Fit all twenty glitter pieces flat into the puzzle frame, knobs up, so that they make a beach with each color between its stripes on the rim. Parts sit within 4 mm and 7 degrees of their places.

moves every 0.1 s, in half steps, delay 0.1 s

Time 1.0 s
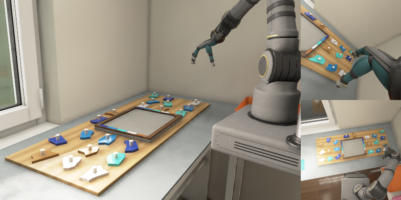C515 R558541565500600500421500561081t513490603i518589604m503590605e594465480

hold
Rm500499500
Ri498500500m500484499
Ri496500500m500463488
Ri496500500m501453468
Ri497500500m502465463
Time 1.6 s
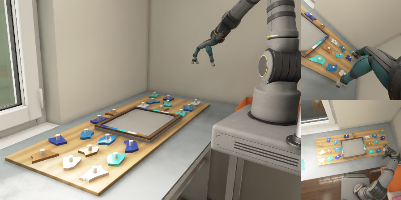C515 R558541565500600500421500561073t513490603i515589604m503562599e594465480

hold
hold
Rm500499494
Rm500500496
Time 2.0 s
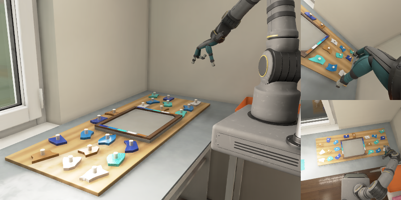C515 R558541565500600500421500561060t513490603i513589604m505536566e594465480

Rm500500497 B505498503
B516494512
B530488522
B542484531
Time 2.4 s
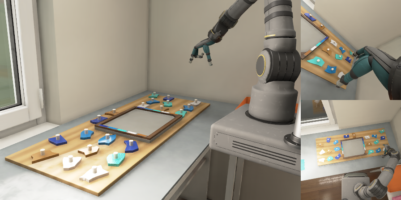C515 R553541567500600500420500559061t513489603i513589604m505536563e592465482

B549481536
B550481536
B544484532
B533488524
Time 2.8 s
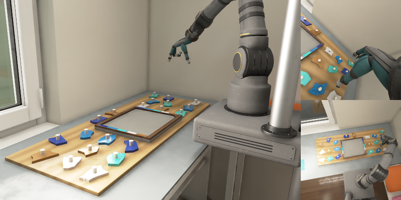C515 R530542580500600500414500551061t513489603i513589604m505536563e578465499

B518493513
hold
hold
hold
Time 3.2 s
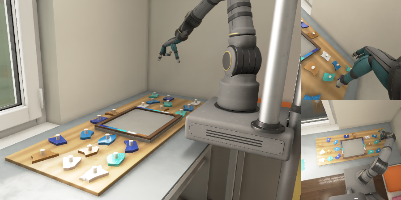C515 R521542584500600500412500548061t513489603i513589604m505536563e570465505

R498500501
hold
hold
R493500495t500503501i500497501
R487500487t500509501i500492501
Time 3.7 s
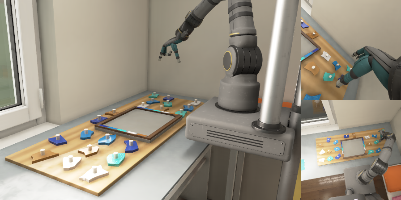C515 R522541583500600500412500548061t513489603i513589604m505536563e571465505

R472500471t500511501i500489501
R460500455t500512500i500487500
R442500436t500511500i500488500
R428500422t500512500i500487500
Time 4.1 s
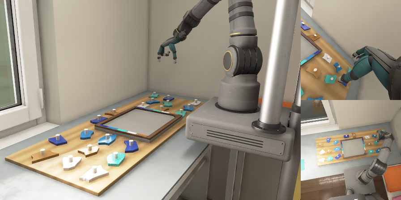C515 R518542579500600500412500548043t513501605i513577605m505536563e570465503

R414498407t500514500i500487500
R404498398t500512500i500488500
R400498393t500509500i500495500
R398500390t500503500i500496500
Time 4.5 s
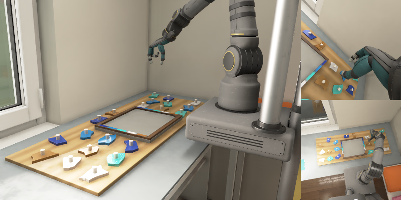C515 R504541564500600500412500548020t513516605i513561605m505536563e569463495

R399500388t500506498i500491498m500500499
R398500390t500501500i500498500m500501500
R398500390t500505499i500495499
R398500390t501516496i502486496m500500498
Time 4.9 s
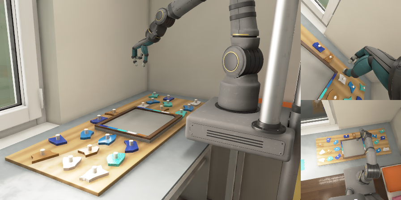C515 R486542545501600500412500548011t513522604i513554604m505536562e568463492

R398498390t500501500i500499500m500499500
R398498390t499496501i499507501
R398500390t499492502m500500501
R399500391i499505501
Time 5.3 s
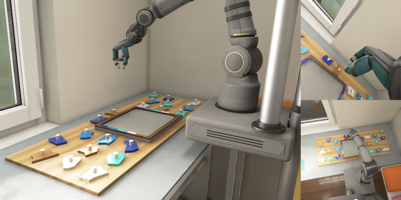C515 R469541525501600500412500548005t513526603i513551604m505536562e561464493

R399500391
R399500391
R399500388
R400500390
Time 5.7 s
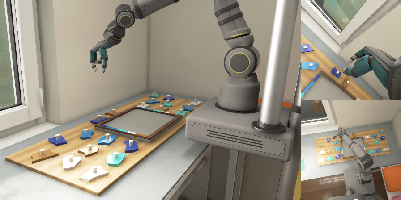C515 R451542506501600500412500548011t512522604i513556605m505536562e549468494

R403500393
R407500398
R417500410
R429504423
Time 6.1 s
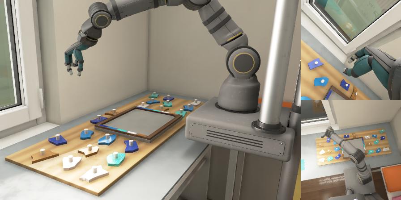C515 R434542487501600500412501548011t512522604i513556605m505536562e533478490

R446524441
R461548457
R476572476e469542489
R489584489e478534497
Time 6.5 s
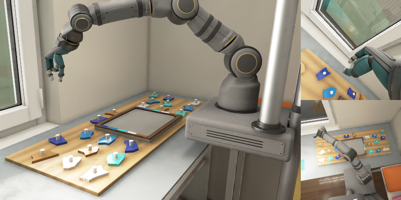C515 R422547475501600500412500548012t512522604i513556605m505536562e522490483

R496582498
R500568500
R501546502
R502526503
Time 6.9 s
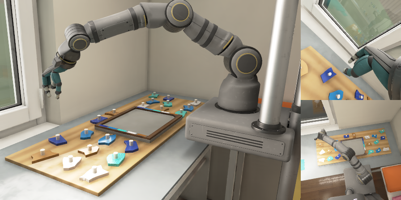C515 R421559474500600500412500548012t512522604i513556605m505536562e519494483

R501510502
hold
R501500502
hold
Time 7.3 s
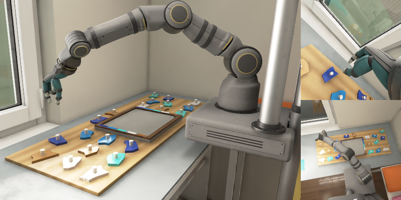C515 R421563474500600500412500548012t512522604i513556605m505536562e519495483

hold
hold
hold
R501496504
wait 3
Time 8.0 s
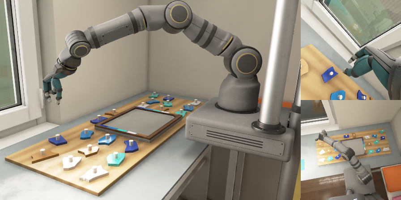C515 R421562474500600500412500548012t512522604i513556605m505536562e519495483

R502516503500504500500
R502536503500510500500
R504564505500518500500
R505582506500526500500
R505590506500526500500
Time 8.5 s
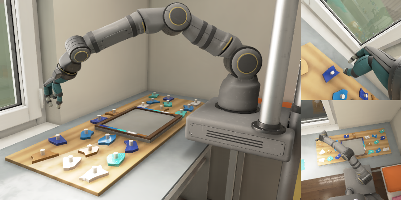C515 R421568474500600500415500552012t512522604i513556605m505536562e518497482

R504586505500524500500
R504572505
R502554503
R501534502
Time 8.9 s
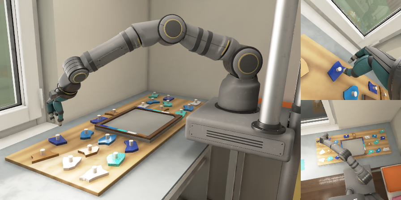C515 R422583475501600500423500564012t512522604i513556605m505536562e514505478

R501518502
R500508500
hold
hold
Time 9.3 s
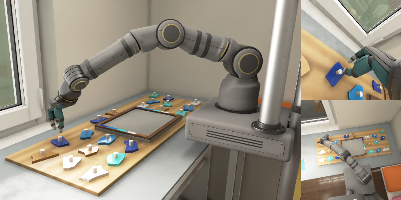C515 R422588475500600500423500564012t512522604i513556605m505536562e513508477

hold
R501488502
R501480502500502500500
R503482500
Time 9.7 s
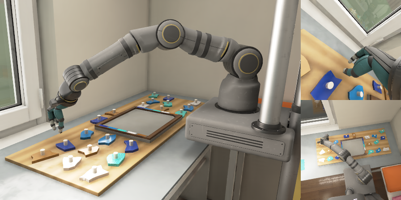C515 R422587475500600500423500564012t512522604i513556605m505536562e513508477

R505492496500504500500
R511506489500512500500
R515512483500518500500
R515514483498518501500
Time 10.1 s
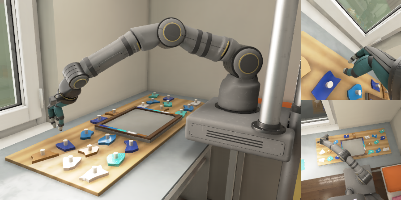C515 R423586474500600500425500566012t512522604i513556605m505536562e514507477

R510512490
hold
R503504500500502500500
hold
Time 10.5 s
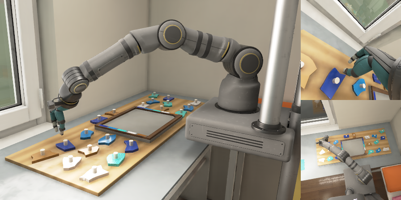C515 R425588472500600500431500572012t512522604i513556605m505536562e514508474

R501500502
hold
hold
R501488502
R501478502
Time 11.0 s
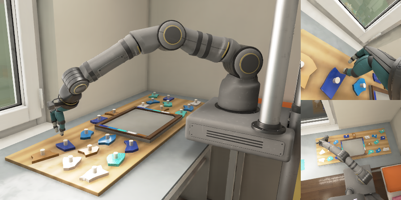C515 R425588472500600500431500572012t512522604i513556605m505536562e514509474

R503474500
R505480496
R516492485
R527502473
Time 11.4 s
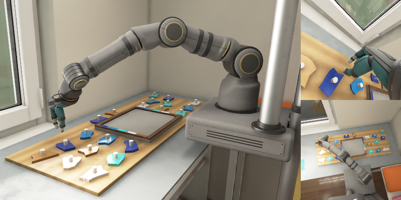C515 R425585471500600500431500572012t512522604i513556605m505536562e515506474

R536510464
R536514464
R527514473
R516512485
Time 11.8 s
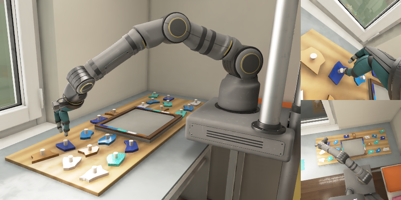C515 R431587465500600500431500572012t512522604i513556605m505536562e516503471

R508508494
R503504500
hold
hold
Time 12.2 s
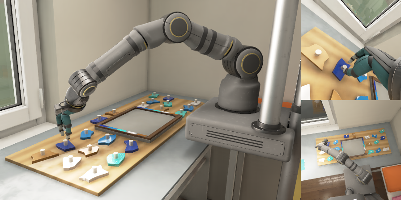C515 R432588464500600500431500572012t512522604i513556605m505536562e517502470

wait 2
R500502500
R501506502
R501510502e494508502
R501512502e492510503
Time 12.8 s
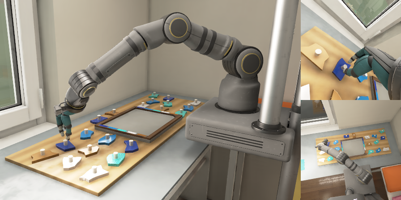C515 R432589464500600500431500572012t512522604i513556605m505536562e517503470

R501514502
R500512500500500500500
R500512500
R501510502
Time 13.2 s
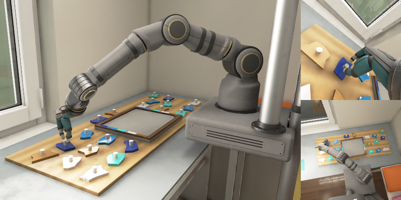C515 R432591464500600500431500572012t512522604i513556605m505536562e516504471

R501510502
R501508502
R501506502
R501506502
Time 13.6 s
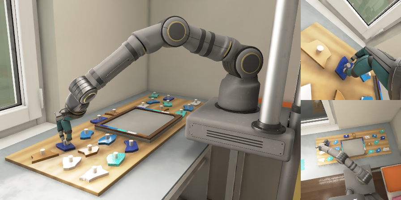C515 R432593464500600500431500572012t512522604i513556605m505536562e515506470

R501506502
R500506503
R498506501
R501506502
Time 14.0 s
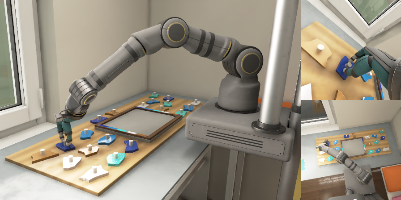C515 R432594464500600500431500572012t512522604i513556605m505536562e515506470

R501506502
R501500502
hold
Ri500501500
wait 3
R500498500i500501501
Rt500504500i500496500
R500496500
Rt500504500i500494500
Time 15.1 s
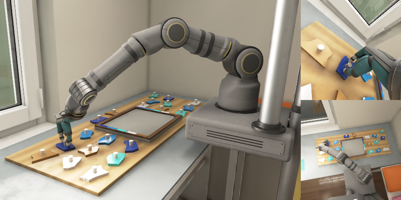C515 R432595464500600500431500572011t512523604i513556606m505536562e515507470

Rt500504500i500495500
Rt500502499i500498499
Rt500503500i500497499m500500498
Rt500503499i500497499
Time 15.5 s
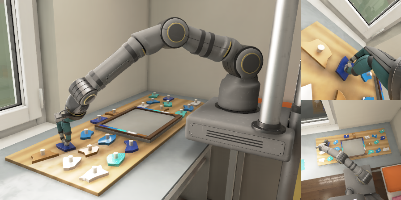C515 R432594464500600500431500572004t513528604i513551605m505536562e515506470

Rm500500497
hold
R501496502m500500498
R501488502
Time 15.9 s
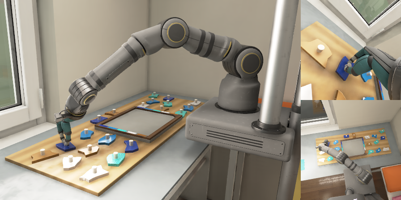C515 R432594464500600500431500572003t513528604i513550605m505537559e515506470

R501474502
R501450502500498500500
R504430505500496500500
R511428517500490500500
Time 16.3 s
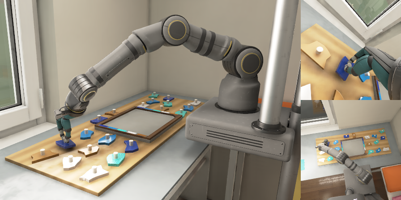C515 R432591464500600500431500572003t513528604i513550605m505537559e516504470

R519440534500480500500
R531462555500466500500
R543480573500454500500
R555492592500442500500
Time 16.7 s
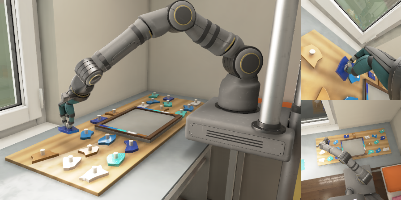C515 R435580468500600500423500564003t513528604i513550605m505537558e521493475

R565498604499432498500
R570500611499428498500
R571502610499428498500
R565502599499434498500
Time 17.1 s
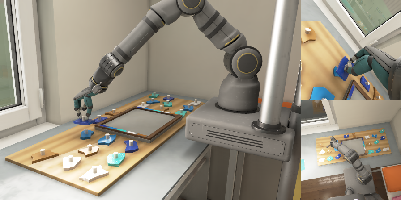C515 R445579485500600500405500531003t513528604i513550605m505537558e530481486

R555502589499442498500
R548500580500448500500e564530678
R546496581498448501500e582560688
R548494587498444501500e602592687
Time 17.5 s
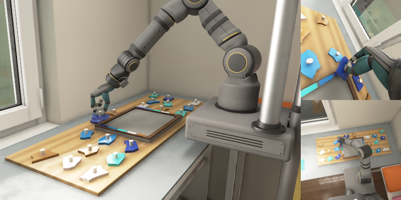C515 R455580501501600501400501495003t513528604i513550605m505537558e538480511

R552492599498438501500e617626678
R558488609497430502500e621648647
R564490617497426502500e607650607
R569492619496422501500e582636568
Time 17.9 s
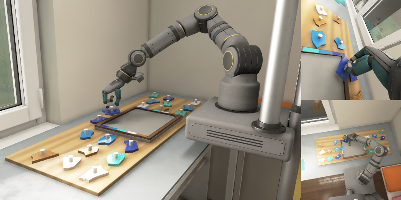C515 R465580517501600502408502460003t513528604i513550605m505537558e556498540

R570496618496424501500
R568498612496426498500
R563504603496432498500
R553512586499442498500
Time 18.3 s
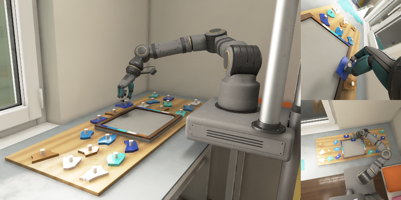C515 R476579537499600501435500424003t513528604i513550605m505537558e568517549

R542522569499454498500
R529530546499468498500
R518534529499480498500
R508530514
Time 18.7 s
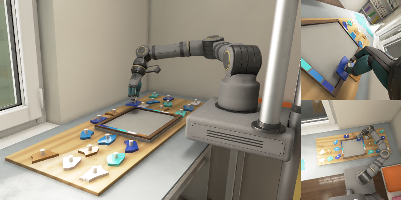C515 R484582550499600500460500408003t513528604i513550605m505537558e565523549

R504524505
R501514502
R500508500
hold
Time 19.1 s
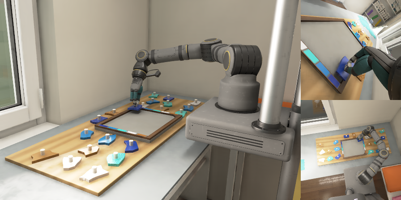C515 R485587551499600500464500407003t513528604i513550605m505537558e564526549

hold
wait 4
R499500498
hold
hold
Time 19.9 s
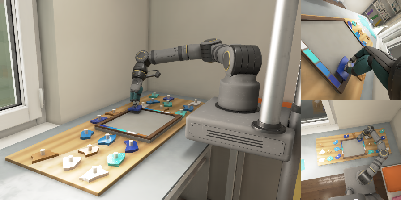C515 R485587551500600500464500407003t513528604i513550605m505537558e563526549

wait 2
R503500500500502500500
R504502502499504498500
R504504502t501503500
R502506503
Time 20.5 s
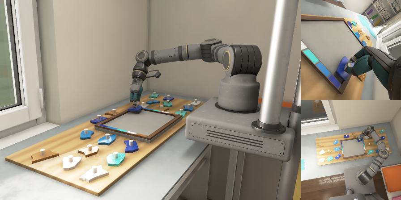C515 R485588551500600500463500407003t513528604i513550605m505537558e564526549

R501508502
R500510500
R498510501
R498508504
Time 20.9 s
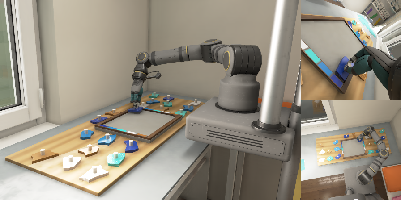C515 R486589551500600500463500407002t513528604i513550605m505537558e564527549

R498508507
R498506507
R499504506
R500502503
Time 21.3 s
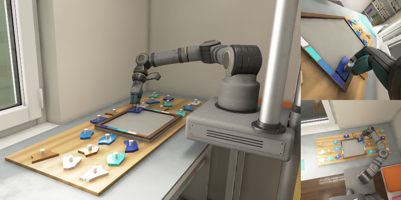C515 R485591552500600499463500407002t513528604i513550605m505537558e563528549

Re506508501
hold
hold
hold
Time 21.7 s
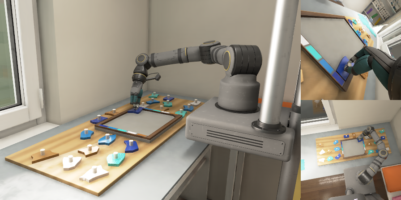C515 R485591553500600500463500407002t513529604i513550605m505537558e563528549

R501502502t500502500i500499500
Rt500501500
Rt500499500i500501500
R500498500t500498500i500501500
R500490500t500497500i500502500
R499478498t500497500i500503500
R497458500t500492500i500508500m500500501
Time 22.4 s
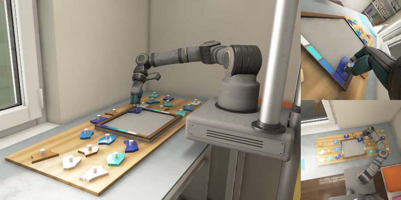C515 R486590553500600500463500407005t513526605i513552605m505537558e563528549

R496446498t500489500i500511500m500500502
R487450493500502500500
R475464484m500500502
R456482471500504500500m500500502e472500494
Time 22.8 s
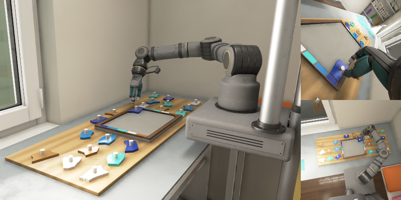C515 R484582552500600500462500407021t513516605i513563605m505537560e563524549

R441492460500506500500
R421498445500508500500
R406500436500508500500
R396500429501508502500
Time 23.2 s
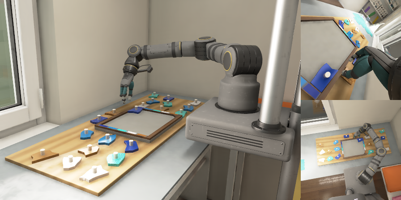C515 R473581545501600500459500409022t513515605i513564605m505537562e556524547

R396502429501508502500
R406510436501508502500
R419518446498508501500
R439524459
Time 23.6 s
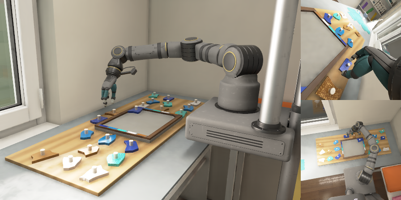C515 R456582533501600500455500411022t513515605i513564605m505537562e542525541

R455526469501504502500
R474524483501502502500
R485520491
R496512498
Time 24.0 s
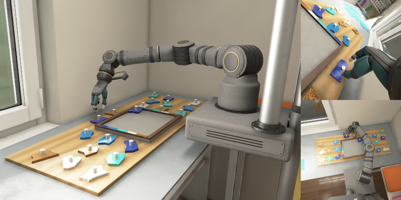C515 R448586528500600500453500412022t513515605i513564605m505537562e534528535

R500506500
hold
hold
R500500500
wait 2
R501508502t500506500i500495500
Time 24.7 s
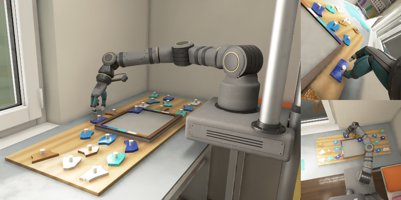C515 R448588528500600500453500412022t513515605i513564605m505537562e533529535

R501516502t500512500i500489500
R501526502t500513500i500488500
R500530500t500502499i500498499
R500526500t500504499i500496499m500500499
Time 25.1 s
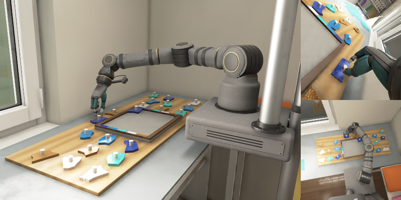C515 R448590528500600500453500412009t513525605i513555606m505537562e533530534

R500520500t500503500i500496500m500500501
R501512502t500503500i500497500m500500499
Rm500500498
Rt500503499i500497499
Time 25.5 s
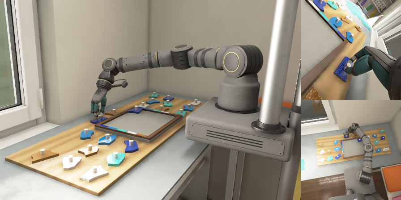C515 R448594528500600500453500412004t513528604i513551605m505537562e532532534

R500500500m500500498
Rm500500498
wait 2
R501488502e505502503
R501472502
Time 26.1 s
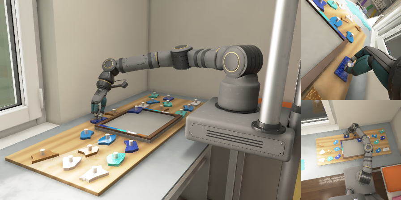C515 R448594528500600500453500412003t513528604i513550605m506537558e532532534

R501448502500502500500
R502430499500504500500
R503428498500514500500
R503440495500526500500
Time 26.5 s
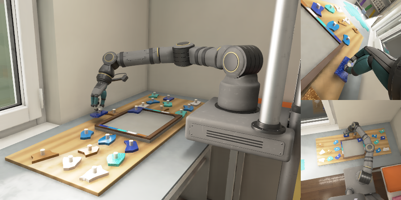C515 R448585528500600500451500413003t513528604i513550605m506537558e534529535

R507462492500544500500
R510482490500556500500
R513494487498568501500e562448530
R514498486498574501500e555434518
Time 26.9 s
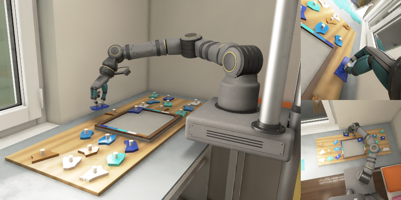C515 R449579526500600501430501429003t513528604i513550605m506537558e541521540

R515500483498578501500e541416501
R515500483498578501500e519394475
R515502483498578501500
R515502483500578500500
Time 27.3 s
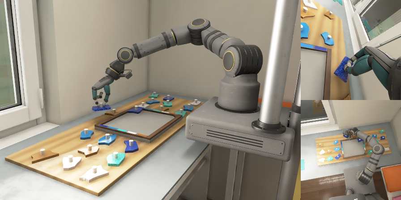C515 R452580524500600501406500467003t513528604i513550605m506537558e548507541

R513502484499578498500
R513496487500578500500
R511492489498576501500
R508486491500574503500e452446324
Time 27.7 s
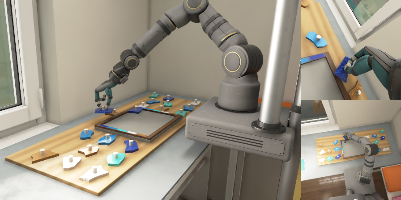C515 R455581521502600500401502513003t513528604i513550605m506537558e541485521

R507486489500574503500e464472348
R509490488502576503500e475490377
R510494487503580500500e481500408
R510498487503580500500e483508437
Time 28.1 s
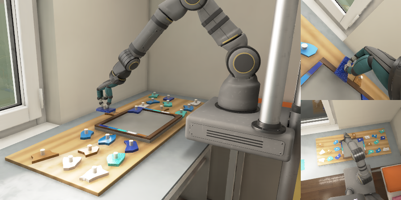C515 R456579518500600499419500559003t513528604i513550605m506537558e533478490

R512500486502580499500
R512502486502580499500
R513502484502580499500
R513502484502578499500
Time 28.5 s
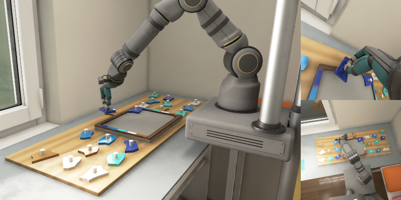C515 R458579516499600499451500587003t513528604i513550605m506537558e531479485

R515500483500578497500
R516502485500578497500
R513500484500578497500
R514500486502578499500
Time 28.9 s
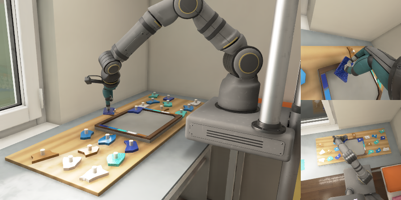C515 R460579513500600500496500600003t513528604i513550605m506537558e527484481

R513506487500572500500
R511514489500562500500
R507524492499546498500
R506532495499532498500
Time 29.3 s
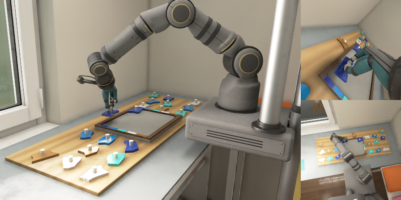C515 R462581511500600500537500593003t513528604i513550605m506537558e522490480

R504534499500518500500
R503530500500508500500
R501520502
R501512502
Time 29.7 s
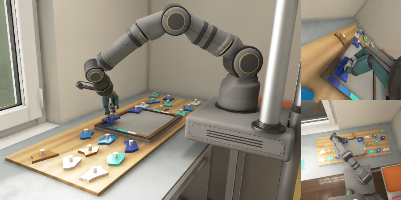C515 R463586510500600500547499588003t513528604i513550605m506537558e518496480

R501506502
hold
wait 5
R501498504
hold
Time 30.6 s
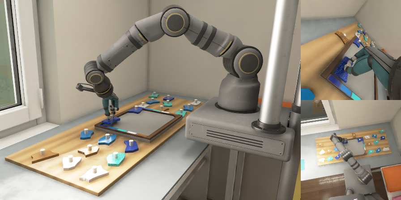C515 R463588510500600500547500588003t513528604i513550605m506537558e518497480

hold
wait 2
R501500502500502500500
R500502503
R500504503
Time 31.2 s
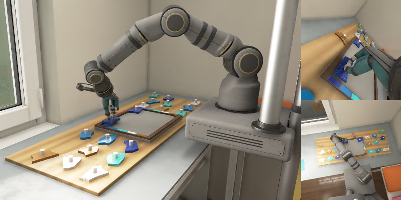C515 R463587511500600500547500588003t513528604i513550605m506537558e518497480

R500506503
R500508500
R500508500
R500508500
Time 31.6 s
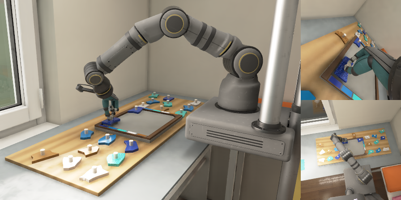C515 R463589511500600500548499588003t513528604i513550605m506537558e517498480

R497508500
R494508499
R492506499
R494504499
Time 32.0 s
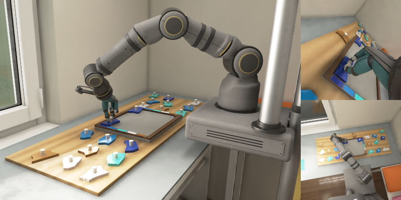C515 R462590511500600500548499588003t513528604i513550605m506537558e517499480

hold
R500502500498500501500
hold
hold
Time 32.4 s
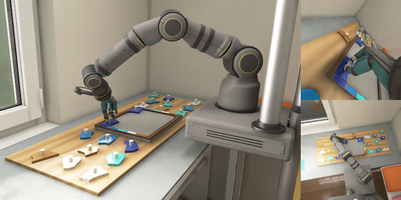C515 R461591510500600500548500588003t513528604i513550605m506537558e516500480

hold
R501502502t500501500i500499500
Rt500499500i500501500
R501498502i500501500
R501486502t500498500i500502500
R501472502t500497500i500503500
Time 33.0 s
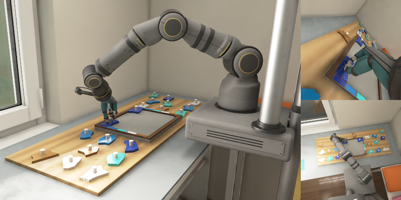C515 R461591510500600500548500588004t513528604i513551605m506537558e516500480

R501454504t500496500i500504500
R503444508t500490500i500510500m500500502
R512452521500502500500t500490500
R521470537m500500503
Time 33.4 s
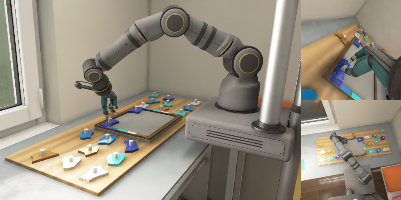C515 R462585511500600500548500588011t513523604i513556605m506537559e518496480

R535486561500504500500i499503500
R548494580500504500500
R561498603500506500500i500501500m500500501
R570500618500506500500e521472549
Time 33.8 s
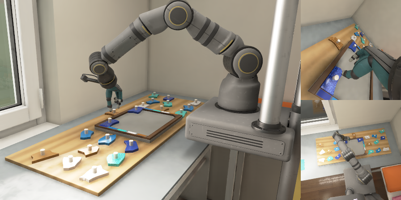C515 R467581519500600500549500587022t512515604i512563605m506537562e521491483

R577498630500508500500
R581498635500508500500
R582498636500508500500
R582500636502508499500
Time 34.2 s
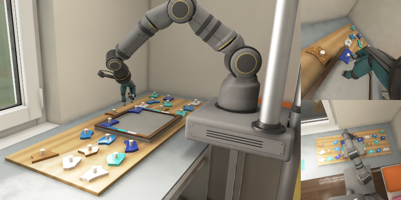C515 R479581541500600500553501585022t512515604i513563605m506537562e525486492

R581500635502508499500
R581500635500508500500
R582498636500506500500
R582498636500506500500
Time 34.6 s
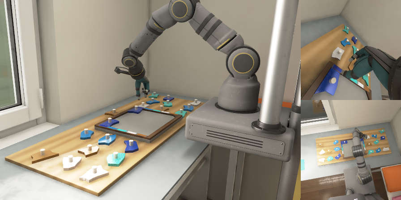C515 R493581564500600500557500582022t512515604i513563605m506537562e528486501

R582498636500508500500
R581500635500508500500
R580500633501508502500
R577500630503506500500
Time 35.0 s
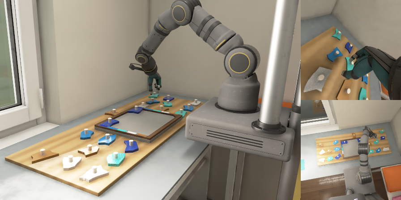C515 R508581588500600499561501579022t512515604i513563605m506537562e531489513

R571506620503506500500
R563512603
R549522581500504500500
R537526560
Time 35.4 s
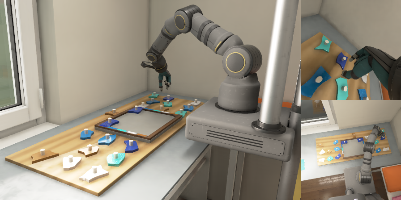C515 R520582609500600500564500577022t512515604i513563605m506537562e535496525

R521528537
R510524520
R503516508
hold
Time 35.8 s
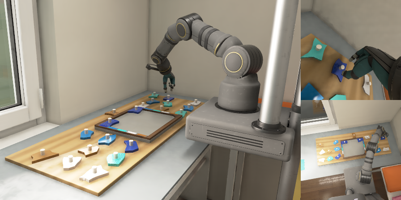C515 R525586617500600499564500576022t512515604i513563605m506537562e537503531

R500502500
hold
hold
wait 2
R499500498e505498503
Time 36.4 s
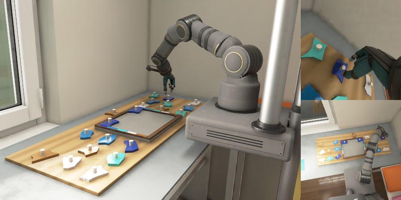C515 R525588617500600500564500577022t512515604i513563605m506537562e537503532

hold
R500500500500502500500
hold
hold
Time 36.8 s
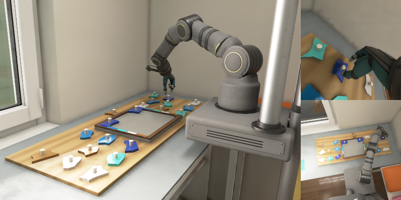C515 R525588617500600500565500576022t512515604i513563605m506537562e537503532

hold
R500506500t500505500i500495500
R499516498t500511500i500489500
R499526498t500511500i500489500
R498530501t500506500i500494500
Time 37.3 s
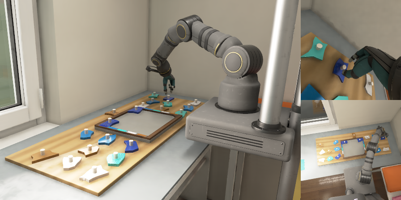C515 R525589617500600500565500576016t513519604i513559605m506537562e537504532

R498528501i500497499m500500499
R500520500t500499500i500498500m499500500
R500512500t500503500i500497500
Rm500500501
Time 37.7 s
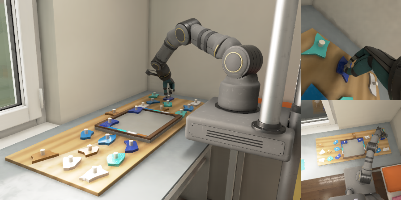C515 R525594617500600500565500576006t513525604i513552605m505537562e536507533

Rt500502500
R500500500t500502499i500497499m500500498
Rt500503499
Rm500500497
hold
R500498500m500500498
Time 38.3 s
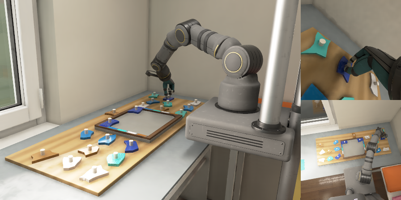C515 R525594617500600500565500576003t513528604i513550605m505537560e536508533

R500488500
R500472500
R499448498500498500500
R498430494500494500500
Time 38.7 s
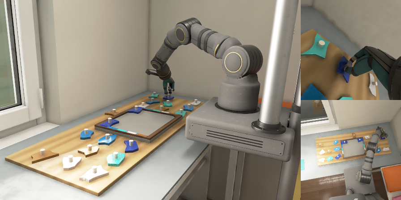C515 R525591617500600500565500576003t513527604i513550605m505537559e536507533

R492428486500486500500
R486440473500474500500
R475464456500458500500
R466482440500442500500
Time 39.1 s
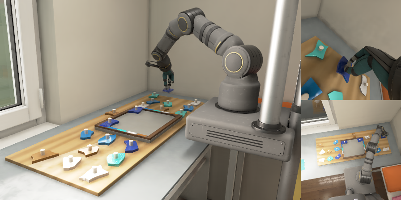C515 R523580614500600500557500582003t513528604i513550605m505537559e538497529

R459494428500432500500
R455498421500426500500
R454500419498422501500
R453500418498422501500
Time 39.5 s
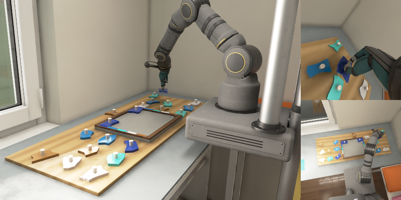C515 R516579602500600501519499598003t513528604i513550605m505537558e539486520

R453500418498422501500
R453500418500422500500
R454500419500420500500
R452500420499420498500
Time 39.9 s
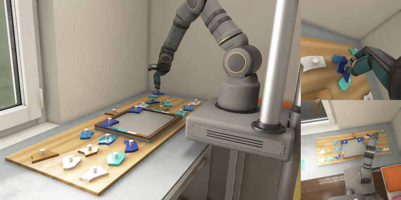C515 R508579588500600501472499596003t513528604i513550605m505537558e543479514

R454500419497422500500
R454502419497422500500
R456502422498424501500
R457500427498428501500
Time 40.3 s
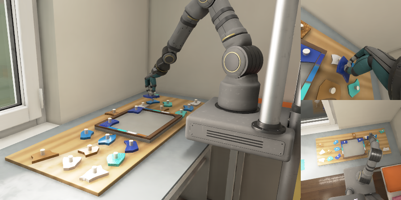C515 R500580573501600500431501573003t513528604i513550605m505537558e553475516

R456498428498428501500
R453494428500426503500
R450490427499424506500
R450490427498422504500
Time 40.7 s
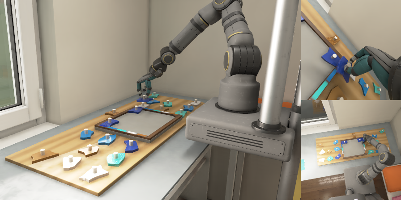C515 R492580560502600500407502536003t513528604i513550605m505537558e570480530

R452492426498422504500
R453494425497422502500
R454496422498422501500
R452498420498422501500
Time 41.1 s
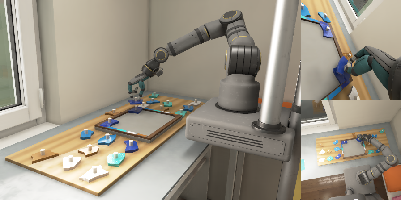C515 R484579546500600500401500490003t513528604i513550605m505537558e581499543

R452498420498422501500
R452500420498422501500
R457506427500428500500
R464514434500436500500
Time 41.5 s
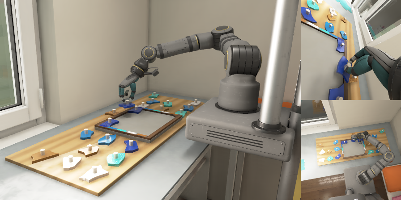C515 R476579533500600500416500446003t513528604i513550605m505537558e574513549

R472524451500452500500e443548499
R480532465500466500500
R488532481500480500500
R495528491
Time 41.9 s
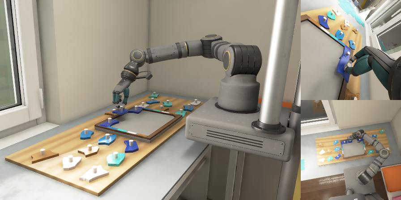C515 R471584524500600500435500424003t513528604i513550605m505537558e563522549

R499522498
R500514500
hold
hold
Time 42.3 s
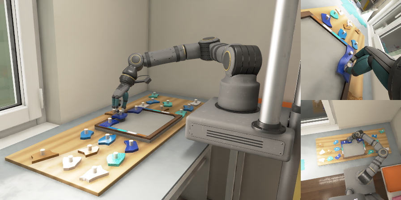C515 R470587524500600500437500423003t513528604i513550605m505537558e561524549

hold
R500500500
hold
R500504500500502500500
R500506500
R500508500
R500508500t501503500
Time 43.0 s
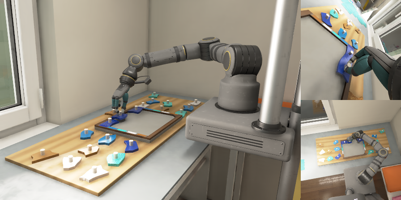C515 R470588524500600500436500423003t513528604i513550605m505537558e561524549

R499508498
R497508500
R496508498
R493508498
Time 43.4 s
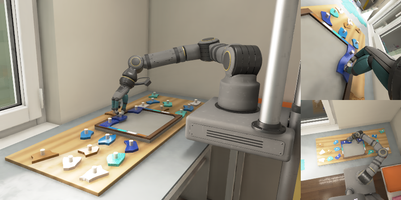C515 R470589523500600500436500423003t513528604i513550605m505537558e561525549

R493506498
hold
R497502500
Ri500499500
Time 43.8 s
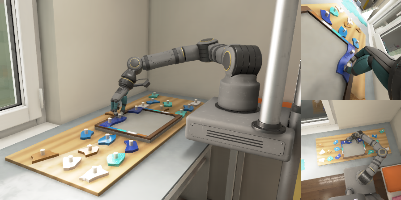C515 R469591523500600500436500423003t513527605i513549605m505537558e560526548

hold
R500500500
hold
hold
R499500498
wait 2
Rt500503499
R499502498t500501500
Rt500499500i500501500
R499498498t500499500i500502500
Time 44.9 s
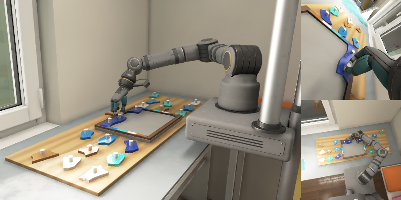C515 R469591523500600500436500423004t513526605i513549605m505537558e560526548

R500486500t500498500i499503500
R500474500t500498500i499504500
R500456503t500495499i499506500m500500501
R498446507500504500500t500491499i500511500m500500502
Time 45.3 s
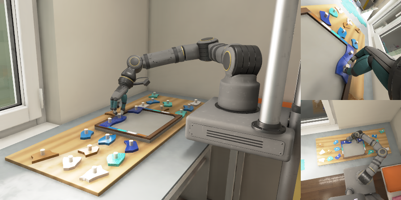C515 R469588523500600500436500423009t513523605i513552605m505537558e560525548

R493454521500512500500i500510501
R488470537500522500500t500495500m500500502
R480486562498534501500i500503500m500500502
R475496581498546501500
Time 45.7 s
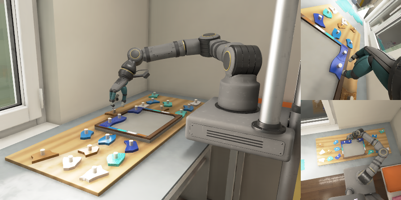C515 R468581527500600500430500429022t513515604i513563606m505537561e561520548

R472506594500552500500
R470512595501554502500e494498499
R475522581501546502500e492504499
R480526562501536502500e492508499
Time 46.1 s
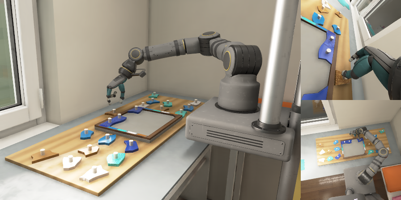C515 R463582542500600499412500453022t513515604i513563605m505537562e561519548

R488528540500524500500e492510499
R493522521
R496516508
hold
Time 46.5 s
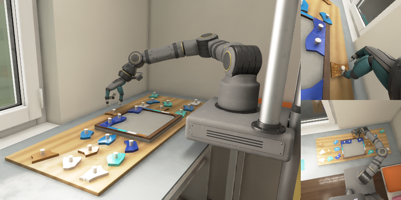C515 R461587549500600499406500466022t513515604i513563605m505537562e559521548

R500504500
hold
hold
hold
R502506499t500503500i500498500
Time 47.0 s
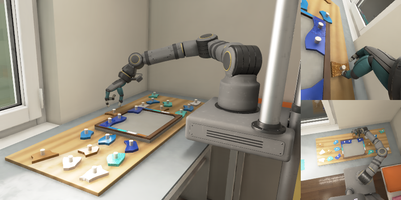C515 R461588549500600500406499466022t513515604i513563605m505537562e559521548

R502516499t500509500i500492500
R502526499t500512500i500489500
R502530499502500499500t500511500i500489500
R502528499t500503499i500497499
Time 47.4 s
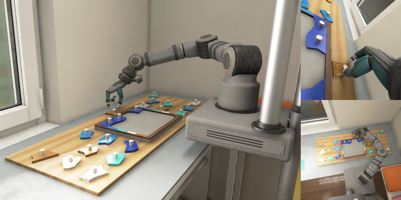C515 R461590549500600499406499466012t513522604i513557605m505537562e559522548

R501522502t500499500i500499500
R501512502t500499500i500499500
Rt500503500i500496500m500500499
Rm500500498
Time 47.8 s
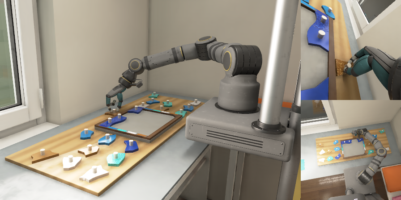C515 R461594549500600500406500466007t513525604i513552605m505537562e558524548

R500500500t500503500i500498500m500500501
Rt500502499i500497499m500500501
Rm500500499
Rt500503499i500496499m500500497
R500498500
R500488500m500500498
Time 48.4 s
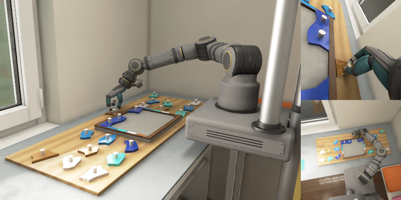C515 R461594549500600500406500466003t513527604i513549605m505537560e558524548

R500474500i500498499
R502450499500502500500
R503432495500504500500
R510428484500512500500e526444497
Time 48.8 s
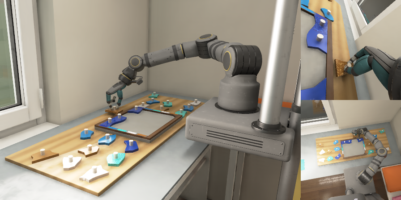C515 R461589549500600500406500466003t513528604i513549605m505537559e559522548

R518440471500524500500e529428492
R530462451500540500500e530400479
R539482436500550500500
R539494439498546501500
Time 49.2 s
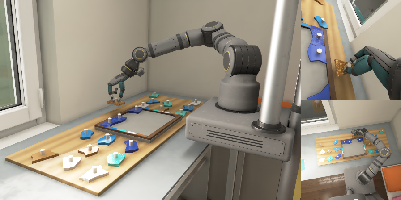C515 R465580543500600501402500482003t513528604i513550605m505537559e563509546

R533500451498538501500
R526500462497530500500
R522500467499526498500
R523508464499526496500
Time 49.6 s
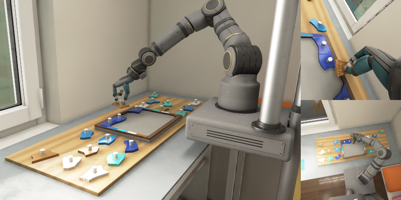C515 R470579535500600501400500505003t513528604i513550605m505537559e561489536

R524506466500526497500e426418357
R521502468499524498500e423432341
R514486476500524503500e442452352
R512486480500522503500e466472389
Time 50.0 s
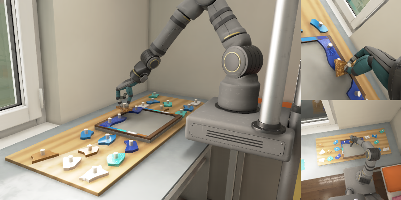C515 R474581529501600500402501519003t513528604i513550605m505537559e549475514

R514490479501522502500e482482420
R515496478501522502500e490488436
R517498476502522499500
R517500476502522499500
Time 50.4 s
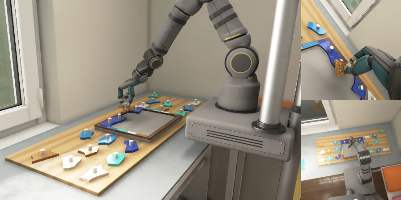C515 R476579525499600500405500532003t513528604i513550605m505537559e545471498

R521500468502526499500
R528500458500534500500
R532498450500540500500
R535500444500546500500
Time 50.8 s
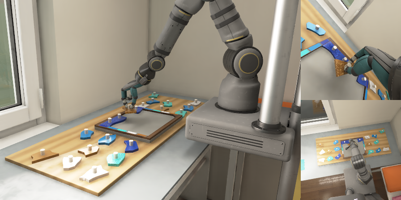C515 R481580519500600500412500548003t513528604i513550605m505537559e544470485

R539500439502550499500
R542498434502554499500
R546496426502560499500
R550496418501566502500
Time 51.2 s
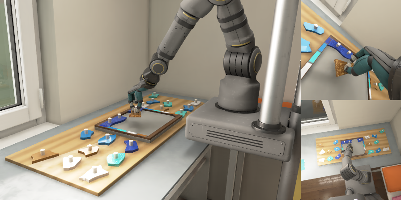C515 R488580508501600500430501572003t513528604i513550605m505537559e547473463

R548502419501566502500
R544512427501560502500
R535524444502546499500
R527534463502532499500
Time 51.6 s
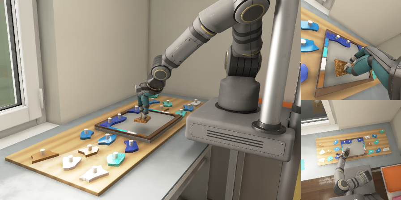C515 R496580494499600500461500592003t513528604i513550605m505537559e559484438

R515534480500518497500
R508530494
R502522499
hold
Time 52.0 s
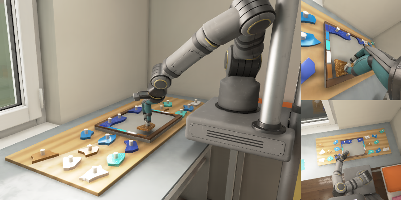C515 R498586490500600501472500596003t513528604i513550605m505537559e560492432

R501506502
R500502503
hold
hold
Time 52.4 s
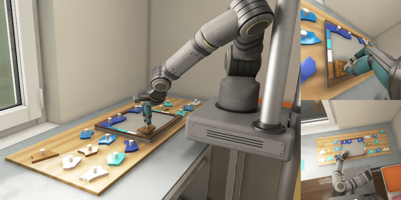C515 R498587490501600500472500596003t513528604i513550605m505537559e560492432

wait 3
R501500504
hold
hold
Rt501503500
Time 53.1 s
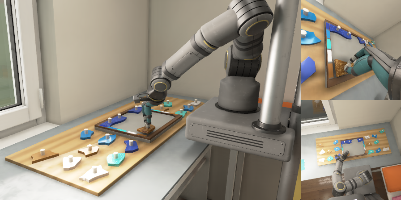C515 R498587490501600500472500596003t513528604i513550605m505537559e560492432

hold
hold
hold
R500500503498502501500
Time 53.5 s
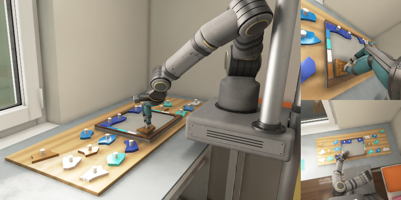C515 R498587490501600500472500596003t513528605i513550605m505537559e560492432

R500502503498504501500
R500504503
R500506503
R500508503
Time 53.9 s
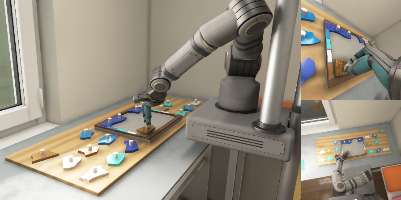C515 R498588490500600500473500596003t513528605i513550605m505537559e559492432

R500508503
R500510500
R500508497
R502508496
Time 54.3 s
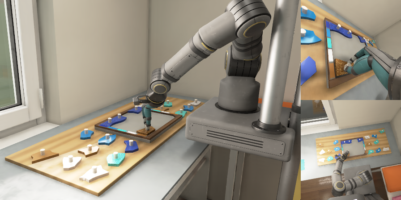C515 R498590490500600500473500596003t513528605i513550605m505537559e558493432

R502506496
R502504496
R500504497
R500502500
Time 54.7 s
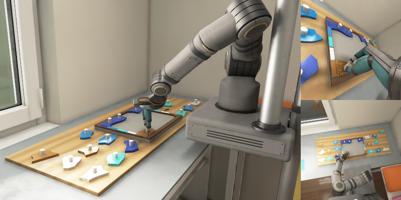C515 R499591489500600500473500596003t513528605i513550605m505537559e558494431

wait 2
Re500496503
Re494486512
Re486476521
Re484468528
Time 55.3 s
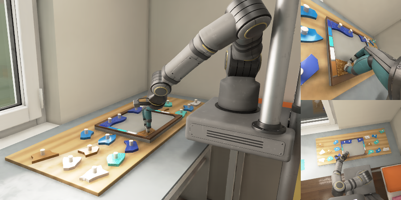C515 R499591489500600500473500596003t513529605i513550605m505537559e558493432

Re482468529
Rt500501500i500498500e487476526
R500502500t500499500i500499500
Ri500501500
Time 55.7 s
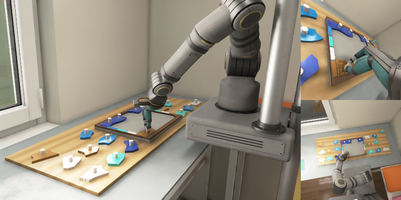C515 R499591489500600500473500596003t513528605i513550605m505537559e555488436

Rt500498500i500502500
R500494503t500497500i500503500
R500482503t500497500i500503500
R500466503t500491500i500509500m500500502
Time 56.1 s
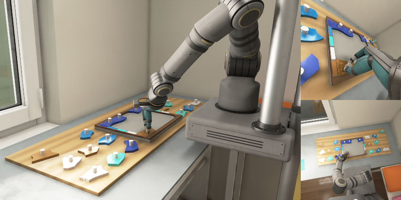C515 R499591489500600500473500596006t513526605i513552605m505537558e555488437

R500450500t500490500i500510500
R494448492e531470516
R488460479500502500500m500500502e523482510
R476476460t500498500e510498497
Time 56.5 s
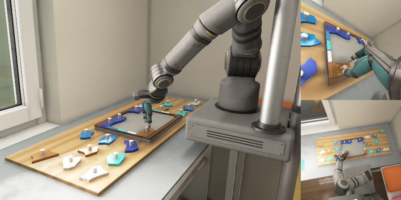C515 R498584489500600500473500596020t513517605i513562605m505537560e560483439

R466490440e502512486
R457502427500502500500m500500501e491524479
R452512420500504500500e484534477
R456520425500504500500
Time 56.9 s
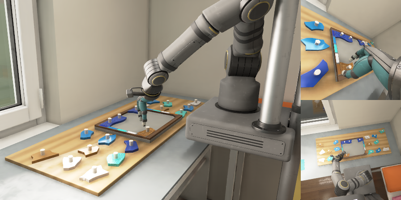C515 R493581479500600500474500597022t513515605i513563605m505537562e561484438

R465526439
R476526460
R488524479
R494518492
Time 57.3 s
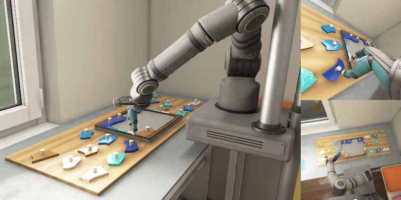C515 R487585468500600501476499597022t513515605i513563605m505537562e557491434

R498512497
hold
hold
R500500503
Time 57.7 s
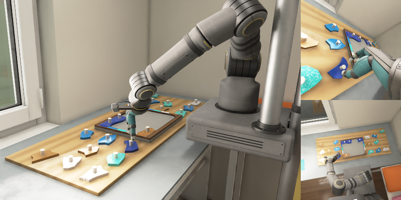C515 R486588466500600500476500597022t513515605i513563605m505537562e556492433

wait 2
R500508503t500506500i500495500
R500516503t500512500i500489500
R500526503t500512500i500488500
R500530503t500503499i500497499
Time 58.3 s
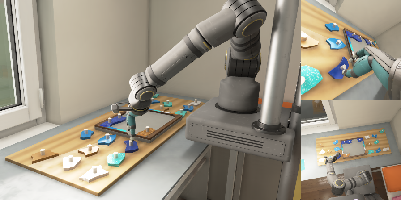C515 R486589467500600500476500597015t513520605i513559606m505537562e556493433

R500528503t500504499i500496499m500500498
R500520503t500503500i500497500m500499500
R501512502t500502500i500497500m500500499
Rm500500499
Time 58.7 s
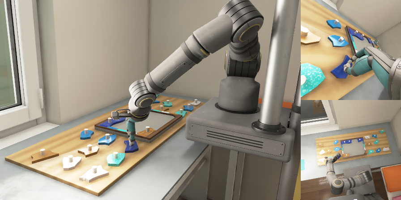C515 R486594467500600500476500597005t513527604i513552605m505537561e554496432

Rt500503499i500497499m500500498
R498500501m500500498
Rm500500498
hold
hold
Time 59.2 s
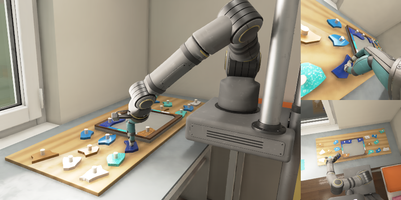C515 R486594467500600500476500597003t513528604i513550605m505537559e554497431

R500488503m500500499
R500472503
R501448504
R499430506500496500500
R497430515500486500500
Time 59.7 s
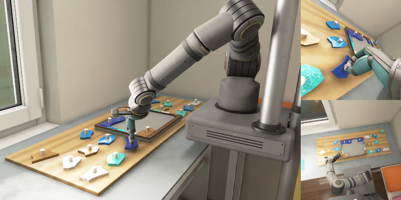C515 R486590467500600500476500597003t513528604i513550605m506537558e555494432

R497442528500474500500
R496466547500456500500
R494484561500442500500
R493496572500432500500
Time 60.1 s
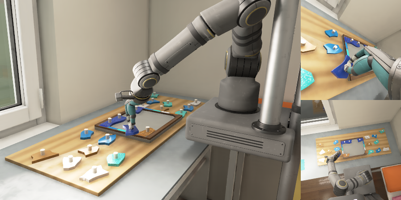C515 R485580471500600500463500593003t513528604i513550605m506537558e559485437

R491498579500426500500
R492500580500422500500
R492500580500420500500
R492500580500422500500
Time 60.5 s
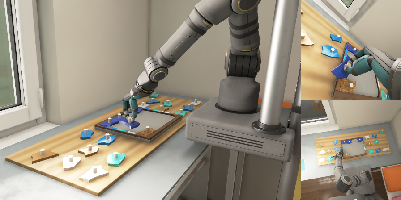C515 R484579484500600500427500569003t513528604i513550605m506537558e556477448

R490500581500422500500
R489498580498422501500e461470638
R488494578500422503500
R489494577498424501500
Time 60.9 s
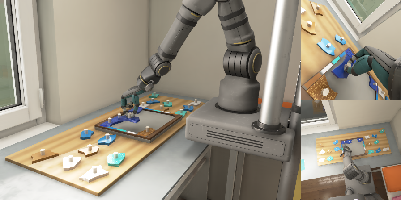C515 R482580499500600501402500522003t513528604i513550605m506537558e547470475

R492498580498424501500
R493500582499422498500
R496502582499420498500
R496500582499420498500
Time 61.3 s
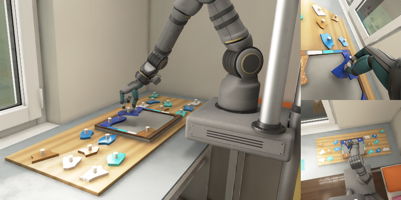C515 R480579511499600501402499482003t513528604i513550605m506537558e541472484

R496502582499422498500
R493500582499422498500
R494502579499424498500
R495508571499430498500
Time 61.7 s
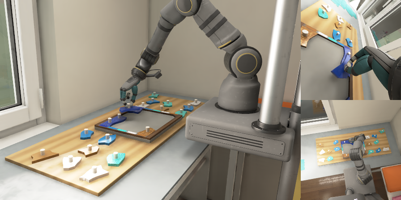C515 R479579525499600500421500438003t513528604i513550605m506537558e530482493

R496516562500440500500
R496526547500454500500
R496532531500470500500
R498532517500484500500
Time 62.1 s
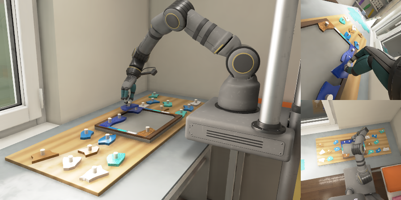C515 R478582537500600500452500412003t513528604i513550605m506537558e522496505

R501528507
R500520503501498502500
R500512500
hold
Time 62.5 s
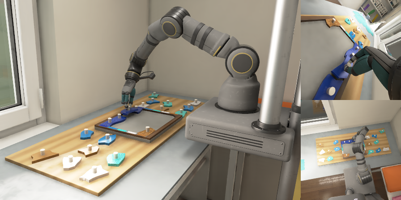C515 R478587538500600500456500410003t513528604i513550605m506537558e521499507

hold
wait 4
R502498499
hold
hold
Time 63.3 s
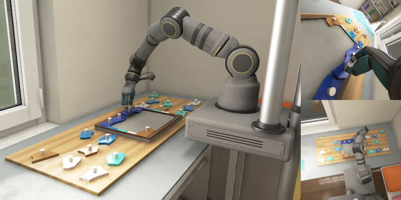C515 R478588538500600500456500410003t513528604i513550605m506537558e521499507

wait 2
R500500503
R500502503500498500500
R500504503
R500506500
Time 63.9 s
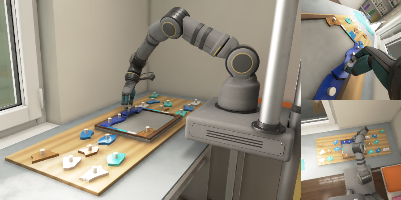C515 R478588538500600500457500410003t513528604i513550605m506537558e521499507

R500508500
R500510500
R498510501
R500510503
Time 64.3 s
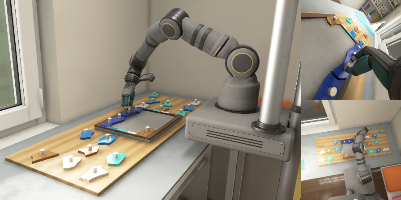C515 R477589538500600500457500410003t513528604i513550605m506537558e521500507

R498506504500498500500
R498504504
R498504501
hold
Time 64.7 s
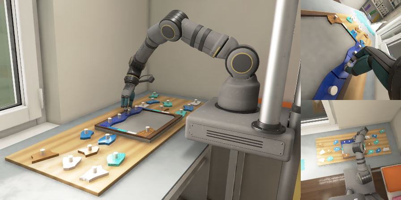C515 R477591538500600500458500409003t513528604i513550605m506537558e520501508

R500502500
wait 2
R500502500t501501500i500499500
Rt500501500i500499500
Rt500499500i500501500
R500498500t500498500i500502500
R501488502t500498500i500503500
R501474502t500497500i500504500
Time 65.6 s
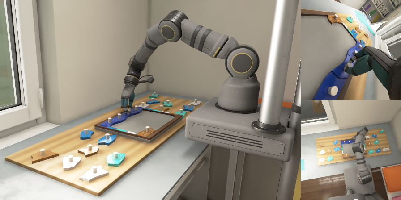C515 R477591538500600500458500409005t513527604i513551605m506537558e520502508

R500456500t500492500i500508500m500500501
R496444495500502500500t500490500i500510500m500500502
R488452481500504500500
R478468466500508500500m500500503
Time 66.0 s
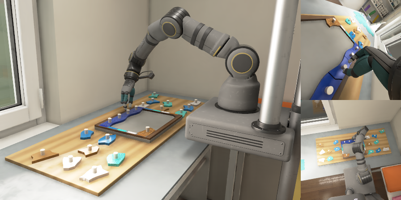C515 R477585538500600500458500409015t513520604i513559605m506537559e521498507

R467484445500512500500
R455494426500516500500t500499500
R440498402498520501500
R430500385498524501500e495484432
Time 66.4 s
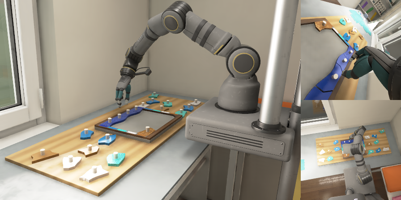C515 R472581530500600501452501412021t513516604i513563605m506537562e522494501

R422498375498526501500
R421498371500528500500
R420498370500528500500
R419498368500528500500
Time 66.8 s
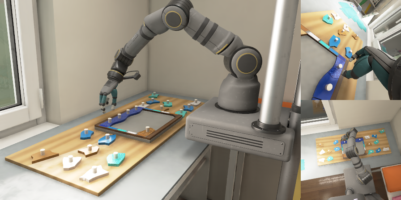C515 R459581509500600500439500420022t513515604i513563605m506537562e521491489

R419498368498528501500
R420500367498528501500
R419498368500528503500i499501500
R419498368501528502500
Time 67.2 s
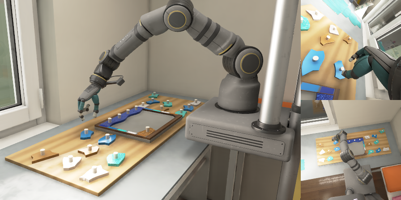C515 R444581486501600500427500432022t513515604i513563605m506537562e521492478

R420498370501528502500
R422500373501528502500
R431506386500526503500
R438512401500522503500
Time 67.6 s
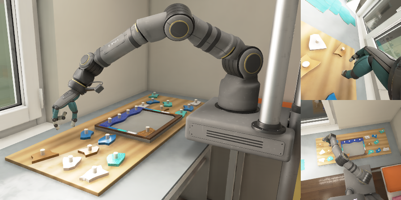C515 R430581463501600500416501445022t513515604i512564605m506537562e519499466

R451522424500516503500
R464528444498512501500
R478528466
R489524483
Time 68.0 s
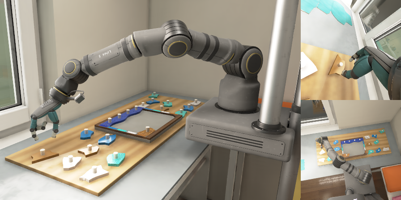C515 R421584448500600500411500455022t513515604i512564605m506537562e517511460

R496516495
hold
hold
hold
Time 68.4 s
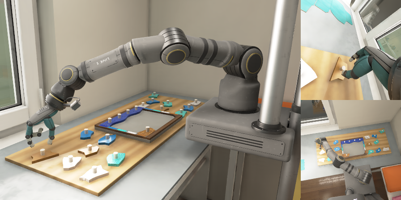C515 R420587446500600500410500456022t513515604i512564605m506537562e516515460

hold
R501500502500502500500
hold
R501504502t500505500i500495500
R502510503t500511500i500489500
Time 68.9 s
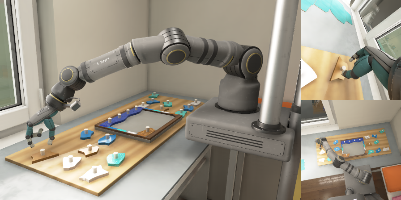C515 R420588446500600500410500457022t513515604i512564605m506537562e516515460

R502520503t500511500i501489500
R502528503t500503500i501495500
R501528502t500502499i500497499m500500499
R501524502t500499500i500499500m500500501
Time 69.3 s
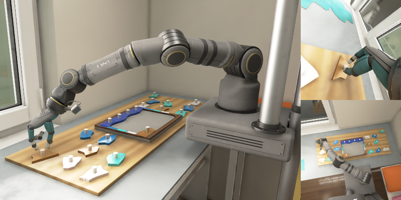C515 R420591446500600500410500457007t513525604i513553605m506537562e516517460

R501516502t500503500i500497500
hold
R501502502t500504500i500497500
Rm500500499
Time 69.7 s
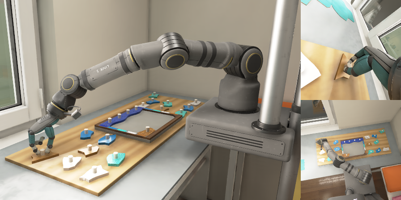C515 R420594446500600500410500457005t513526604i513551605m506537563e515519460

Rm500500498
Rt500503499i500497499m500500497
Rm500500497
hold
R501492502
R501482502m500500499
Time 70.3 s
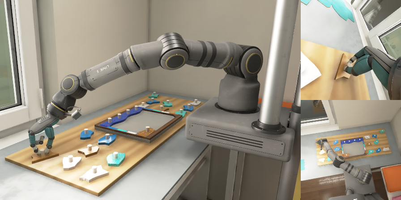C515 R420594446500600500410500457003t513528604i513550605m506537559e515519460

R501464502
R502440503
R509428508500498500500
R520430515
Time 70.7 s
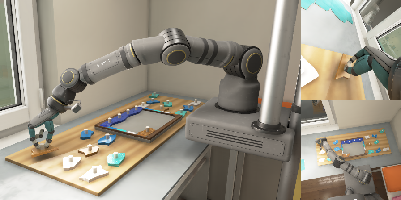C515 R420588446500600500410500457003t513528604i513550605m506537558e516515460

R537448527500496500500
R555470538500494500500
R574486551500490500500
R592496565502488499500
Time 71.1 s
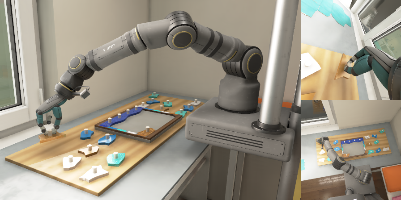C515 R427580451499600500411499454003t513528604i513550605m506537558e520504459

R608498575502488499500
R617500581500486497500
R622500584499486498500
R624500586500486497500
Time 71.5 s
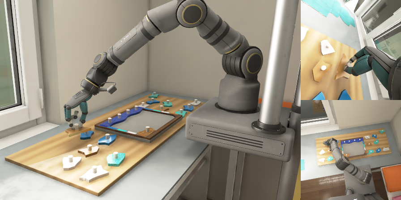C515 R445579463499600500415499448003t513528604i513550605m506537558e527488464

R624500586500486497500
R624500586500486497500
R624500586499486498500
R624500586499486498500
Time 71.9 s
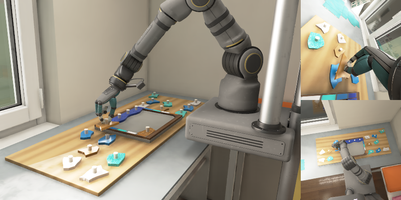C515 R466579478499600500419499441003t513528604i513550605m506537558e535477473

R622500587502486499500e535470538
R622500587502486499500e533476535
R616500582500486497500
R608500575499486498500
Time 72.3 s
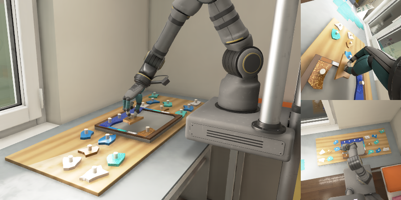C515 R487579492499600500424499435003t513528604i513550605m506537558e542471480

R592506565499488498500
R576516555
R556526542500494497500
R538532529
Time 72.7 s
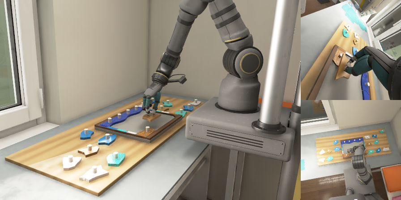C515 R503581503499600500428499430003t513528604i513550605m506537558e545470486

R521532517
R509528508
R504522505
hold
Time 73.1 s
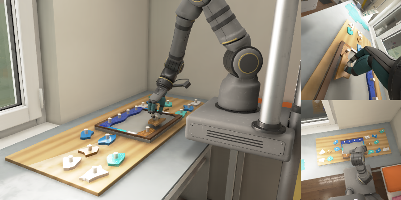C515 R507586505500600500429500429003t513528604i513550605m506537558e540473488

R498506501
hold
hold
hold
R501500502
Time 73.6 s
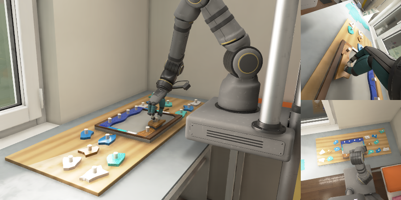C515 R507587505500600500429500429003t513528604i513550605m506537558e538474488

R501502502500498500500
R501502502500496500500
R498504501
R498506501
R500510500
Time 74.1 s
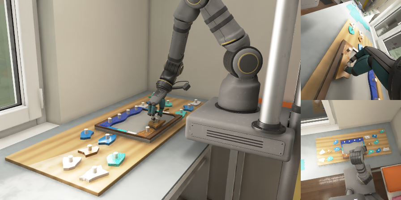C515 R507588505500600500431500428003t513528604i513550605m506537558e537474488

R500510500
R500510497
R501508494
R500506490
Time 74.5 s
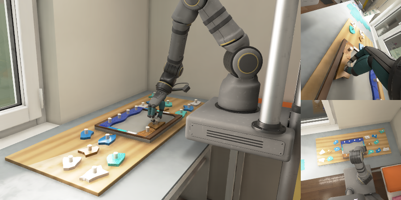C515 R507590505500600500431500428003t513528604i513550605m506537558e535476489

R500504490
R499504493
hold
R500502497t501503500
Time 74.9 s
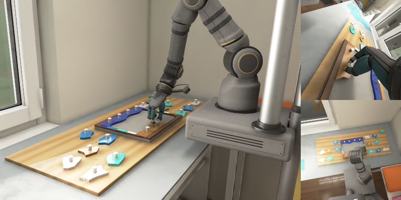C515 R507591504500600500431500428003t512527604i513549605m506537558e535476488

hold
Rt502504499
hold
Ri500499500
Rt501503499
Rt500501500
R498502501t500499500i500501500
Rt500499500
R498498501t500498500i500503500
R501490502t500497500i500503500
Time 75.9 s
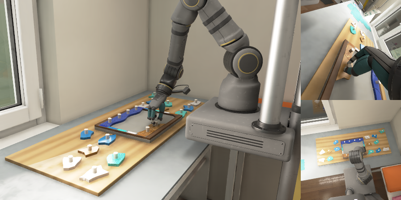C515 R507591503500600500431500428005t513526604i513549605m506537558e535476488

R501478502t500495500i500506500
R500460500t500490500i499511500m500500502
R497448500t500492500i499511500
R490450490500504500500
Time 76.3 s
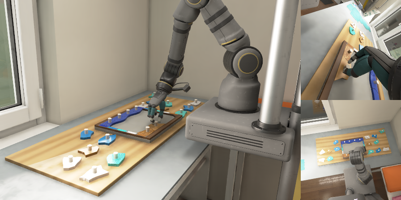C515 R507588503500600500431500428013t513520605i513556605m506537559e538474488

R478464482500508500500m500500502
R463480466500512500500
R447492455500516500500
R429498439500520500500
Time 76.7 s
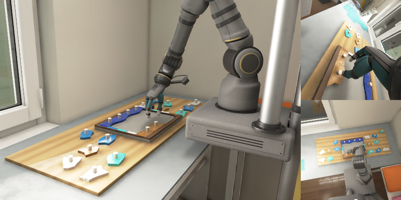C515 R503581500500600500428500431022t512515604i512563605m506537561e546469486

R415500424498526501500m499500501
R403500413498530501500e488510456
R397498408498532501500e484514451
R393498403500532500500e480518449
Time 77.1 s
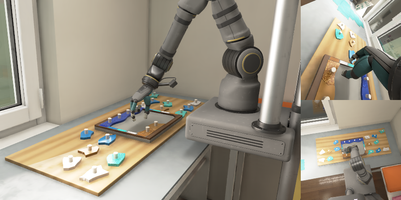C515 R487581486500600500418500443022t512515604i513563605m505537562e544470478

R392498402501534502500e476522450
R396500404500534503500e474526451
R400500408500532503500e471530454
R411506420500528503500e468536459
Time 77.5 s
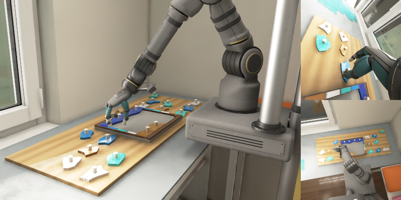C515 R471581472501600500409501459022t512515604i513563605m505537562e541473472

R423514431500524503500e466538463
R441522447500518503500e468538469
R455526462498512501500e470534475
R471524479500508500500
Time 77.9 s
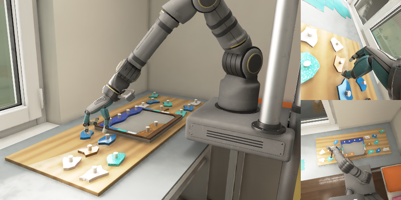C515 R457583459500600500404500473022t512515604i513563605m505537562e536479465

R484518490
R493512498
R498506501
hold
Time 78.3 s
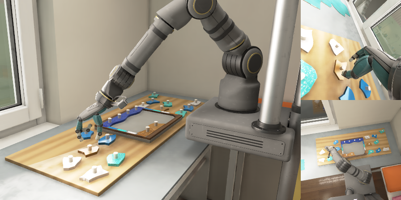C515 R454587456500600500403500476022t512515604i513563605m505537562e532483463

hold
hold
R501508502t500502500i500499501
R501516502t500508500i500493501
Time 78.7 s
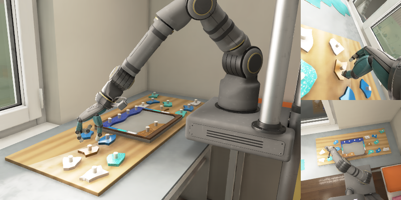C515 R454588456500600500403500476022t512515604i513563605m505537562e532484463

R501526502t500512500i500489500
R500528503t500512500i500487500
R500526503t501503499i501495499m500500499
R498520501498500501500t500499500i500498500m501500500
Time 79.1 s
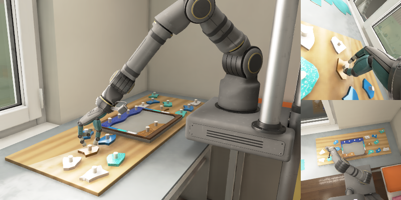C515 R454591456500600500403500476007t512525605i513554606m505537562e531486461

R500512500t500501500i500499500
Rt500503499i500495499m500500499
Rm500500498
Rt500501500i500499500m499500500
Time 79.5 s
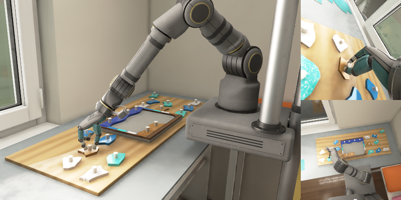C515 R454594455500600500403500476004t513527604i513551605m506537562e530489459

Rt500502500i500498500
Rt500503500m500500499
Ri500497499m500500498
R500496503t500504499m500500497
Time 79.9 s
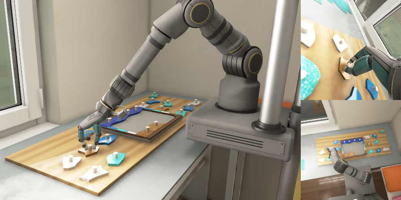C515 R454594456500600500403500476003t513527604i513549606m505537561e530489459

R500488503i500497499
R500472503
R502450503
R505430506e528450542
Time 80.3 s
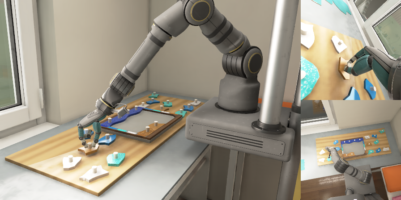C515 R454592456500600500403500476003t513528604i513549605m505537559e530487460

R516430518500498500500e535450541
R528442532500496500500
R544464552500494500500
R559482568500492500500
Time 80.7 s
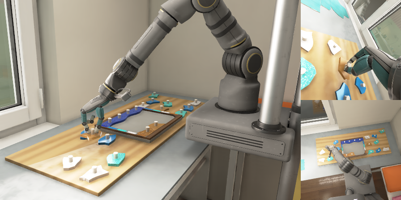C515 R457581459499600500403499475003t513528604i513549605m505537559e536479467

R575496589500490500500
R588500601499488498500
R596500612499486498500
R602500616500486497500
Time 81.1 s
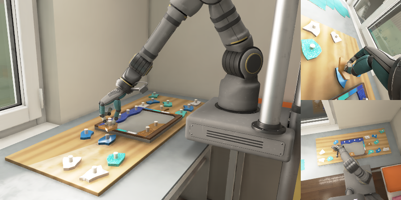C515 R472579476499600500405499468003t513528604i513549605m505537559e543471475

R603500618502484499500e529480543
R604502616502484499500
R603502618499484498500
R604502619499486498500
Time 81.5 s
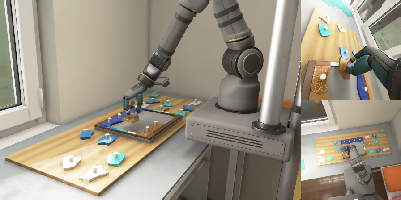C515 R487579494499600500408499460003t513528604i513549605m505537559e547469481

R604500619499486498500
R604500619500486497500
R599500613500486497500
R590502605500486497500
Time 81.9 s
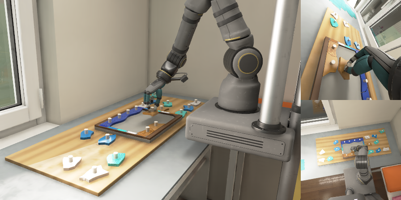C515 R505579514499600500412499453003t513528604i513549605m505537559e548468489

R578510589500490497500e462526543
R563518573500492497500
R545528551500494497500
R529534533500496500500
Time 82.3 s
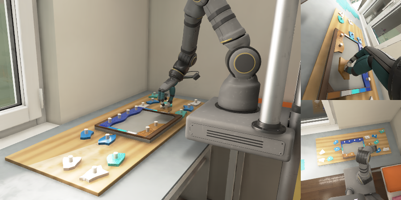C515 R518581529500600500415499447003t513528604i513549605m505537559e543472497

R515532519500498500500
R506528508
R500518503
R498510501
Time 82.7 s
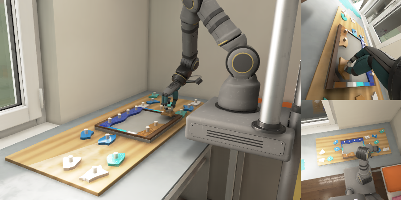C515 R521587532500600499416499446003t513528604i513549605m505537559e538477502

hold
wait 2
R501502502
R501504502
R501506502
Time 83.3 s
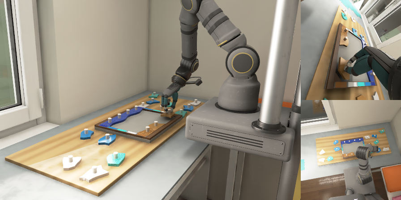C515 R521587532500600500416500446003t513528604i513549605m505537559e537478503

R500506500
R500508500
R500508500
R501508502
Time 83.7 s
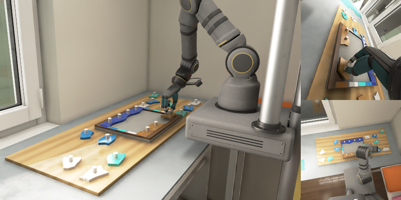C515 R521589532500600500416500446003t513528604i513549605m505537559e536479503

R504508502
R507508502
R508506504t501503499
R505506503
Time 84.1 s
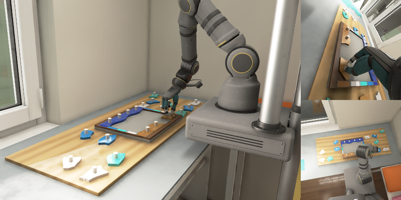C515 R521590532500600500416500446003t513528604i513549605m505537559e535480504

hold
hold
R503502500
hold
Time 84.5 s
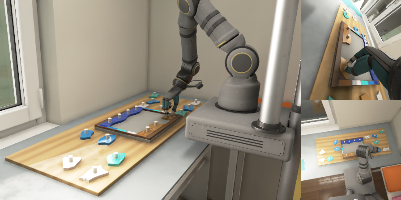C515 R522591532500600500416500446002t513528604i513550605m505537559e535480505

hold
hold
R501500502
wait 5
Rt500501500i500498499
R501502502t500499500i500499500
Ri500501500
R500498500t500498500i500502500
R500488500t500497500i500503500
R500476500t500497500
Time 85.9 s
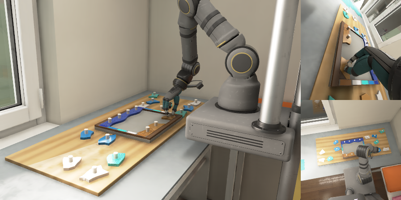C515 R522591532500600500416500446005t513527604i513552606m505537559e535480505

R500458503t500491501i500509500m500500501
R499446506t500490501i500511500m500500502
R496452518500496500500
R493468533500494500500m500500502
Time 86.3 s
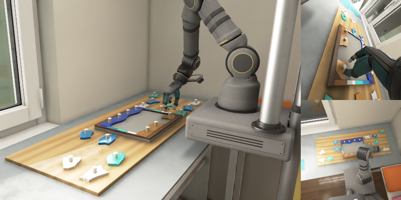C515 R522584533500600500416500446018t513518605i513561606m505537560e539476502

R486484557500490500500t500498500m500500502
R482494578499488498500
R477498600500486500500
R475502611502482499500i500499500
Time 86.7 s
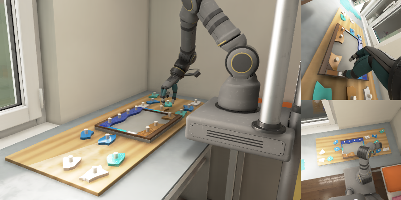C515 R520581543500600500419500441022t513516605i513564606m505537562e538478505

R477508610500482500500
R478516599500484500500
R482524578501488502500
R487528558503492500500
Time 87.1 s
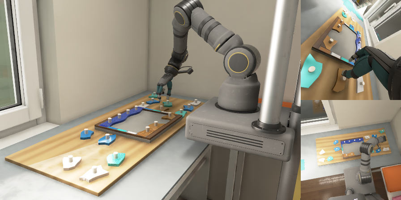C515 R515583563501600499426500432022t513516605i513564606m505537562e533492519

R493526536
R496522518
R498514507
R500508503
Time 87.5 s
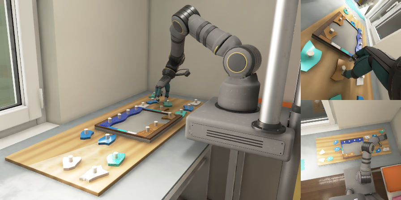C515 R514587567501600500428501431022t513516605i513563606m505537562e532496523

hold
R500502500
hold
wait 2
R500508500t500503500i499496500
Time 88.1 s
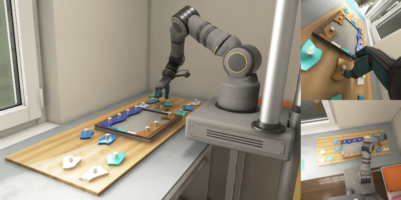C515 R514588568500600500428501431022t513516605i513563606m505537562e532497523

R500516500t500509500i499491500
R500526500498498501500t500513500i500487500
R500530500t500503499i500496499
R500526500t500504499i501495499m500500498
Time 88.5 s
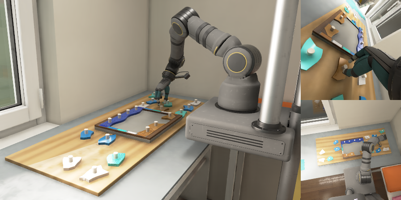C515 R514590567500600500428500431011t513523605i512556606m505537562e532498524

R498520501t500504500i500497500m500500501
R498512501t500503499i500496499m500499500
R500506500m500500499
Rt500502499i500496499m500500497
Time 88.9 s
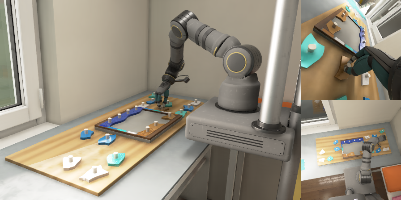C515 R514594568500600500428500430004t513527604i513551605m505536562e531501525

hold
Rm500500498
hold
Rm500500499
R500498500
R500488500
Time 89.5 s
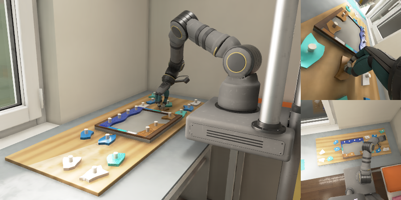C515 R514594567500600500428500430003t513527604i513549605m505537559e531501525

R500474500
R500448500500502500500
R498428501500506500500
R494428499500516500500
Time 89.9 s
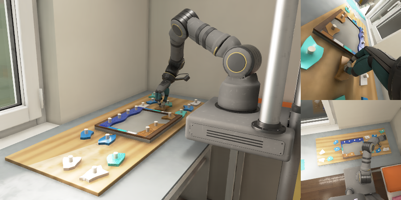C515 R514590567500600500428500431003t513527604i513549605m505537559e532499524

R492442496500528500500
R487466493500544500500
R483484491500558500500
R479494486500568500500
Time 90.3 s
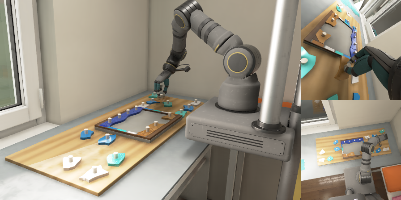C515 R513580567500600500418500442003t513527604i513549605m505537559e534491519

R478498482500576500500e502462448
R480498478500578500500
R482500474500580500500
R485498471500580500500
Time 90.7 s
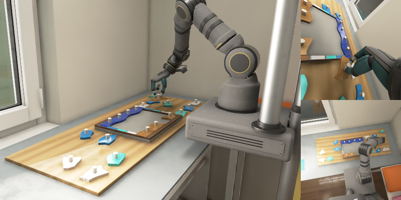C515 R509579564500600500402500482003t513527604i513549605m505537559e534484511

R487500467500580500500
R490498465500578500500
R490500462500578500500
R493500459500578500500e527468438
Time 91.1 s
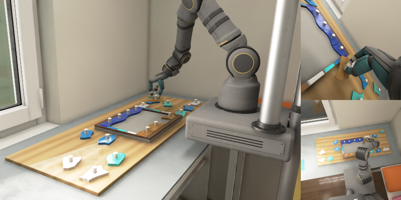C515 R506579559500600500405500530003t513527604i513549605m505537559e538476500

R495500455500580500500e522474434
R500500452499580498500e513484426
R503500449499580498500
R505500445499578498500
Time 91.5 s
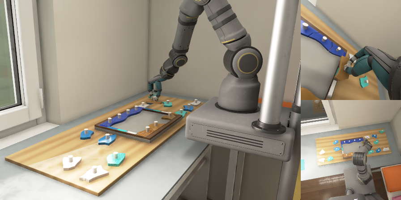C515 R505579551500600500429500571003t513527604i513549605m505537559e542471489

R507500444500578500500
R508500443500578500500
R511498443502580499500
R514498440502580499500
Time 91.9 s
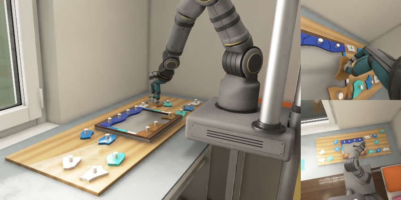C515 R507579541500600499469501595003t513527604i513549605m505537559e541473472

R517498438502580499500t501503500
R522500437500578500500e504520451
R523500439500578500500e503516465
R525508445500570500500
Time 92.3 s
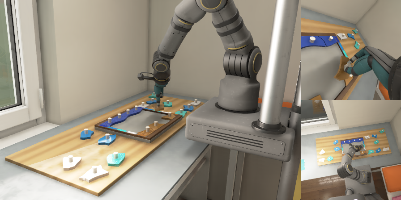C515 R511579529499600500523501597003t513527604i513549605m505537559e542478458

R523516451500560497500
R518526465500544497500
R513532477499530498500
R507532489500516500500
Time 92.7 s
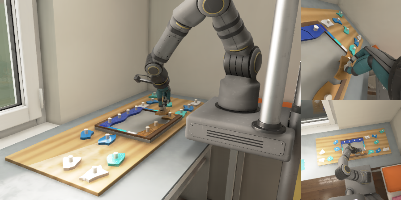C515 R514582521500600500554500584003t513527604i513549605m505537559e540482454

R503528498
R501520502500502500500
hold
R500504503
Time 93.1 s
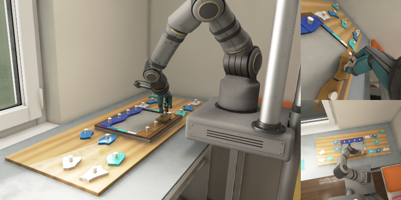C515 R515587519500600500558500581003t513527604i513549605m505537559e537484454

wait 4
R501500502
R501504502499498498500
R501506502
R500508503
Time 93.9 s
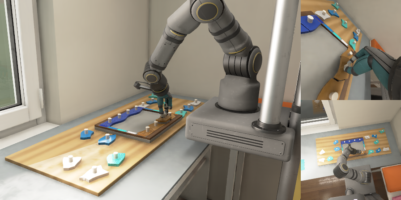C515 R515588520500600500558500581003t513527604i513549605m505537559e537485454

R500508503
R501510502
R500510500
R502508499
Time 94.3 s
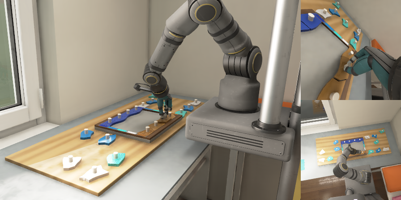C515 R515589520501600500558500582003t513527604i513549605m505537559e535486454

R503506500
R503504500
R503504500
hold
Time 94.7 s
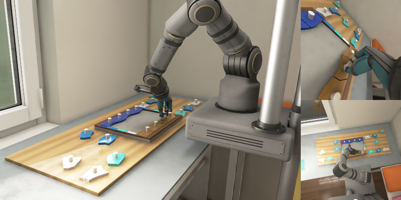C515 R515590519500600500558500582003t514527604i513549605m505537559e535486454

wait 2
R501502502t499502500i500499500
Rt499500500i500500501
Rt500499500i500501500
R500498503t501498500i500502500
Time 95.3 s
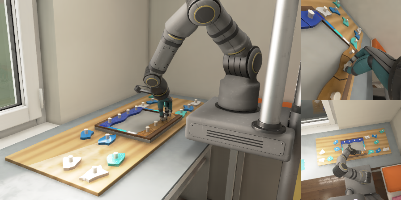C515 R516591519501600500558500582004t513527605i513550606m505537558e535486454

R500486503t501497500i500503499
R498474501t500497500i499503500
R500456503t499492500i499509500m500500502
R499446508t499491500i500511500
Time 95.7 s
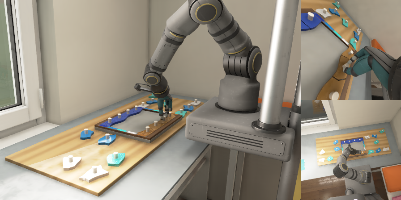C515 R516587519500600500558500582010t514522605i513554605m505537559e537484454

R499454524
R495470542i500505500m500500502
R490486569m500500502
R487496590
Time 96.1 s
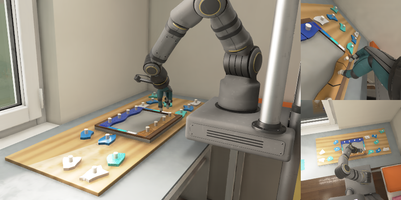C515 R515581524500600500558500582021t513516605i513563605m505537561e539481456

R482500616i500501500
R480500636501498502500
R478500650
R479500654
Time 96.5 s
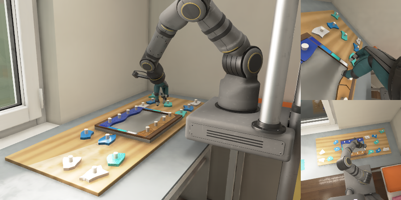C515 R512581544501600500558500582022t513515605i513564605m505537562e530484466

R479500657
R479498657501498502500
R479498657
R479500651
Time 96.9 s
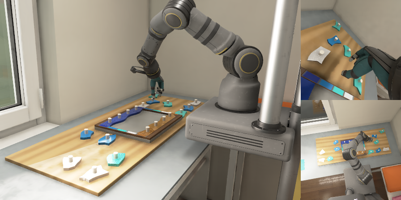C515 R508581570501600500557500582022t513515605i513564605m505537562e522490484

R481508637
R483514618500498503500
R486522592
R489528570
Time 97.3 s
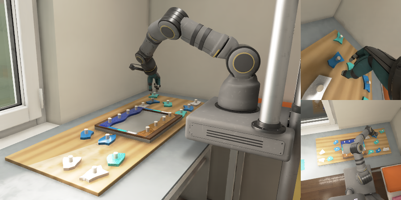C515 R505582593500600499557500582022t513515605i513564605m505537562e519500504

R493528543
R496524524
R497516510
hold
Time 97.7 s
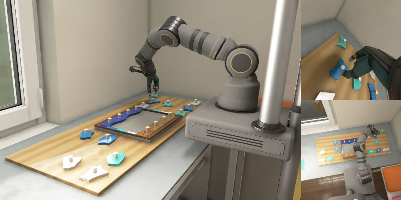C515 R504587601500600499556501583022t513515605i513564605m505537562e520507512

hold
R500500500
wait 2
R500508500t500506500i500495500
R500516500502500499500t500512500i500489500
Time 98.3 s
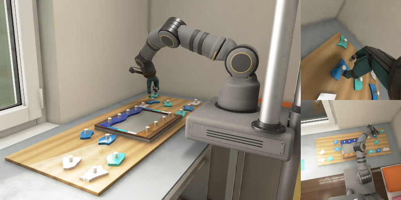C515 R504588601499600500556501583022t513515605i513564605m505537562e520507513

R500526500t500512500i500489500
R500530500t500502500i500497500
R500528500t500504499i500497499m500500499
R500522500i500496500m500500501
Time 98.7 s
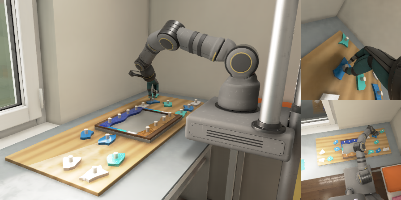C515 R504592601500600500556500583008t513525605i513554605m505537562e519510513

Rt500504499i500497499m500500499
R500506500m500500498
Rt500502500i500498500
Rm500500498
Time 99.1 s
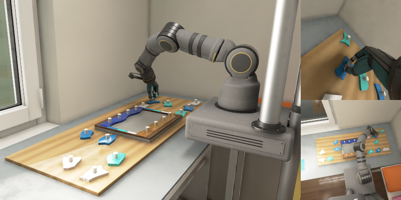C515 R504594601500600500556500583003t513528604i513551604m505537561e519512513

Rm500500498
Rt500503499i501497499
hold
R500498500
R500488500
R500476500
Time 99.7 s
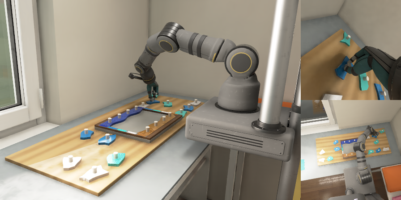C515 R504594601500600500556500583002t513529604i514551605m505537559e519512513

R502452499
R500434497
R498430484500496500500
R495440468499494498500
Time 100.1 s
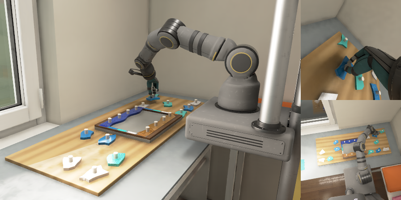C515 R503588601500600500556500583002t513529604i514551605m505537559e519507512

R491460443499490498500
R489478425500486500500
R485492400500482500500
R481498382500478500500
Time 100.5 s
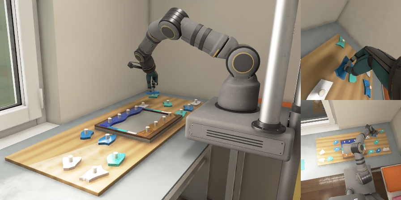C515 R502580593500600500552500586002t513529604i514551605m505537559e520499504

R479500366499476498500
R478500362499474498500
R480500368497476500500
R481502380497478500500
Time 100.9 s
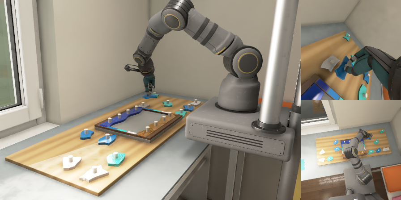C515 R499579571500600501539499592002t513529604i514551605m505537559e522490487

R486510402499482498500
R488520423499486498500
R492528448500490500500
R494532467
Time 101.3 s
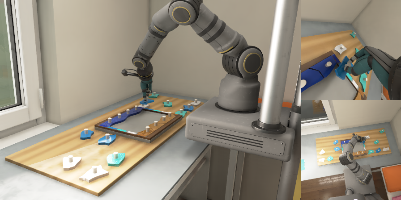C515 R496581552500600500528500596002t513529604i514551605m505537559e525487474

R498532484
R498526494
R500516500497500500500
R501510502
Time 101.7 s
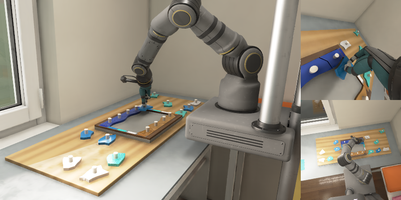C515 R495586548500600500525500597002t513529604i514551605m505537559e524489471

R501504502
R501502502500500500500
Rt501503500
hold
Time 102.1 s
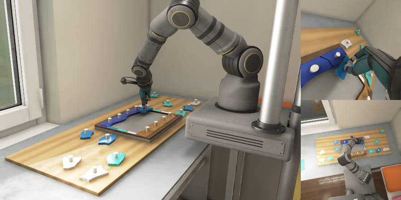C515 R495587548500600499525501597002t513529604i514551605m505537559e524490472

hold
hold
R500500500500502500500
R500502500500506500500
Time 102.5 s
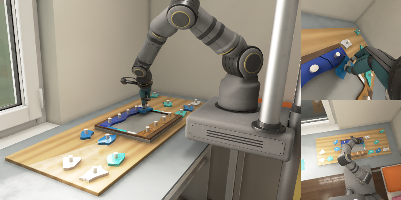C515 R495588548500600500525500597002t514529605i514551605m505537559e524490472

R500504500
R501506502
R501508502
R500510503
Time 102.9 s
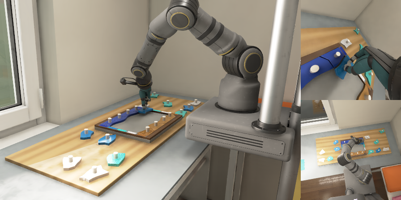C515 R495588547500600500528500596002t514529605i514551605m505537559e523490472

R498510504
R498508507
R496506508
R495504509
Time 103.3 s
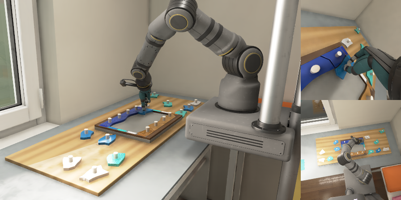C515 R495590548500600500528500596002t514529605i514551605m505537559e522492472

R497504505
R498504504
hold
hold
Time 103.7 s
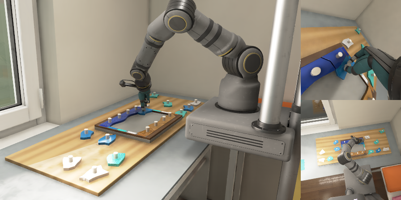C515 R494591549500600500528500596002t514529605i514551605m505537559e521493473

hold
Rt501502500i500499500
R501502502t500501500i500501500
Rt500499500
R501498502t500498500i500502500
R501488502t500497500i500503500
R500474503t500497500i500503500
R501456504t500491499i500509500m500500501
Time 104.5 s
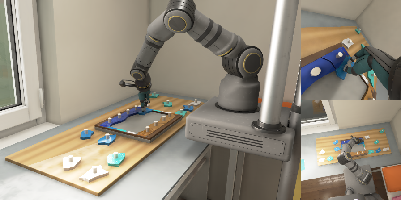C515 R494590549500600500528500596006t513527605i514553605m505537559e521492473

R499444508t499489500i499510501m500500502
R499452524i499508500
R496470544t500495500m500500503
R496486572
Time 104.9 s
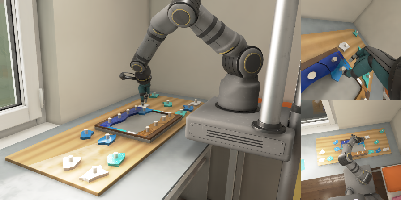C515 R494582550500600500528500596020t513517605i513562606m505537560e525488473

R495496593
R493504607
R493512607
R495522593
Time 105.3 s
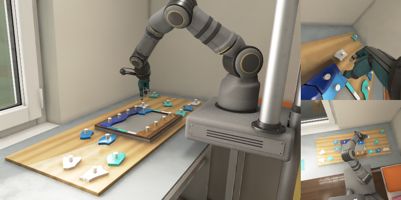C515 R493581567501600499528500596023t513515604i513564605m505537562e521491487

R496528572
R497528545
R499524524
R499516511
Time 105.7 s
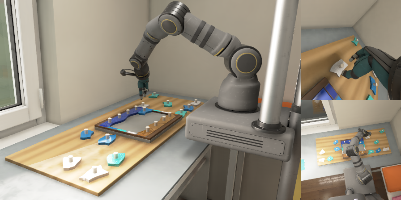C515 R492585578501600499528500596023t513515604i513564605m505537562e519496494

hold
R500504503501500502500
hold
hold
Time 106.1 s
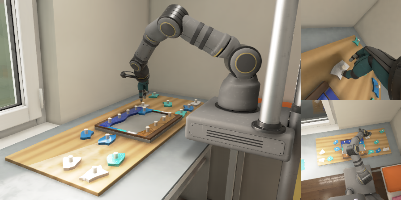C515 R492588579500600500528500596023t513515604i513564605m505537562e518498496

hold
R500506500t500503500i500498500
R500516500t500509500i500492500
R500526500t500512500i500489500
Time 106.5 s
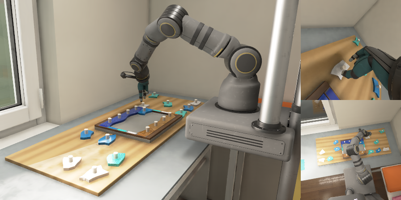C515 R492588579500600500528500596021t513516604i513563605m505537562e518498495

R503530500t500511500i501489500
R500528500t500503499i500498499m500500499
R500522500t500503499i500497499m500500498
Rt500502500i500497500m500500501
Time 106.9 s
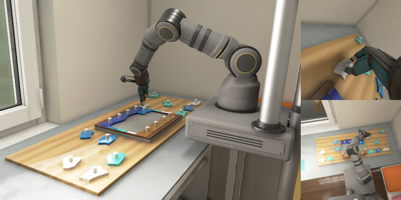C515 R492593579500600500528500596006t513527604i513553605m505537562e517501496

Rt500502500i500498500m500499500
Rm500500499
Rt500502499i500498499m500500497
Ri500498500
Rm500500498
hold
R501498502
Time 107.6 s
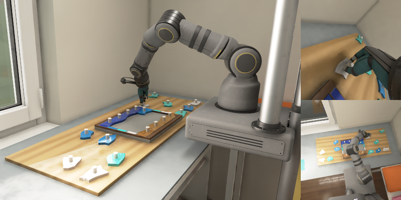C515 R492594579500600500528500596003t513528604i513551605m506537559e516502496

R501488502
R501474502t500502500
R500450500500498500500
R499430496500494500500
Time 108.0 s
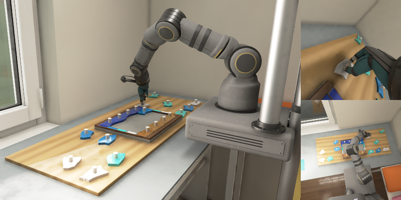C515 R492592579500600500528500596003t513528604i513551605m506537559e517501496

R499428486500486500500i501498499
R500440474500474500500m500500499
R499464457500458500500
R500484442499444498500i500498500
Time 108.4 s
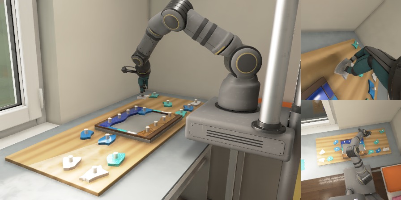C515 R492580576500600500518500598003t513528604i514551605m506537558e521492493

R498496430499432498500
R498498423500426500500
R499500422500424500500
R498500420498422501500
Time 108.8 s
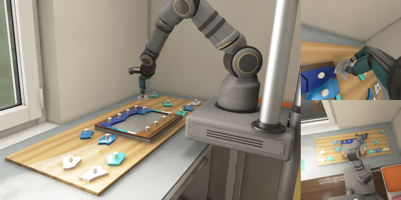C515 R491579564500600501478499597003t513528604i513551605m506537558e529482489

R499500422497422500500
R498498423498422501500
R496498421500422500500
R496498421500422500500
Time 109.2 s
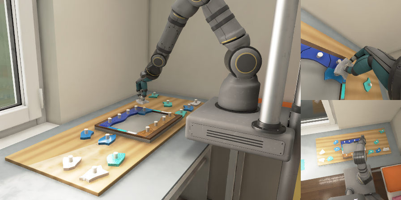C515 R491579551500600500436500577003t513528604i513551605m506537558e540473492

R498498420500420500500e560480544
R498498420498420501500e550486537
R498500420497422500500
R499500422497422500500
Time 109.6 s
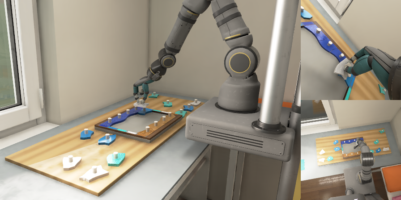C515 R491579536500600501408499538003t513528604i513551605m506537558e550469499

R498500423497422500500
R499502422497422500500
R499502422499422498500
R498502423499422498500
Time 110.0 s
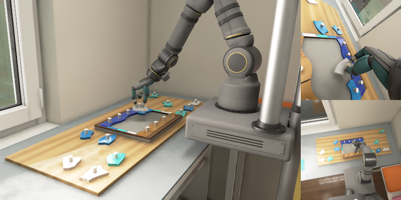C515 R490579522499600501400499492003t513528604i513551605m506537558e553468501

R498500423499422498500
R498500423499422498500
R499500424499422498500
R497502426499424498500
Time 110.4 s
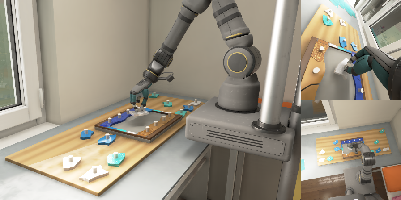C515 R490579508500600501415500447003t513528604i513551605m506537558e551469501

R498508433499432498500
R498518443497442500500
R498526458498458501500
R499532473498472501500
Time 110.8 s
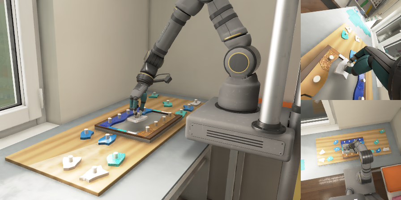C515 R490581497500600500442500418003t513528604i513551605m506537558e546471501

R499532486500486500500
R501528494
R500518500
R501510502
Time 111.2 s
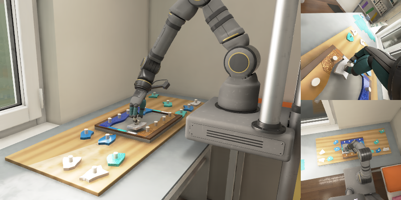C515 R489586494500600500450500413003t513528604i513551605m506537558e541475503

hold
hold
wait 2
R500500500500502500500
R500502500
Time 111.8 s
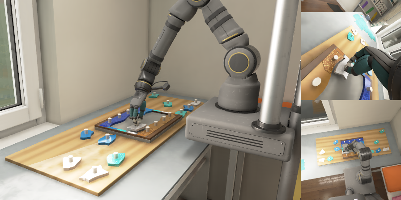C515 R490587494500600500450500414003t513528604i513551605m506537558e541475503

R500506500500502500500
R500508500
R500508500
R500508500
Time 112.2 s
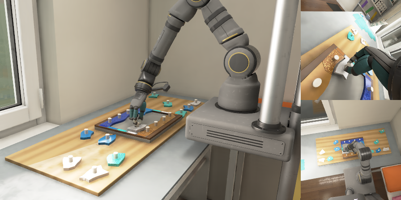C515 R490588494500600500449500414003t513528604i513551605m506537558e540476503

R500508500
R503508498
R503508495
R503506495
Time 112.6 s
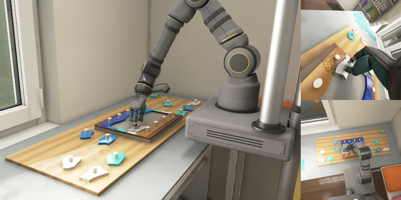C515 R490590494500600500449500414003t513528604i513551605m506537558e539476504

R502504496
Rt501503499i500498499
R502502499
hold
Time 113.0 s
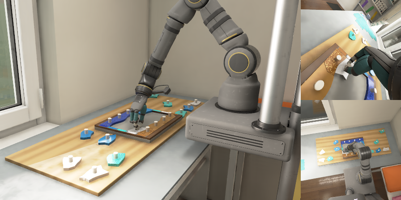C515 R490591493500600500449500414003t513528604i513549605m506537558e539477504

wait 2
R500502500t501502500
Rt500499500i500500501
Ri500501500
R498496501t500498500i500502500
R500486500t500498500i500503500
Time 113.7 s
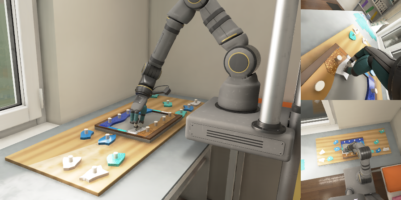C515 R490591493500600500449500414004t513526604i513550605m506537558e539477504

R500472500t500497500i500504500
R499456498t500492500i499510500m500500502
R493446498500498500500t500491500i499510500
R480454490500490500500i499508500
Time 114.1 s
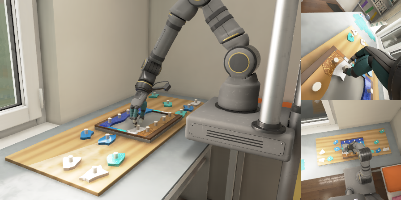C515 R490586492500600500449500414013t513521604i513557605m506537559e541475502

R464470483500482500500t500496500i500504500m500500503
R440486469499468498500
R422496459499460498500
R410504451500454500500i500501500
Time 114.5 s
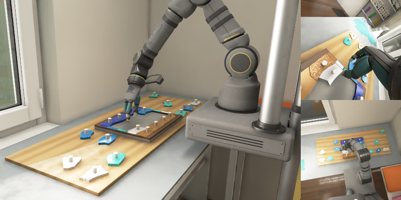C515 R483581489500600500460500408021t512516604i513563605m506536562e541474500

R409512449498454501500
R423522457498460501500
R441528467498468501500
R462528481501480502500
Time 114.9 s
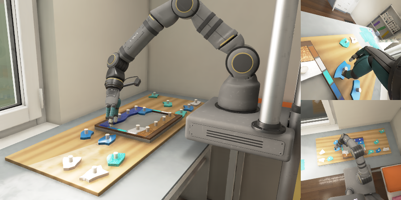C515 R468583481501600500486500401022t512515604i513564605m506537562e528484498

R480522490501490502500
R492514496
R497508500498498501500
hold
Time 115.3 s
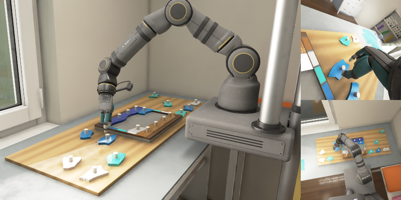C515 R464587479500600500492500400022t512515604i513564605m506537562e523490497

hold
hold
R501508502t500503500i500498500
R501516502t500508500i500493500
R501526502t500512500i500489500
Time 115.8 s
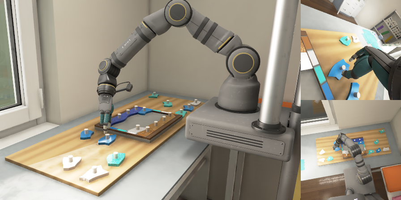C515 R464588479500600500493500400022t513516604i513563605m506537562e522491497

R501530502t500511500i500489500
R501528502t500502500i500498500
R501520502t500503499i500498499m500500498
R501512502t500499500i500497500m499500500
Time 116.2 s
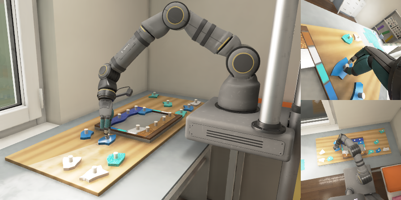C515 R464593479500600499493499400006t512526605i513553605m506537562e520494498

Rt500503500i500497500
Rt500502500m500500499
Rt500503499i500498499m500500498
Rt500503499
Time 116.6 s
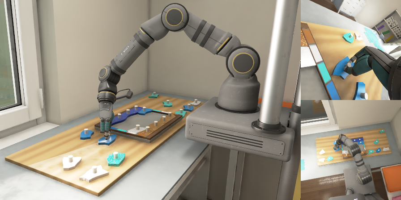C515 R464594479500600500493500400004t513528604i513551605m505537561e520495498

Rm500500498
Ri500498500
R500496500
R500488500m500500499
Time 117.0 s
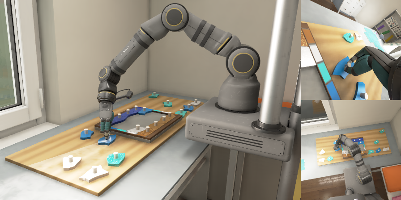C515 R464594479500600500493500400003t513528604i513551605m505537559e520495498

R501474502
R501450502500502500500
R502430503500504500500e527458499
R503428508500514500500
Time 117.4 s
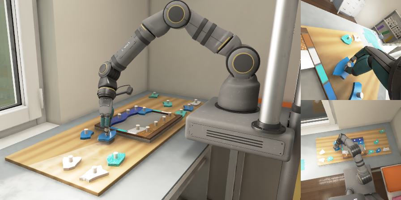C515 R464589479500600500492500400003t513528604i513550605m505537558e522492497

R507440515500524500500
R510464523500540500500
R512482531500554500500
R514494537500566500500
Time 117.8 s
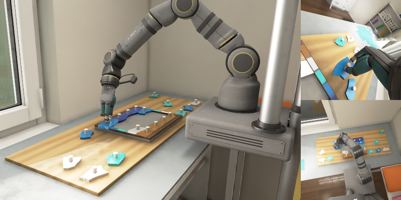C515 R465580481500600500476500403003t513528604i513550605m505537558e528484497

R517496540499572498500
R518498542499574498500
R519498544500576500500
R519500544500576500500
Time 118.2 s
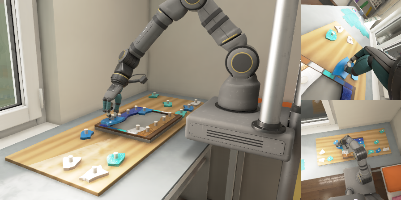C515 R468579488500600499437500422003t513528604i513550605m505537558e535478498

R519500544502576499500
R518500542500576500500
R515498542500576500500
R518498542500576500500
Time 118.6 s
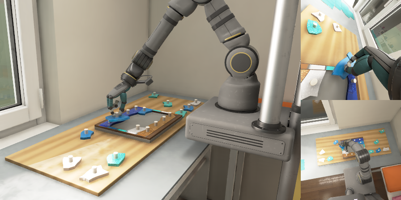C515 R471579495500600499409499458003t513528604i513550605m505537558e541473497

R518498542502576499500
R521502542502578499500
R521502542500578497500
R518500542500578500500
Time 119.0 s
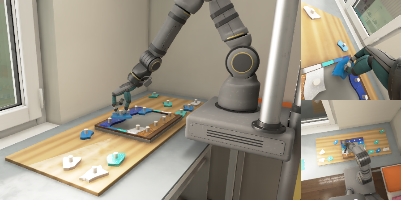C515 R474580502500600500400500503003t513528604i513550605m505537558e545470494

R516496543500578500500
R515496544501578502500
R512494544503578500500
R512494544504578502500
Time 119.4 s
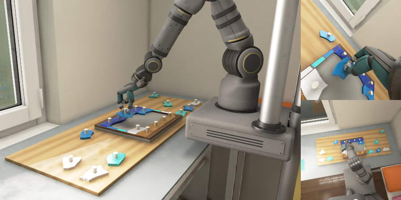C515 R478580510501600499415502553003t513528604i513550605m505537558e543471475

R511494543504576502500
R511494543502576503500
R512496544502576503500
R512496544503578500500e472560433
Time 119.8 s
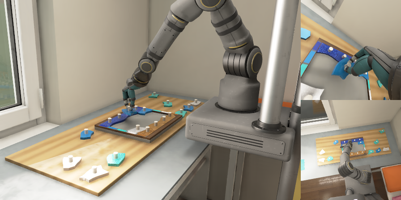C515 R480580516500600499443501582003t513528604i513550605m505537558e541477462

R513496543503578500500
R515498544503578500500
R516498543503576500500
R516500543502576499500
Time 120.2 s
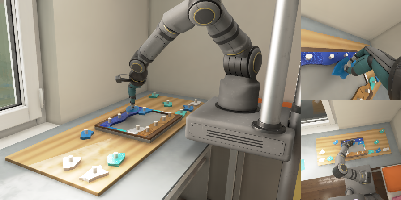C515 R483579524500600500486500599003t513528604i513550605m505537558e535487453

R517502540500574500500
R514508537500566500500
R512518531500554500500
R509528524500540500500
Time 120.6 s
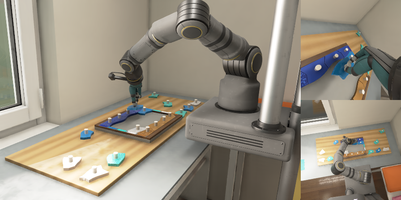C515 R486580530500600500529500596003t513528604i513550605m505537558e528496452

R507532515500526500500
R505530509
R504526505
R500518503
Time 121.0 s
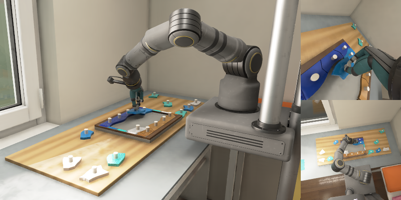C515 R487585533500600500543500590003t513528604i513550605m505537558e523502455

R500510503500500500500
hold
hold
R500500500
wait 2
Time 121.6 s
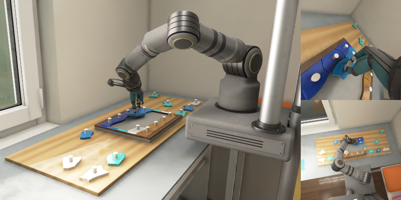C515 R487587533500600500543500590003t513528604i513550605m505537558e522503455

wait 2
R501502502
R501504502
R501508502
R501510502
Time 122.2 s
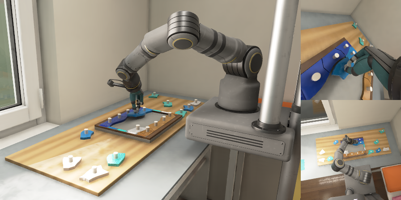C515 R487588533500600500543500590003t513528604i513550605m505537558e522504455

R500510503
R499510506
R498508507
R499506508
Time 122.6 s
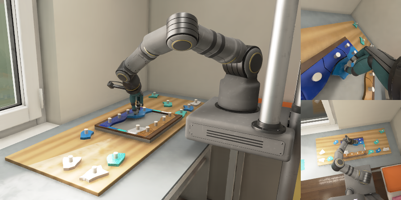C515 R487590533500600500543500590003t513528604i513550605m505537558e522505455

R497504510
R499504508
hold
R500502503t501502500i500498499
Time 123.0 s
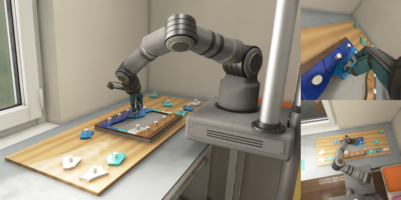C515 R486591534500600500543500590003t512528604i513550605m505537558e521506456

hold
Rt501503499
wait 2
Rt501502500i500499500
R500502503t500500501i500499500
Rt500499500i500501500
R501498502t500498500i500502500
R501488502t500497500i500503500
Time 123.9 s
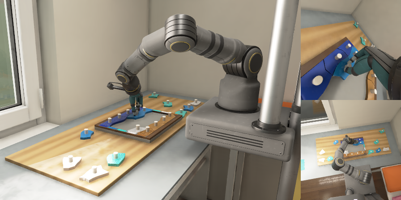C515 R486591534500600500543500590004t512526605i513550605m505537558e521506456

R501474502t500497500i500504500
R502454503t500492500i499509500m500500502
R507444505t501491500i500510501
R518452516i500508501
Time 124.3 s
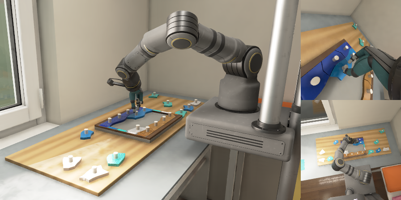C515 R486586534500600500543500590013t512521605i513557605m505537559e522504456

R532470531499502498500i500505500m500500502
R550486547500506500500m500500502
R570494562500508500500m500500502
R589498577500510500500
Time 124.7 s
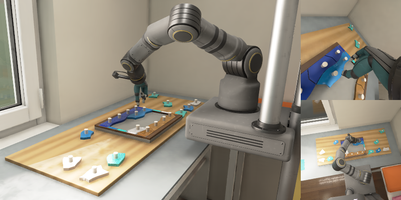C515 R492581540500600500545500590022t513516605i513563605m505537562e523499457

R603500592500510500500
R613500602500512500500
R617500604500512500500
R619500605500512500500
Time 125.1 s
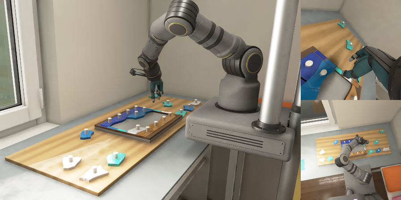C515 R513581558500600500551501586022t513515605i513564605m505537562e521494470

R619500605500512500500
R619500605502512499500
R619498605502512499500
R617498604502512499500
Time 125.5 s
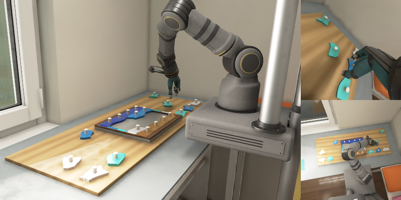C515 R531581574500600499556501583022t513515605i513564605m505537562e521491483

R615500600500512500500
R605506591500510500500
R592512581500510500500
R572520563
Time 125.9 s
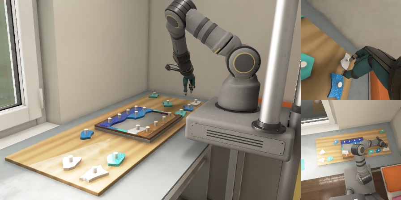C515 R550581591500600499562501579022t513515605i513564605m505537562e525490502

R553526548503506500500
R532526528
R517524515
R507516505
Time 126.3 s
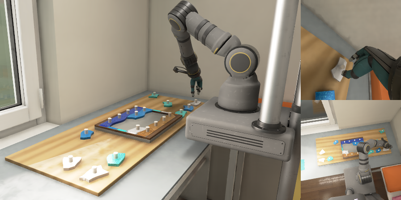C515 R559586598500600500564500577022t513515605i513564605m505537562e528493514

R501510502500500500500
hold
hold
hold
R500508500t500503500i500498500
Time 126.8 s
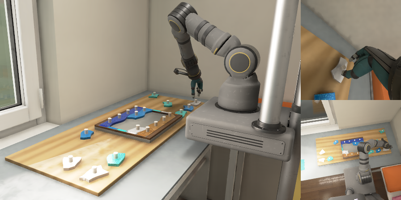C515 R559588599500600500564500576022t513515605i513564605m505537562e528495516

R500516500t500509500i500492500
R500526500t500512500i500489500
R500530500t500511500i500489500
R500528500t500503499i500498499
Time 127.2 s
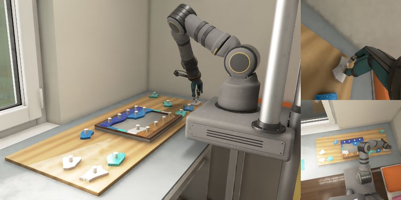C515 R559591599500600500565500576009t513524605i513555605m505537562e528496517

R500522500t500503499i500497499m500500498
Rt500499500i500499500m500500501
R500506500t500503499i500497500m500500499
Rm500500498
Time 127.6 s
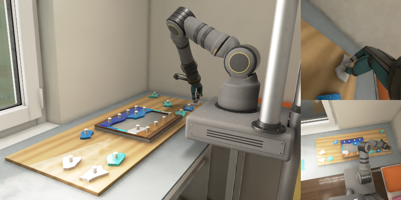C515 R559594599500600500564500576004t513527604i513552605m505537562e527498518

hold
Rt500501500m500500498
Rm500500498
hold
R500498500t500502500
R500488500
R500474500
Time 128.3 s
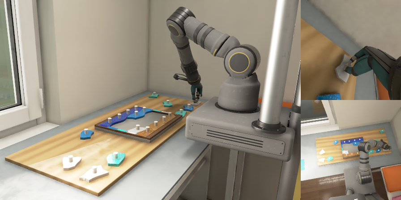C515 R559594599500600500564500576003t513528604i513551605m505537558e527498518

R498450501i500498500
R496432498500496500500
R490430490500486500500t500502499
R482442481500474500500t500503499i500497499
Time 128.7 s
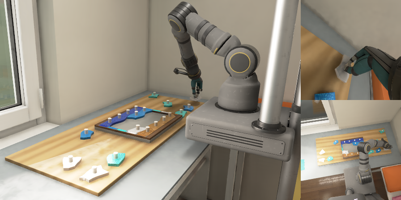C515 R559585599500600500563500577003t513528604i513551605m505537558e528494515

R471464469500458500500
R462482459499446498500
R455494449499434498500
R448500444500428500500
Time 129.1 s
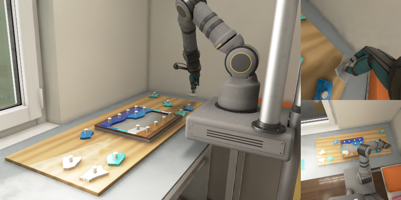C515 R554579593500600500542500591002t513529604i513551605m505537558e534483509

R445500439498424501500
R443500438498422501500
R442498436498422501500
R442496436498422501500
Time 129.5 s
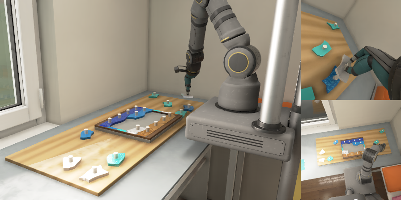C515 R545580582501600500497500600002t513529604i513551605m505537558e548473508

R441494435501422502500
R442494433501420502500
R441496429500420503500
R441500429498422501500
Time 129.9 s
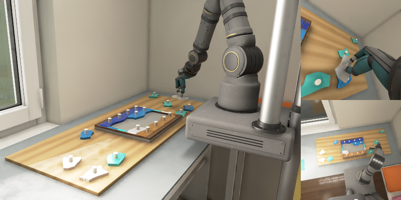C515 R535579571501600501452500588002t513529604i513551605m505537558e563468508

R442502426498422501500
R442502426498422501500
R445502424496422501500
R446502422497422500500
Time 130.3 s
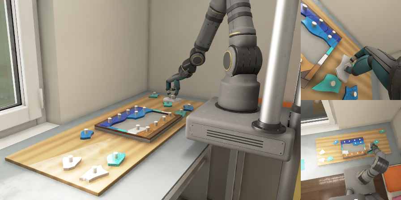C515 R525579558500600502417499556002t513529604i513551605m505537558e570467509

R448504424497424500500
R448504421497424500500
R448502421497422500500
R451500422497422500500
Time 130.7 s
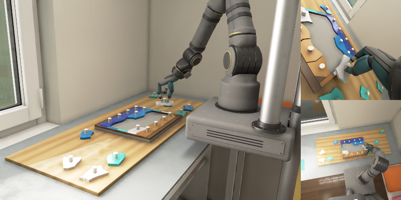C515 R515579545500600501401500513002t513529604i513551605m505537558e569467510

R452500423497422500500
R454500422497424500500
R455500421500424500500
R455500421500424500500
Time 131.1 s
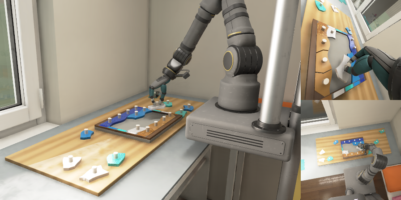C515 R507579531500600500406500467002t513529604i513551605m505537558e565469512

R456500422500422500500
R461502424498424501500
R467508432498432501500
R473516443500444500500
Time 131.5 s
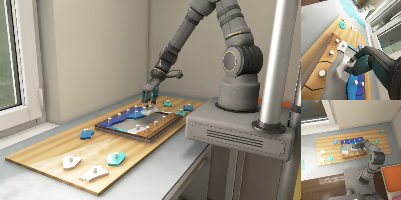C515 R500580517500600501431500428002t513529604i513551605m505537558e559471514

R481526459500460500500e467528523
R487532474500474500500
R493532488498486501500
R496526495
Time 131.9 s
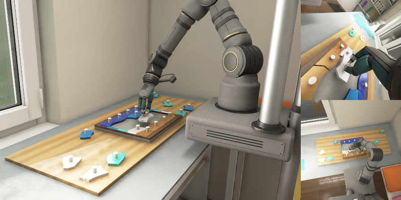C515 R496585510500600500450500413002t513529604i513551605m505537558e552476518

R499518498
R500510500
hold
hold
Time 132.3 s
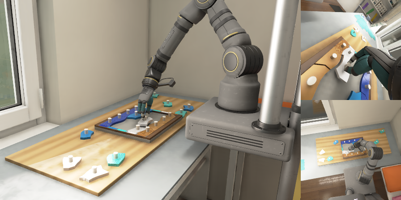C515 R496587510499600500451500413002t513529604i513551605m505537558e551478520

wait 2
R498500501502502499500
R498502501500504497500
R498504501
R501508502
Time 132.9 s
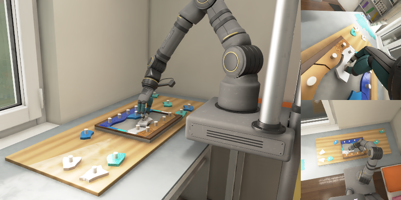C515 R496588510500600500450500414002t513529604i513551605m505537558e551478519

R501510502
R501510502
R500508497
R502508493
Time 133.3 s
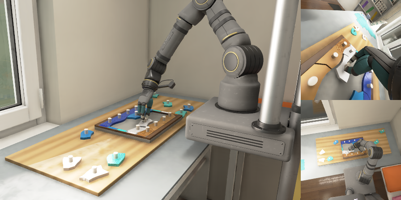C515 R496590510501600500449500414002t513529604i513551605m505537558e550479520

R504508492
R505506491
hold
R502502496
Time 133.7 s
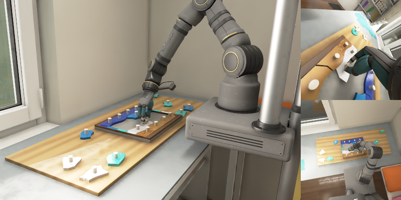C515 R497591508501600500449500414003t513528604i513550605m505537558e550479521

Rt501503500
Rt502503500
Ri500499500
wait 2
R500502500t501502500
Rt499500500i500500499
Rt500499500i500501500
R498498501t500498500i500502500
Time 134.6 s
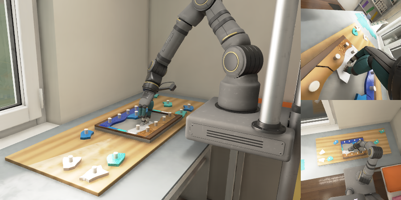C515 R497591508501600500449500414004t513527605i513550604m505537558e550479521

R498488501t500497500i500503501
R498476501t500497500i500504500
R499456498t500492499i499509500m500500502
R498446494t500490499i499511500
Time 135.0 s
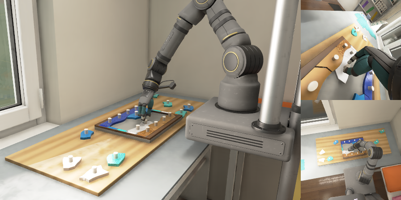C515 R497589508501600500449500414009t512524605i513553605m505537558e550478520

R494452482t500492500
R488468466500498500500m500500502
R478484443m500500502e498492484
R469494422498496501500
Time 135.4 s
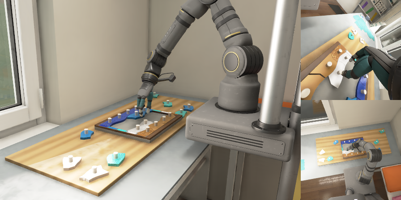C515 R495581504500600501450501413022t512515605i512563605m505537561e553474514

R461498399498494501500m500500501
R456500379500494500500
R450500366500494500500
R449500362500494500500
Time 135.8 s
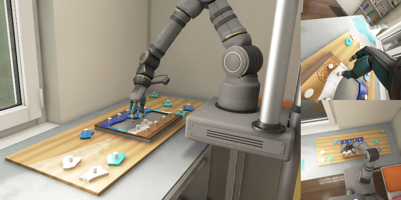C515 R487581483501600501453501412023t512514605i512563605m505537562e547474509

R447498358498494501500e447518465
R447498358498494501500
R446498357498494501500
R447498358498492501500
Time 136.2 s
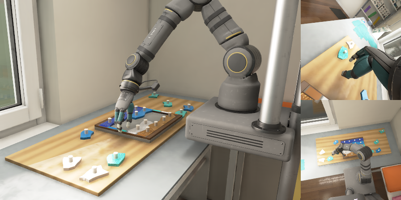C515 R479581462501600500456501410023t512515605i512563605m505537562e540476504

R445498360500492503500
R448500366500494503500
R453506379500496503500
R461514399498496501500
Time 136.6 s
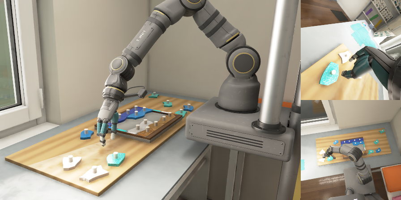C515 R470581437501600500460501408023t512515605i512563605m505537562e530481491

R469522422
R477526442e476534450
R486526466500498503500
R492522483
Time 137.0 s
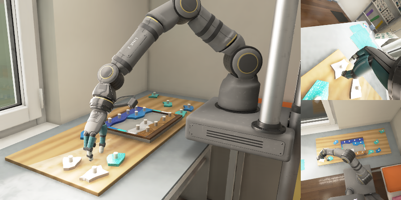C515 R465585423501600500461500408023t512515605i512563605m505537562e524487480

R498514497
R498506501500500500500
hold
hold
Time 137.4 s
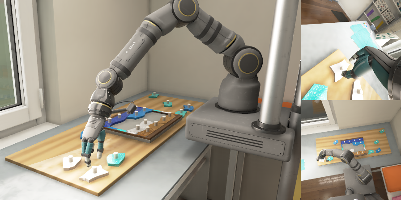C515 R464588422500600500462500407023t512515605i512563605m505537562e523490478

hold
R501508502t500507500i500495501
R501516502t500512500i500489501
R501526502t500513500i500488500
R500528503t501504499i501495499
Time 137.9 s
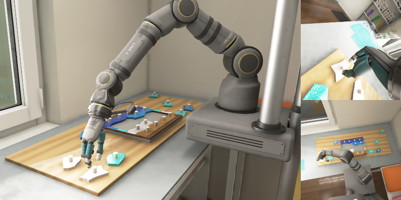C515 R464589422500600500462500407015t512520605i512559606m505537562e522490477

R500526503t501505499i501494499m500500498
R500522503t500501500i500499500m500500501
Rt500503499i500496499m500500499
Rm500500499
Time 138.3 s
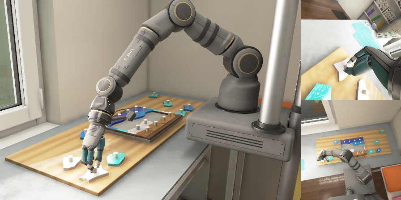C515 R464594422500600500462500407005t513527604i513551605m505537561e520493478

Rt500503499i501496499m500500498
Ri500497500m500500498
Rm500500498
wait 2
R501488502
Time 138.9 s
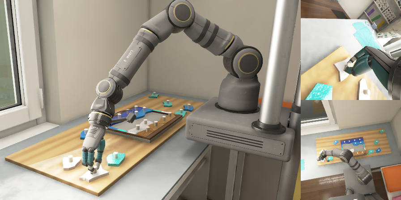C515 R464594422500600500462500407003t513528604i513550606m506537559e520494478

R501474502
R502450503
R502434506500504500500
R505430516500512500500
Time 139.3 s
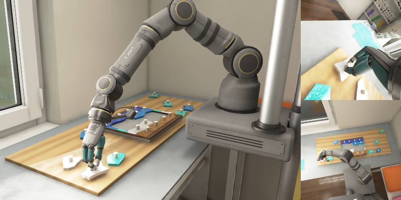C515 R464591422500600500462500407003t513528604i513550606m506537559e521491478

R508440527500522500500
R515462544500538500500
R520480561500552500500
R525492574500564500500
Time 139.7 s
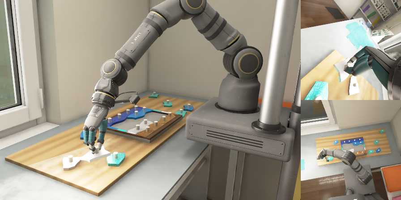C515 R465580426500600500451500413003t513528604i513550606m506537559e528483478

R528498585500570500500
R532500589500574500500
R535500592502574499500e533476561
R535500592502574499500e534478547
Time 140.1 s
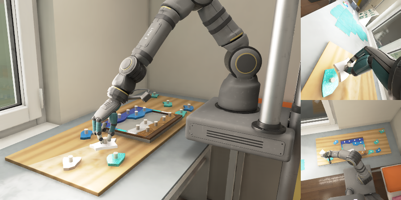C515 R470579439499600500421499439003t513528604i513550606m506537559e535476486

R533500591500574500500e536478523
R533500591500576500500
R535500592500576500500
R535500592500576500500
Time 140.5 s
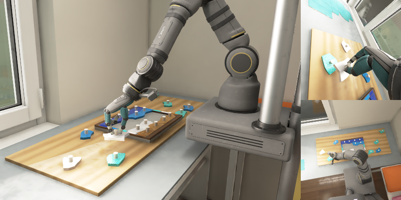C515 R476580455500600500402500480003t513528604i513550606m506537559e541472493

R533500594500576500500
R535500592502576499500
R536500594502576499500
R536500594502576499500
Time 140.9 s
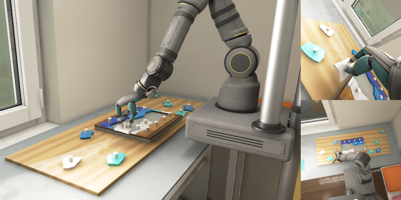C515 R482580471499600499403500525003t513528604i513550606m506537559e547469492

R537500593502576499500
R537500593500574500500
R539500591500574500500
R539498594500576500500
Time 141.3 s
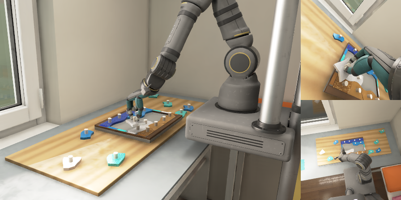C515 R488580487500600500424500565003t513528604i513550606m506537559e549468492

R539498591502576499500
R539498591502576499500
R541500590499576498500
R542500589500574500500
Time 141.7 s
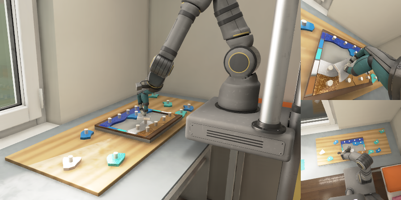C515 R495579503500600500461499592003t513528604i513550606m506537559e550468493

R540502586500572500500
R537510576502564499500
R531520562500554500500
R522528544500538500500
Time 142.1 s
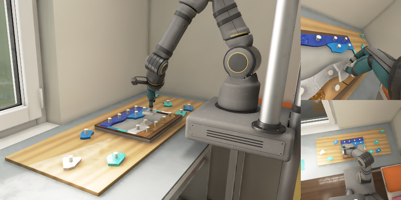C515 R502580518500600500503500600003t513528604i513550606m506537559e549469497

R512532529500524500500
R507530515
R503526508
R501518502
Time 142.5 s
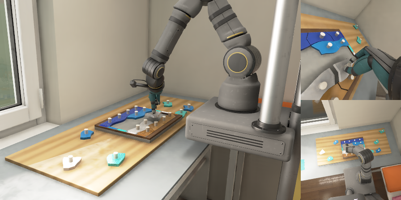C515 R505585524500600500521500598003t513528604i513550606m506537559e544472501

hold
hold
hold
hold
R501502502500502500500
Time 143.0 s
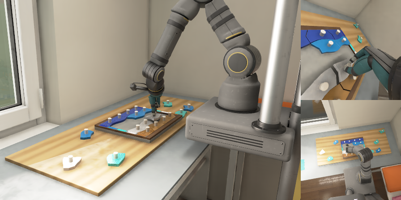C515 R505588524500600500522500598003t513528604i513550606m506537559e543474502

R501504502500504500500
R500506500
R498506501
R498508501
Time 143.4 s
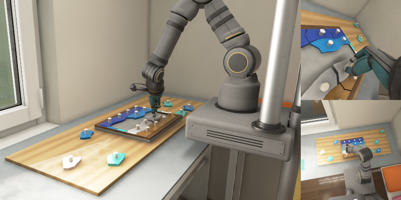C515 R505588524500600500523500597003t513528604i513550606m506537559e542474502

R500510500
R500510497e493508511
R503508495
R502506493
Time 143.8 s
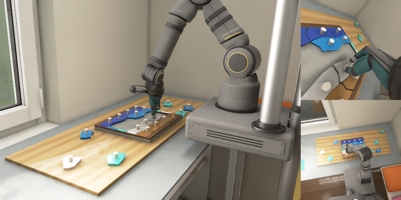C515 R505590523500600500523500597003t513528604i513550606m506537559e541475503

R504506492
hold
hold
R502502499i500496499
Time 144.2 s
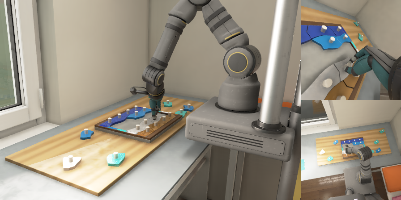C515 R506591522500600500523500597003t513528604i513550606m506537559e540476504

hold
R500500500
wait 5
Rt500502500i501497499
Rt500501500i500499500
Rt500499500i500501500
R500498500i500501500
R500488500t500498500i500502500
R501474502t500497500i500503500
R502456503t500494500i499506500
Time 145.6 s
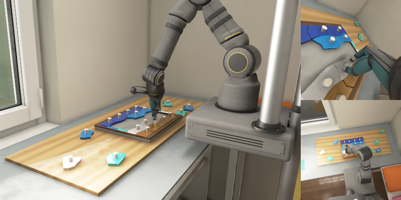C515 R506590522500600500523500597005t513526604i513552606m506537559e540475503

R505444506t500489500i500511499m500500502
R514452517499502498500
R524468534t500494500i500507500
R541486555m500500502
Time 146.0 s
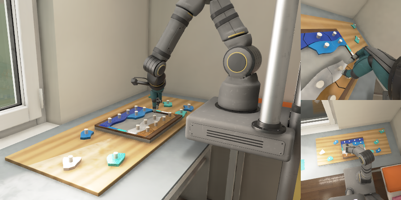C515 R507582524500600500524500597020t513517604i513562605m506537560e547471500

R554494575500502500500
R569498594
R581500609500504500500
R591500619
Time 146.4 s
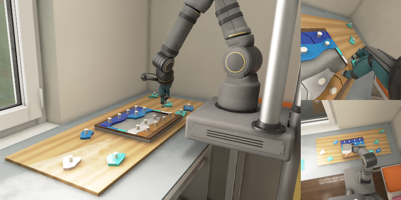C515 R517581537500600500525500597023t513515604i513564606m506537562e553468501

R594500622
R594498622500502500500
R591500619502504499500
R584506610
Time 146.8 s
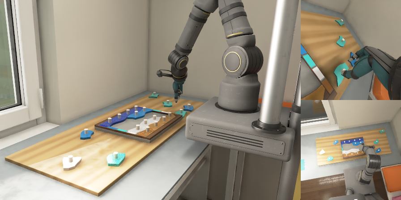C515 R533581558500600499526501596023t513515604i513564606m506537562e559467504

R573514595
R557522575500502500500e507518548
R542526556e505520545
R526526536
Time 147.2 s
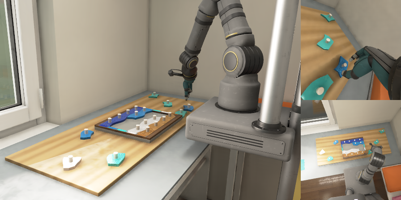C515 R545583573501600499528501596023t513515604i513564606m506537562e561469511

R512522519
R505514509
R502508503
hold
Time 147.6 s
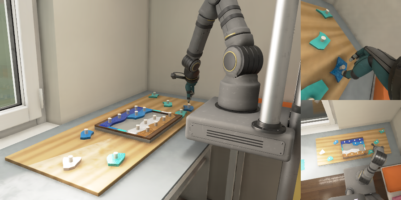C515 R548587577500600499528501596023t513515604i513564606m506537562e561472516

R500502500
hold
hold
hold
hold
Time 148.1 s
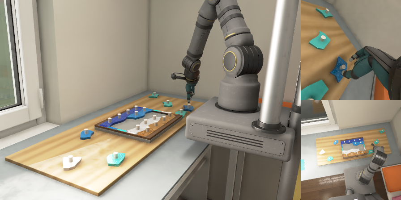C515 R548587577500600499528501596023t513515604i513564606m506537562e561472517

R498508501t500503501i500496500
R498516501t500508501i500491500
R498526501t500512500i500487500
R498530501t500503499i500496499
R498528501t500505499i500495499m500500499
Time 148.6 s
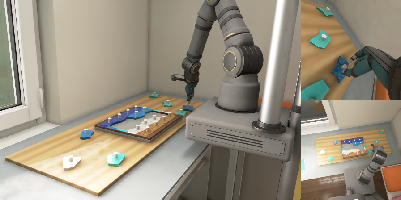C515 R548590577500600499528501596012t513522605i513556606m506537562e560474519

R498522501i500496500m500500501
R500512500t500503500
Rt499503500
Rt499500500i501498499
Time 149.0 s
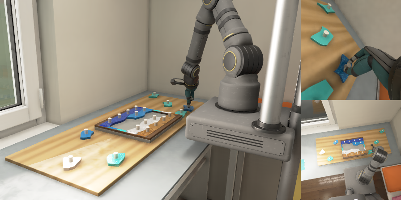C515 R548594577500600499528501596005t513526604i513551606m506536562e559476522

Rt500502500i501495499m500500498
Rm500500497
Rt500503499
Rt500504499m500500498
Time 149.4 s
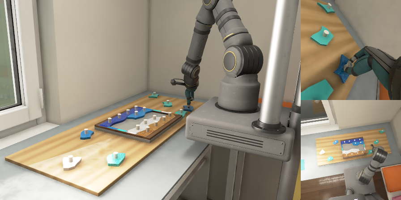C515 R548594577500600499528501596004t513527604i514549605m506537561e559476522

Rm500500498
R498490501
R498474501
R497450500
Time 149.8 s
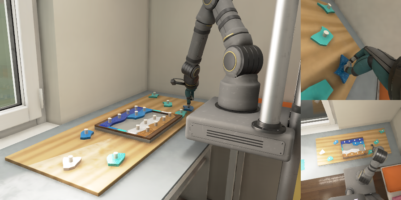C515 R548593577500600499528501596003t512527604i514549606m506537558e559475521

R495432497500496500500
R487430490500488500500
R476440483500476500500
R458462472500460500500
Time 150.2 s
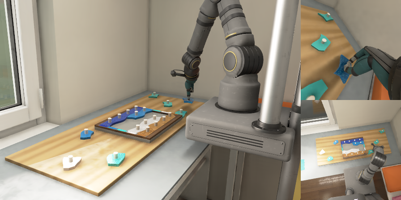C515 R546583576500600500524500597003t512527604i514549606m506537558e562470514

R443482463500446500500
R430494453500434500500
R425498447500428500500
R421500442498424501500
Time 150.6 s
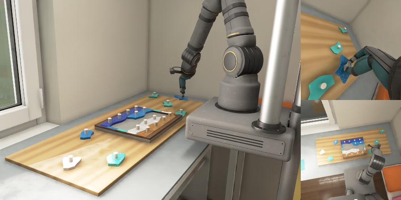C515 R536579570501600500491500600003t512527604i514549606m506537558e564467507

R419500439498424501500
R419500436498424501500e530500515
R418500435498424501500t501503500e537504527
R420500434498422501500e543510538
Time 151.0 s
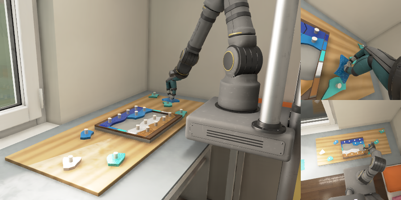C515 R523579559501600500448500586003t512527604i514549606m506537558e567466507

R417498433500422503500t501502499e542518546
R418498432500422503500t501502499i500498499e539524553
R417496430500422503500m500500501e530528558
R419496429500424503500e516530556
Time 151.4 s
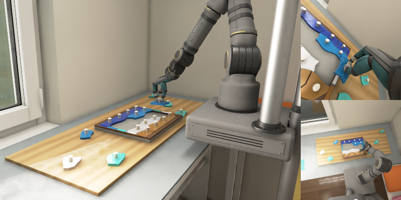C515 R509579547501600500415501553003t513527604i513549605m506537558e573468513

R422498427498424501500t500503499i500497499
R425500427498424501500
R426500426498422501500m500500499e469528535
R429500426498422501500e453524524
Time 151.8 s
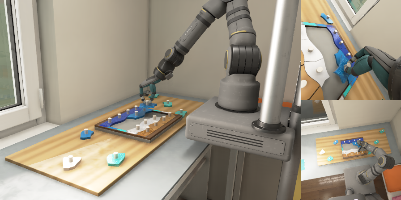C515 R496579534501600501400501510003t513527604i513549605m506537559e573473521

R431498425498422501500e439518513
R433498425498424501500e427516501
R436498426498424501500e421516491
R439500426498424501500e417518482
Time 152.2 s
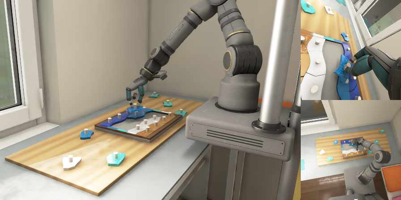C515 R484579521501600500407501464003t513527604i513549605m506537558e563476524

R441500429498426501500e416520477
R449508436498434501500e419524478
R458516447500446500500e427526479
R470528462500462500500e441526483
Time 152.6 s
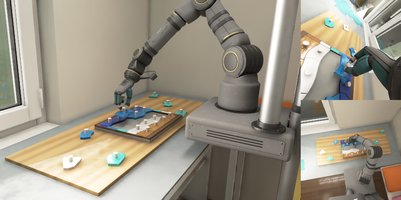C515 R474580509500600500430500428003t513527604i513549605m506537558e549480521

R481532476501474502500e456524489
R491532489e469520494
R496526495e479514496
R500516500e486508496
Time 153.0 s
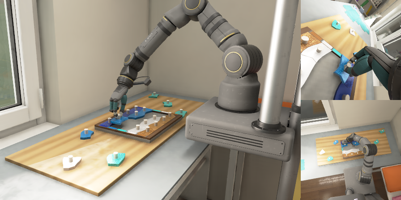C515 R471585505500600500442500418003t513527604i513549605m506537558e540484518

R500508500e491504495
R501504502500500500500
hold
hold
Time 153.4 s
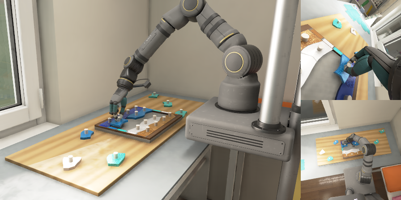C515 R471587504499600500442500418003t513527604i513549605m506537558e538485518

hold
R501500502
R501502502499498498500
R501506502
R500508500
R500508500
R500508500
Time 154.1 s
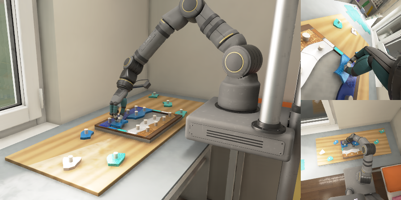C515 R471588505500600500443500418003t513527604i513549605m506537558e537486518

R498508501
R494508502
R491508502
R491506502
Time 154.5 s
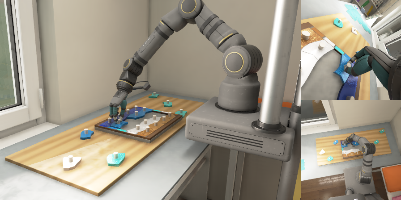C515 R470590504500600500443500418003t513527604i513549605m506537558e536487518

R494504499e491502492
R497502500e491498489
hold
hold
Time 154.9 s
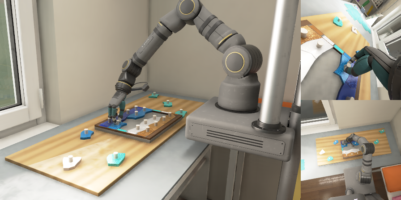C515 R469591505500600500443500418004t513526604i513548605m506537558e535488517

hold
R500502500t499503500
Rt500501500i500499500
Rt500499500i500501500
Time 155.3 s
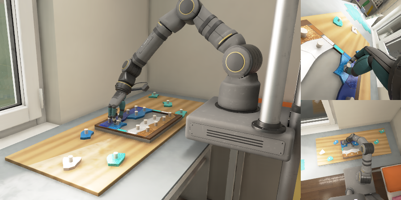C515 R469591505500600500443500418004t513526604i513548605m506537558e535488517

R500498500i500502500
R500488500t500498500i500503500
R500476500t500498500
R500458500t500494500i499508500m500500501
R502446496t500490500i499513500m500500502
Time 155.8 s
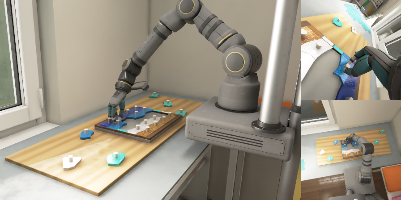C515 R469589504500600500443500418008t513523605i513550605m506537558e535487516

R503452485t500492500
R504468469t500496500m500500502
R505484445500500500500m499500502
R509494424
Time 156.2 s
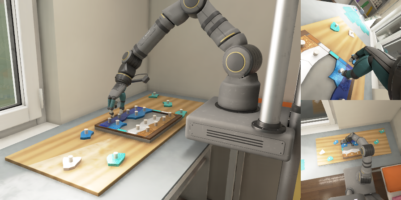C515 R469582502500600500443500418022t513515605i512562605m506537560e538482513

R512498399
R514498379m500500501
R516498365e499484463
R518500358e496488462
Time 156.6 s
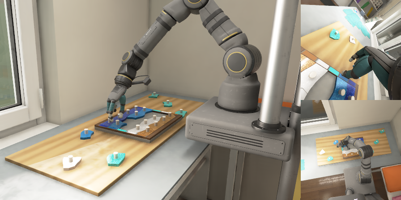C515 R471581483500600500443500418022t513515605i513563605m505536562e538477505

R517500360e492494461
R516500365e488498459
R514506379500498500500
R512514396
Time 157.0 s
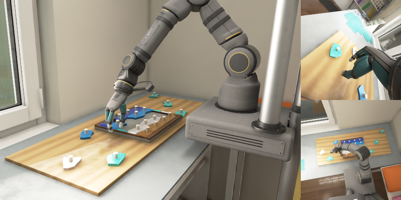C515 R474581461500600500443500418023t513515605i513563605m505536562e537477500

R509524421
R507526444
R504524466
R502520483
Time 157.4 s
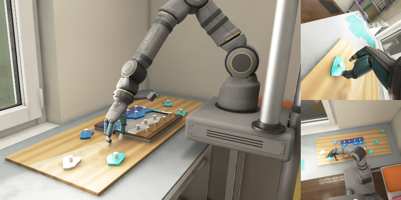C515 R475585446500600500444501417023t513515605i513563605m505536562e533479495

R501514494
hold
hold
hold
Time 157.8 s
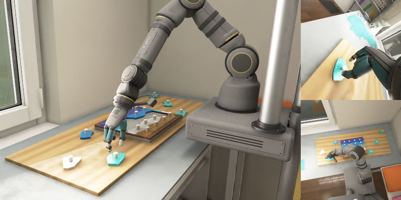C515 R476588444500600500444500417023t513515605i513563605m505536562e530481496

R501508502t500503500i500498500
R502516503t500509500i500492500
R501526504t500512500i500488500
R500528503t500511500i501489500
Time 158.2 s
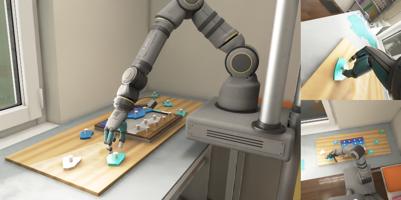C515 R476589444500600500444500417015t513520605i513559605m505536562e529482497

R500526503t500504499i500497499m500500499
R501520502t500501500i500498500m500501500
R501512502t500501500i500499500
Rt500503499i500496499m500500499
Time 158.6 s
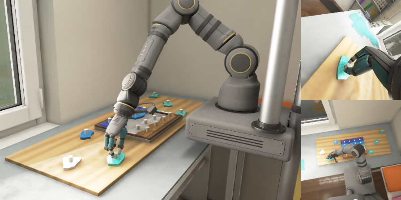C515 R476594444500600500444500417006t513526604i513552605m505537562e527487500

Rm500500497
Rt500503499
Ri500498500
Rm500499498
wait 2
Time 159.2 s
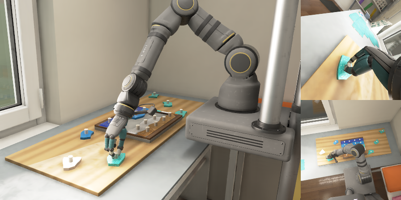C515 R476594444500600500444500417003t513528604i513550605m505537559e526487500

R501488502
R501474502
R500450503
R501432507500502500500
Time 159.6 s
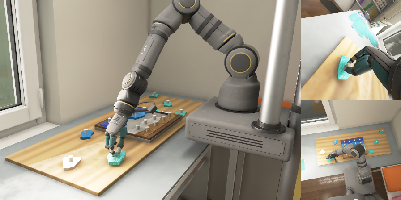C515 R476592444500600500444500417003t513528604i513550605m505536558e527486500

R500430520498504501500e553446476
R504440538500508500500e551456493
R506462562500514500500
R507480583500518500500
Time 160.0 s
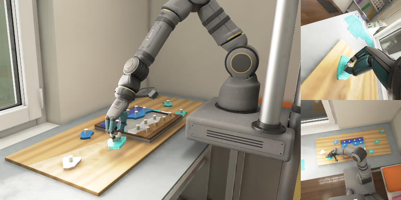C515 R476581448500600500441500419003t513528604i513550605m505536558e535477495

R509494608500524500500
R511498627500528500500
R512500641500530500500
R514500647500532500500
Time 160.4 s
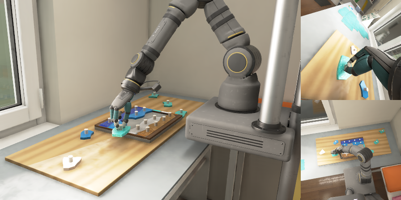C515 R478579466499600500430499429003t513528604i513550605m505536558e542474501

R513500640500530500500e538494536
R513502627500528500500e532496531
R510508607502524499500e519504531
R507518586502520499500e508510532
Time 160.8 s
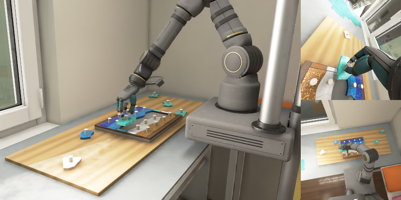C515 R480579490499600500418499442003t513528604i513550605m505536558e549472508

R504528560502514499500
R504532540500508500500
R503532520500504500500
R502526509
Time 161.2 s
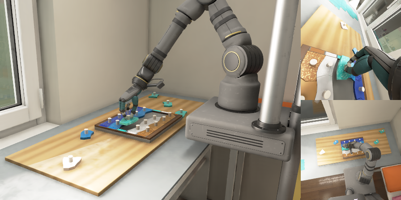C515 R481584500500600500414500449003t513528604i513550605m505536558e550475514

R501518502
hold
R500504500
hold
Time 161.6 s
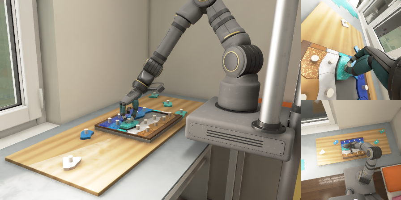C515 R481587501500600500414500449003t513528604i513550605m505536558e549478518

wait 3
R498500501
R498502501
R500506500
R500508500
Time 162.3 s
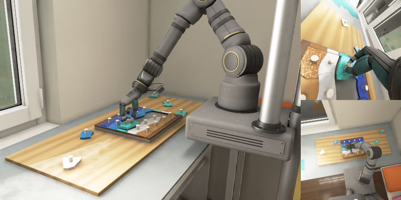C515 R481588501500600500414500449003t513528604i513550605m505536558e549478518

R501510502
R498510501
R500508500
R499506498
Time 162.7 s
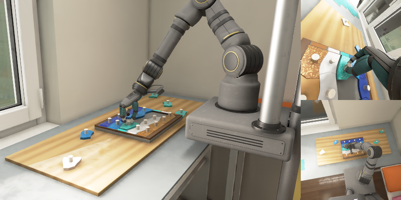C515 R481590501500600500414500449003t513528604i513550605m505536558e548479520

R499506498
R499504498
R499504498
Rt501502500i500498499
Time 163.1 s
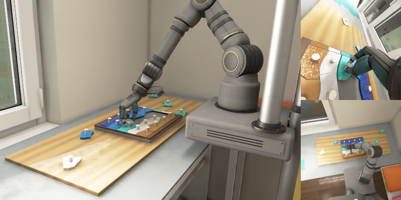C515 R481591500500600500414500449003t513528604i513550605m505536558e548481521

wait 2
R500502500t500502500i500499500
Rt500500499i500500501
Rt500499499i500501500
R500498500t500498500i500502500
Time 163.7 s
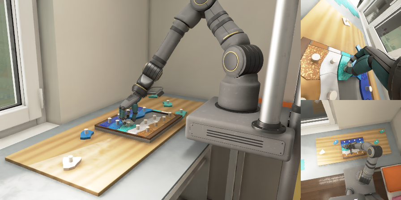C515 R481591500500600500414500449004t513527605i513549605m505536558e548481522

R500488500t500498500i500503500
R500476500t500497500i500504500
R500458500t500492500i499509500m500500502
R498446497t500491500i499511500
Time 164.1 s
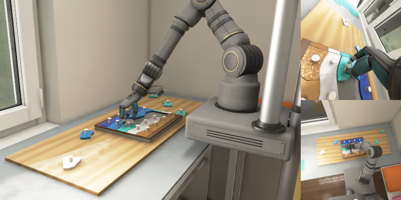C515 R481589500500600500414500449008t512524604i513553605m505536558e548478518

R492452486500498500500
R483468472499496498500m500500502
R471484454499494498500m500500502
R462492436500494500500
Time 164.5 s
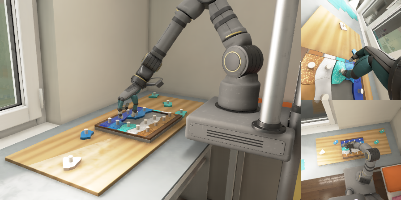C515 R479582498500600500414500449021t512516604i512563605m505536560e549474511

R450498414500492500500
R441498396500490500500
R433498382500488500500
R429498378500486500500
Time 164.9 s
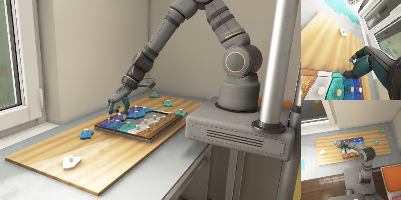C515 R470581482500600500417500444022t512515604i512563605m505536562e540476503

R428498373498486501500m500500501e441528432
R428500373498486501500e445534427
R429500375498488501500e448538421
R431500381501488502500e453540418
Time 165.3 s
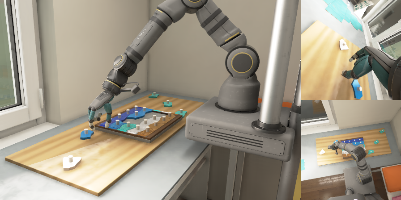C515 R459581462501600500422500438022t512515604i512563605m505536562e532479494

R440506395501490502500e459544425
R451514412500490503500e465546439
R462524433e470546455
R473526453498494501500e474540470
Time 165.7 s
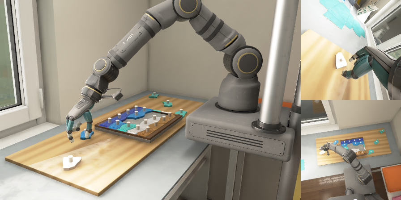C515 R448582443501600500426501433022t512515604i512563605m505536562e524487480

R483524472e480530485
R490520487
R498514497
hold
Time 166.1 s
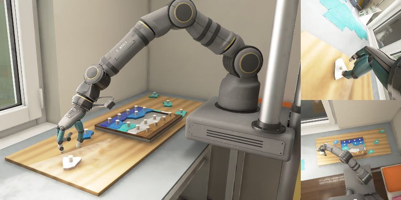C515 R444587437501600500428500431022t512515604i512563605m505536562e521493476

R501502502
hold
hold
hold
R501506502t500505500i500495500
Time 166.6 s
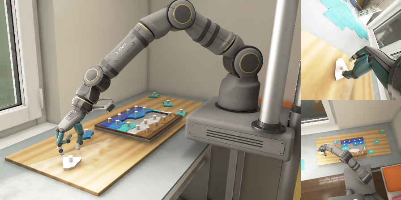C515 R444588436500600500428500431022t512515604i512563605m505536562e520493476

R501516502t500511500i500489500
R500526503t500511500i500489500
R500528503t500506500i500494500
R500526503i501497499m500500499
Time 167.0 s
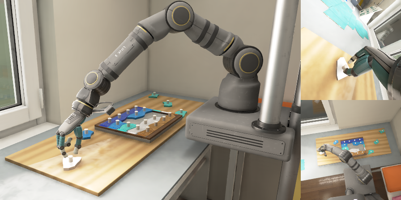C515 R444591436500600500428500431007t512525604i513553605m505536562e519495476

R501520502t500499500i500498500m500501500
Rt500503500i500497500
R501504502t500502500i500499500
Rt500503499i500498499m500500498
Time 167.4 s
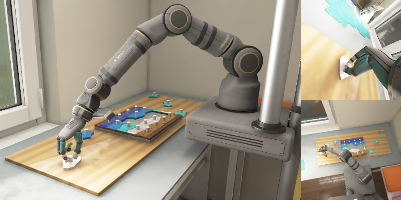C515 R444594436500600500428500431005t513526604i513551605m505537562e518497477

Rt500503499i500497499m500500497
hold
Ri500498500m500500498
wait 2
R501488502m500500499
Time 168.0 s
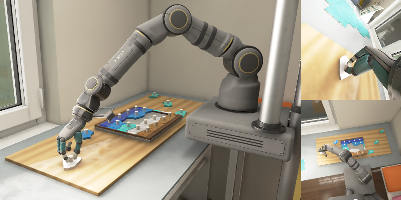C515 R444594436500600500428500431003t513528604i513550605m505537559e518497477

R501474502
R501450502
R502432506
R511430517500502500500
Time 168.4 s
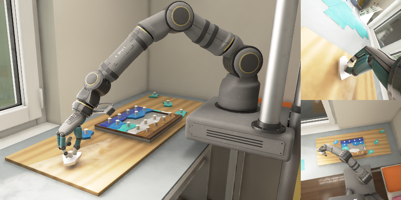C515 R444589437500600500428500431003t512528604i513550605m505537558e519495476

R522440531500506500500
R534462552500510500500
R546480571500512500500e534454550
R559492591502514499500e538456567
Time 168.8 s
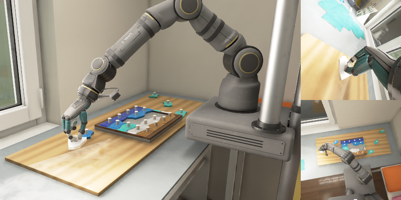C515 R449580444499600499424499434003t512528604i513550605m505537558e526484480

R571496607502516499500e545456579
R580498618500518500500
R584500622499520498500
R585500627499520498500
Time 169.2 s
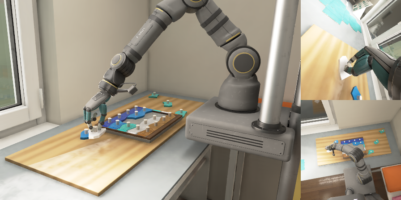C515 R460579461499600500419499442003t512528604i513550605m505537558e533478491

R585500627500520497500
R586502628502520499500e580482582
R588502627500520500500
R588500627500522500500
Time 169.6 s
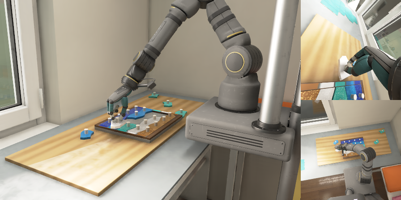C515 R475579482500600500412500452003t512528604i513550605m505537558e545474506

R586500626499522498500
R585500624499520498500
R583502625499520498500e561484500
R585502627500520500500e554486498
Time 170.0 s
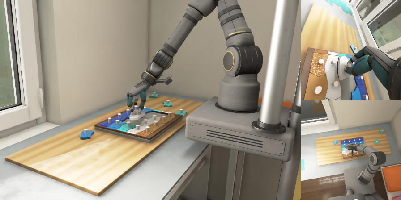C515 R491579507499600500406499465003t512528604i513550605m505537558e562470514

R583502625502522499500e546490497
R579500616502520499500e536492497
R571502607500518497500e528498503
R561508590499514498500
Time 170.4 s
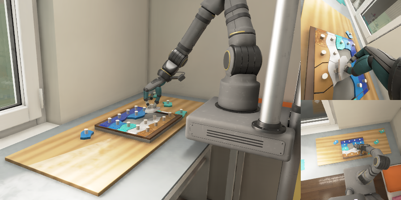C515 R504579525499600500403499475003t512528604i513550605m505537558e568469514

R549518571499512498500
R532528551500508500500
R520534532502506499500
R511532517
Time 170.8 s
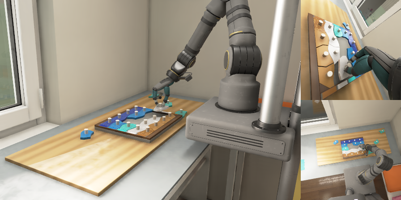C515 R512583537500600499402499482003t512528604i513550605m505537558e572471518

R503526508
R500516503
R498510501
R500504500
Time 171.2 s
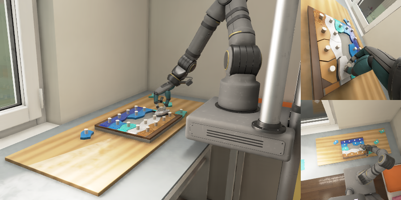C515 R513587539500600500402500483003t512528604i513550605m505537558e573474523

hold
hold
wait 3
R497500500500502500500
R497502500500504500500
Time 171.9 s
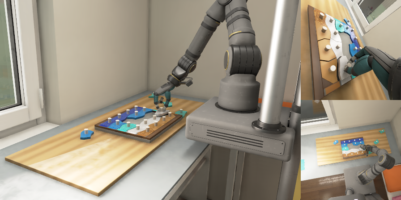C515 R513587539500600500402500483003t512528604i513550605m505537558e573474523

R497504500498506501500
R500506500
R500508500
R500510500
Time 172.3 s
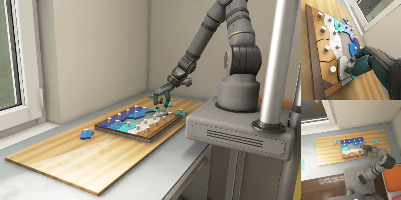C515 R512588538500600500401500485003t512528604i513550605m505537558e573475524

R500510500
R503508500
R503508500
R504506499
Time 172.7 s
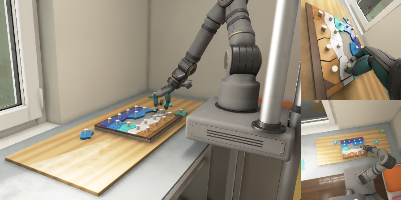C515 R513590538500600499401499486003t512528604i513550605m505537558e574476526

R503506498
hold
Rt501502500i500498499
hold
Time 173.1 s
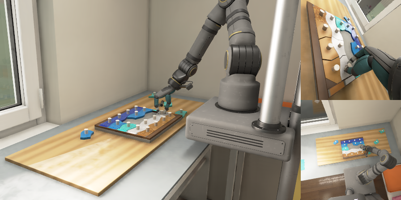C515 R513591538500600500401499486003t512528604i513550605m505537558e575477527

hold
R501502502t500501500i500499500
Rt499500500i500500501
Rt500499500i500501500
R498498501t500498500i500502500
R498488501t500497500i500503500
R500474500t500496500i500503500
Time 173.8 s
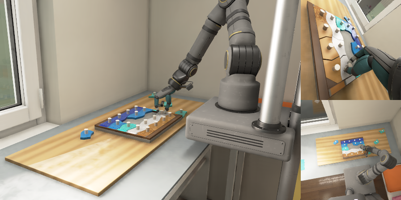C515 R513591538500600499401499486005t512527604i513552605m505537558e575477527

R501456502t500491500i499509500m500500502
R504444505t500490500i499510500m500499503
R517452515
R533470525i500504500m500500502
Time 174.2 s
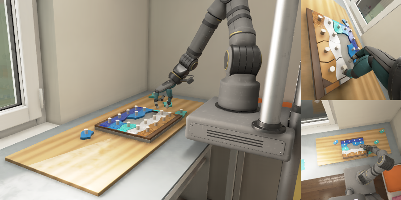C515 R514583539499600500401499486018t512518604i512561605m506536561e573472520

R552486540
R568496554e525502503
R578506563e531510516
R581514564e531516526
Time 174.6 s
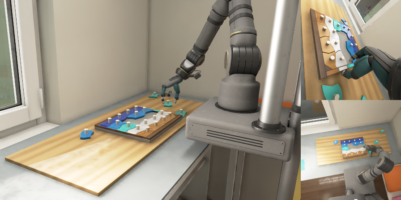C515 R523581546499600500401499486022t512515604i513563605m506537562e575470516

R569522555502502499500e526518530
R553528542
R533528525
R517524515
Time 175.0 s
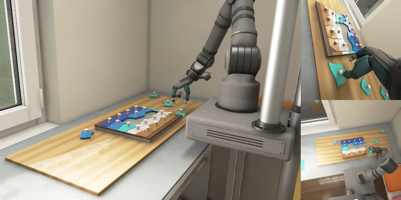C515 R535585555499600500401499486022t512515604i513563605m506537562e580473521

R505516506
hold
R500504500
hold
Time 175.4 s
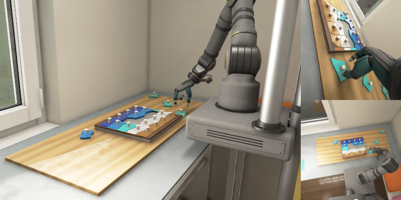C515 R536587556500600500401500486022t512515604i513563605m506537562e581475524

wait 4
R498500501
hold
hold
R497508500t501505500i500494500
R497516500t500511500i500489500
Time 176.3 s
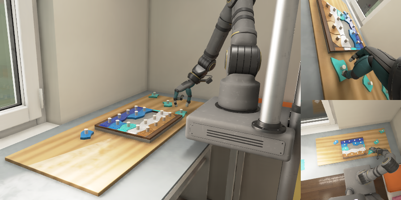C515 R536588556500600500401500486022t512515604i513563605m506537562e581475524

R498526501t501512500i501488500
R500530500499500498500t500509500i500494500
R500528500t500503500i500496500
R500522500i500499500
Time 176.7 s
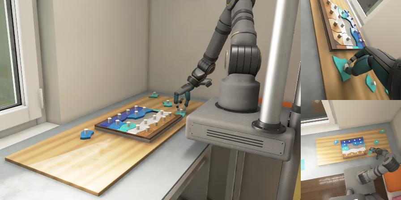C515 R536592556500600500401500486005t513527604i513552606m506537562e581478527

R498512501500500500500t500501500i501495499m500500499
R498506501t500503499m500500498
Ri500495499
Ri500496499m500500498
Rm500500498
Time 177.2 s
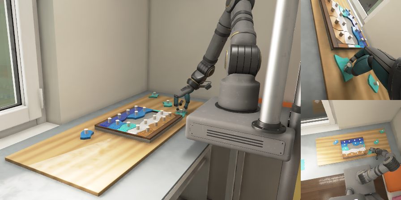C515 R536594556500600500401500486003t513527604i513549605m506537559e582480529

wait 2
R500488500
R500472500
R497448500
R492430496
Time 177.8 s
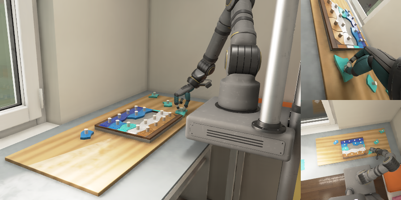C515 R536592556500600500401500486003t513527604i513549605m506537558e581478528

R477430490e486460447
R461444483e485470456
R436468474
R416484464
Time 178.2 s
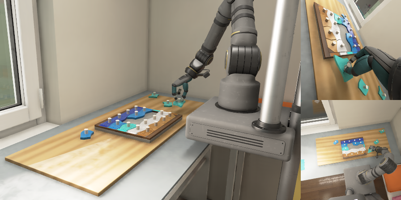C515 R532581554500600500401500486003t513527604i513549605m506537558e579472519

R394494456498498501500
R386500452
R394508456
R411514461
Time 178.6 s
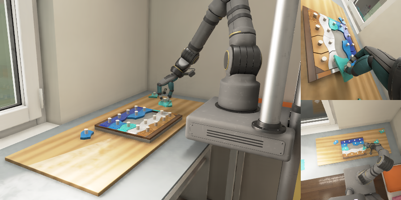C515 R514580546500600499401500486003t513527604i513549605m506537558e573471518

R436524471
R457532481501498502500
R478532492e497526535
R490528497e504524530
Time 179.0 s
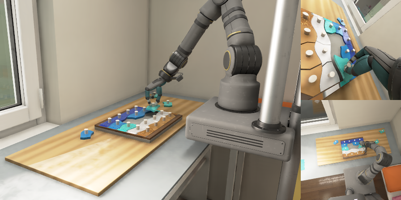C515 R503584542500600500401500485003t513527604i513549605m506537558e568474522

R497518500500500500500e506516521
R498512501
hold
hold
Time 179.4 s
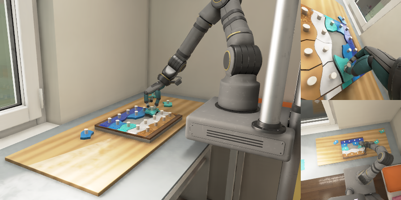C515 R502588541500600500401500485003t513527604i513549605m506537558e568477526

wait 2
R498500501496500495500
R498498501494500489500
R497496502490500485500
R497496502490500485500
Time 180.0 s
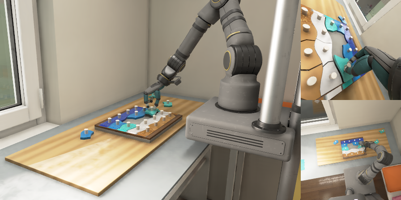C515 R502588541502600498401502485003t513527604i513549605m506537558e566477526

R497502502493500488500
R498508501
R500510500
R500510500
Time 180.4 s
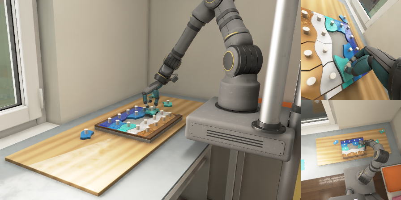C515 R502588542510599493402509485003t513527604i513549605m506537558e561477524

R498508501
R495504504
hold
R495500504
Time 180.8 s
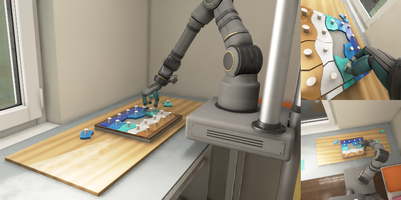C515 R502589542510599493402509485003t513527604i513549605m506537558e560478525

R497502502
R497504502501500502500
R500506500505500509500
R503506498509500518500
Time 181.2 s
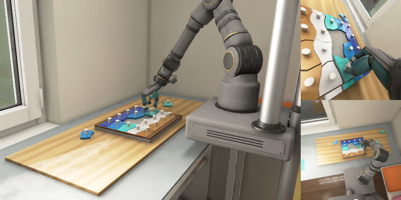C515 R501590542510599494402509485004t512526604i513548605m506537558e560478525

R507504499511500517500
R508504501510500513500
hold
R503504500
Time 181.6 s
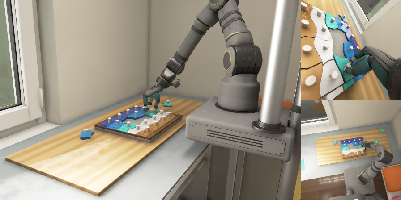C515 R502591542501600499401501485004t513526604i513548605m506537558e567480529

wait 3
R501502502t500502500i500499500
Rt500499500i500499500
Ri500501500
R501500502t500498500i500502500
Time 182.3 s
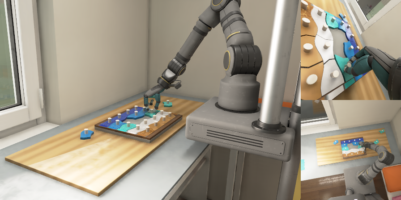C515 R502591542500600500401500485004t512526604i513549605m506537558e568480530

R501490502t500497500i500503500
R500476500t500497500i499503500
R500456503500502500500t500492500i499511500m500500502
R502444506t500491500i499512500
R508450519500508500500i500510500
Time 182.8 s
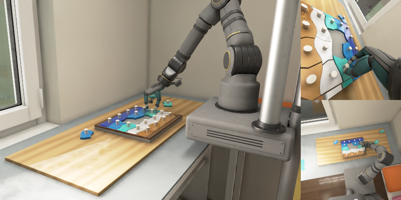C515 R502588542500600500401500485011t512522604i513554605m506537559e568477526

R516468536500514500500m500500502
R524486560500522500500e513496497
R533494581500530500500e516506510
R542498605500538500500e516510518
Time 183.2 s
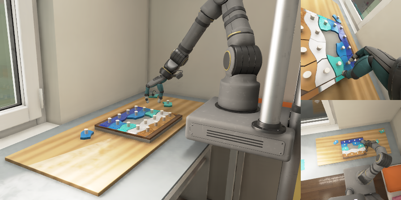C515 R505581548500600500400500492022t512515604i513564605m506537561e568473521

R550500621500544500500e513514523
R554500633500550500500m500500501e510518525
R555502635500550500500e507522528
R552506624500546500500e504526530
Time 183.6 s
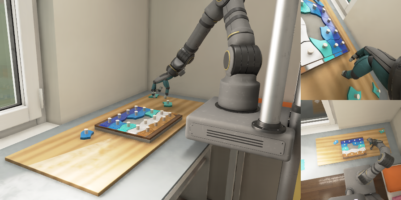C515 R513581567500600500402500517023t512515604i513564605m506537562e571476525

R544514608500540500500e502528532
R533522584502532499500e502530532
R524528563502524499500
R515526539502514499500
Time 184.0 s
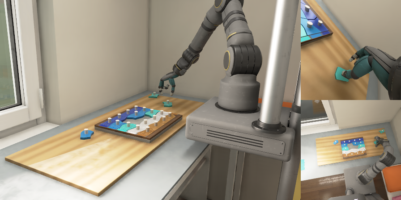C515 R521583587500600499409500541023t512515604i513564605m506537563e571480530

R509522521
R503514508
R500508503500502500500
hold
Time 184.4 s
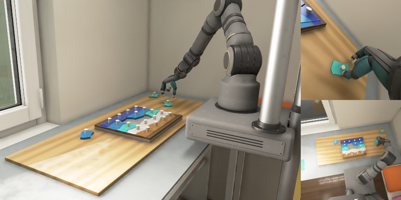C515 R523587592500600500412500547023t512515604i513564605m506537563e572484533

hold
hold
R499508498t500505500i500494500
R499518498t500511500i500488500
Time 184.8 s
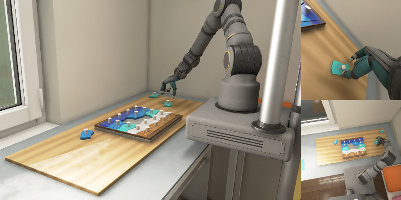C515 R523588592500600500412500547023t512515604i513564605m506537563e572484534

R500528500t500511500i500487500
R500530500t500510500i500493500
R500528500t501503500i501496499
R500522500t500503500i500498500
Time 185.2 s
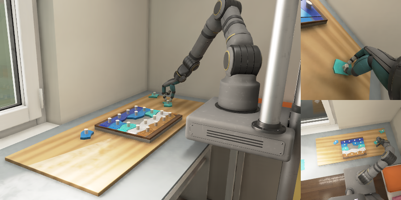C515 R523592592500600500412500547005t512527604i513552606m506537563e572487536

Rt501501499i501495499m500500499
R500506500m500500498
Rt500502500i501495499m500500497
Rt500503500
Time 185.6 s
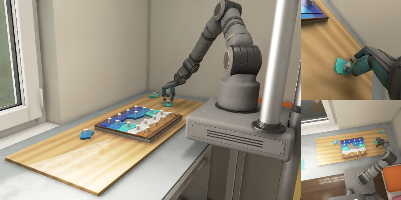C515 R523594592500600500412500547004t513527604i513549605m506537561e573488537

Rm500500498
Rt500503499
hold
R500500500t500502499i500497499
R500490500
R499476498
R498450497
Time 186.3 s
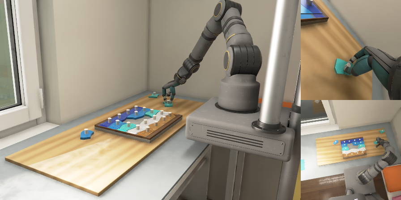C515 R523593592500600500412500548003t513527604i513549605m506537559e573488537

R495432494
R492430483500506500500
R485440468500510500500e496452452
R475462446500518500500
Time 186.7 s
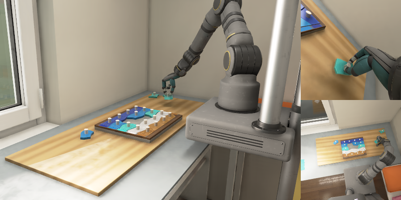C515 R522583590500600500413500549003t513527604i513549605m506537559e570482531

R467480429500524500500
R463494417500526500500
R465502410499528498500e563498496
R463502404499528498500e578514515
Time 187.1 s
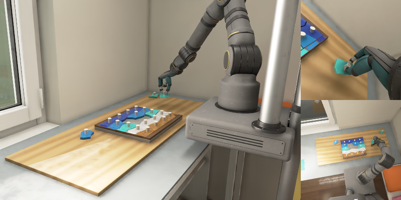C515 R516579578500600500420500560003t513527604i513549605m506537559e572475524

R456498392500534500500e559516517
R443492379501538502500
R437494369501542502500
R439498365500542500500
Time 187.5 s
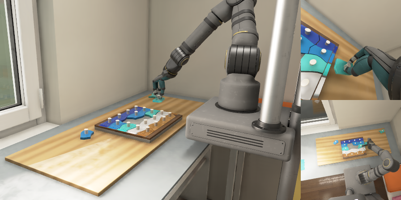C515 R509579559500600500435500576003t513527604i513549605m506537559e582477526

R445500372500540500500
R452502385500536500500
R460510404500530500500
R469518425500524500500
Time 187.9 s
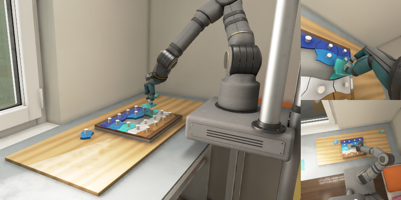C515 R499580537500600500454500589003t513527604i513549605m506537559e570478527

R478528449500516500500
R485534468500510500500
R493532485e466532519
R496526495e481524515
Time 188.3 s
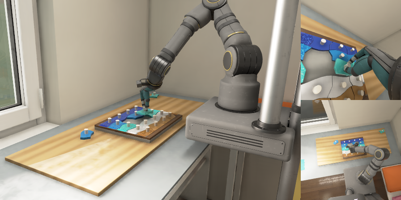C515 R495584528500600500463500593003t513527604i513549605m506537559e559482529

R500516500e490516510
R498508501
hold
hold
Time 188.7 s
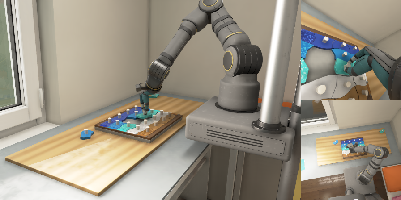C515 R495587528500600500464500593003t513527604i513549605m506537559e556485531

hold
R501500502500502500500
R501502502500504500500
R501504502499506498500
R498504501
R498506501
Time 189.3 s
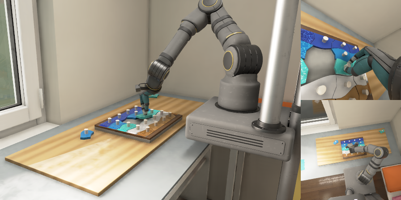C515 R495588528500600500465500594003t513527604i513549605m506537559e556486532

R500508500
R501510502
R502510503
R502508506
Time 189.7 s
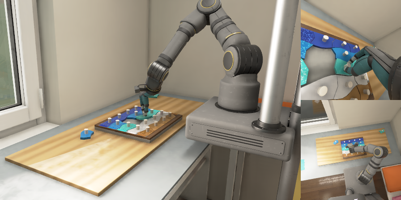C515 R495589528500600500466500594003t513527604i513549605m506537559e555487532

R502506506
R502504506
R502504503
hold
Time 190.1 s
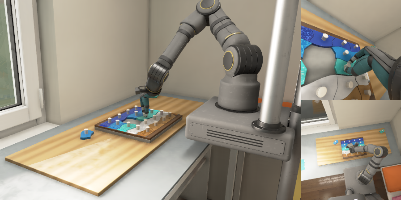C515 R496590529500600500466500594003t513527604i513549605m506537559e555488533

R501502502
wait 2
R501502502i500498500
Rt500501500i500499500
Rt500499500i500501500
R500498500t500498500i500502500
R500488500t500498500i500503500
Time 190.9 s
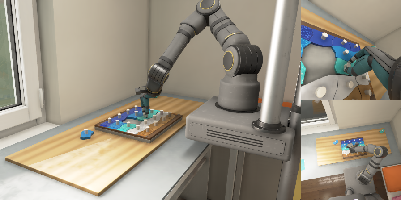C515 R496591529500600500466500594004t513526604i513549606m506537559e555488533

R498476501t500497500i500503500
R500458503t500494500i499508500m500500501
R501446507t500490500i499512500m500500502
R502452519t500492500
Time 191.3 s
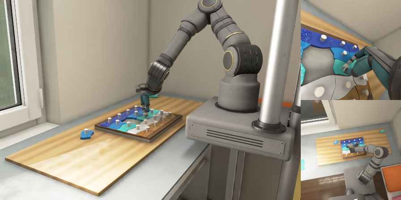C515 R496588529500600500466500594010t513522604i513553605m506537559e556485531

R503468536t500496500m499500502
R504486560i500503500e534494504
R507494583e537502512
R511498608m500500501e539508517
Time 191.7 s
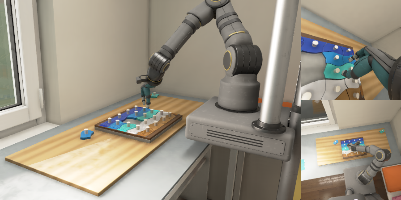C515 R496581534500600500466501594022t513515604i512563606m505537561e562481529

R513498627e540512519
R515500641
R516500650
R516500653503500500500
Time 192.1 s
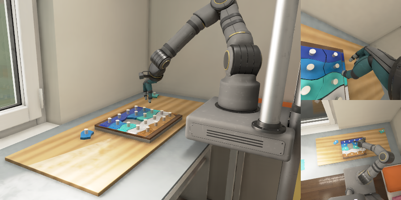C515 R498581554500600499466501594022t513515604i513564606m505537562e569483532

R516498653e522536531
R516500653e517544535
R516500653e514550537
R515500651e507556538
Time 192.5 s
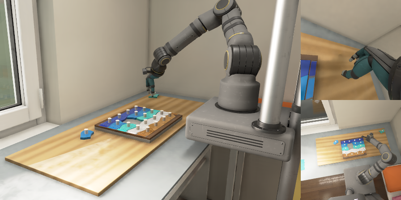C515 R501581581501600500466500594022t513515604i513564606m505537562e573488537

R515498651e500564538
R514500647e494574538
R513500643
R512508628
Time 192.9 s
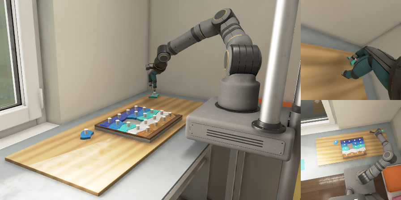C515 R504581607501600500466500594022t513515604i513564606m505537562e573499544

R510516609
R507524583
R504528560
R501528537
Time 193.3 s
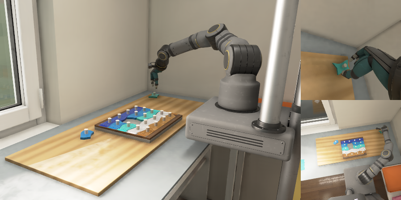C515 R506583627501600500466500594022t513515604i513564606m505537562e569513548

R499524518
R498516507
hold
R500502500
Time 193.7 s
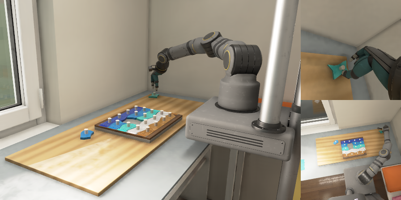C515 R507587632500600500466500594022t513515604i513564606m505537562e565520549

hold
hold
hold
R499508498t500505500i500494500
R498516497t500511500i500488500
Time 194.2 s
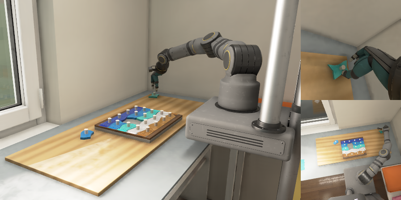C515 R507588632500600500466500594022t513515604i513564606m505537562e565520549

R498526497t500512500i501487500
R499530498t500502500i500497499
R499528498t500503499i500495498m500500499
R500522497t500502500i500497500m500500501
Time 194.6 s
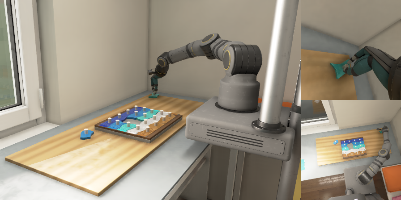C515 R506592632500600500466500594008t513525604i513553605m505537562e564522549

R500512500m500500501
Rt500503501
Rt500502499i500497499m500500499
Rm500500497
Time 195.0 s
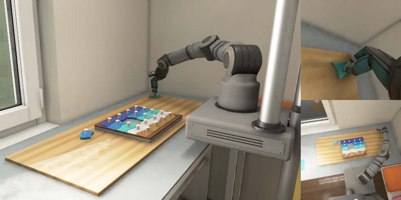C515 R506594632500600500466500594004t513527604i513549605m505537562e564523549

Rt500504499i501496499
Rm500500497
hold
R500498500t500504499
R500488500m500500499
R499476498
R500452497e516476500
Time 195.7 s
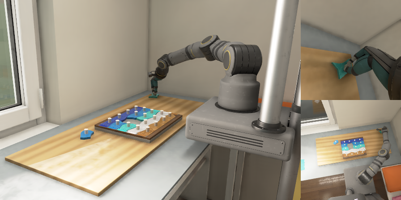C515 R506594632500600500466500594003t513527604i514549605m505537559e564523549

R498434494
R498428484
R495438468
R491460443498502501500
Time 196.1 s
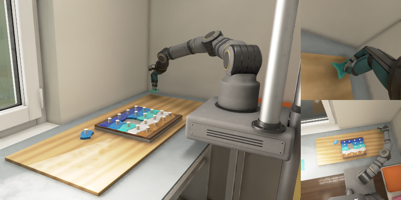C515 R506584631500600501466500594003t513528604i514549605m505537558e567517549

R488480423
R484492398498504501500e521428478
R483498381499504498500e516426472
R480500365499504498500e507424467
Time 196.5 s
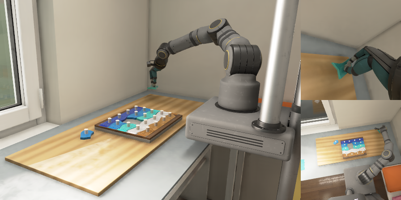C515 R504579619499600501467499595003t513528604i514549605m505537558e571505546

R479500356499504498500e499428463
R479500354497506500500e493436462
R476500353e486444463
R476500353497506500500e482452464
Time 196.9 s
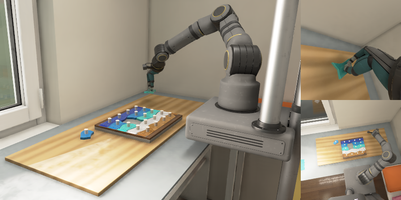C515 R500579595500600501470499595003t513528604i514549605m505537558e571493540

R475500352e476460466
R475500352500504500500t501504499e472468468
R476500353500504500500e466474470
R476500353499506498500e461480473
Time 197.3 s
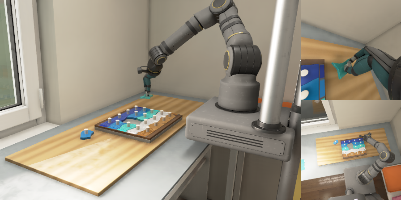C515 R496579567499600500473499596003t513528604i514549605m505537558e567484533

R476500353e455486475
R476500353499504498500e449492477
R476500356500504500500e444498478
R479500366500504500500e443504479
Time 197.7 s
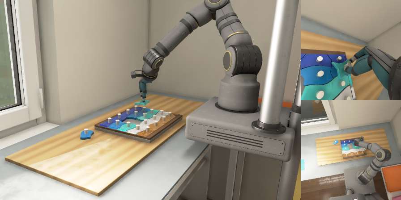C515 R492579544500600500476500597003t513528604i514549605m505537558e561482529

R481502380499504498500e444508481
R486510402499504498500e445514485
R486520422e449520490
R491528446e455524495
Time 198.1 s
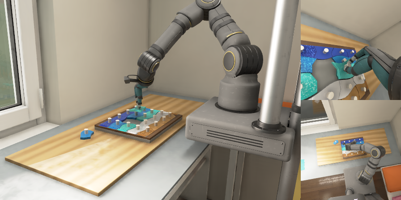C515 R489580523500600500478500598003t513528604i514549605m505537558e551483526

R494532467
R498530484
R498524494
R500516500
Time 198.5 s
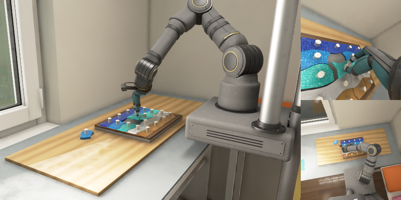C515 R488585515500600500479500598003t513528604i514549605m505537558e544487525

R501510502
R501504502
hold
hold
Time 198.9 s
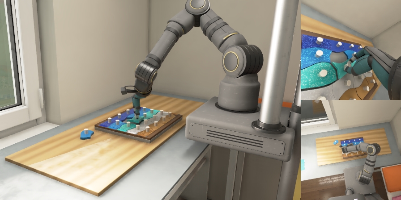C515 R488587515500600500479500598003t513528604i514549605m505537558e542488526

hold
R500498503498500494500
R498498504494500487500
R497498502495500481500
R497498502494500479500
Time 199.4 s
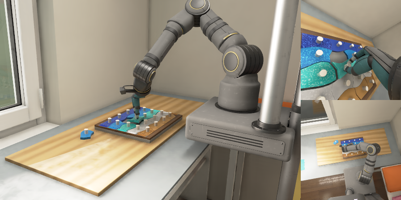C515 R488587515505600498479503598003t513528604i514549605m505537558e542489526

R497502502
R500506503
R500510500
R500512500
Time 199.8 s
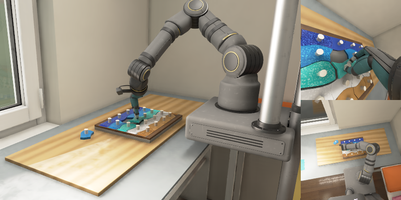C515 R488588515512599496479506598003t513528604i514549605m505537558e541490526

R498508501
R497504502
R495500504
hold
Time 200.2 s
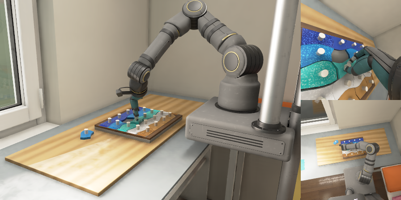C515 R487589515512599496479506598003t513528604i514549605m505537558e540491526

R497500502
R498504501
R502506499505500509500
R506506498508500517500e502496499
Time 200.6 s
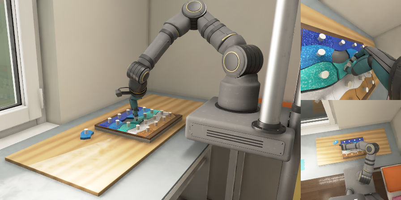C515 R487590515512599496479506598003t513528604i514549605m505537558e540491526

R509504495508500519500
R512502496504500515500
R512502496501500512500
R510502497
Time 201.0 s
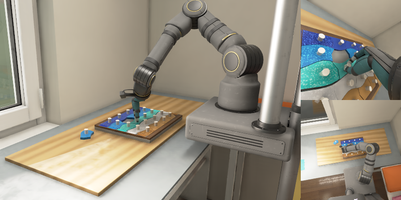C515 R488591515502600500479500598003t513528604i514549605m505537558e540491526

R506502498498502504500
R503502500
hold
hold
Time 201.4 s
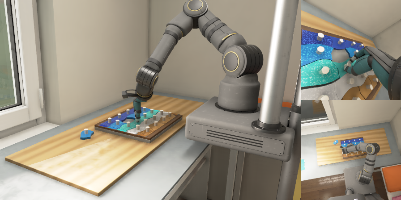C515 R489591515499600500479500598003t514528604i514549606m505537558e541490526

R502502499t500502500i500497500
Rt500501500i500499500
Rt500499500i500501500
R501500502t500498500
R501490502t500497500i500502500
R500476500t500497500i500503500
R499456498t500493500i500508500m500500501
R496444498t499489500i499512499m500500502
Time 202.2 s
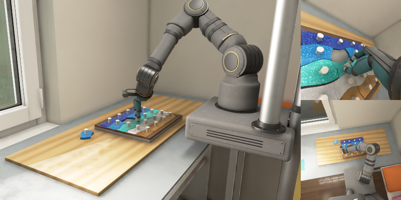C515 R489590514500600500479500598007t514525605i514552606m505537558e542489526

R483452491t499491500m500499503e513482490
R468468482m500500503e491500492
R446486471500502500500m500500502e461522490
R426494461502504499500e441534483
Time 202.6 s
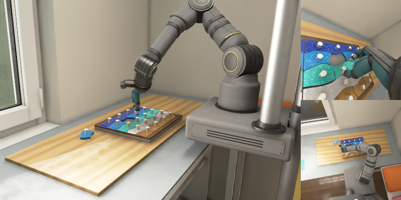C515 R486582513500600500479500598022t513516605i513563605m505536561e544485524

R404498449500506500500e422548469
R386500437500506500500e414558456
R379500430e411566443
R377500429500504500500e416570432
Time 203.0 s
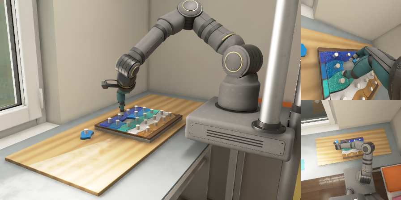C515 R471581505500600500482500598023t513515605i513564605m505537562e532493519

R389506437500504500500e426568429
R404514446500504503500e439564429
R425524460500504503500e453560438
R444528471e466550448
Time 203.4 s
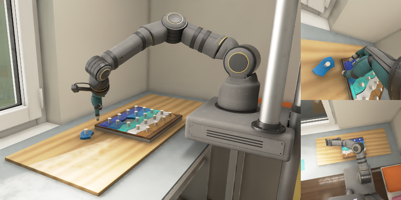C515 R451582493501600500485500599023t513515605i513564605m505537562e518505507

R466526483e477540467
R483522491
R493514498
hold
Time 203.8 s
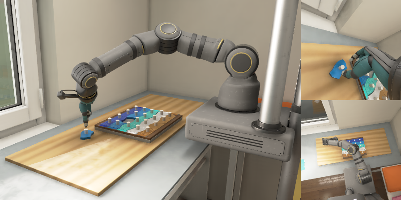C515 R444587489501600500486500599023t513515605i513564605m505537562e514512500

hold
R501500502
hold
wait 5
R502506503t500506500i500495500
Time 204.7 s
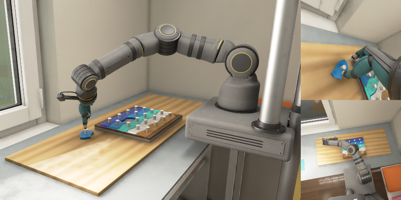C515 R443588489500600500486500599023t513515605i513564605m505537562e513513500

R502516503t500512500i500490500
R502526503t500512500i500489500
R501530502t500505500i500493500
R501526502t500503499i500498499m500500499
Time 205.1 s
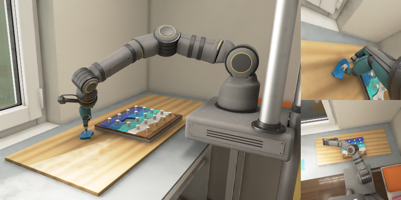C515 R444591489500600500486500599008t513525605i513554605m505537562e513514500

R501520502t500501500i500499500m500500501
R500512500t500500499m500500501
Rt500502500i500498500m500500499
Rm500500497
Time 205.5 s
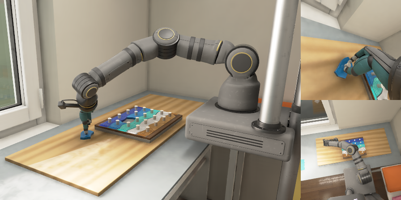C515 R443594489500600500486500599005t513527604i513553605m505537562e513516499

Rt500500501i500499500m499500500
Rt500501500m500500501
Rt500502499i500498499m501500500
Rt500503499i500497499m500500498
R501496502
R501488502i500498500m500500498
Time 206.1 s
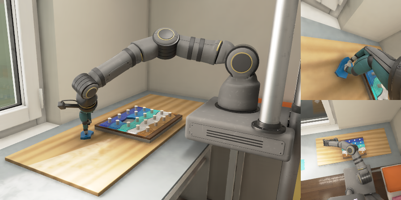C515 R443594489500600500486500599003t513528604i513551604m506537561e513516499

R501474502m500500498
R501452502
R502432503500498500500
R508428507502488499500
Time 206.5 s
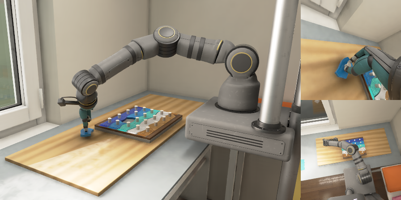C515 R443591489500600500486500599003t513528604i513551605m505537559e513514500

R511440511502476499500e523454533
R518460516500462500500
R523480520500450500500
R530492525500438500500
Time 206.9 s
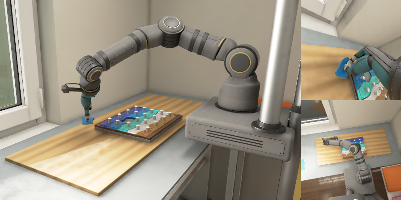C515 R445580490500600500474500597003t513528604i513551605m505537558e517506505

R534498527499430498500
R535498528499426498500e563456567
R536498530499424498500e568462566
R535498528500424500500e571468561
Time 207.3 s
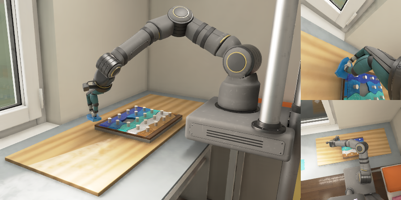C515 R450579495500600500439500579003t513528604i513551605m505537558e526497515

R535498528500424500500
R537500527500426500500
R536500530499426498500
R535500528497426500500
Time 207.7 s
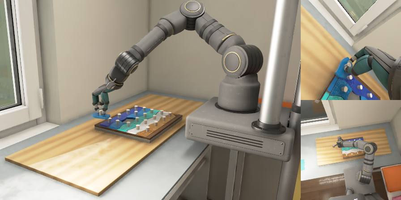C515 R456579499500600501410500544003t513528604i513551605m505537558e538491525

R535500528497424500500
R535500528499424498500e557500537
R535498531500424500500e559528553
R532498531498426501500e565570576
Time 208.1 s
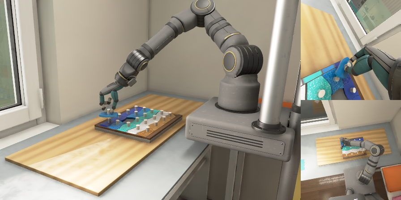C515 R463580504501600501400501499003t513528604i513551605m505537558e549489531

R531498529498426501500e569610588
R531498529498424501500
R535498528498422501500
R535498528498422501500
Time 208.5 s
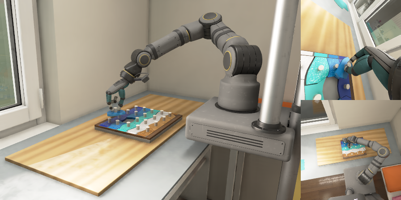C515 R468579509500600501410501457003t513528604i513551605m505537558e560504544

R534498527500422500500
R534500527500424500500
R533502525499426498500
R529510523499434498500e480548500
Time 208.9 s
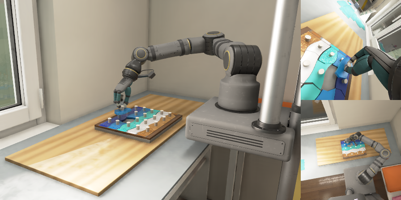C515 R475579514499600500443499418003t513528604i513551605m505537558e564522549

R523520520500444497500
R517530515502460499500
R512536509502474499500
R507532505
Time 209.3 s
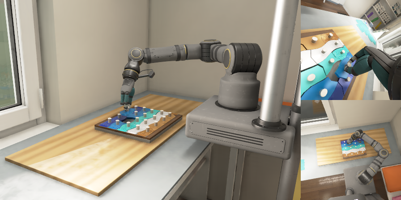C515 R479582517499600499469499405003t513528604i513551605m505537558e562527549

R501526502
R500518500
R500510500
hold
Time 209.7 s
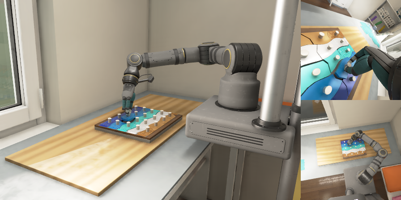C515 R479587518500600500474500403003t513528604i513551605m505537558e561529549

hold
hold
R501498502497502502500t501502500
R501498502489504506500
R501498504483506508500
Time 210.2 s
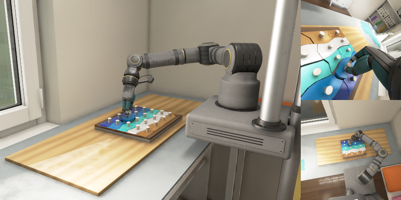C515 R479587518500600499474499403003t513528604i513551605m505537558e561529549

R501498504479508509500
R502500506483506508500
R501504502
R501510502
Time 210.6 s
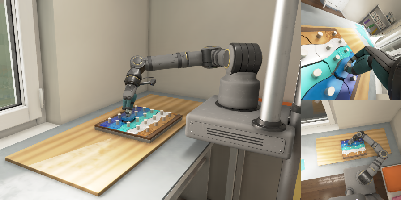C515 R480587518494599489470488405003t513528604i513551605m505537558e564533549

R500512500
R501510502
R502506503
R504502505
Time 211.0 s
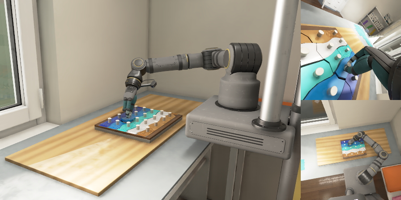C515 R480589518493599488470486405003t513528604i513551605m505537558e565535549

R502500506
R502500506500498500500
R501502504
R500504500503498498500t500502499i500497499
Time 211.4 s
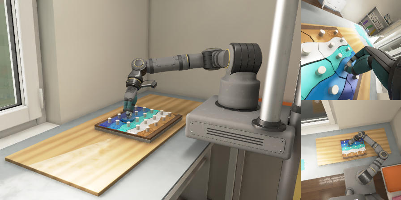C515 R480589519493599488470486405003t513529604i513551605m505537558e565535549

R499506498511500494500
R499506496517502492500
R497504492520502490500t500501500
R497504492517502492500
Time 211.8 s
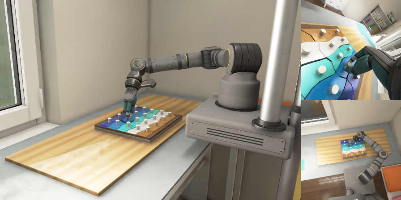C515 R480590519497600494470493405002t513529604i513551605m505537558e563532549

hold
R499502498
Rt500503499
hold
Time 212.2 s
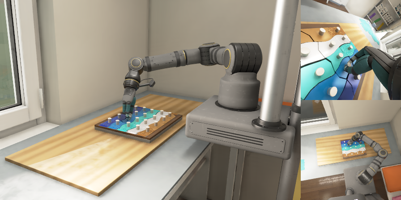C515 R480591518500600500470500405002t513529604i513550605m505537558e562530549

hold
hold
hold
R499500498
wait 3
R500502500t500502500i500498500
Rt500501500i500499500
Rt500499500i500501500
R500498500t500499500
R500490500t500498500i500502500
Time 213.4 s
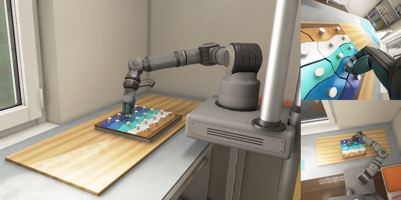C515 R480591518500600500470500405003t513528604i513551605m505537558e561530549

R500476500t500497500i500503500e503492500
R501450502t500493500i500506500m500500501e504484502
R504426499t500488500i500512500m500500502e511472504
R516402495t500486500i500513500e521456504
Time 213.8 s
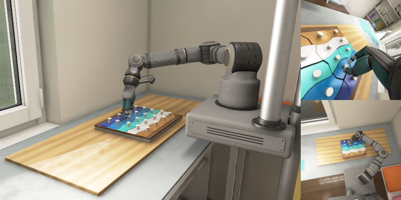C515 R480586518500600500470500405011t513523604i513556605m505537559e562528549

R531390488m500500502e534448504
R552400482i500505500m500500502e549454504
R568420477m500500502e564464503
R573450476e568478502
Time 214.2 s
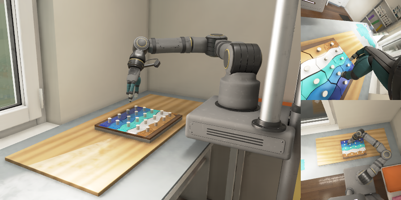C515 R486568516499600500469500405028t513511604i513567605m505536561e567521550

R569474478
R553490484
R536496487
R519500492
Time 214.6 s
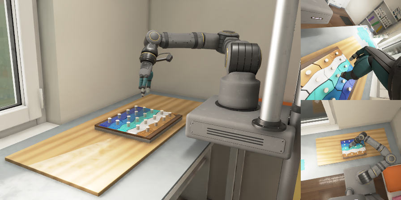C515 R497563512499600500469500405029t513511604i513568605m505537562e579517550

R508500497
hold
hold
hold
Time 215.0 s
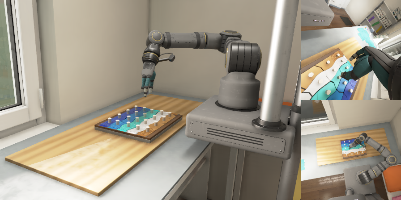C515 R498563511500600500470500405029t513511604i513568605m505537562e581517550

hold
hold
hold
hold
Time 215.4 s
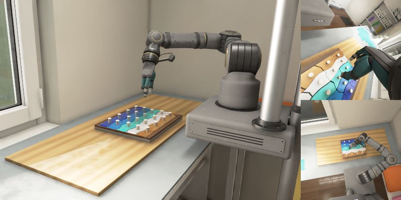C515 R498563511500600500470500405029t513511604i513568605m505537562e581517550

hold
hold
hold
hold
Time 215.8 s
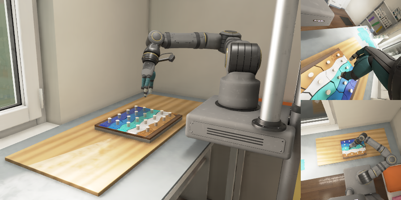C515 R498563511500600500470500405029t513511604i513568605m505537562e581517550

done
